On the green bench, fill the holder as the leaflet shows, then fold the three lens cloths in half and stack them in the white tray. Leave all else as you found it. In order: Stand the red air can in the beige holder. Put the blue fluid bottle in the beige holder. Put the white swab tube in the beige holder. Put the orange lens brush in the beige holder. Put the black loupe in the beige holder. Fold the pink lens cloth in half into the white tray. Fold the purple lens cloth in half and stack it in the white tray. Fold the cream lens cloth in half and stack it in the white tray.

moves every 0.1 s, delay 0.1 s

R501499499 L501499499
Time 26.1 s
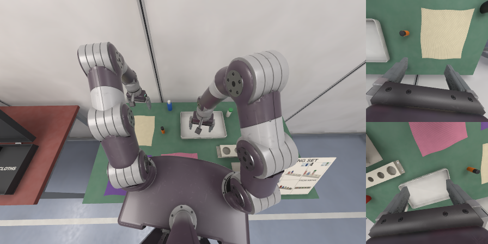C560 R523664335500600500401500516094e535546303 L436669375500600499401500517094e445558332

B503496506
B512488521
B523478540
B531471552
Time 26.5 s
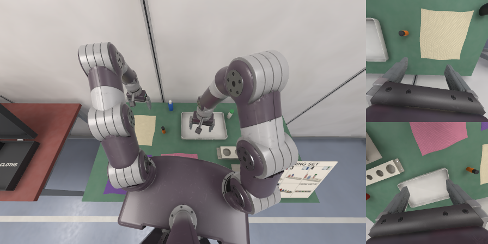C560 R524663336501600500401501515094e536546303 L438669376501600499401501517094e447558334

B531469553
B526474545
B516484528
hold
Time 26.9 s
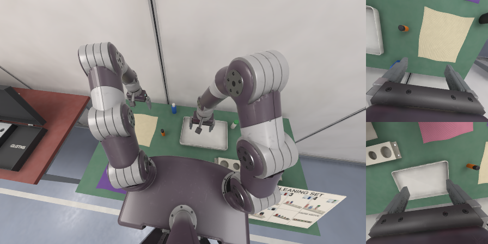C560 R522664335500600499401500516094e532546300 L435669374500600499401500517094e443558330

hold
hold
hold
hold
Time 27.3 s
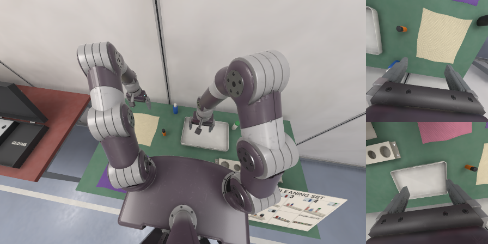C560 R524664336501600500401501516094e536546304 L437669375501600499401501517094e447558333

hold
hold
R499499497
hold
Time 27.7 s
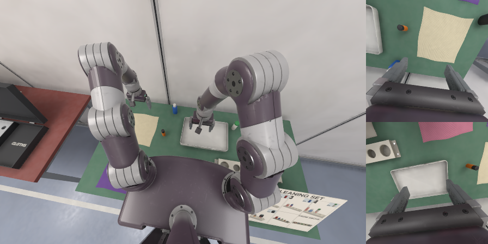C560 R523664335500600500401500516094e534546302 L436669375500600499401500517094e445558331

hold
R510501498500502500480 L507502503500503500468
R521504496500504500500 L514506507500506500500
R535507493500507500500 L523511512500511500500
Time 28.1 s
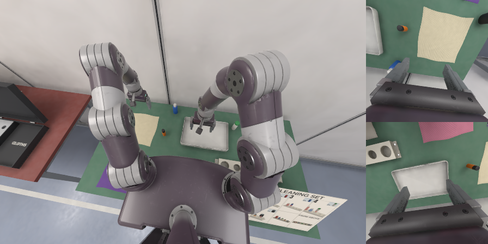C560 R527665335500600500402500518074e537546303 L439671376500600499402501521062e447559333

R546509490500509500500 L530515516500515500500
R552510489500511500500 L534517518501517500500
R554510488500511500500 L536518519501518500500
R555510488500512499500 L536518519501518500500
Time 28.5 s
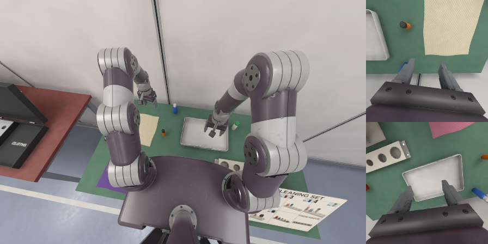C560 R547669331499600500405499532074e548547305 L451678384500600499410500543062e454567339

R555510488500512499500 L535518519501518500500
R555510488500512499500 L535517519501518500500
R555510489500511499500 L535518519501519499500
R555511489500511499500 L535518519501519499500
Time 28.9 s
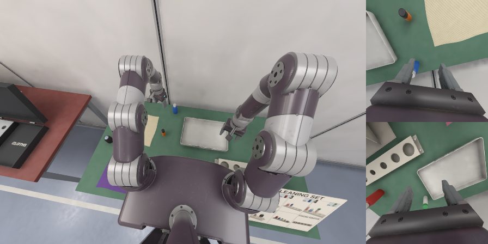C560 R566673327499600500411499546074e560549306 L464685391499600499421500562062e460574344

R555511489500512499500 L535518520501518499500
R555510489500512499500 L535517520501517500500
R555510489500512499500 L532517518501517500500
R555511489500512498500 L525513514501513500500
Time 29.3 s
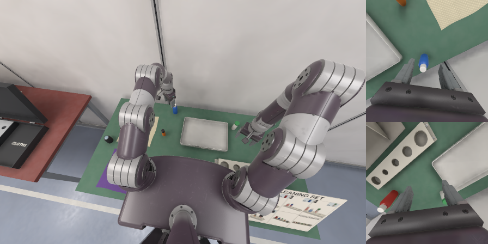C560 R589678323499600500420499560074e577553305 L478692399499600499440500580062e469587348

R554511489500512498500 L517509509501509499500
R554510489500511499500 L509504504
R554510489500511499500 L502500501
R554510489500512499500
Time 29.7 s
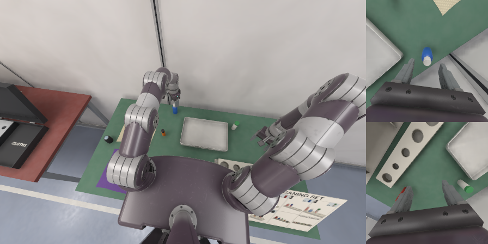C560 R611682318499600500431499572074e592559300 L484696402500600500449500586062e473595349

R554510489500512499500 L498499499500500500500
R553510490500511499500
R550510491500510498500
R540507492500508498500
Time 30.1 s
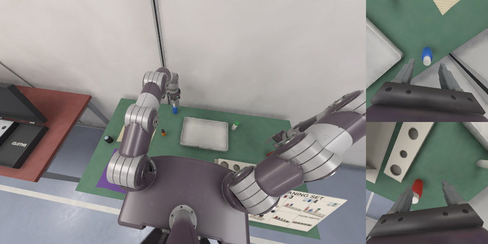C560 R633687314499600500443499582074e604567295 L484696403500600500449500586062e473595349

R527504494500506499500
R513501497
R504500499
R500499499
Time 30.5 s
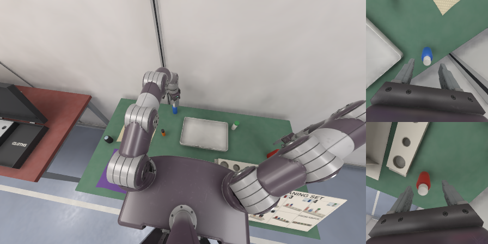C560 R643689312499600500449499586074e610573292 L484696403500600500449500586062e472595349

hold
hold
L500499499
R498498499
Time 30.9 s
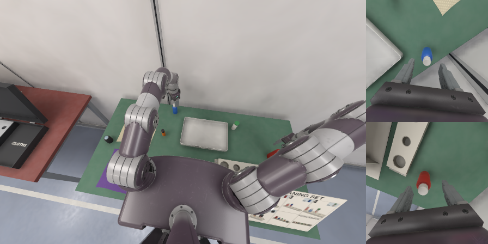C560 R643689312500600500449500586074e611573292 L484696403500600500449500586062e473595349

hold
R498498499
hold
hold
R508500498
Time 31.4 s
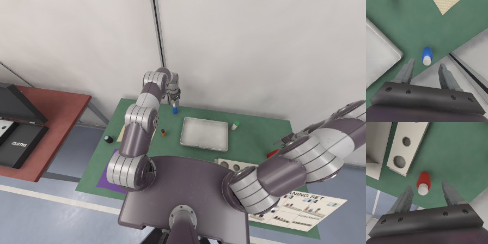C560 R643689312500600500449500586074e610572292 L484696403500600500449500586062e473595349

R516504497
R516518497
R510532498
R504537499
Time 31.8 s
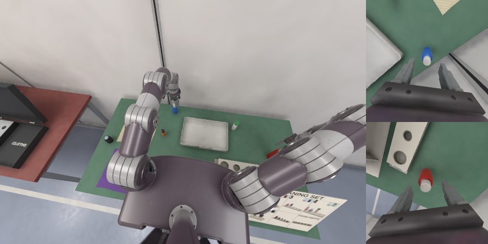C560 R648694311499600500449500586074e615581292 L484696403500600500449500586062e473595349

R501534499
R499528499500500499500
R498520499
R498510500
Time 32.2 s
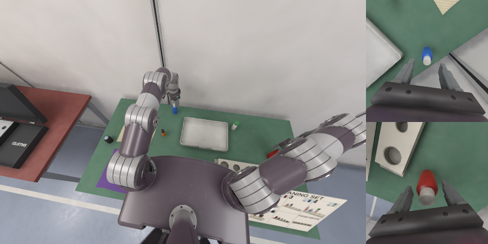C560 R649707311499600500449500586074e617590293 L484696403500600500449500586062e473595349

R499503499
hold
R499499499500500500464
hold
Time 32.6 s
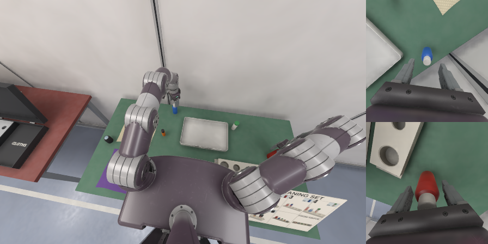C560 R649710311500600500449500586074e617592294 L484696403500600500449500586062e473595349

hold
hold
hold
hold
R498490499500502499500
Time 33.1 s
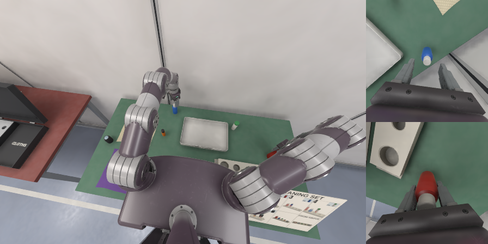C560 R649710311500600500449500586050e617592294 L484696403500600500449500586062e473595349

R495479499500504499500
R482469496501507500500
R467466493500509500500
R453474491500510500500
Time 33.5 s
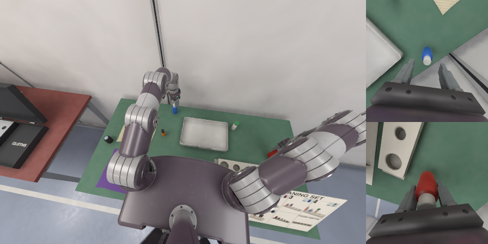C560 R644701310501600500456500590050e615585293 L484696403500600500449500586062e472595349

R445486490500510501500
R441493488500509501500
R442495488500509501500
R441495488500509501500
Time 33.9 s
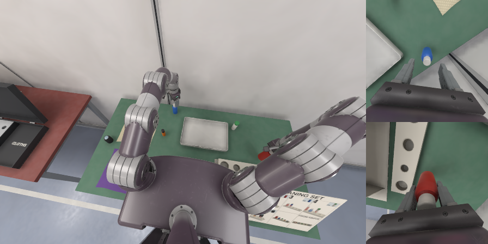C560 R623696307501600500468500595050e607572294 L484696403500600500449500586062e473595349

R441494489500509501500
R440494488499509501500
R440494488499509501500
R441494488500509501500
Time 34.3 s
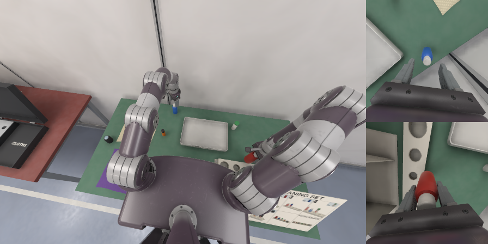C560 R599694303501600500481500598050e597567299 L484696403500600500449500586062e473595349

R442495488500509501500
R443495488500509501500
R445495489500508501500
R456496491501506501500
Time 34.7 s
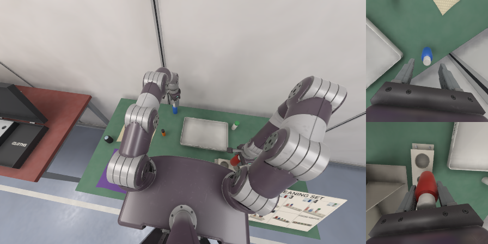C560 R573692298501600500495500600050e578566309 L484696403500600500449500586062e473595349

R469497493501505501500
R484498495500503501500
hold
hold
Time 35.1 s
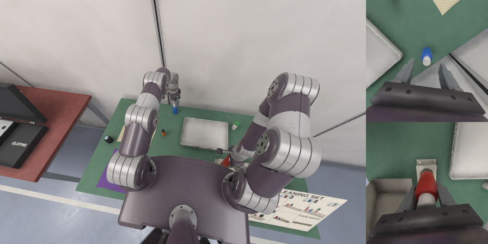C560 R565691297500600500499500600050e571566311 L485696403500600500449500586062e473595349

hold
R499499499
hold
R499503499
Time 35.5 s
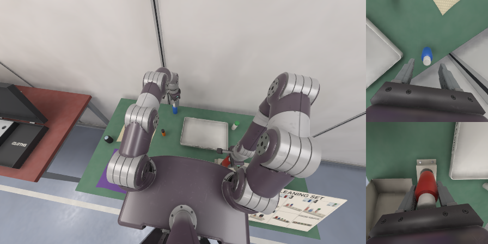C560 R565691297500600500499500600050e570566311 L484696403500600500449500586062e473595349

R501511498
R502517498
R502517498
R501516499e504521510
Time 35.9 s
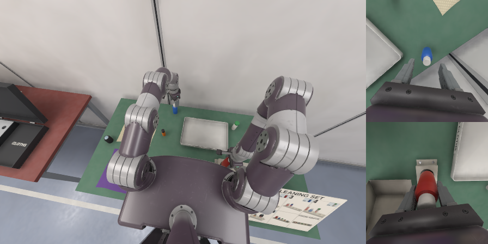C560 R565697296500600500499500600050e572571314 L484696403500600500449500586062e473595349

R499514498e504520510
R499513498
R499513499
R500513499
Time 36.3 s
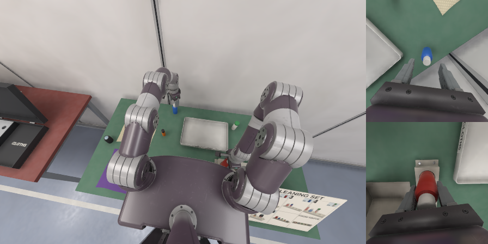C560 R566703296500600500499500600050e574579317 L484696403500600500449500586062e473595349

R500513499
R500509499
R500504499
hold
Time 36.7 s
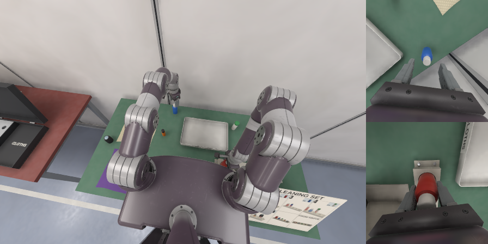C560 R566708296500600500499500600050e574586319 L484696403500600500449500586062e473595349

R499499499
hold
R500499500500500500511
R500499500
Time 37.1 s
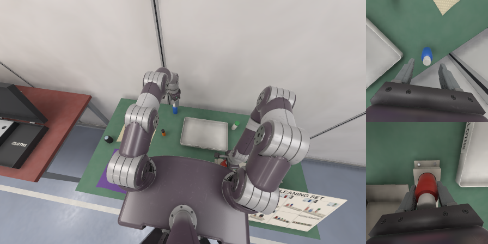C560 R565708296500600500499500600050e574586319 L484696403500600500449500586062e473595349

hold
hold
R499494499 L499499499500502500500
R499485499 L499499499500505500500
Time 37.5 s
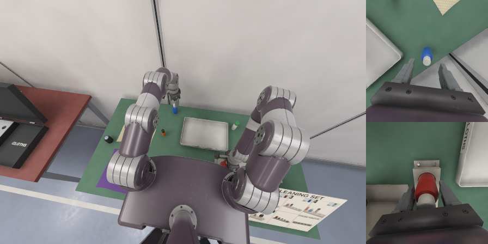C560 R565707296500600500499500600061e574585319 L484696403500600500450500587062e473596349

R500471499 L499499499500509500500
R500458499 L500499499501513500500
R502449502 L500499499501516500500
R507447507e490436460 L500499498500517500500
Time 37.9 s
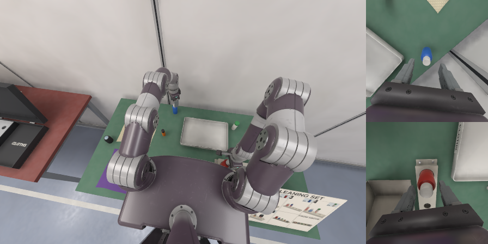C560 R566695296500600500499500600061e573573315 L484696403500600500463500593062e473596349

R514448513 L500499498500515500500
R520452520 L500499499500511500500
R524456524e493462460 L500499500500506500500
R527456527e492470463
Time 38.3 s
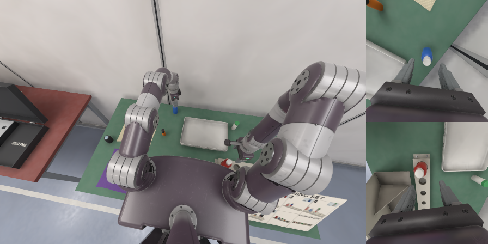C560 R574671305500600500499500600061e569545294 L485696403500600499481500598062e473596350

R527456526e493476469
R526456526
R522462522
R517471517
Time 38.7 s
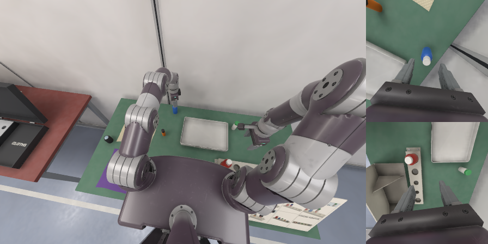C560 R584654315500600500499500600061e566537283 L485696403500600500482500598062e473596349

R510483509
R505492504
hold
hold
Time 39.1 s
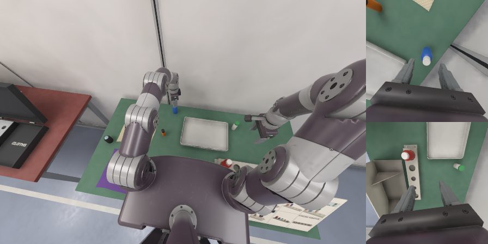C560 R587650317500600500499500600061e565536282 L485696403500600500482500598062e473596349

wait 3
L499499498
L499498497
hold
hold
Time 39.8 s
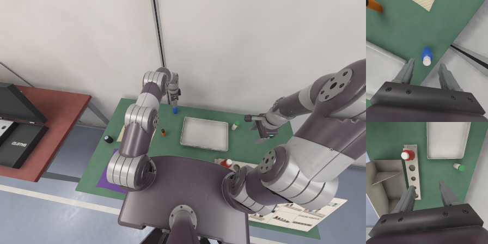C560 R587650317500600500499500600061e565536282 L484696402500600500482500598062e473595349

hold
L500506500
L500514500
L500524499
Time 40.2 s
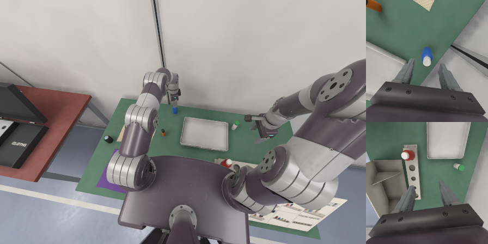C560 R587650317500600500499500600061e565536282 L485699403500600499482501598062e473598350

L500529499
L500528499
L500524499
L500519499
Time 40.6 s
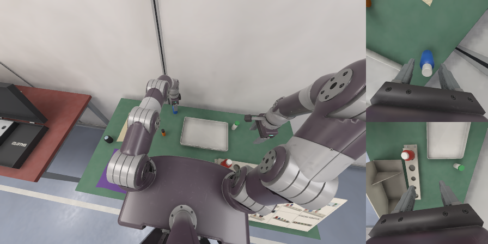C560 R587650317500600500499500600061e565536282 L485709403500600499482501598062e474606350

L500515499501500500464
L499509499
hold
L499501499
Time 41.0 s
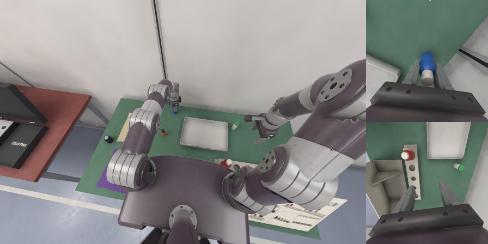C560 R587650317500600500499500600061e565536282 L485714403500600500482500598036e474613350

hold
hold
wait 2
L500492497
L501483493
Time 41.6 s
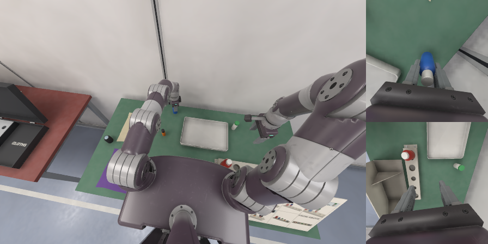C560 R587650317500600500499500600061e565536282 L485713402500600500482500598036e474611350

L504474481
L508471465
L511472453
L512476448
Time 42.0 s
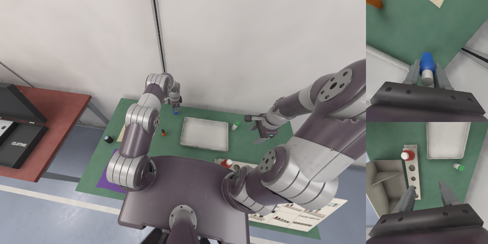C560 R587650317500600500499500600061e565536282 L487704393500600501482499598036e475597348

L513478447
L513479448
L513479448
L512479448
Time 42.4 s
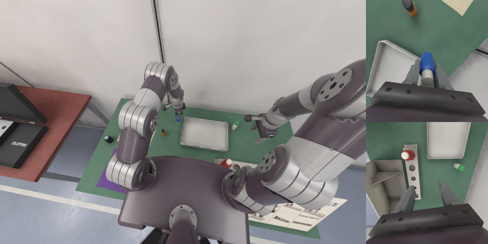C560 R587650317500600500499500600061e565536282 L492696372500600501481499598036e480579341

L512478448
L513478447
L513479447
Re500501500 L512479448e513474473
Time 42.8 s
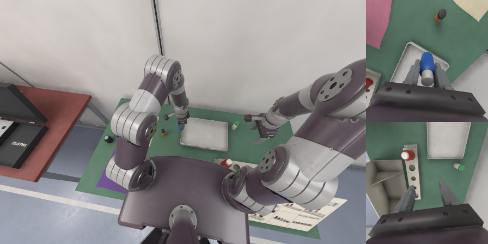C560 R587650318500600500499500600061e565536282 L498686349500600501482499598036e486563327

L513479447
L513479447
L512480448
L511481452
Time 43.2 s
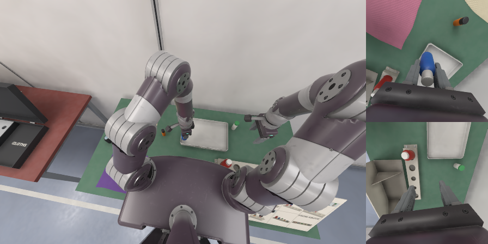C560 R587650318500600500499500600061e565536282 L503679330499600501481499598036e490555317

L509484462499501499500
L506489473
L502494485
hold
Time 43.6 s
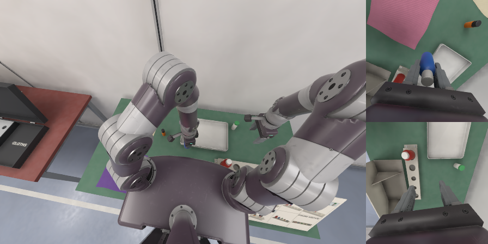C560 R587650318500600500499500600061e565536283 L506673317500600501482499598036e492549305

hold
hold
hold
hold
B500497500
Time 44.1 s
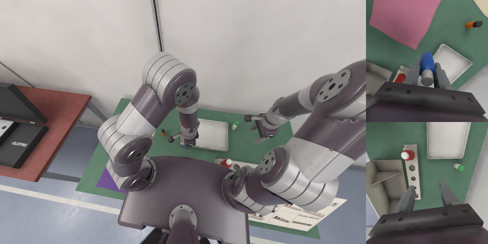C560 R587650318500600500499500600061e565536282 L506673316500600500482500598036e492548304

B499490500
B498480500
B496469500
B495459500
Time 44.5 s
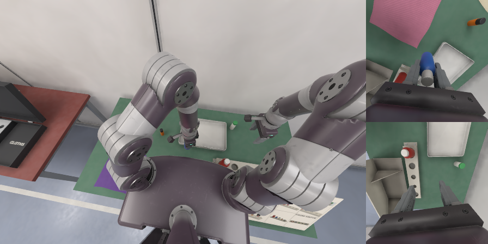C560 R588650317501600500499500600061e568536282 L507673316501600500482500598036e495548303

L505499498500500501500 B494451500
L503499498 B494443501
B493439501
B492435500
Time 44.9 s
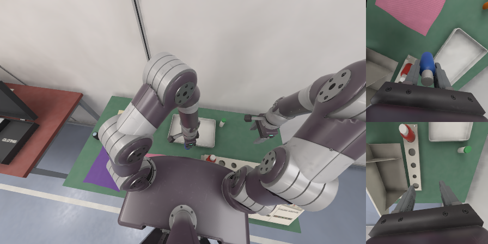C560 R587650318501600500500500600061e566536282 L506673316500600500482500598036e493548304

B492435500
B492435500
B493438501
B493441500
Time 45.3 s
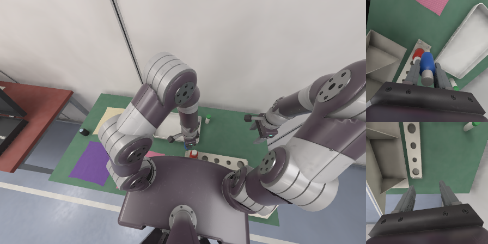C560 R587650318500600500499500600061e561536284 L506673316500600500482500598036e489548305

B494448500
B495456500
B496465501
B497476500
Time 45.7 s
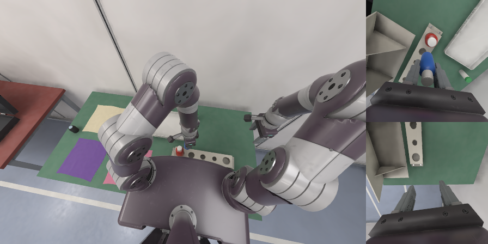C560 R586650318500600500499500600061e562536283 L505673316500600500482500598036e489548305

B498487500
hold
hold
hold
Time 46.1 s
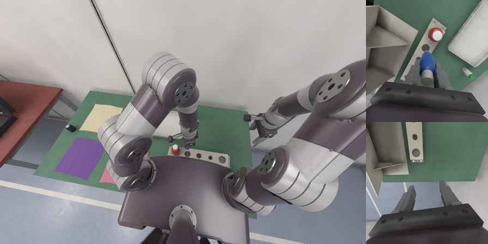C560 R586650318500600500499500600061e565536282 L505673316500600500482500598036e492548304

hold
hold
hold
hold
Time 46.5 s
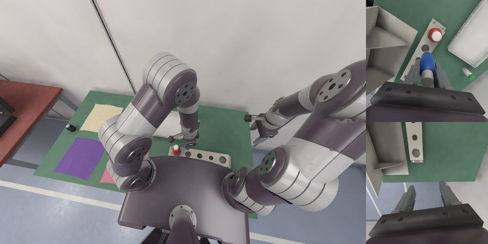C560 R587650318500600500500500600061e565536282 L506673316500600500482500598036e492548304

hold
hold
L499506499
L500514499
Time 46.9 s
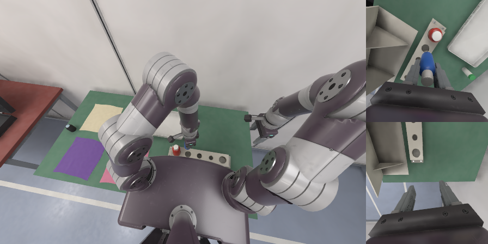C560 R587650318500600500499500600061e565536282 L506673316500600500482500598036e493549304

L500524499
L500531499
L500536498
L501536498e521534517
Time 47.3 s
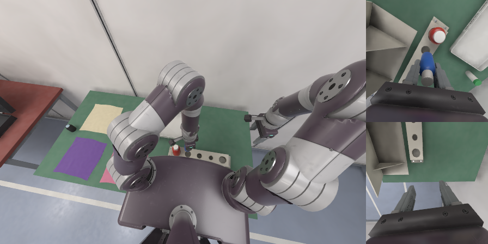C560 R587650318500600500499500600061e565536282 L506685316500600500482500598036e498556309

L500528498e517527513
L499519499e510519508
L499509499e504509503
Le501502501
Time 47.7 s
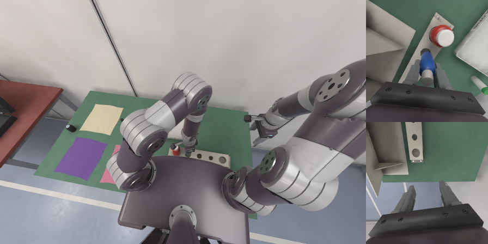C560 R587650318500600500499500600061e565537282 L507696315500600500482500598036e505569314

hold
hold
L501507499
L502515497
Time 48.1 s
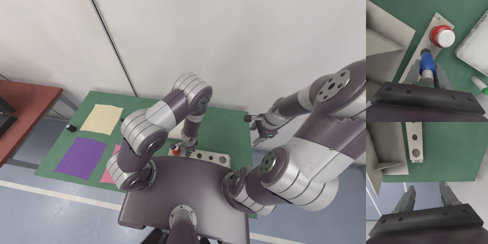C560 R587650318500600500499500600061e565537283 L507696315500600500482500598036e506569314

L501518497
L500516497
L500515498
L499515499
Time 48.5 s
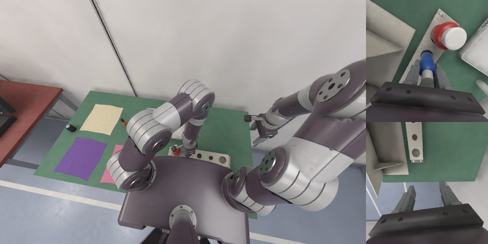C560 R587650318500600500499500600061e565537283 L508705315500600500482500598036e509578316

L499514499
L499514499
L499513499
L498512499
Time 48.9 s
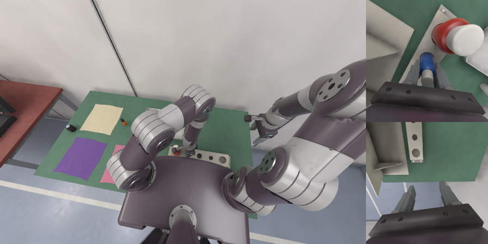C560 R587650318500600500499500600061e565537283 L508711315500600500482500598036e511584317

L499507499
hold
L498501499
hold
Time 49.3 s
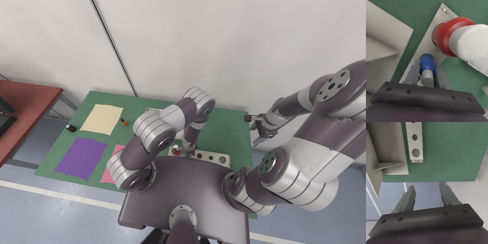C560 R587650318500600500499500600061e565537283 L508712315500600500482500598036e511585318

L499499499
hold
hold
L499499499500500500513
hold
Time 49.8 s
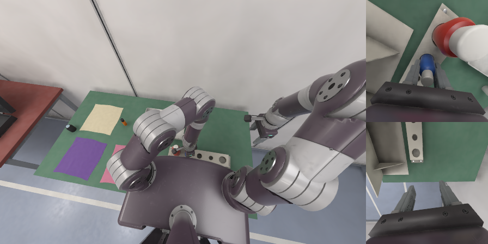C560 R587650318500600500499500600061e565537283 L508712314500600500482500598040e511585318

hold
hold
L499495499
L499486499
L499474500
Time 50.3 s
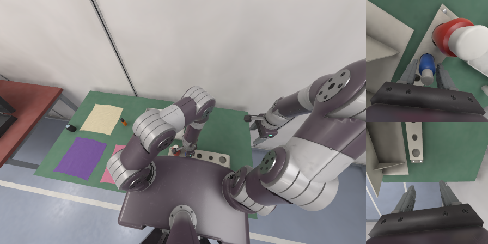C560 R587650318500600500499500600061e565537283 L508710314500600500482500598049e511583317

L499461500
L500457508500500500507
L502463523
L504477538
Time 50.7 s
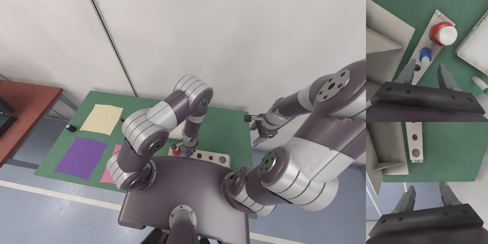C560 R587650318500600500499500600061e565537283 L508696317500600500482500598056e506571315

L506490549
L506498553
L506501554
L506501554
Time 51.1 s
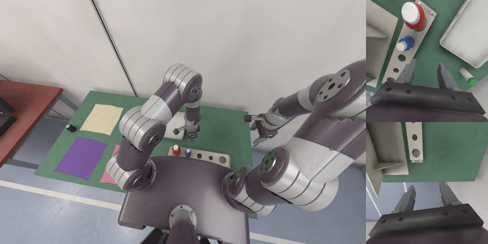C560 R587650318500600500499500600061e565537282 L511692339500600499482501598056e498568324

L506501553
L506500554
L507501554
L507501555
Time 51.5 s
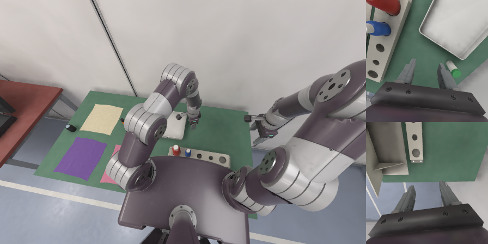C560 R587650318500600500499500600061e565537282 L514693359500600499482501598056e496573330

L506501554
L506504552
L506510548
L504515535
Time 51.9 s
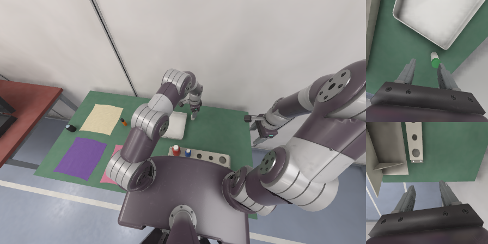C560 R587650317500600500499500600061e565537282 L517694381500600499482501598056e494585338

L502519519
L500516507
L499509501
L499502499
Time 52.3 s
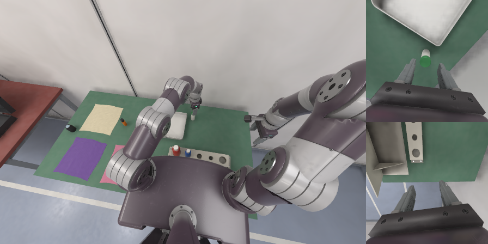C560 R587650317500600500499500600061e565536282 L518701388500600499482501598056e494598342

hold
hold
L502507498
L503516496
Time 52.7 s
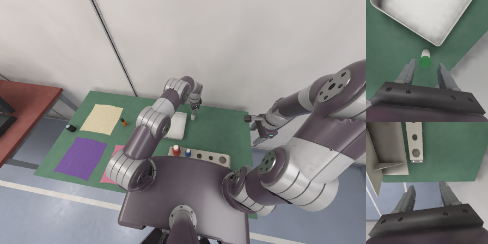C560 R587650317500600500499500600061e565537282 L519701388500600500482500598056e494598342

L502524496
L501526498
L500524499
L499519499
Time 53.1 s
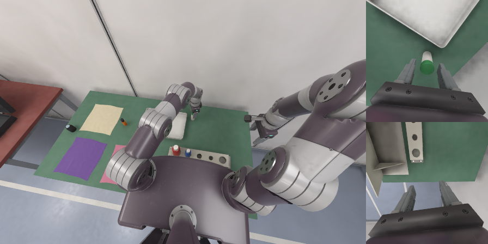C560 R587650317500600500499500600061e565537282 L520711387500600499482501598056e495606342

L499510499
L499503499
hold
L499499499501500500464
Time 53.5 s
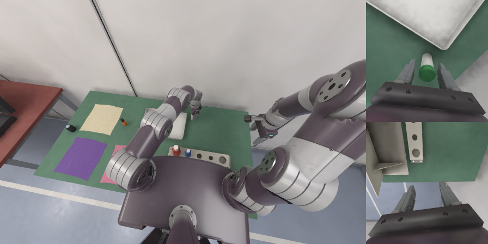C560 R587650317500600500499500600061e565537282 L520716387500600500482500598056e495611342

hold
L499500499500500500500
hold
hold
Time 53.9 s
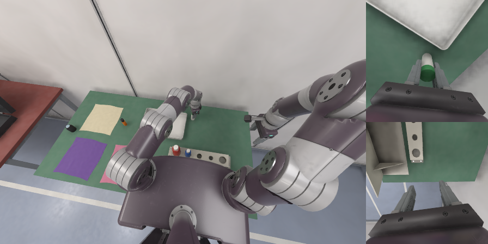C560 R587650317500600500499500600061e565537282 L520715388500600500482500598031e495611342

hold
L499491496
L500482491
L502477475
L503480458
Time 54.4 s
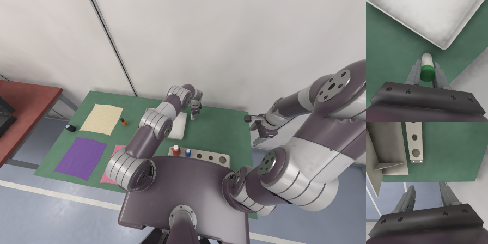C560 R587650317500600500499500600061e565537282 L520711385500600500482500598031e496602341

L503484446
L504488442
L504490441
L504490442
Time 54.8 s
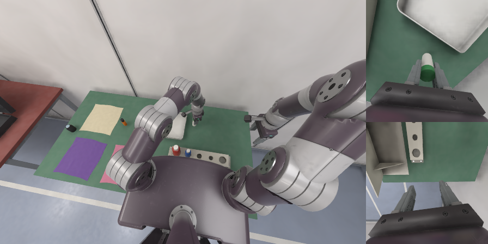C560 R587650317500600500499500600061e565537282 L521706367500600501482499598031e500590335

L504490442
L504490442
L505491442
L505491441
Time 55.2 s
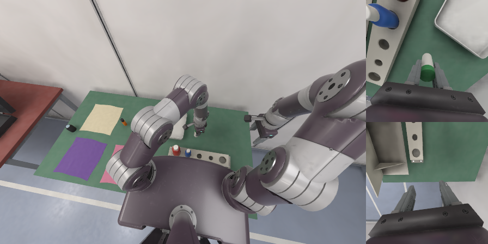C560 R587650318500600500499500600061e565537282 L523702340500600501482499598031e507578321

L504491442
L503491445499500499500
L502492456
L502494469
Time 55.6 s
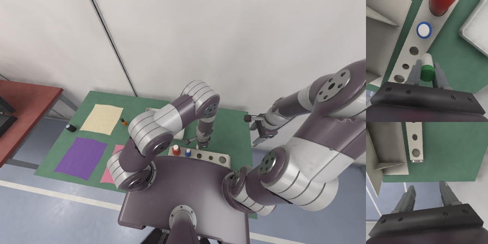C560 R587650318500600500499500600061e565537283 L525698320500600501482499598030e511573311

L501497483
L500499494
hold
hold
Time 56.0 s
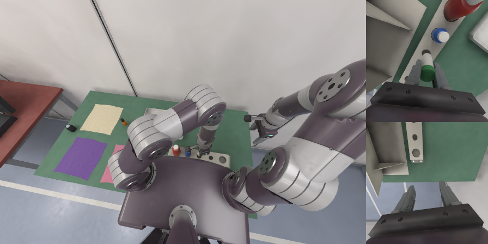C560 R587650318500600500499500600061e565537283 L526697312500600500482500598030e513571305

hold
hold
L500507498
L501514497
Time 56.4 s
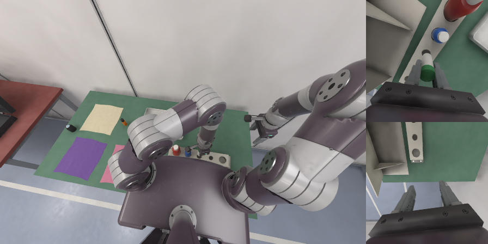C560 R587650318500600500499500600061e565537283 L526698312500600500482500598030e514572305

L502518497
L501518497
Re500501500 L500518498e511517504
L499517499e511516505
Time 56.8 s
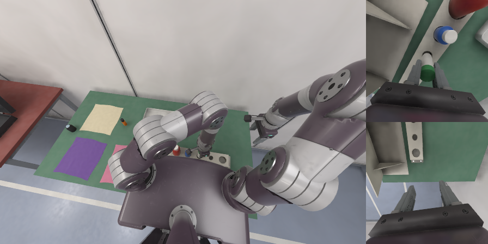C560 R587650318500600500499500600061e565537283 L527705311500600500482500598030e517578306

Re501500501 L499515500e509515505
L499514499
L498511499
L499507499
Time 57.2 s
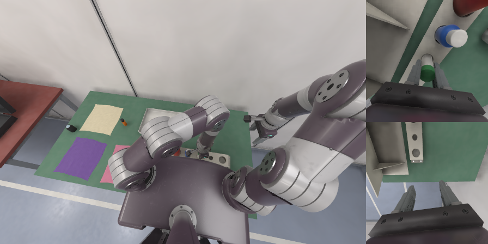C560 R587651318500600500499500600061e565537283 L526713311500600500482500598031e520586308

L499504500
L499503499
hold
hold
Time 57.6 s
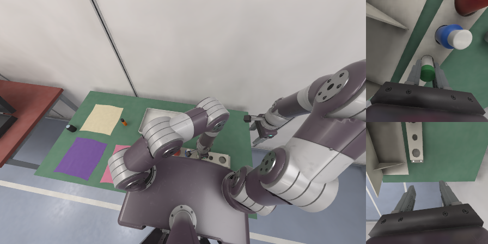C560 R587651318500600500499500600061e565537283 L527714311500600500482500598031e521587308

L499499500
hold
hold
hold
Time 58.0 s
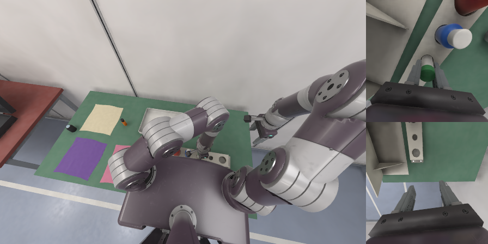C560 R587651318500600500499500600061e565537283 L527714311500600500482500598030e521587308

L499499499500500500513
L499500499
L499501499
hold
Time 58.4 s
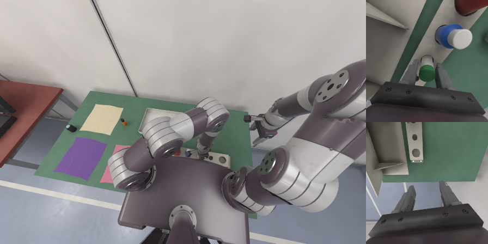C560 R587651318500600500499500600061e565537283 L527714311500600500482500598043e521587308

hold
L499493499
L499483499
L497467500
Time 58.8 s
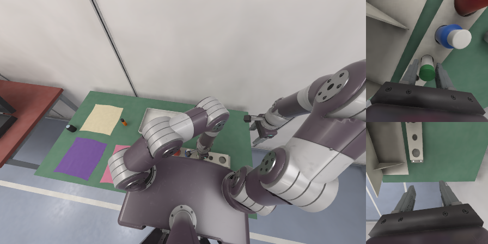C560 R587651318500600500499500600061e565537283 L527711311500600500482500598043e520584308

Re500499500 L494455502500500500504e480458493
L484455510e472459500
L470465520500499501500
L459480528500498501500
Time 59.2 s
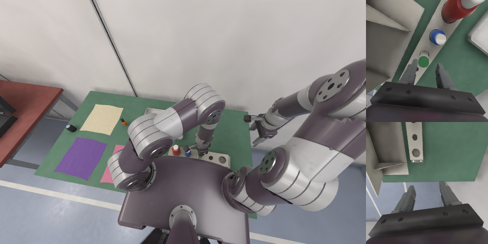C560 R587651318500600500499500600061e565537283 L522696314501600501482500598047e513572307

L454493533e465492529
Re499501498 L452499535500498500500e459500528
Re499500499 L451500535500498500500e456502525
Re500499500 L451500535500498500500e456502524
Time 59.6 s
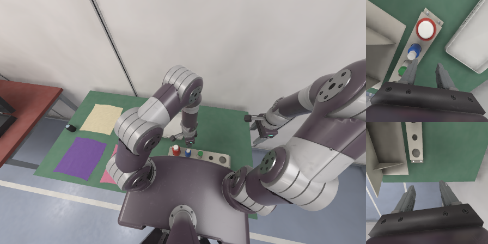C560 R587650318500600500499500600061e565536282 L504692327500600500480500598047e499566317

L451500535500498500500e458503525
L451500535500498500500e457502523
L451500535500498500500e457504520
L449501533500498500500
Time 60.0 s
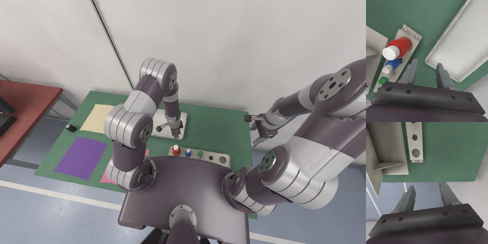C560 R587650318500600500499500600061e566536283 L483693344501600500477500597047e477567330

L447501530500498501500
L445502527501498501500
L445502525501498501500
L445501523501498501500
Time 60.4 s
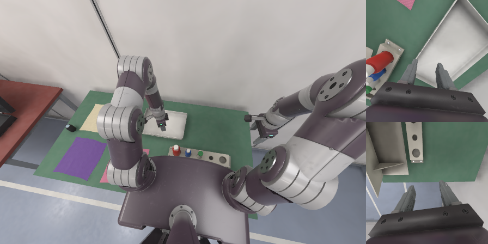C560 R587650318500600500499500600061e566536282 L462693355501600500475501597047e460569336

L443501521500498501500
L443501518500498501500
L442501517501498501500
L442501515501498501500
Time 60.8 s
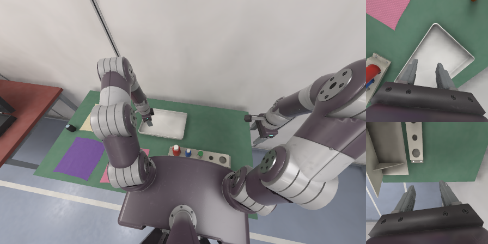C560 R587650318500600500499500600061e566536282 L442694363501600499472501596047e448571337

L441501514500498502500
L441501513500498502500
L441501513500498501500
L442501513501498501500
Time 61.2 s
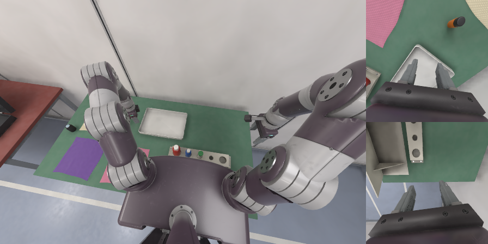C560 R587650318500600500499500600061e566536282 L419695369501600500470501595047e433576337

L441502513501498501500
L443505512500498501500
L448509511500498501500
L462515508501498501500
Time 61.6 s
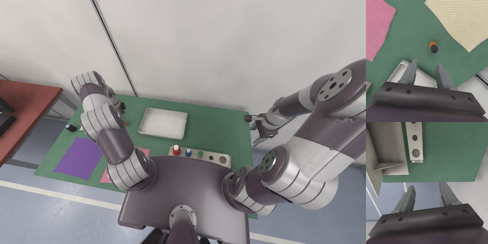C560 R587650318500600500499500600061e566536282 L393697375501600499467501594047e418588336

L479520504501498501500
L493516501
L499507499
hold
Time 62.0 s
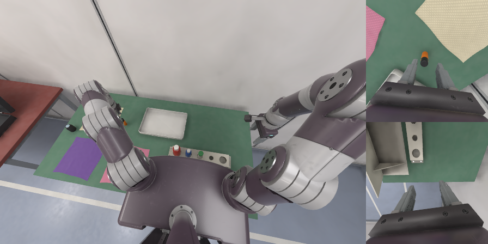C560 R587650317500600500499500600061e566536282 L388703377501600500466500594047e415595336

hold
hold
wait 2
L501499500
hold
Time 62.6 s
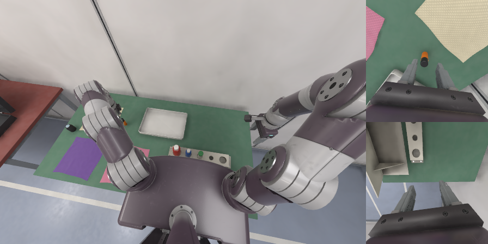C560 R587650318500600500499500600061e566536282 L388703377500600500466500594047e415596336

hold
hold
L505506496
L508513495
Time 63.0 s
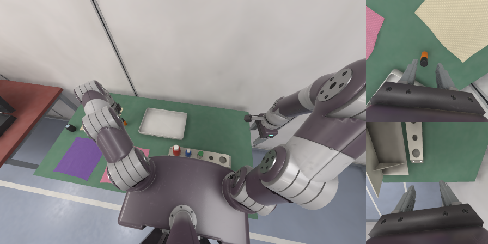C560 R587650318500600500499500600061e566536282 L388704377500600500466500594047e415596337

L507521495
L503524498
L501523499
L500518499500500500465
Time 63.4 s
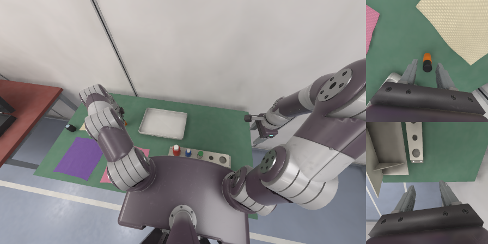C560 R587650318500600500499500600061e566536282 L390713376500600500466500594047e415601337

L500510499
hold
hold
hold
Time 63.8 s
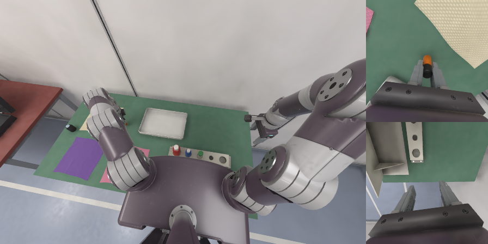C560 R587650318500600500499500600061e566536283 L390716376500600500466500594023e415606338

hold
hold
hold
L501491499
L505481498
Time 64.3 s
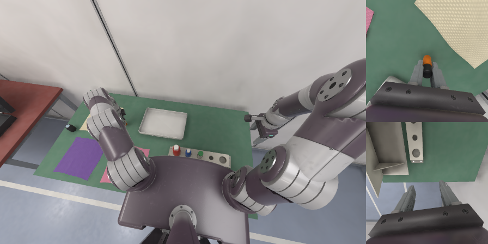C560 R587650318500600500499500600061e566536283 L390716376500600499466501594023e415605338

L517470497
L531468494
L545476492
L554488491
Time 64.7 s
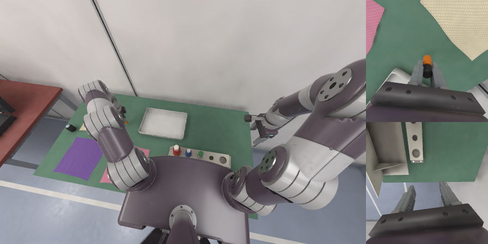C560 R587650317501600500499500600061e566536282 L399705374500600500465499594023e421591338

L557495490
L558496490
L558497490
L558497490
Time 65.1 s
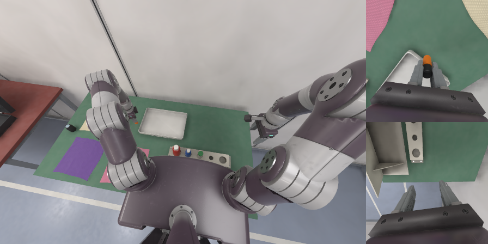C560 R587650318501600500499500600061e566536282 L418703371499600500465500594023e431585340

L558497490
L558497490
L559497490
L558497491
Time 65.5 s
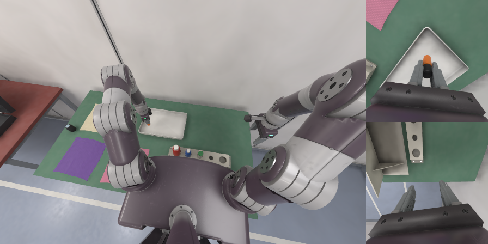C560 R587650317501600500499500600061e566536282 L445702367499600500466500594023e451580341

L558497491
L558497490
L558497490
L558497490
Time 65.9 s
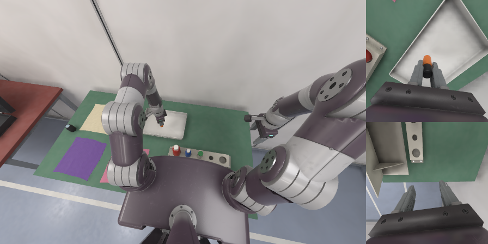C560 R587650317500600500499500600061e566536282 L468702363499600500465500594023e468578339

L558497489
L557497488
L556497484
L555497480
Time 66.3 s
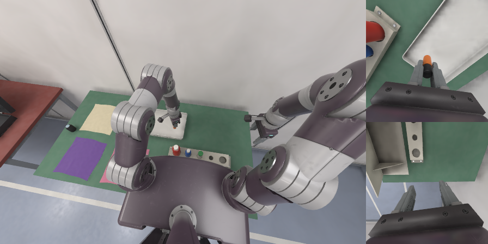C560 R587650317500600500499500600061e565536282 L488701359499600500465500594023e480578336

L553497475
L550497471
L547497466
L545497462
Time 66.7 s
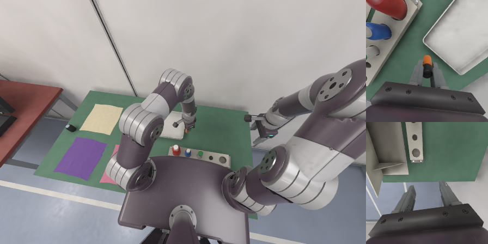C560 R587650317500600500499500600061e565536282 L512700348499600500465499594023e499577326

L541497458
L538497455
L535497453
L534497452499500499500
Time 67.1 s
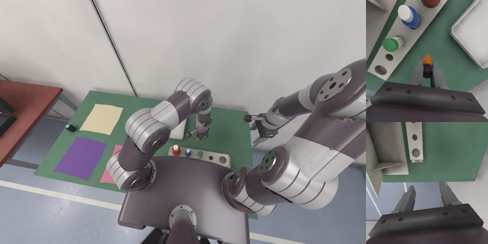C560 R587650318500600500499500600061e565536283 L528699331499600501465499594023e510576313

L533497453
L531497456
L524498465
L517499475
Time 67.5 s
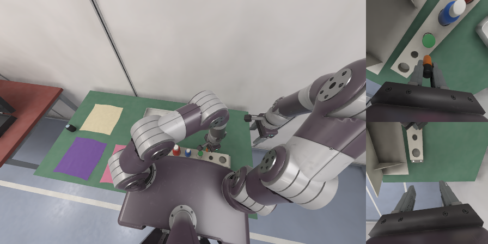C560 R587650318500600500499500600061e565536283 L541698314499600501465499594023e518576301

L509499486
hold
hold
hold
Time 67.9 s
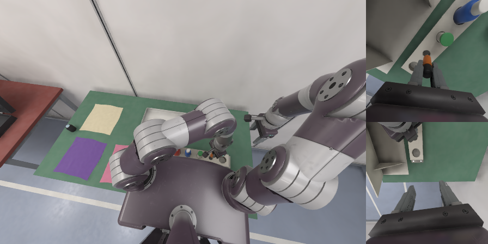C560 R587650318500600500499500600061e565536283 L545698309499600500465500594023e519576298

hold
hold
L498499499
hold
L498500500
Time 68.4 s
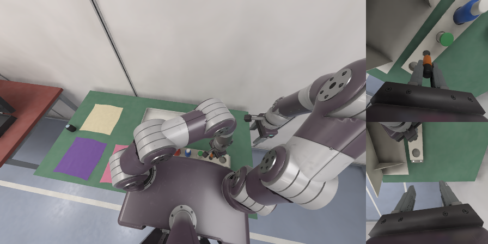C560 R587650318500600500499500600061e565536283 L545698309500600500465500594023e519576298

hold
hold
L499506498
L500514497
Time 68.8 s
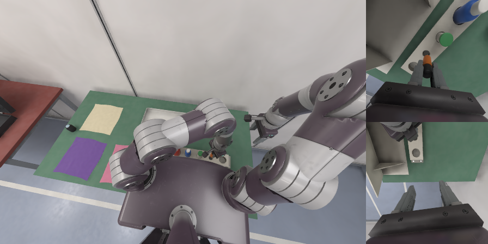C560 R587650318500600500499500600061e565536283 L545698309500600500465500594023e519576298

L500519497500500499500
L500518498
L500517499
L499517499
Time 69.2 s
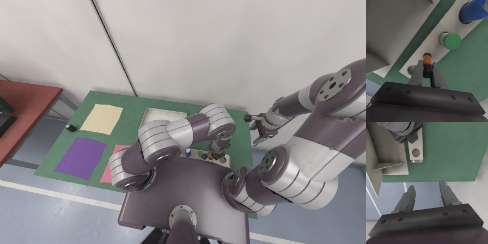C560 R587650318500600500499500600061e565536283 L545706308500600500465500594023e521582299

L499516499
L499514499
L499509500
L499506500
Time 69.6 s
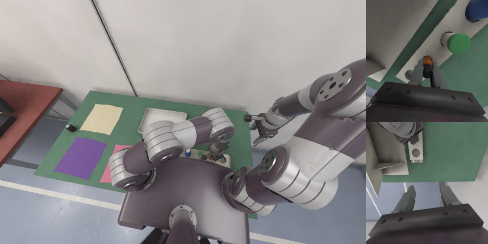C560 R587650318500600500499500600061e565536283 L545713308500600500465500594023e523589299

L499504499
L499503499
L499502499
hold
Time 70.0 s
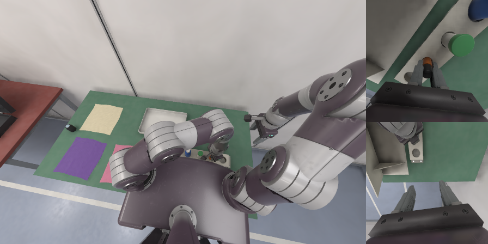C560 R587650318500600500499500600061e565536283 L545714308500600500465500594023e524591300

hold
L499499499
hold
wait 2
L499499500500500500513
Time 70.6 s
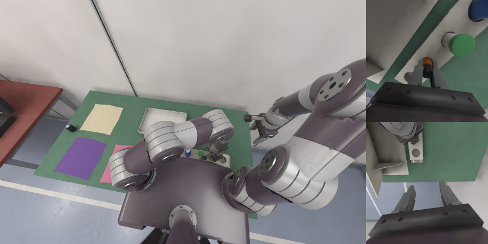C560 R587650318500600500499500600061e565536283 L545714308500600500465500594023e523591300

L499500500
hold
hold
L499496499
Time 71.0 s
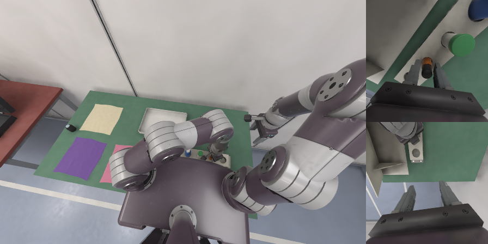C560 R587650318500600500499500600061e565536283 L545714308500600500465500594036e524591300

L499488499
L498476500
L496463501
L489458506500500500532
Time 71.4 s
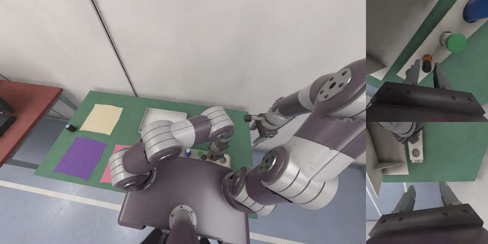C560 R587650318500600500499500600061e565536283 L545708308500600500465500594036e522587299

L476463515
L464476524
L457491529
L454502531
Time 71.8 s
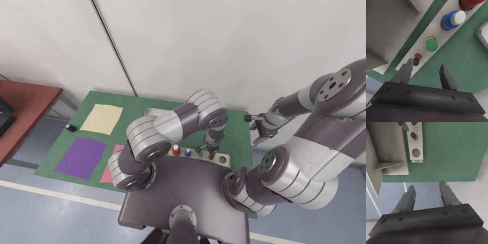C560 R587650318500600500499500600061e565536283 L535695316501600500466501594068e514573303

L453506532
L452507531
L452507531501500501500
L450506529
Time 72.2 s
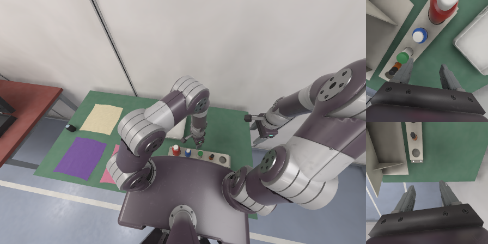C560 R587650318500600500499500600061e565536283 L516697329501600499466501594068e504572315

L449506526
L448506523
L446507519
L444506515
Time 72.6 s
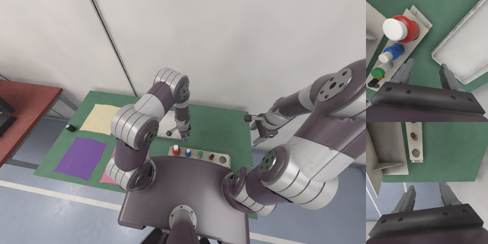C560 R587650318500600500499500600061e565536282 L494700340501600499466501594068e487574328

Re500501500 L443506510e461504525
L443506505e458504523
L445507500e456506516
Re500500500 L451505498e457506503
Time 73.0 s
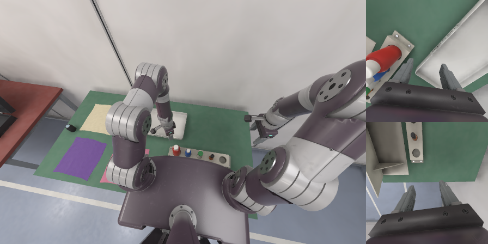C560 R587650318500600500499500600061e565536282 L474703343500600500466500594068e475576335

L462503498
L475501498
L489500499
L497499501
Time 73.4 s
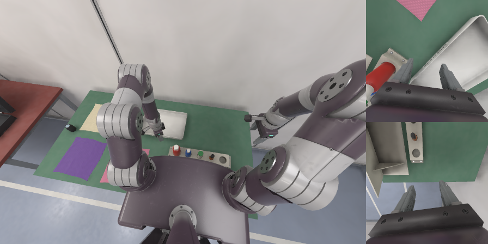C560 R587650318500600500500500600061e566536282 L461704342501600500466501594068e461577337

hold
hold
hold
hold
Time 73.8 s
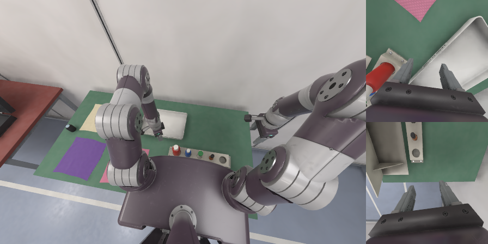C560 R587650318500600500499500600061e566536282 L460704342500600500465500594068e460577336

B500503500
B500508500
B499515500
B499522500
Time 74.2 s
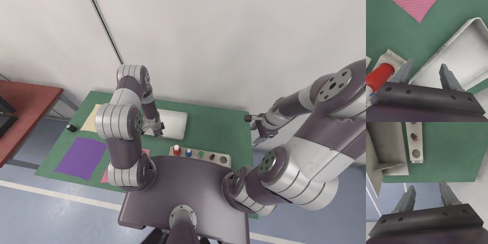C560 R586650318500600500499500600061e564536282 L460704343500600500466500594068e458577336

B499529500
B499535500
B498541500
B498547500
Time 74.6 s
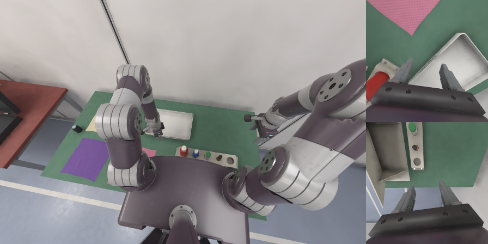C560 R587650318500600500499500600061e565536282 L460704342500600500465500594068e459577336

B498553500
B498558500
B498561500
B498565500
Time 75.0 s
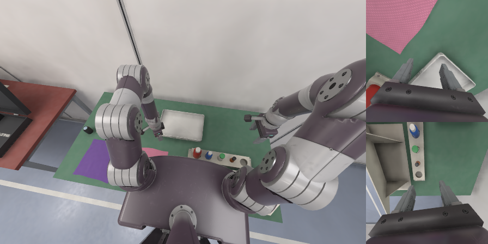C560 R587650318500600500499500600061e565536282 L460704343500600500465500594068e459577336

B497569500
B497573500
B497574500
B497575499
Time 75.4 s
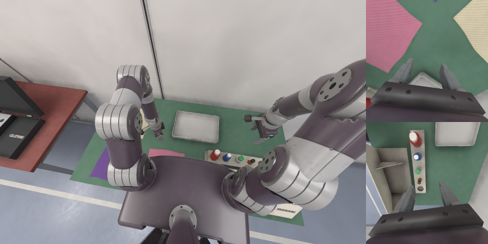C560 R587650318500600500499500600061e565536282 L460704343500600500466500594068e459577336

B497576499
B497577500
B497576500
B497576500
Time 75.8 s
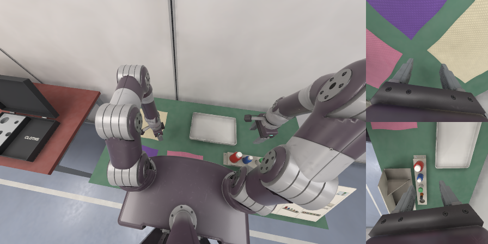C560 R587650318500600500499500600061e570536282 L460704342500600500465500594068e464577336

B497573500
B497571500
B498568500
B498564500
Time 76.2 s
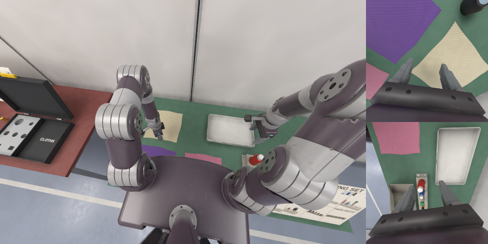C560 R587650318501600500499500600061e570536282 L461704342501600500466500594068e464577336

B498560500
B498555500
B498551500
B498545500
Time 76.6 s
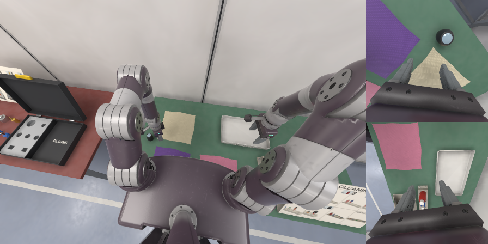C560 R587650318501600500499500600061e569536282 L461704342501600500466501594068e463577336

B498539500
B499533500
B499526500
B499519500
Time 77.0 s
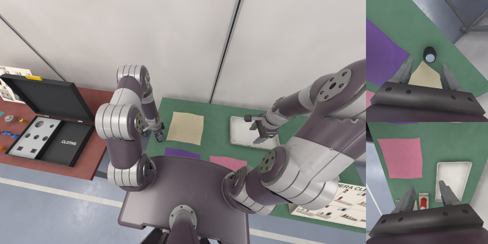C560 R587650318501600500499500600061e567536282 L461704342501600500466501594068e461577336

B499512500
B500505500
hold
hold
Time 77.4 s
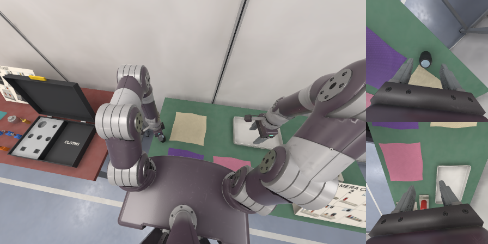C560 R587650318501600500500500600061e566536282 L461704342501600500466500594068e460577336

hold
hold
hold
hold
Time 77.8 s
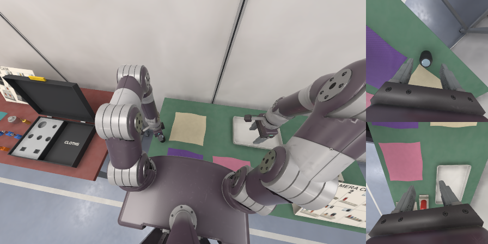C560 R587650318500600500499500600061e565536282 L460704342500600500466500594068e460577336

hold
hold
L504503500
L508506500
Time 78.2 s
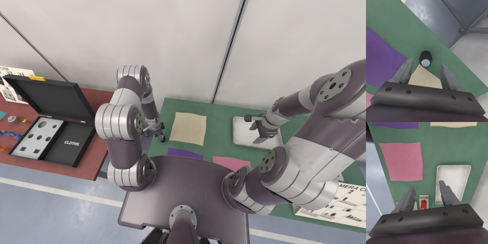C560 R587650318500600500499500600061e566536282 L460704343500600500465500594068e460577336

L510508500
L509507500500499500500
L505505500
hold
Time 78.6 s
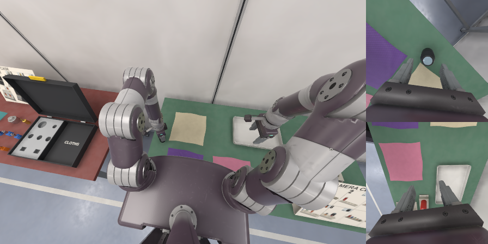C560 R587650318500600500499500600061e565536282 L464708343500600499465501594068e463581337

hold
L500499499
L500500499
L498505499
L497510499501500501500
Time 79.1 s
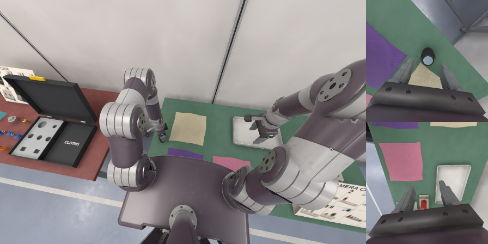C560 R587650318500600500499500600061e566536282 L465708343500600499465501594068e463582338

L497515499
L497516499
L498515499
L499513499
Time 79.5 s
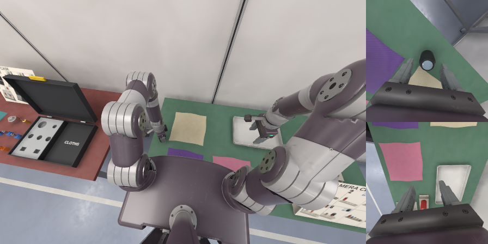C560 R587650318500600500499500600061e566536282 L463714343500600500465500594068e463586339

L500508499
hold
hold
L499499499500500500465
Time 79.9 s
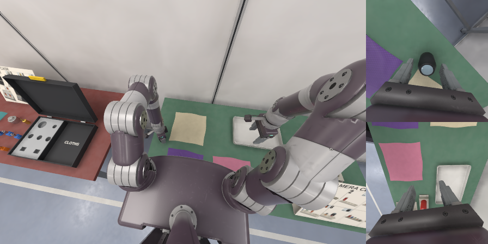C560 R587650318500600500499500600061e566536282 L463717343500600500465500594068e463590339

hold
hold
L500500499
hold
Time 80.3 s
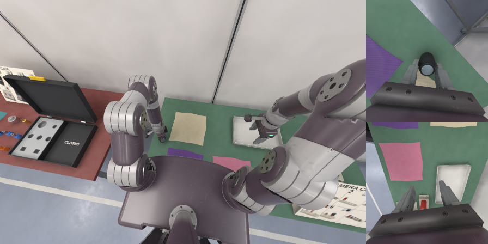C560 R587650318500600500499500600061e566536282 L463717343500600500465500594042e463590340

hold
L502491499
L506482498
L519474495500500499500
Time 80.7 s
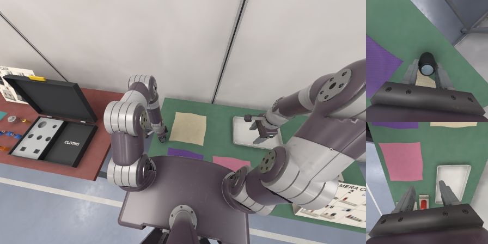C560 R587650318500600500499500600061e566536282 L464716343499600500465500594042e464589339

Re500501500 L532471492e528473490
Re500502500 L543472490e538474491
Re500502500 L548475489e543476491
Re500502500 L550477489e544478488
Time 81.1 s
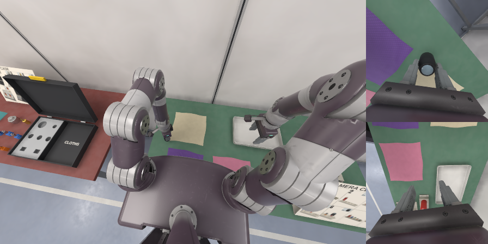C560 R587650318500600500499500600061e566537282 L475705341500600501465499594042e474578335

L549477489
L549476488
L550476488e529482469
Re501499501 L551476490e524484466
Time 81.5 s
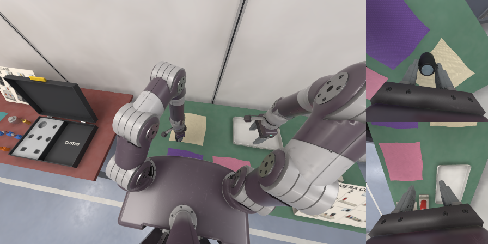C560 R587650318500600500499500600061e565537282 L495697336500600500465500593042e490570328

L550476489e521486469
Re502499503 L550475488e521486475
L549477489
L549477489
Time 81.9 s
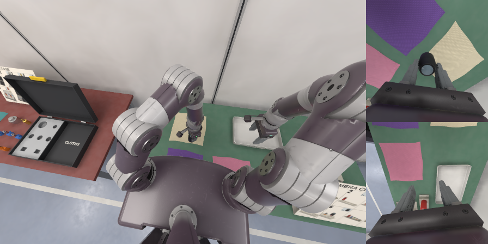C560 R587650318500600500499500600061e565537283 L516687332499600501465499594042e500564315

L546478489
L536482491
L525487494
L512493497
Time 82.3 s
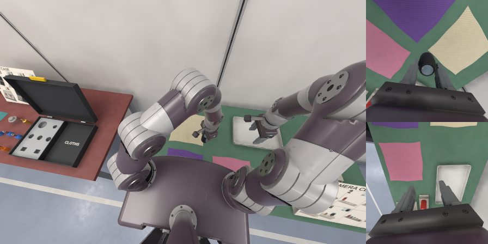C560 R587650318500600500499500600061e565537282 L535678328499600501465499594042e506560307

L503497498500501499500
L499499499
hold
hold
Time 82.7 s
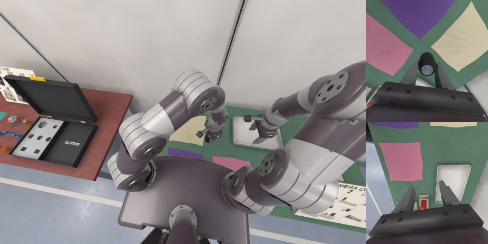C560 R587650318500600500499500600061e565537282 L537677327500600500465500594042e506560306

B500497500
B500493500
B499487500
B499482500
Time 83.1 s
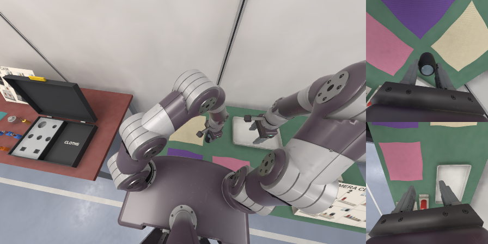C560 R587650318500600500499500600061e566537282 L538677327500600500465500594042e507560306

B499477501
B499472501
B498467501
B498462500
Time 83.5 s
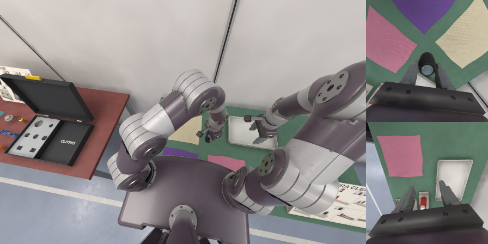C560 R587650318500600500499500600061e567537282 L537677327500600500465500594042e509560306

B498458500
B498454500
B497449501
B497446501
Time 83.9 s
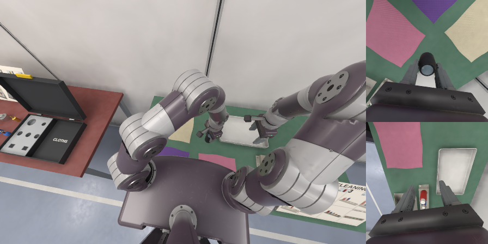C560 R587650318500600500499500600061e568537282 L537677327500600500465500594042e510560305

B497442501
B497440501
B497436501
B497435501
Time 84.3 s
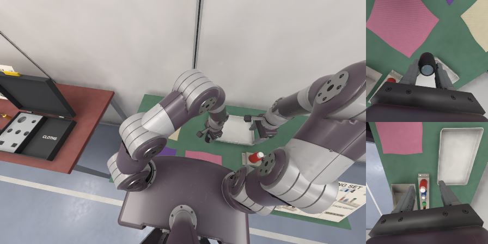C560 R587650318500600500499500600061e569537282 L537677327500600500465500594042e510560305

B497433501
B496430501
B496428501
B496427501
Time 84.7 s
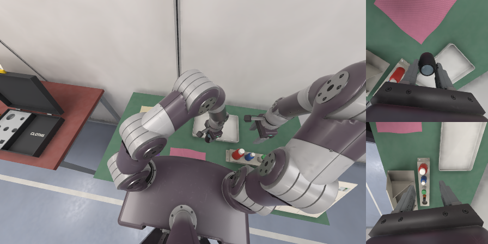C560 R587650318500600500499500600061e566537282 L537677327500600500465500594042e507560306

B496428501
B496427501
B497428501
B497428501
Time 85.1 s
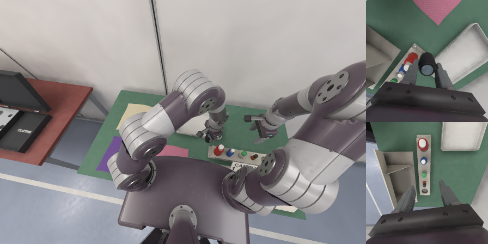C560 R587650318500600500499500600061e568537282 L537677327500600501465499594042e510560306

B497430501
B496431501
B496434501
B497435501
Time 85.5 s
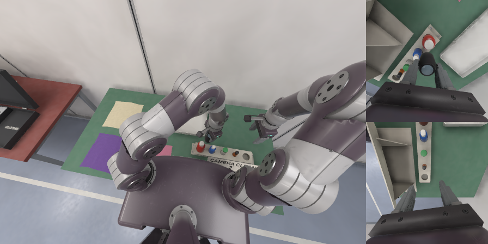C560 R587651318500600500499500600061e565537282 L537677327500600500465500594042e506560306

B497438501
B497441501
B497444501
B498448501
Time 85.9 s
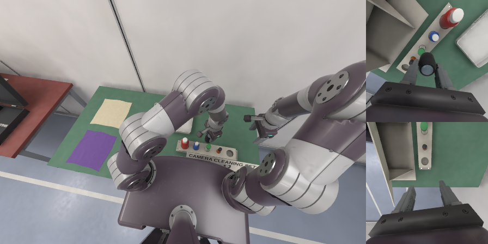C560 R586650318500600500499500600061e564537282 L537677327500600500465500594042e506560306

B498452501
B498456501
B498460500
B498465500
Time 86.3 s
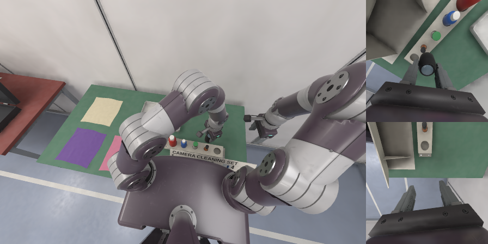C560 R586650318500600500499500600061e564537282 L537677327500600501465499594042e506560306

B498470500
B498475501
B499480501
B499485500
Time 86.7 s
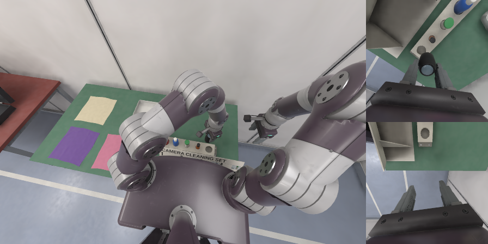C560 R586650318500600500499500600061e564537282 L537677327500600501465499594042e505560306

B500490500
hold
hold
hold
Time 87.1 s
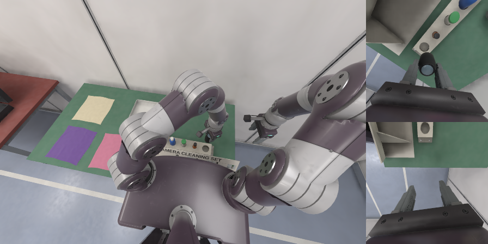C560 R586650318500600500499500600061e564537282 L537677327500600501465499594042e505560306

hold
hold
hold
hold
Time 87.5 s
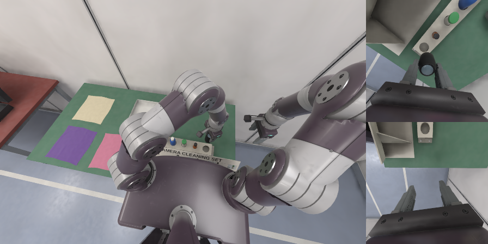C560 R587650318500600500499500600061e565537282 L537677327500600501465500594042e507560306

hold
hold
L498505498
L498513498
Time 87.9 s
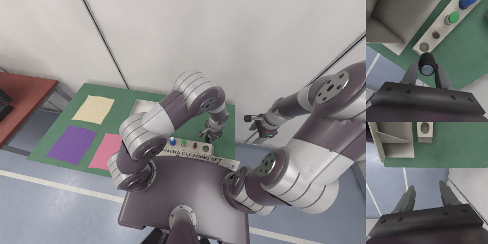C560 R587650318500600500499500600061e565537282 L537677327500600500465500594042e506560306

L499524497
L498532496500501500500
L498536495
L498535495
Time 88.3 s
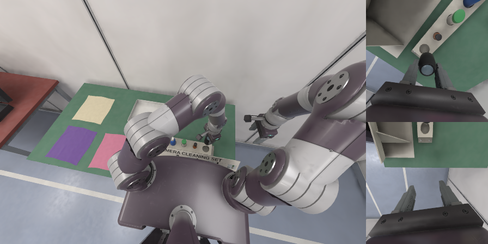C560 R587650318500600500499500600061e565537282 L537686326499600500466500594042e510567308

L497528496
L498519497
L498509498
hold
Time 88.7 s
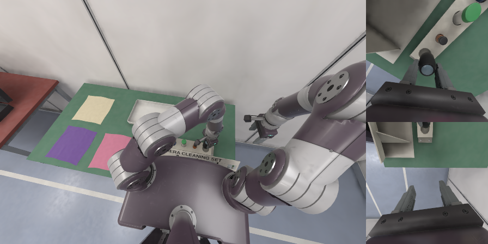C560 R587650318500600500499500600061e565537282 L536699325500600500466500594042e514577310

hold
L501506498
L503514497
L503519496
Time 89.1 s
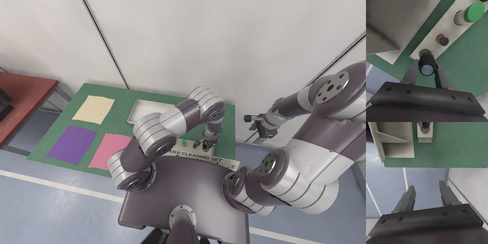C560 R587650318500600500499500600061e565537282 L537701324500600500466500594042e516580310

L502518497
L500517498
L499516499500500499500
L498515499
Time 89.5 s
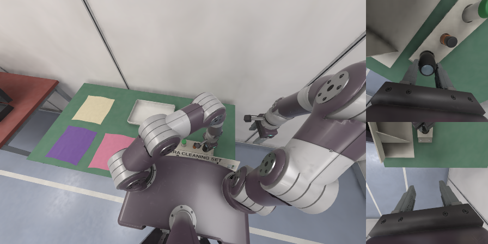C560 R587650318500600500499500600061e565537282 L538708324500600500466500594042e518585311

L499514499
L500510499
L500507499
L499504500
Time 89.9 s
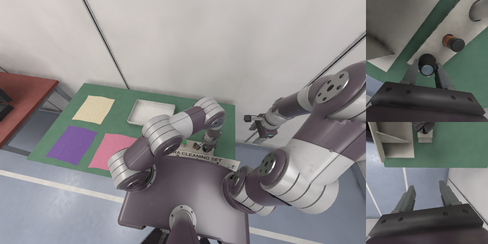C560 R587650318500600500499500600061e565537282 L538715323500600500466500594042e519591312

L498503499
hold
L499500499
hold
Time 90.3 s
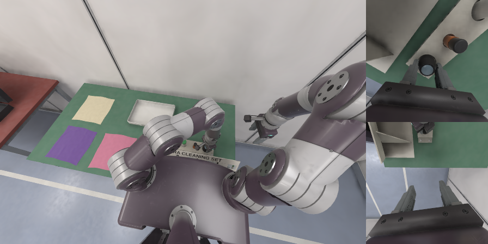C560 R587650318500600500499500600061e565537282 L538716324500600500466500594042e519592312

hold
L499500499500500500513
hold
hold
hold
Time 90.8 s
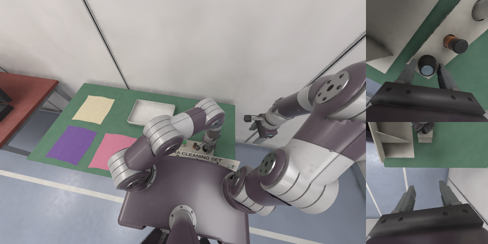C560 R587650318500600500499500600061e565537282 L538716323500600500466500594055e519593312

L499494500
L499485500
L494474501500501500500
L484465503500502500500
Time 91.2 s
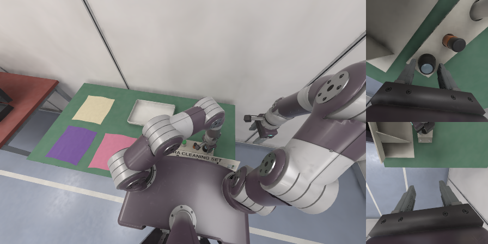C560 R587650318500600500499500600061e565537282 L538712324500600500466500594055e518587311

L471465507500504500481
L458473511500505500500
L449481513500506500500
L446484514500506501500
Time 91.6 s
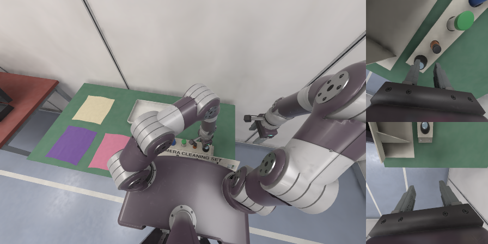C560 R587650318500600500499500600061e565537282 L525700328501600500472500596036e507574316

L446484514500506501500
L446484514500506501500
L445483514500506501500
L446484513500506501500
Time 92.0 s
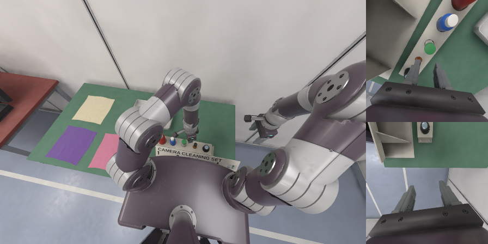C560 R587650318500600500499500600061e565537282 L504693334501600500481500598036e492567322

L446484514500507501500
L446484514500507501500
L446484514500506501500
L446484514500506500500
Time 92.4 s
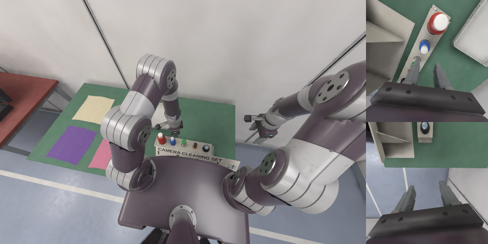C560 R587650318500600500499500600061e565537282 L483687340500600500490500599036e475560326

L445487514500507500500
L444494514500508501500
L448508513500508502500
L454523512500509502500
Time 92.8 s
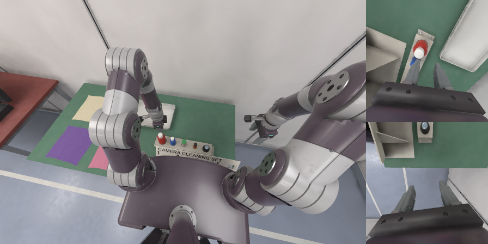C560 R587650318500600500499500600061e565537282 L464683345501600500499500600036e462558327

L464537509501510501500
L477545505501509501500
L488544502501507501500
L495534499
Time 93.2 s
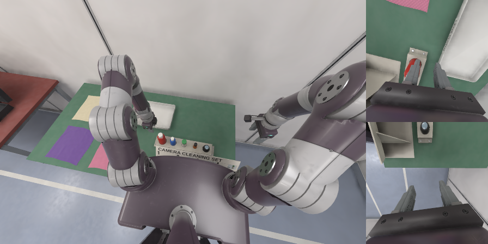C560 R587650318500600500499500600061e566537282 L449698349500600500513500599036e450574338

L499520498501502500500
L500509498
hold
hold
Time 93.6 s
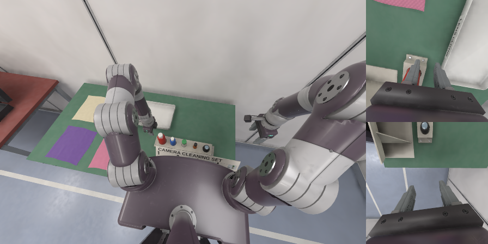C560 R587650317500600500499500600061e565537282 L448706349500600500516500599036e449579340

hold
B499502500
B496508500
B492517499
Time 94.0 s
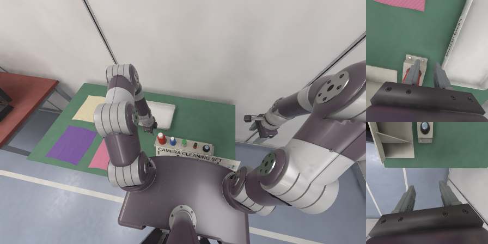C560 R586651317500600500499500600061e564537282 L448706349500600500516500599036e448579339

B488527498
B484536498
B480544498
B477551498
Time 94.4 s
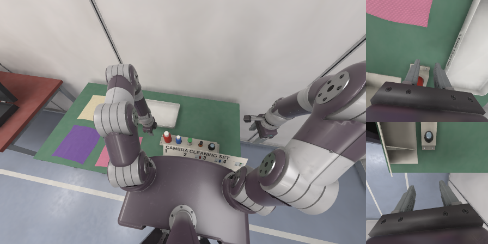C560 R586650317500600500499500600061e564537281 L447706349500600500516500599036e448579339

B475556498
B473560498
B472564497
B471565497
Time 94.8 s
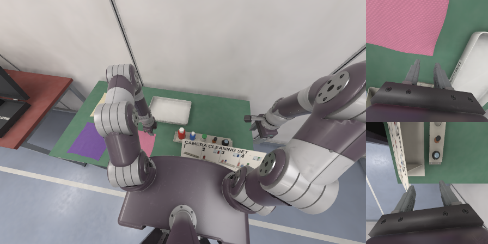C560 R587650317500600500499500600061e568537283 L448706349500600500516500599036e452579340

B471565497
B471564497
B473561497
B474557498
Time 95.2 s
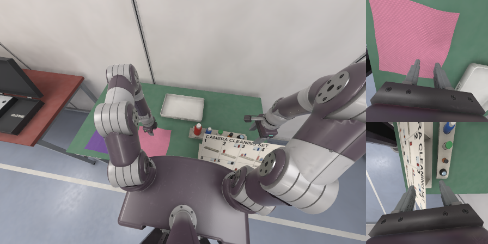C560 R587650318501600500500500600061e570537283 L449706349500600500516500599036e453579341

B477552498
B480546498
B483538498
B487529499
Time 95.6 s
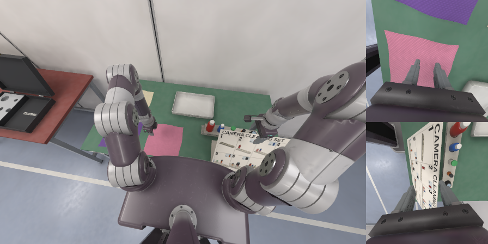C560 R587650318501600500499500600061e569537283 L449706350500600500516500599036e453579341

B491520499
B495510499
hold
L502499500
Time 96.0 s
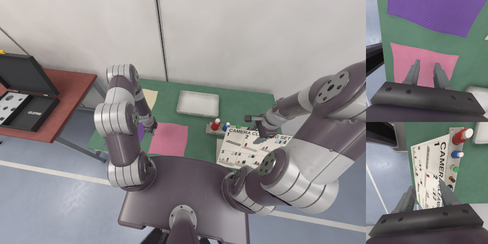C560 R588650318501600500499500600061e567537282 L449706350500600500516500599036e451579340

hold
hold
hold
hold
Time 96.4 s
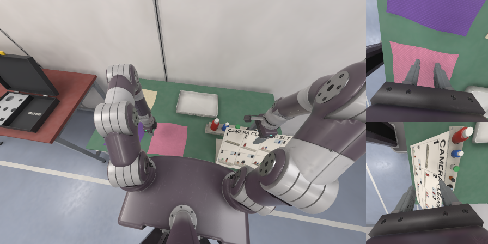C560 R587650318500600500499500600061e565537282 L448706349500600500516500599036e449579340

hold
hold
R500500499500500500475
R493504498 L501498498500500500500
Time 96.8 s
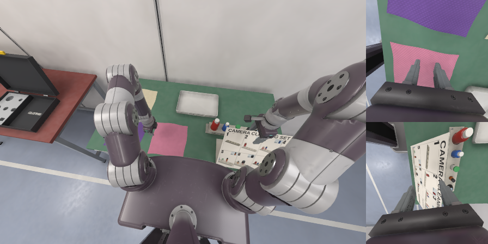C560 R587650318500600500500500600046e565537282 L448706349500600500516500599036e449579340

R483509497500501500500 L502497497
R471515497
R462521496500502500500
R457524496500502500500
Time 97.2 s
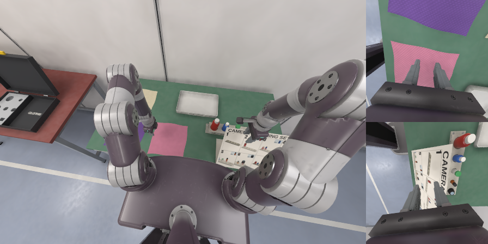C560 R578655317501600499501501600036e564538284 L449705349500600500516500599036e450579340

R454526495501502501500
R453526496501502501500
R454527497501503501500
R454527500500503501500
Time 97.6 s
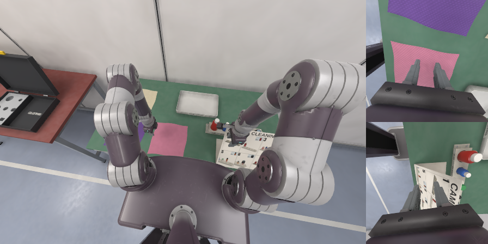C560 R557668316501600500504500600036e555544295 L449705349500600500516500599036e450579340

R454527503
R454528506500502501500
R456528509501503501500
R456527513501503501500
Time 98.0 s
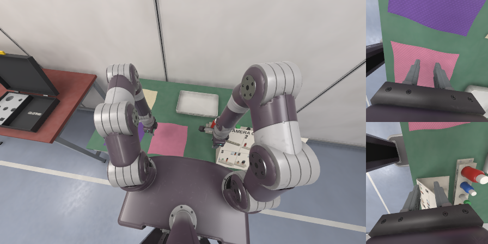C560 R539680319501600499508501600036e541554306 L449706349500600500516500599036e450579339

R457527516
R458527520501502500500
R460526522501503500500
R460526524
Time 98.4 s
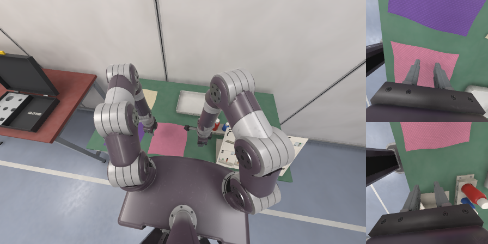C560 R522691327501600499511501599036e527566313 L449706349500600500516500599036e450579339

R461526524501502501500 L501499499
R462526525501502501500
R465524523501503501500
R472519518
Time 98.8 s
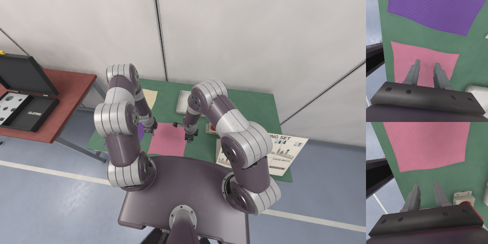C560 R508701336501600499514500599036e519576316 L449706349500600500516500599036e450579339

R481513512
R490506506
hold
hold
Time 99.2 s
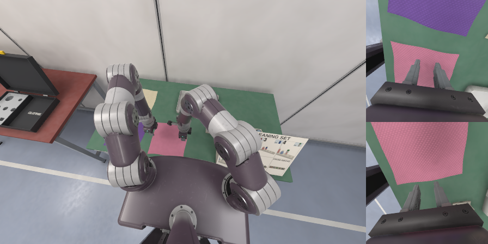C560 R501706340501600500515500599036e514584318 L449706349500600500516500599036e451579339

hold
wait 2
R502500499 L502499499
R503500499
hold
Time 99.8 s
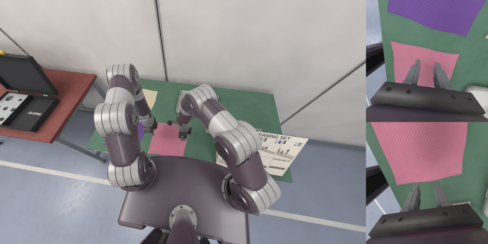C560 R501706341500600500515500599036e514584318 L449706349500600500516500599036e451579339

hold
hold
R500507499 L501507498
R500516499e499508501 L501517498500499500500e499517511
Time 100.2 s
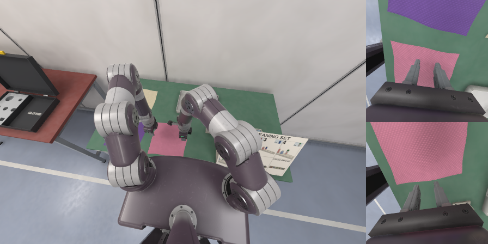C560 R501706341500600500515500599036e514584318 L450706349500600500516500599036e451579339

R500529499 L500530497e498530515
R500536500500499501500 L500538498500499500500
R500533499 L500535497501499500500
R500524499 L500527498501499500500
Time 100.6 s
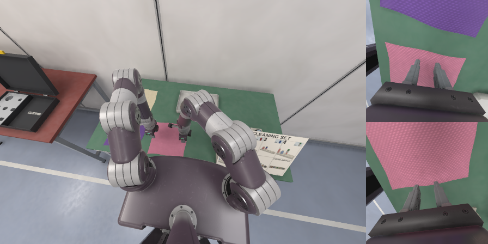C560 R501716341500600500515500599036e513593320 L449716348500600499514500599036e450589344

R501518498 L501519497
R501513498 L501513498
R501507499 L501507499
hold
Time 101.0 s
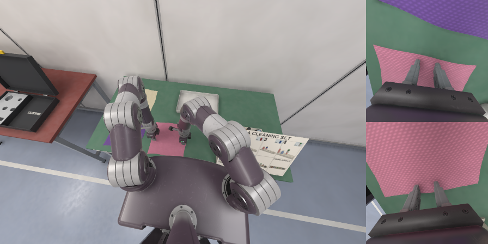C560 R501725341500600500514500599036e513602321 L449726348500600500514500599036e450599346

hold
hold
hold
R501500499
R501502499 L500501499
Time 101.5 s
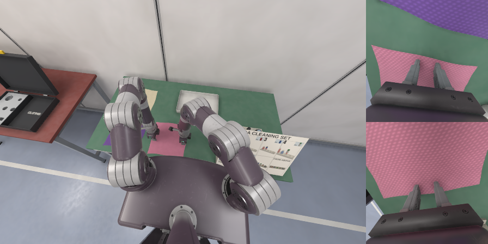C560 R501726341500600500514500599036e513602321 L449726348500600500514500599036e450599346

R501503499
R501503499 L501502499
hold
hold
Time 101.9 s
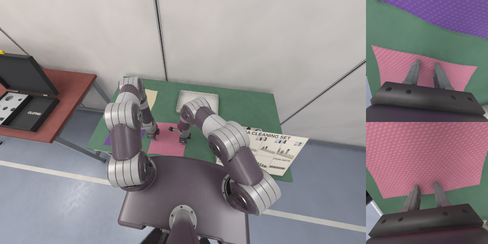C560 R501726341500600500514500599036e513603322 L449726348500600500514500599036e450599346

hold
hold
hold
R500502499500500500490 L500501499500500500490
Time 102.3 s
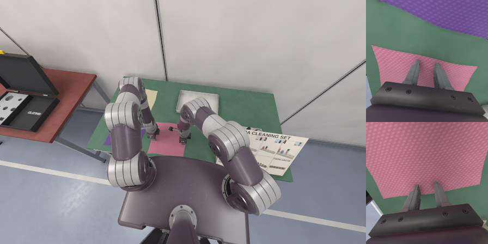C560 R501726341500600500514500599036e513602322 L449726348500600500514500599036e450599346

hold
R499502499500500500492 L499502500501500500490
L499502500501500500490
R499502500500500500491 L498501500500500500490
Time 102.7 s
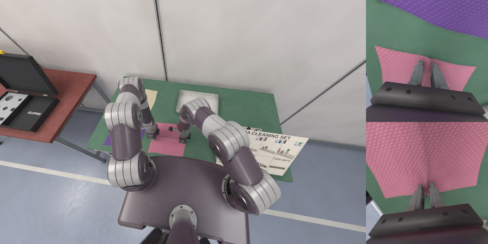C560 R500726341500600500514500599019e512603322 L449726348500600500513500599018e449599346

R498503500 L498501500500500500491
R498502500500500500495 L498502501500500500493
R498502500500500500495 L498502500
R498502499 L498502499500500500495
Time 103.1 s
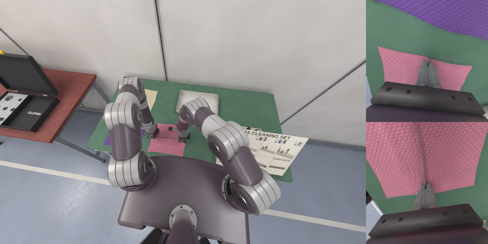C560 R500726341501600500514500599003e511603322 L448726348500600500513500599004e448599346

hold
hold
hold
R498494499 L499492499
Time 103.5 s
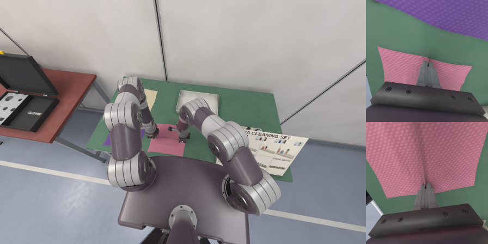C560 R500726341501600500514500599003e511603321 L448726348500600500514500599002e448599346

R498483499500499501500 L499481499
R499467499 L500466499
R501455498 L501455498
R502449498 L502448497
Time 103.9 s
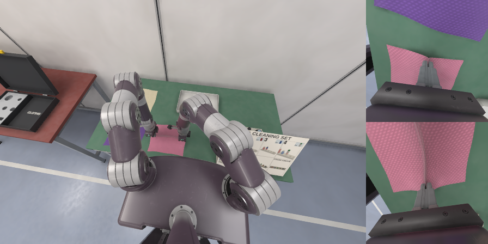C560 R500717341500600500513500599003e513596320 L449717348500600500513500599002e450592344

R503448499 L504446498500500500500
R507450500500500500500 L508448500
R512451502 L514450503
R523456505500501500500 L524456507499501500500
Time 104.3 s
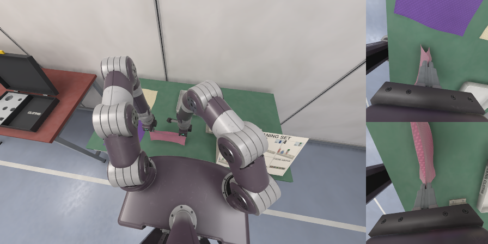C560 R502693341500600501513499599003e518573315 L451693348500600501513499599002e453567335

R533463507 L535462509
R542474509499502500500 L544474511500502500500
R545483510 L546483512
R538492508 L539492511500502499500
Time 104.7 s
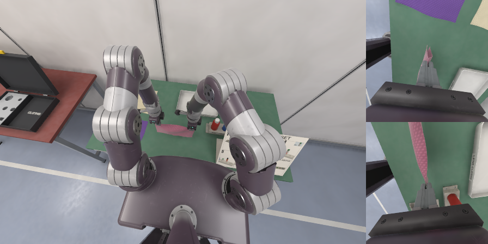C560 R517682345499600500515500599003e529563314 L466681353499600500515500599002e464558330

R528497505500501499500 L528497508
R514499502 L515499503
hold
hold
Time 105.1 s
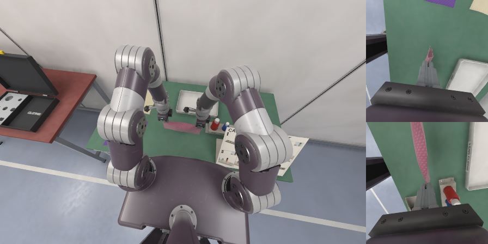C560 R524681346499600500516500599003e534562314 L474681355500600500517500599002e468558329

hold
hold
B503500500
B511500500
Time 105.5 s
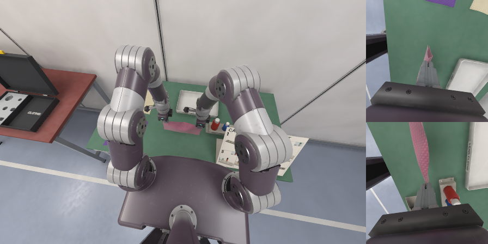C560 R524681347500600500516500599003e534562315 L474681355500600500517500599002e469558330

B524500501
B536500501
B547501501
R502502505 B553501501
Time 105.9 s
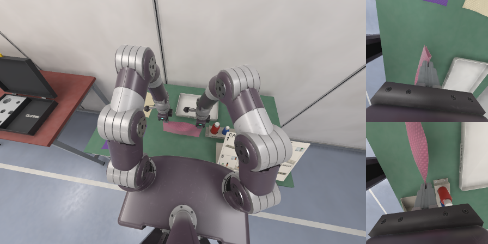C560 R525681348500600501516499599003e534562314 L474680356500600501517499599002e469558330

B557501502
B558500502
B555500502
B548501501
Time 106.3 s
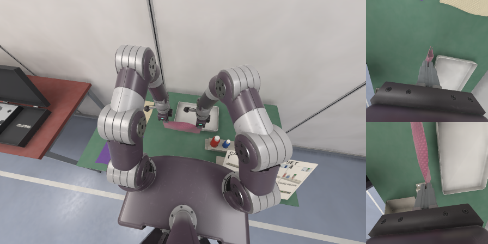C560 R525681347500600500516500599003e534563311 L474681355500600500517500599002e468558326

B541501501
B530500500
B517500500
hold
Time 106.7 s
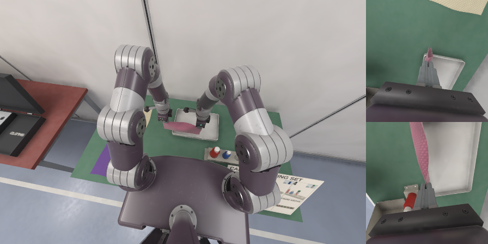C560 R524681345500600500516500599003e534562311 L474681354500600500517500599002e469558326

hold
L500498497
hold
hold
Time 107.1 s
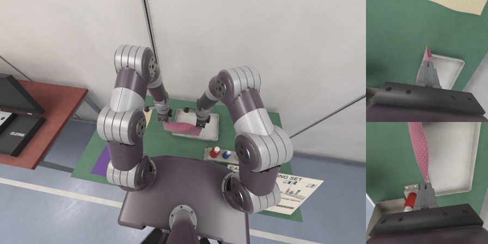C560 R525681347500600500516500599003e534562316 L474680356500600501517499599002e469558331

hold
hold
hold
hold
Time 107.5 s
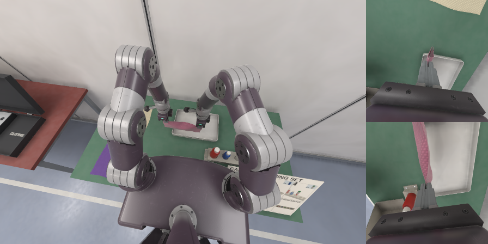C560 R524681346500600500516500599003e534563314 L474681355500600500517500599002e469558329

hold
hold
hold
R510499499 L510499499
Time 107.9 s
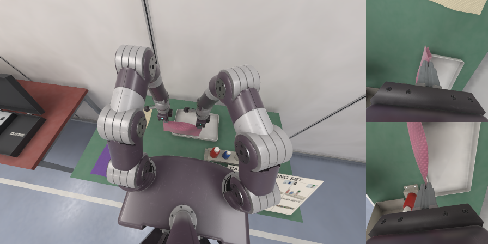C560 R525681347500600500516500599003e534563314 L474681355500600500517500599002e469558330

R521498498 L521498498
R535497498 L536498498
R544499498 L545500498
R542508498 L544508499
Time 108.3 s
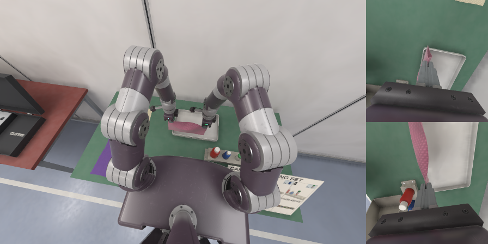C560 R535681347499600500516500599003e539561315 L484681355499600500517500599002e475559329

R534518499 L535518499
R519528500 L520528500
R507533501 L507533502
R500532505 L500531506
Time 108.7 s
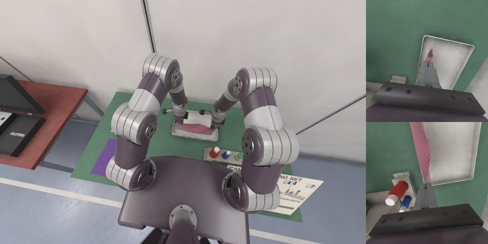C560 R546691347499600500516500599003e547569320 L496691355499600500517500599002e485569332

R500527511 L500527511
R502523516 L502523516
R504521519 L503521520
R504519521 L503520521
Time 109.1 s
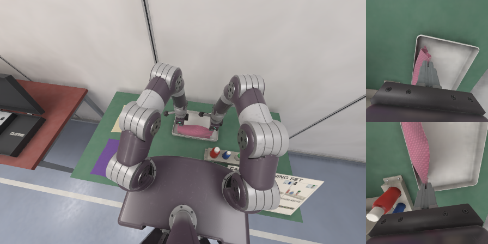C560 R547701352500600499516501599003e548578325 L497701360500600500517500599002e486577336

R503519521 L503520521
R502519521 L503519521
R503520521 L503519521
R503520521 L503519521
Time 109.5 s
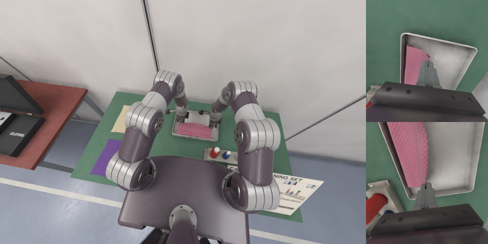C560 R548709361500600499516501599003e549588329 L498709369500600500517500599002e486587341

R503520520 L503520521
R503519521 L503519521
R503519521 L503519520
R503517518 L503517519
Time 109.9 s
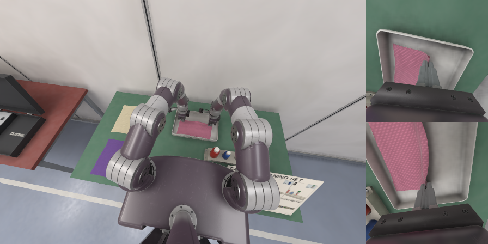C560 R550719371500600499516501599003e550603333 L500719379500600500517500599002e486602344

R502514515 L503514515
R501508508 L501507508
R500502502 L500502502
R500499499
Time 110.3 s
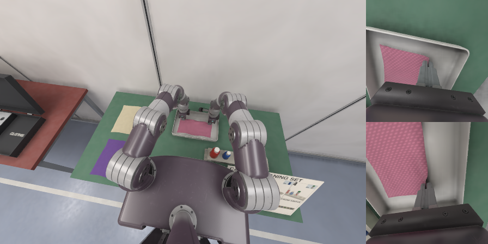C560 R551723375500600500516500599003e551609333 L500723384500600500517500599002e485609345

hold
hold
hold
hold
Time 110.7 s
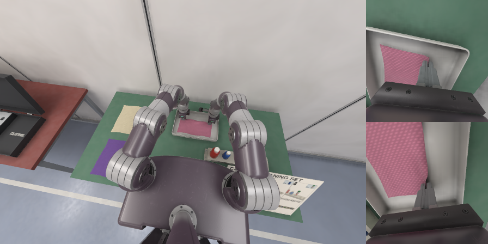C560 R551723375500600500516500599003e551609334 L500723384500600500517500599002e486609345

R499499499 L499499500
hold
hold
hold
R500499499500500500517 L500499499500500500517
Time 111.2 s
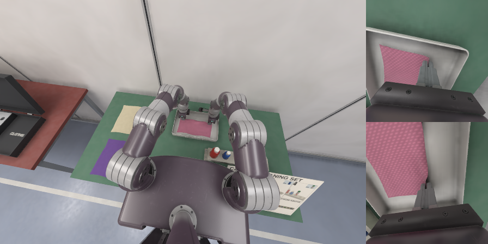C560 R551723375500600500516500599003e551609334 L500723384500600500517500599002e485609345

hold
hold
hold
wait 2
R500498503 L500498502
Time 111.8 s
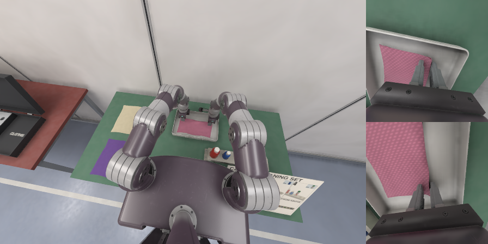C560 R551723375500600500516500599020e551609334 L500723384500600500517500599019e485609345

R501496510 L501496509
R502488512 L502488511
R501475507 L501476508
R494467495500501500516 L494469497500500500517
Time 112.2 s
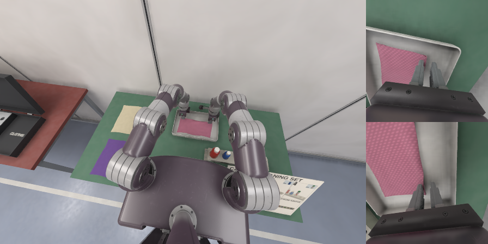C560 R551720379500600500516500599020e551610334 L501720387500600500517500599019e485609345

R483468480 L484468483500501500500
R473476468500502500500 L473474471
R467485462500502500500 L467484465500502500500
R464491459500502500500 L463491462
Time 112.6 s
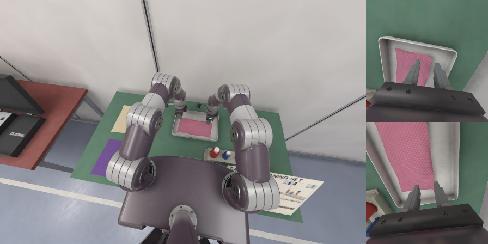C560 R542708369500600501518499598036e545592331 L492708379500600501518499598036e480591344

R464493459499502500500 L463494462499502500500
R465493460499502500500 L464494463499502500500
R467493461499502500500 L465494464500502501500
R471494465499502500500 L470494468500502501500
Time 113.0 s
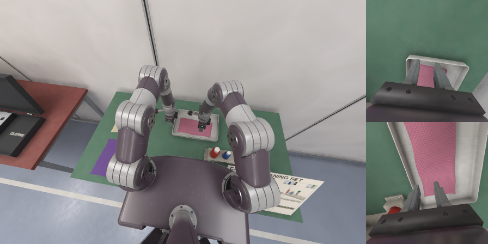C560 R527706353500600500521499598036e534584325 L477706364501600501521499598036e472582342

R479496474 L479496476
R487498484500501501500 L488497485
R495499493 L495499494
hold
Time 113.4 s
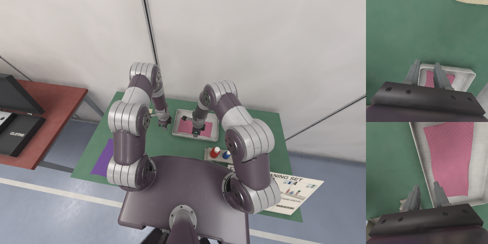C560 R521705346500600501523499597036e529582323 L471705358500600500522499598036e468579341

hold
hold
hold
hold
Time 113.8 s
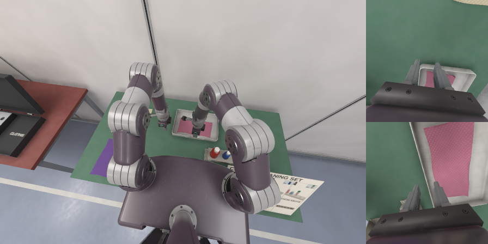C560 R521705346500600500523500597036e529582322 L470705358500600500522500598036e468579341

L501499498
R501499499
hold
hold
hold
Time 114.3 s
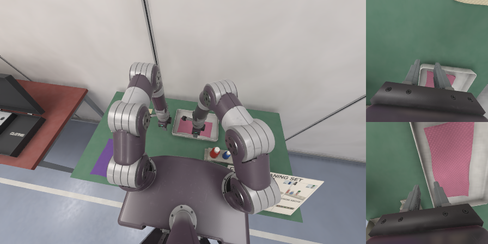C560 R521705346500600500523500597036e529582323 L471705357500600500522500598036e468579341

B499502500
B496507500
B491515500
B486523500
B481531500
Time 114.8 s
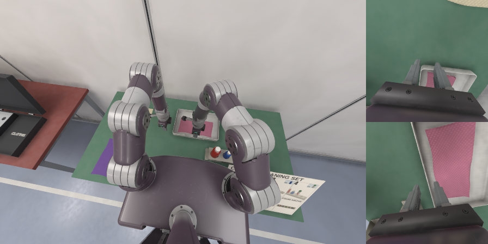C560 R520705345499600500523500597036e525582321 L470705357500600500522500598036e465579339

B477537500
R498499498 L498499499 B473544500
B470549500
B467555500
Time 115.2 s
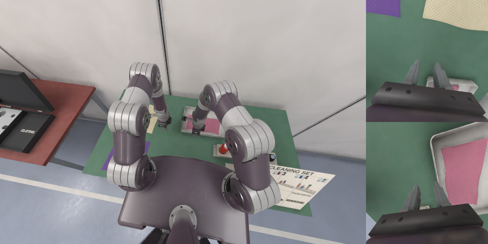C560 R521705346499600500523500597036e525582321 L470705357500600500522500598036e465579340

B465558500
B463560500
B462562500
B461563500
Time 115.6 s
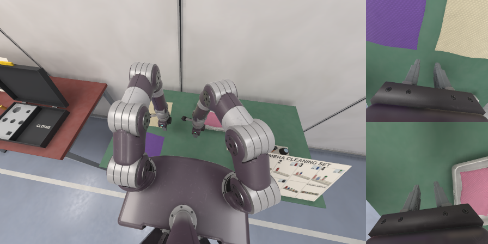C560 R521705346500600500523500597036e529582322 L471705357500600500522500598036e468579341

B462562500
B463560500
B465558500
B468553500
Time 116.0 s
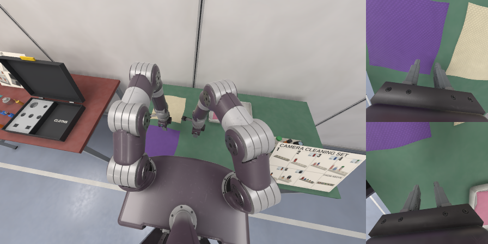C560 R521705346500600500523500597036e529582323 L471705357500600500522500598036e468579341

B470550500
B473545500
B477538500
B481530500
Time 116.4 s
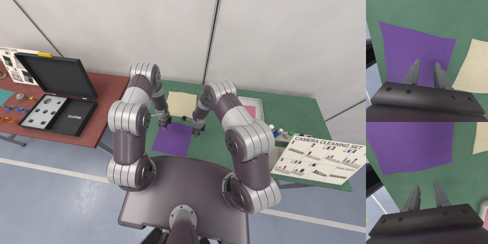C560 R522704346500600500523500597036e528582322 L471705358500600500522500598036e467579341

B486523500
B491515500
B496507500
hold
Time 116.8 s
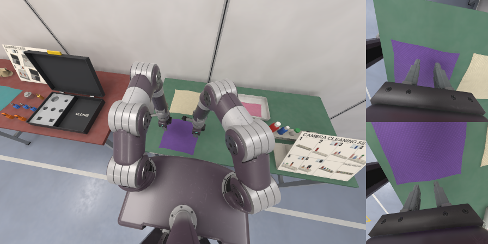C560 R522704346500600500523500597036e530582323 L472705358500600500522500598036e470579342

hold
hold
hold
hold
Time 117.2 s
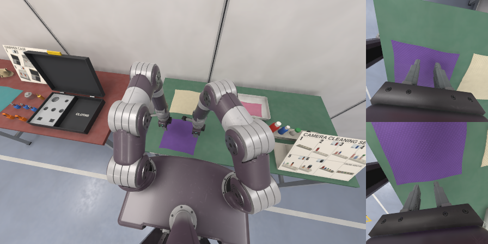C560 R521705346500600500523500597036e528582322 L470705357500600500522500598036e468579341

hold
hold
hold
R501508500 L501508499
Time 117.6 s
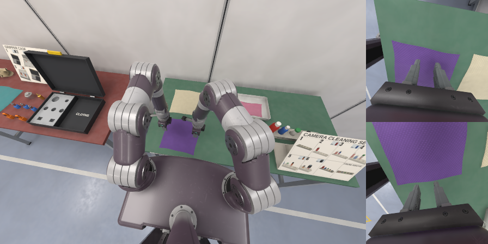C560 R521704346500600500523500597036e529582323 L471705357500600500522500598036e468579341

R501517500 L501518500
R502530502500499500500 L501530500
R502537503 L501537502500499500500
R502536502500499500500 L501536501
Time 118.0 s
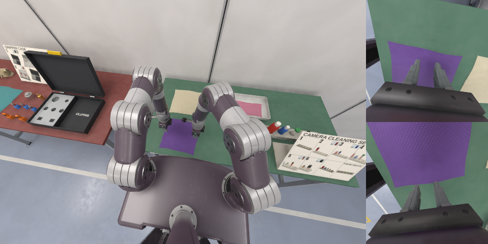C560 R521711347500600500522500598036e529588325 L471712358500600500522500598036e469586344

R501528501 L501529500
R501519499 L500519499
R501513498 L500513498
R501507499 L500507499
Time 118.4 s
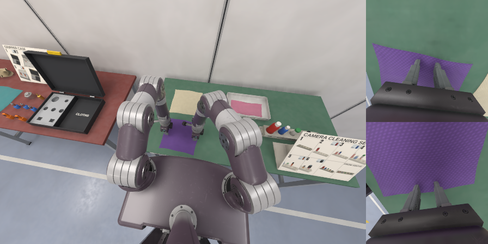C560 R522725347500600499521501598036e528601327 L471725358500600500521500598036e469599346

hold
hold
hold
R500501499
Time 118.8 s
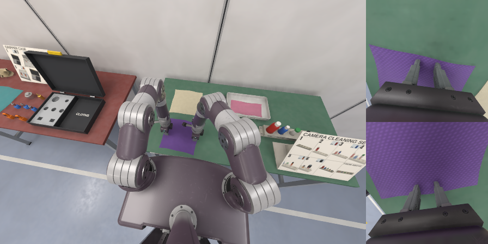C560 R522726348500600500521500598036e528602328 L471726359500600500521500598036e469600347

R500502499 L501502499
hold
hold
R500502499500500500490 L500502499500500500490
hold
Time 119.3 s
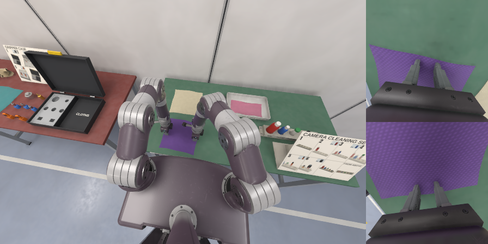C560 R522726348500600500521500598036e528602328 L471726359500600500521500598036e469600347

R499501499500500500492 L499501499500500500490
L499501500501500500490
R498502500500500500491 L499502500501500500490
L498502500500500500492
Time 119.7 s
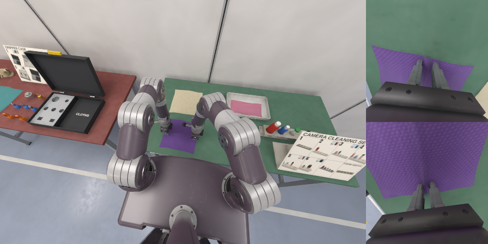C560 R521726348500600500521500598018e528602328 L470726359500600500521500598017e469600347

R498502500500500501495 L498502500500500500491
R497501500500500501495 L498501501500500500495
L498502500
R498502500
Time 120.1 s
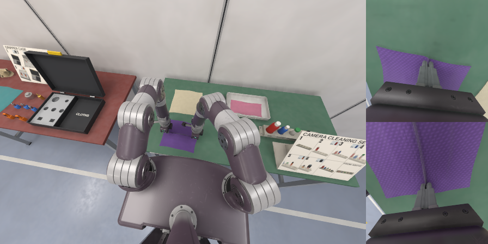C560 R521726348500600500521500598003e527602328 L470726359500600500521500598003e468600347

R498502500
hold
hold
R498492500 L498492500
R498481500 L498481500
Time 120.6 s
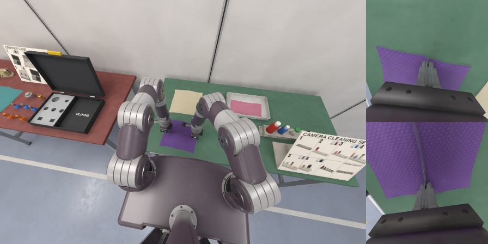C560 R521726348500600500521500598003e527602328 L470726359500600500521500598003e468600347

R498465499 L499465500
R500453498 L500453498
R501447497 L502446497
R503446498500499500500 L503445498
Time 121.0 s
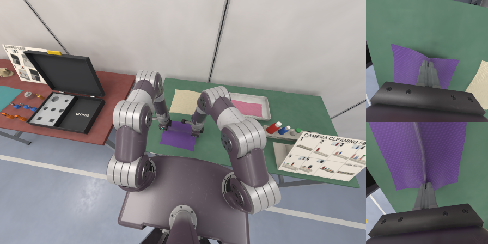C560 R521713347500600500521500598003e528590324 L470714358500600500521500598002e468588343

R508447500 L509447500500499500500
R516449503 L516449502
R527456505 L527455503
R538465506 L537464504
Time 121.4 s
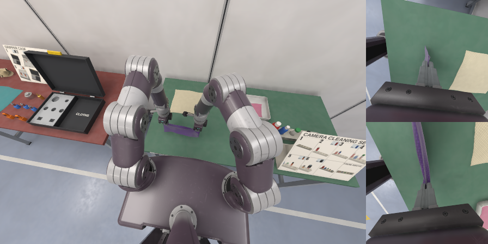C560 R525689348499600501520499598003e535568318 L474690359500600501520499598002e471565334

R547477507499499500500 L547475505499499500500
R552487508 L552485506
R554494509500499499500 L555493507499499499500
R554497509500499499500 L555497507
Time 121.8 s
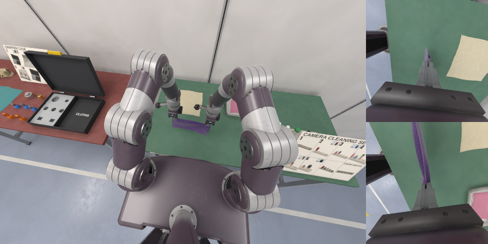C560 R541681351499600500519500598003e545563317 L490681361499600501519500598002e479562330

R553499509500499499500 L554499506500499499500
R554500509500499499500 L555499507
R554500508500499499500 L555499506500499499500
R554499508500499499500 L554499506500499499500
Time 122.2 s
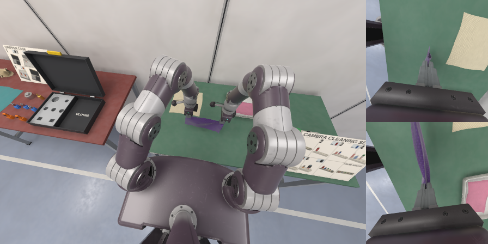C560 R565681355499600500518500598003e562565318 L515681365499600500518500598002e494569328

R553499509 L554499507500499499500
R550500509500499499500 L551499506500499499500
R540500507 L541499504
R529499504 L528500503
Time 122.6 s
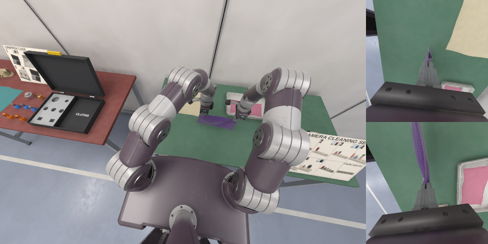C560 R584681359499600500517500599003e571568318 L533681367499600500517500599002e502575328

R514498501 L514499501
R504498500
R499499499
hold
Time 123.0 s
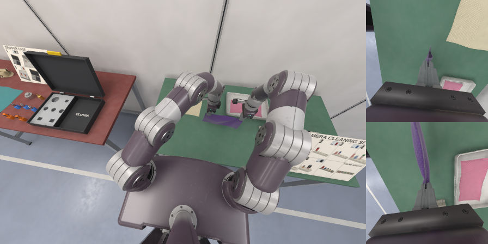C560 R592681360499600500516500599003e575570318 L541681368500600500516500599002e505579327

hold
L500500499
hold
R498499499 L499500500
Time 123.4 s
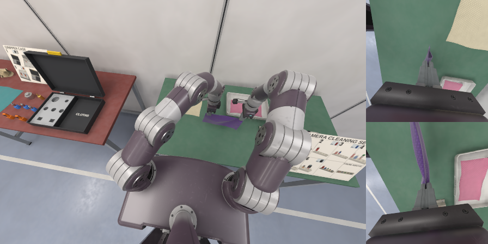C560 R592681360500600500516500599003e575570318 L541681368500600500516500599002e505579327

hold
hold
hold
hold
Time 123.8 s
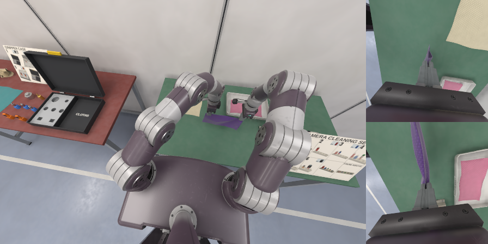C560 R592681360500600500516500599003e575570318 L541681368500600500516500599002e505580327

hold
B505496500
B513491500
R500500501 B522484500
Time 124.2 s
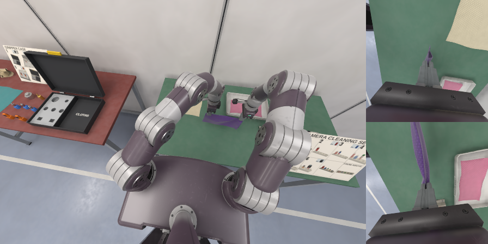C560 R592681360500600500516500599003e577570320 L542681369500600500516500599002e507580329

B530478500
B538473500
B545468500
B550465500
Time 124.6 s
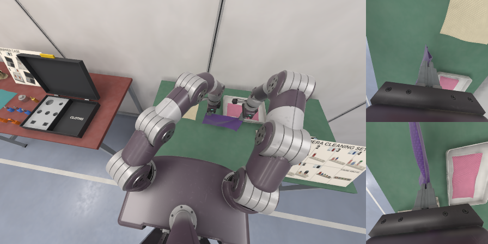C560 R592681361500600500516500599003e576571319 L542681369500600500516500599002e506580329

B554461501
B556459501
B558458500
B558459500
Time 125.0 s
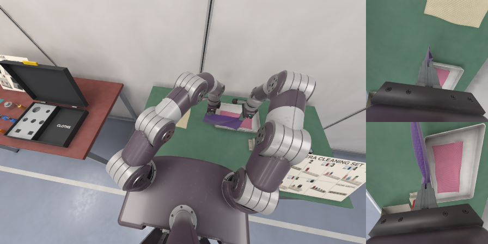C560 R592681360500600500516500599003e576571319 L542681369500600500516500599002e506580328

B556460500
B554461500
B549465500
B542470500
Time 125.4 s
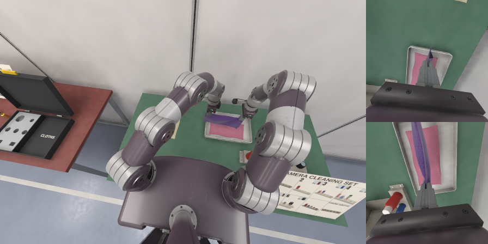C560 R592681360500600500516500599003e576570319 L541681368500600500516500599002e507579329

L497498497 B537474501
B529479501
B521485500
B511492500
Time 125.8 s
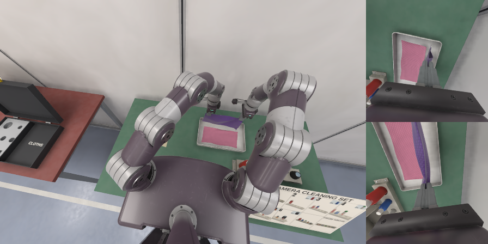C560 R591681359500600500516500599003e575570318 L541681368500600500516500599002e505579327

hold
hold
hold
hold
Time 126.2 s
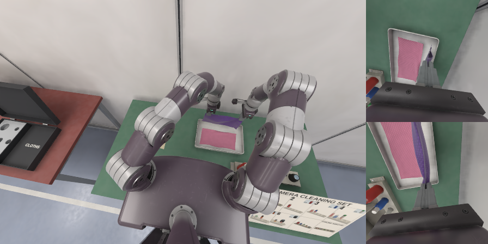C560 R592681360500600500516500599003e575570318 L541681368500600500516500599002e505579327

hold
hold
hold
hold
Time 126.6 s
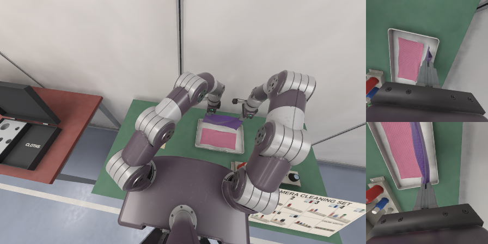C560 R592681360500600500516500599003e575570318 L541681368500600500516500599002e505580327

hold
hold
hold
hold
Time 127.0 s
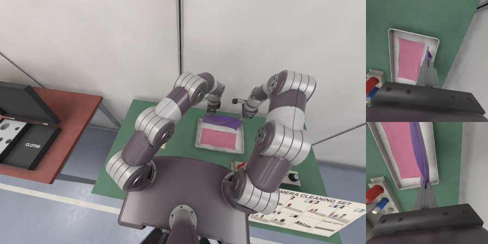C560 R592681360500600500516500599003e575570318 L541681368500600500516500599002e505579328

R498508497 L498508497
R497517494 L497518494
R496526491 L496527492
R497529490 L497530491
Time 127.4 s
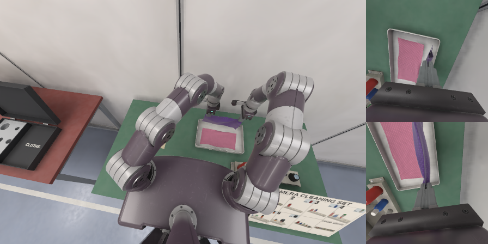C560 R591685359500600499516501599003e575572319 L541685367500600500516500599002e506581328

R496528487 L497529487
R496524484 L496525484
R496521480 L495522480
R495519478 L495519478
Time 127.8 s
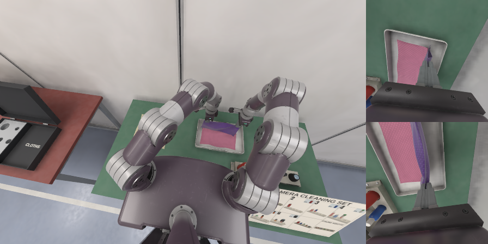C560 R590698353500600500516501599003e577580321 L540698362500600500517500599002e508588327

R495519478 L495519478
R496519477 L496519478
R496519477 L496520478
R496518478 L496519478
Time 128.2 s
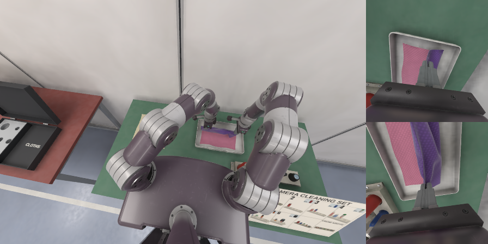C560 R589706345499600500516500599003e578584321 L538706354500600500516500599002e510591326

R495519478 L495520478
R495519478 L495519478
R495519478 L495520477
R496518478 L496518479
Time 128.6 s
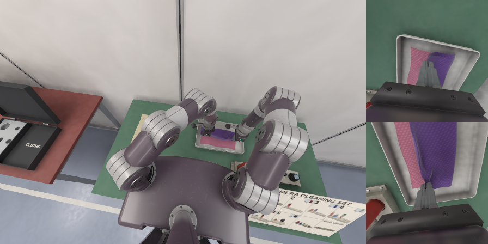C560 R587714337499600500516500599003e580589321 L537714345500600500517500599002e513595323

R496516480 L496517481
R496514483 L497514484
R497508490 L497508489
hold
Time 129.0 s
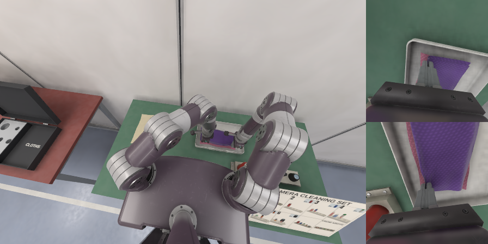C560 R586721329500600500516501599003e581595320 L535721338500600500516500599002e515599321

L499499499
hold
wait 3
L499498500
hold
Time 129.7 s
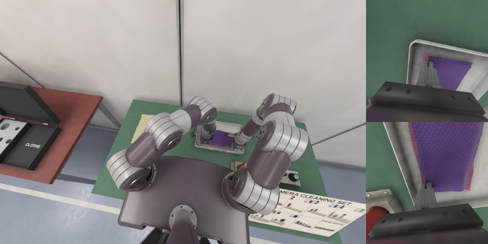C560 R586722328500600500516500599003e581596320 L535722337500600500517500599003e515600320

hold
hold
R500493505 L500494504
R501487511 L501487511
R502481518 L502480518
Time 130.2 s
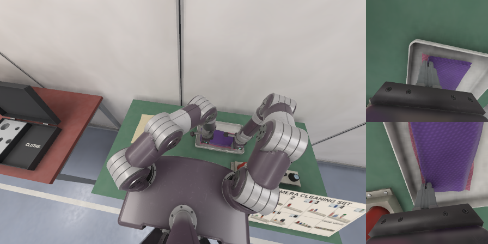C560 R586721329500600500516500599003e581595320 L535721337500600500517500599002e515599321

R503477522 L502477522
R504474526 L502475525
R503475525 L503475524
R503475524 L503475524
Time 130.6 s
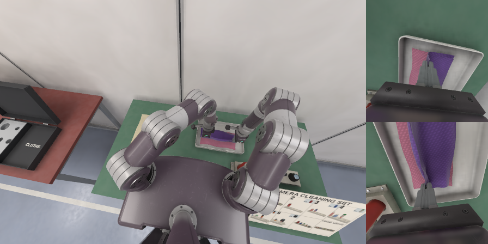C560 R588713338500600500516500599003e580588320 L537713346500600500517500599002e512594323

R503475524 L503474524
R503474525 L503474525
R503474525 L503475524
R503475525 L503475524
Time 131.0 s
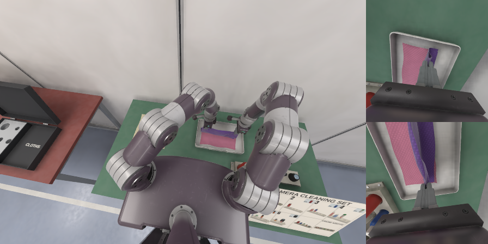C560 R589702348500600500516500599003e577582321 L539702356500600500517500599002e509589326

R504476524 L502476523
R503479519 L502479519
R501484514 L501484514
R500491508 L500491507
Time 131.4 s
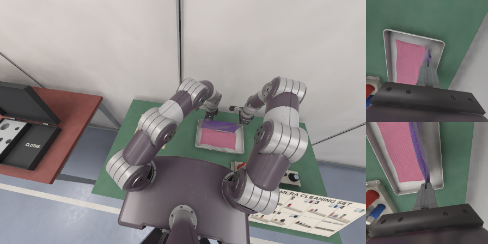C560 R591692358500600500516500599003e576577321 L540692367500600500517500599002e507586329

hold
hold
hold
hold
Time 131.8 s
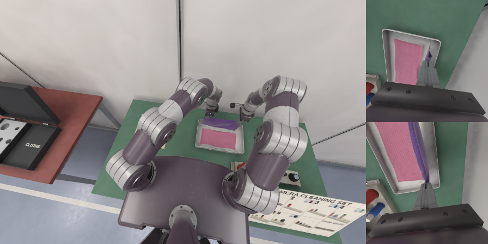C560 R592691360500600500516500599003e576577321 L541691368500600500516500599002e506586329

hold
hold
hold
hold
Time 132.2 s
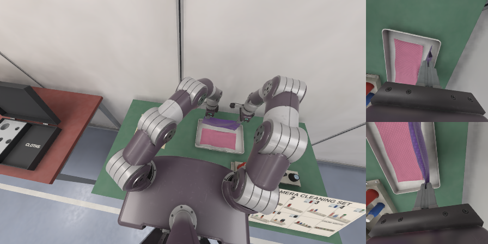C560 R592691360500600500516500599003e576577321 L541691368500600500516500599002e506586329

hold
hold
hold
hold
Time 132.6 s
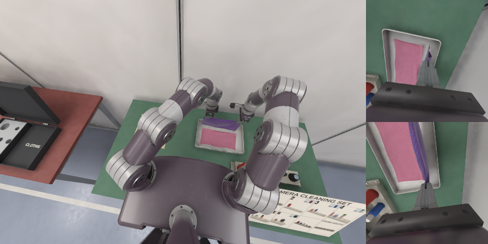C560 R592691360500600500516500599003e576577321 L541691368500600500516500599002e506586329

hold
hold
hold
R498506497 L498507497
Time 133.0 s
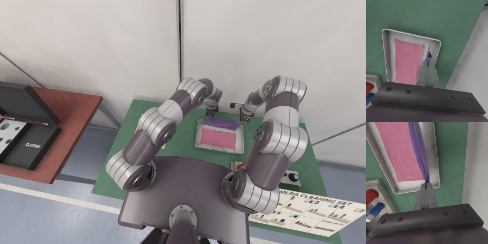C560 R592691360500600500516500599003e576577321 L541691368500600500516500599002e506586329

R497513495 L498514495
R497515490 L498516491
R496513486 L498513486
R496509481 L496509481
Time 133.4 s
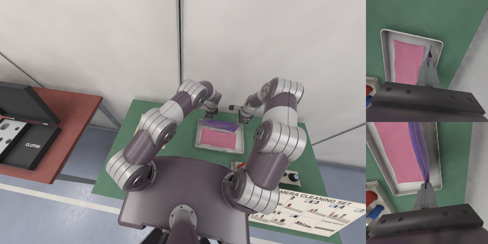C560 R591695358500600500516500599003e576580322 L540696366500600500516500599002e507589329

R495506479501501499500 L495507479
R495509477 L495509478
R495513478500500500500 L496513478
R496516479 L496517479
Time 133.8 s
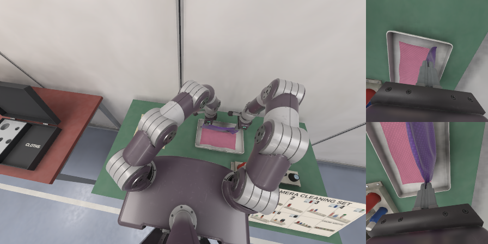C560 R589700349500600500517500599003e577581320 L539700358500600500516500599002e509588326

R496518479 L496519480
R496519480 L496519480
R495519479 L495519479
R495519479 L495520479
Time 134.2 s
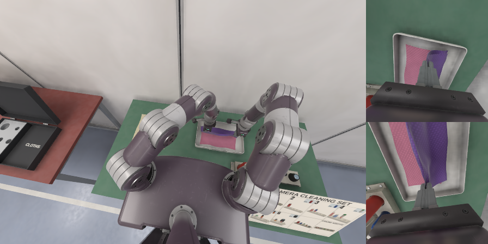C560 R588707342500600500517500599003e578584320 L538708350500600500517500599002e511591324

R496519480 L496519480
R496519480 L496520480
R496519480 L496519480
R496517482 L496517482
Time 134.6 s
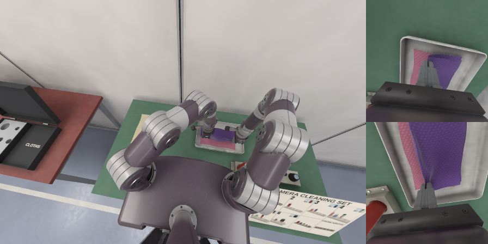C560 R587717333500600500517500599003e581592320 L536717341500600500516500599002e514597321

R497513485 L497514485
R497507491 L498508491
R498502496
hold
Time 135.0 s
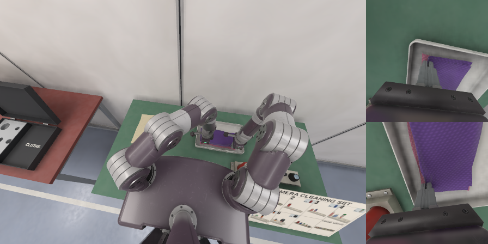C560 R586722328500600500517500599003e581596320 L535722337500600500516500599003e515600320

R499499499
hold
R499499499500500500517 L499499499500500500517
hold
hold
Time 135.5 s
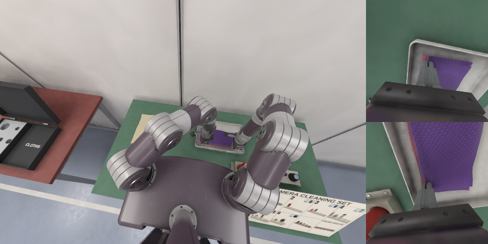C560 R586722328500600500517500599020e581596319 L535722337500600500517500599020e515600320

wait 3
R499498498 L499498498
R498496492 L498496492
R497492486 L496492486
R496479488 L495479488
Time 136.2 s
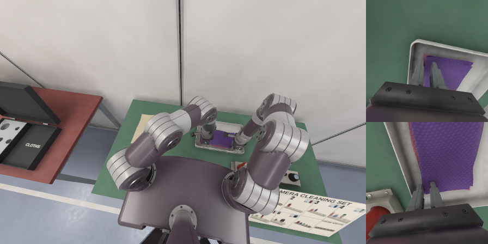C560 R586722327500600500517500599020e581595319 L535722335500600500517500599020e515599319

R492466495500500500517 L492465495500500500517
R476468504500500500500 L476468504
R459479510 L458480511
R448489514 L446490515
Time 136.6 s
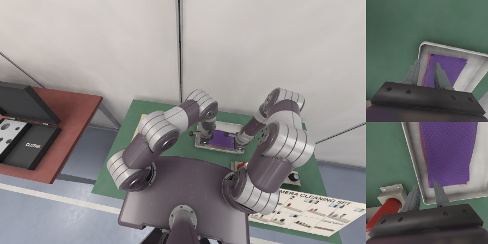C560 R579710326500600500517500599037e572583319 L528710335500600500517500599037e509586321

R444494516500501500500 L443495516
R444496516 L442497516
R444497516 L443497515500501501500
R444497516 L442497515
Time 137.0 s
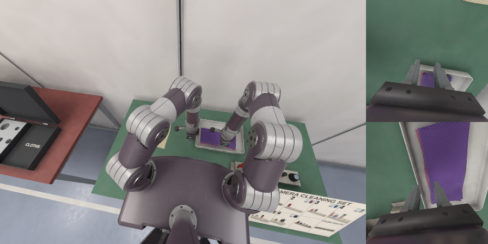C560 R560708330500600500518500598037e559582322 L509708340501600500517500599037e500583327

R443497517 L442498515
R443497518 L442498516
R443497518 L443497516
R443496517500501500500e475500504 L443497516e450499510
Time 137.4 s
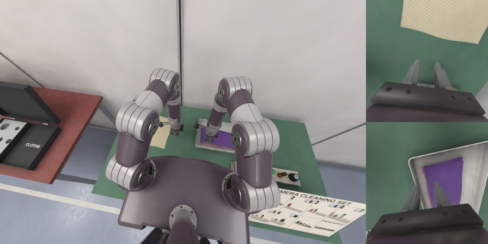C560 R537708337500600500518500598037e539581328 L486707346500600500518500598037e482581337

R442496517e478501498 L443497517500501500500e449500505
R442496517 L443496517
R442497516 L444496516
R443497515 L443497516
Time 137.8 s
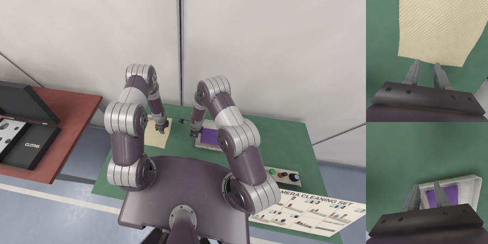C560 R515706344500600500519500598037e522581325 L464706353500600499518501598037e462580340

R443498515 L442498516
R444498515 L443497516
R444498514500501501500 L443496515
R446497514 L445497514501501501500
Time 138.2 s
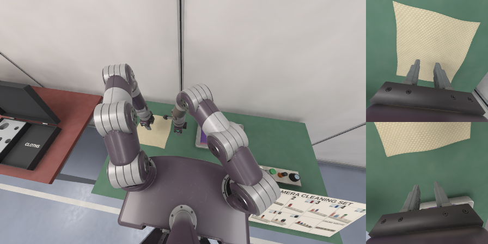C560 R489705351501600500519500598037e507589320 L438705361501600499519500598037e440581340

R449497513 L447497514
R460498510 L458497511
R471498507 L470498507
R486499503 L485498504
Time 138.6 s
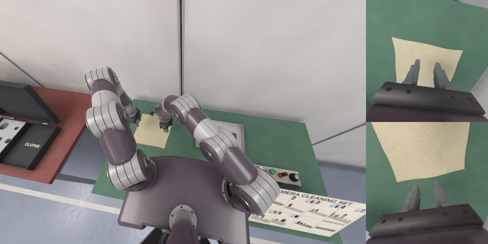C560 R470704356501600500520500598037e501598318 L419704366501600500519500598037e430583338

L496499500500500501500
hold
R501499499500500501500
hold
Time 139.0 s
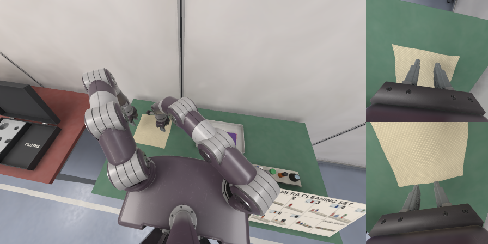C560 R468704357501600500520500598037e500599318 L416704367501600500519500598037e429584338

R501499499
hold
hold
R502499499 L502498499
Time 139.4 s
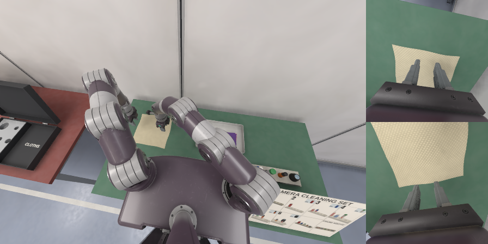C560 R468704357500600500520500598037e500599318 L416704367500600500519500598037e429584338

R503498499 L503498499
L503498500
hold
hold
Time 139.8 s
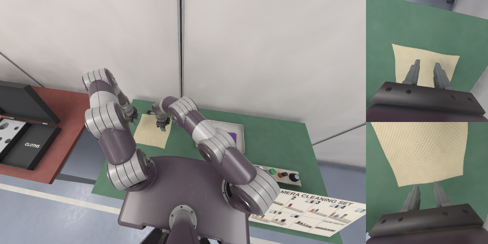C560 R468704357500600500520500598037e501599318 L417704367500600500519500598037e429584338

hold
R502507499 L501507498
R503517499500499500500 L503517498
R504530499 L504530498500499500500
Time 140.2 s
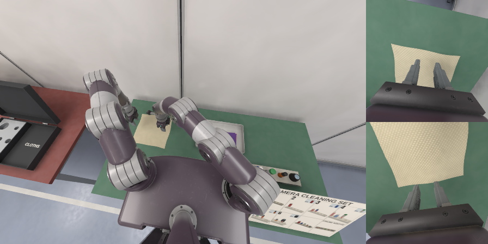C560 R468706357500600500520500598037e500599318 L417706367500600500519500598037e429585339

R505537500501498500500 L505537498500498500500
R505535500 L505535497
R503527500 L504527497
R502518499 L502519498
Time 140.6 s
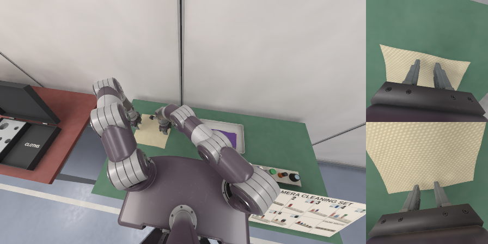C560 R470720357501600500518500598037e501612318 L419720366501600500518500598037e429597341

R501513498 L501513499
R501507499 L501507499
hold
hold
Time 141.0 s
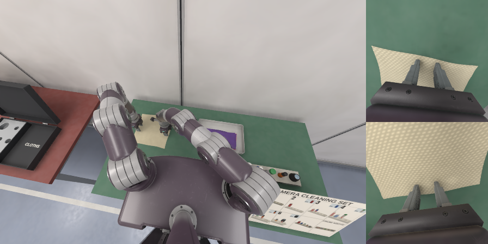C560 R470725358500600500518500598037e501619319 L419725367500600500518500598036e429603342

hold
R501501499
R501502499 L501501499
hold
L501502499
L500502499500499500500
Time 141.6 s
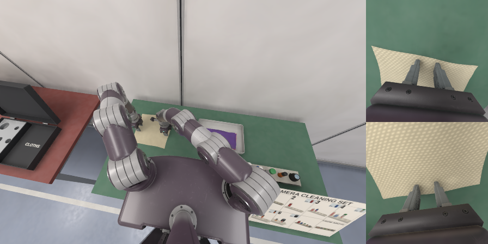C560 R470725358500600500518500598037e501619319 L419725367500600500518500598037e429603343

R501503499
L501502499500500500500
hold
hold
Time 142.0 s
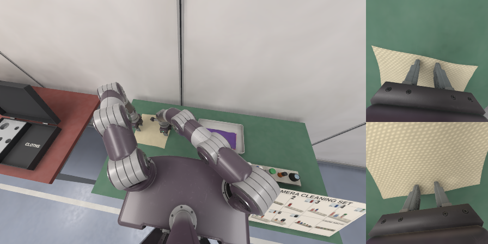C560 R470725358500600500518500598037e501619319 L418725367500600500518500598037e429603343

hold
hold
R501502499500500501490 L501502499500500500490
R500502499 L500502499
R500503499500500500490 L500502499500500500490
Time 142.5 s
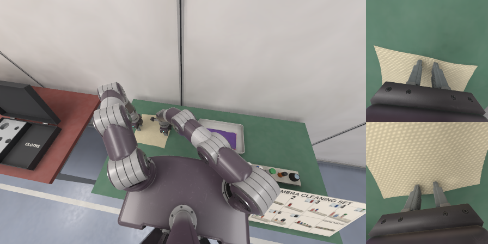C560 R470725358500600500518500598027e501619319 L419725367500600500518500598027e429603343

R499503499500499500490 L499502499
R499502499500499500490 L499502499500500499491
R499502499500500500491 L498502499
R499503499500500500493 L498503499500500500495
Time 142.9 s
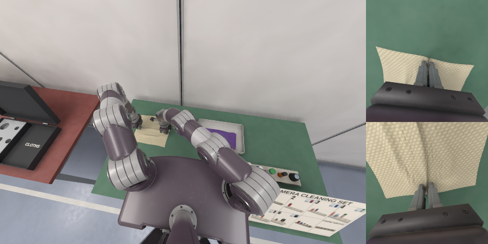C560 R469725358500600500517500599008e501620319 L418725367500600500518500598008e428604343

hold
R498502499500500501495 L498502499
hold
hold
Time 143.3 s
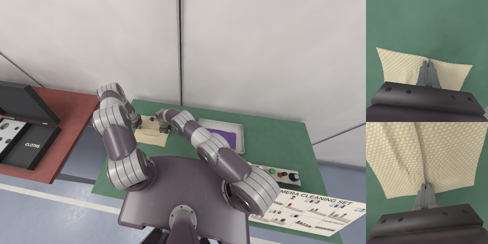C560 R469725358500600500517500599002e500620319 L417725367500600500518500598002e428604343

hold
R499493499 L499493499
R499483499 L499482499
R499467499 L500466500
R501454497 L502454498500499500500
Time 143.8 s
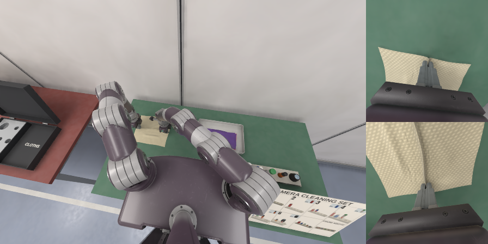C560 R469722358500600500517500599002e501616318 L418723366500600500518500598002e429600341

R503447497 L503448498
R504446497 L504446498
R508448497 L507448497
R513449496 L513449496
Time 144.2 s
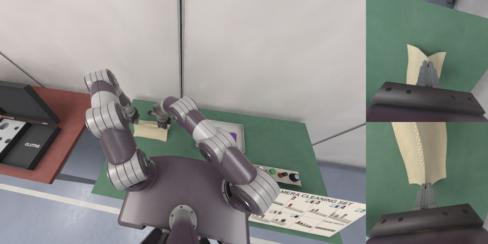C560 R469703358499600501517500599002e501597318 L418703366500600500517500599002e430583338

R523456493 L523455493500499500500
R534463490 L534461491
R544473487 L543472488
R549483486 L548482486
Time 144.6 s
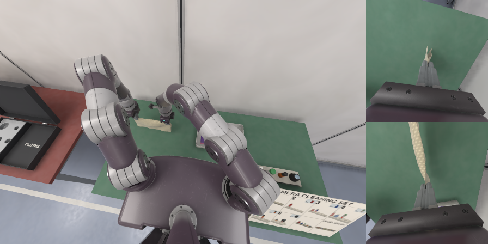C560 R480683355499600501517500599002e510573315 L429683364499600501516499599002e442563331

R550492485 L550491486
R551497485 L552497486
R551499485 L552499485
R552499484 L553499484
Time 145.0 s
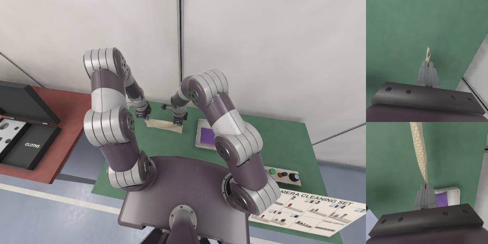C560 R500680349499600500517500599002e520564315 L449680358499600500516500599002e454559329

R551499484 L552499485
R552499484 L553500485
R551499485 L552500485
R551499485 L552499485
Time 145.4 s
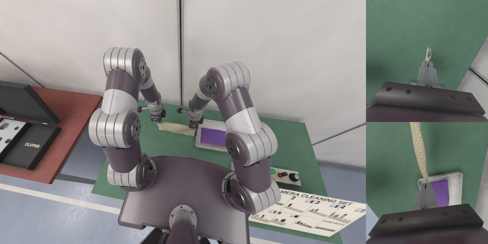C560 R520680343499600500517500599002e532559315 L469680352498600500516500599002e468558326

R551500485 L552499485
R551500485 L553499485
R551500485 L553500485499500498500
R551499485 L552500485
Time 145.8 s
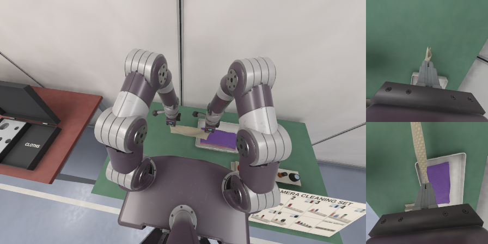C560 R541680337499600500517500599002e546557315 L490680347498600501516500599002e482558322

R551499485 L552500485
R551499485e538497499 L552499484e518503492
R550500485e523499500 L552499484e531505488
R549500484e539500494 L552499485e520502494
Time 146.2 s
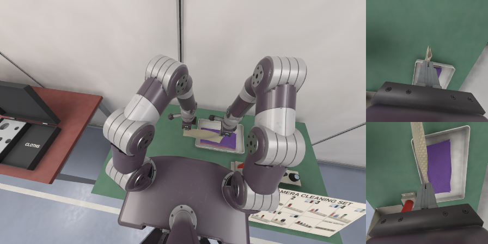C560 R559681332499600500517500599002e557556314 L508681341499600500516500599002e491560318

R550500485e524500494 L551500485e530509488
R547500486e536501489 L548500486
R538500489 L539500488
R527499492 L527499491
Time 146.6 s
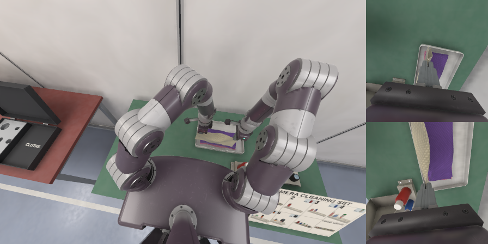C560 R581681326499600500517500599002e575556310 L530681335499600500516500599002e504564312

R513499495 L513499495
hold
hold
hold
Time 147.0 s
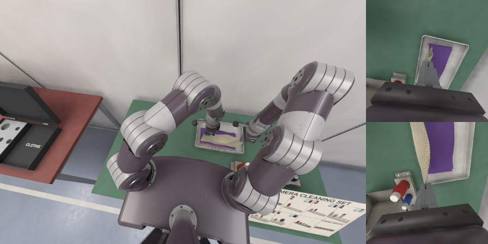C560 R586682325499600500517500599002e577557309 L535681334500600500516500599002e506565311

hold
L500499499
L499499499
R497499499
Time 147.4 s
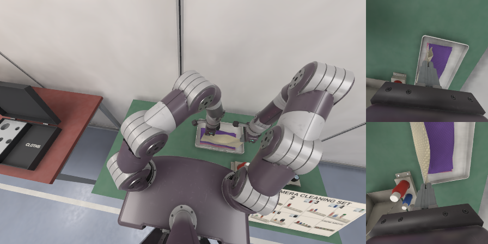C560 R586682324499600500517500599002e578557309 L536681334500600500516500599002e506565311

hold
L498500499
hold
hold
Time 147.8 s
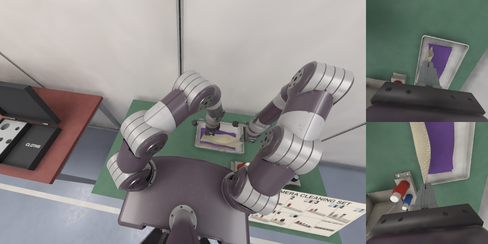C560 R586682324499600500517500599002e577557309 L535682334500600500516500599002e506565311

hold
R499509500 L499508499
R499519500500499499500 L499519498
R500527501 L499528499
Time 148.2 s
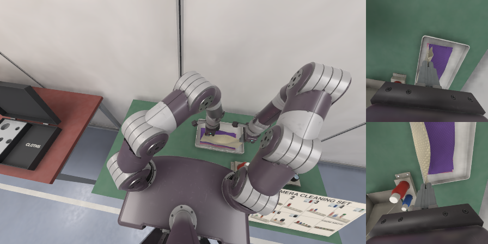C560 R586686325500600499517501599002e579560311 L535685334499600500516500599002e508568312

R501529503 L500529501
R501525508 L500525507
R501518514 L501518513
R501513519 L502513519
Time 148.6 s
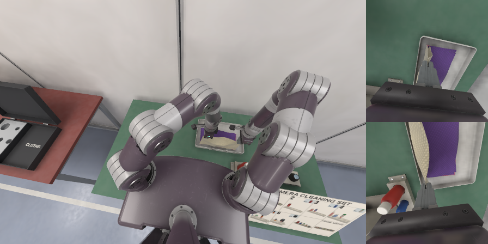C560 R586696328500600499516501599002e580570317 L536696336499600499516501599002e510577316

R502512521 L502512522
R503515521 L503516523
R503519520 L502519521
R502521520 L502521520
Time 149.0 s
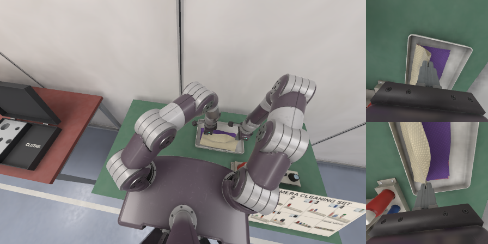C560 R588703337500600499516501599002e581578322 L537703345499600499516501599002e511586321

R502521520 L502521520
R502521520 L502521520
R502520520 L503520520
R502520520 L502521520
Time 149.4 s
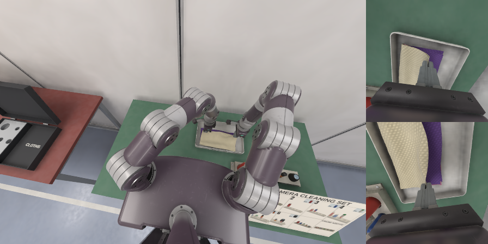C560 R589712346500600499516501599002e580589326 L539712354499600499516501599002e511597326

R502520519 L502521519
R502519517 L502519517
R502515515 L501515514
R500508508 L501508508
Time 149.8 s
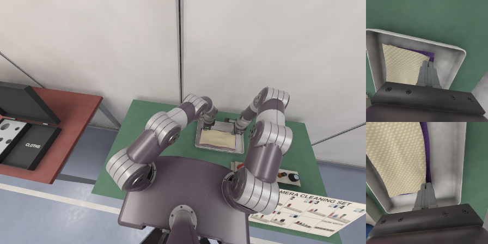C560 R591721353500600499516501599002e580599328 L540720361499600499516501599002e510609329

L500502503
L499499500
hold
hold
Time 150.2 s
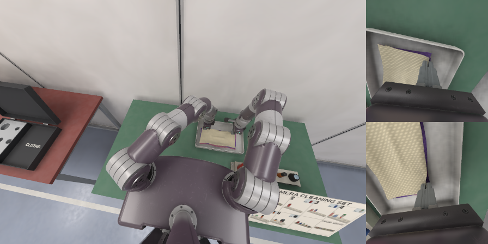C560 R591721354500600500516500599002e580599329 L540721362500600500516500599002e510610329

hold
hold
hold
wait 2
R499499499500500500517 L499499500500501500517
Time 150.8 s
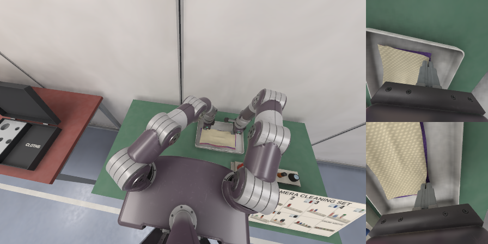C560 R591721354500600500516500599002e580599329 L540721362500600500516500599002e510610329

hold
hold
hold
hold
hold
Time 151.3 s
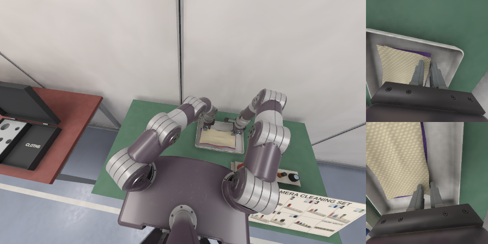C560 R591721354500600500516500599019e580599329 L540721363500600500517500599019e510610329

R500497503 L499497503
R501495510 L500495510
R501487513 L501487512
R500474508 L500475507
R499463500 L499462500
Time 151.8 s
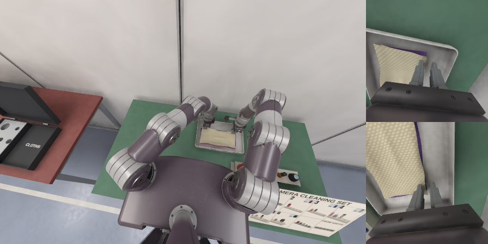C560 R591719357500600500516500599019e579599329 L541719366500600500517500599019e509611330

R498457492 L498456492
R497456485500500500540 L497456484500500500540
R496458477500500500540 L495458477500500500540
R495464476500500500524 L495464475500500500530
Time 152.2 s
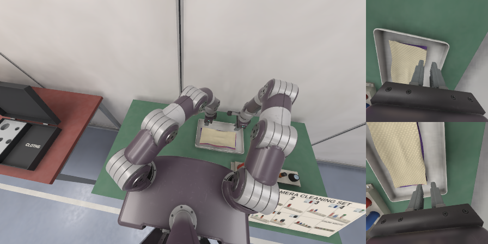C560 R591701354500600500516500599052e578579323 L540701363500600500517500599046e508589327

R496473479 L496473479
R497483486 L497483486
hold
hold
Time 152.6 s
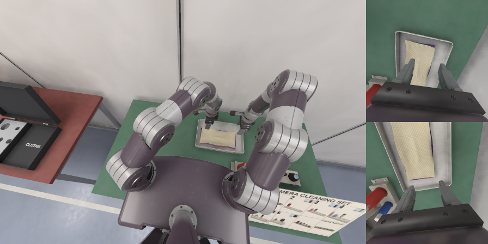C560 R590691347500600501516499599060e578570320 L539691356500600501517499599060e507580324

hold
L499499499
hold
hold
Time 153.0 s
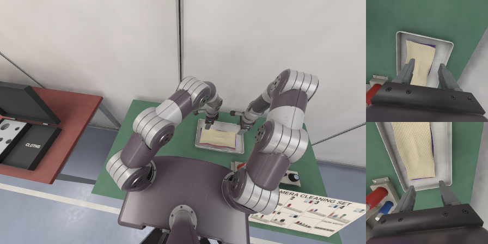C560 R590691347500600500516500599060e577571319 L539691356500600500517500599060e507580323

hold
hold
hold
hold
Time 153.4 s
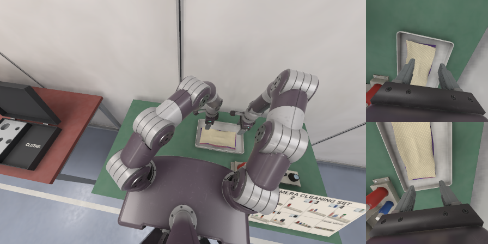C560 R590691347500600500516500599060e577571320 L539691356500600500517500599060e507580323

R498498499
hold
hold
hold
hold
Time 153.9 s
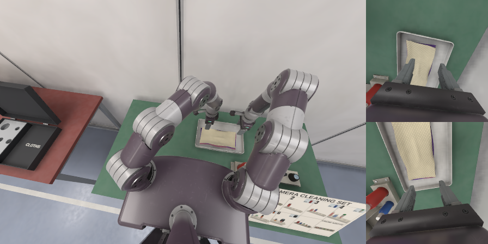C560 R590691347500600500516500599060e577570320 L539691356500600500517500599060e507580323

hold
hold
hold
hold
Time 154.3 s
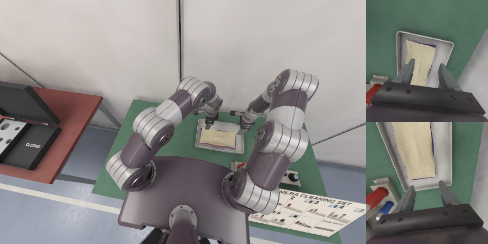C560 R590691347500600500516500599060e577570320 L539691356500600500517500599060e507580323

hold
hold
hold
hold
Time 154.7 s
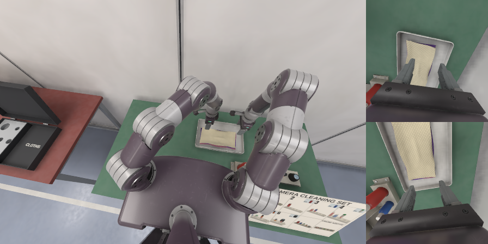C560 R590691347500600500516500599060e577570320 L539691356500600500517500599060e507580323

done
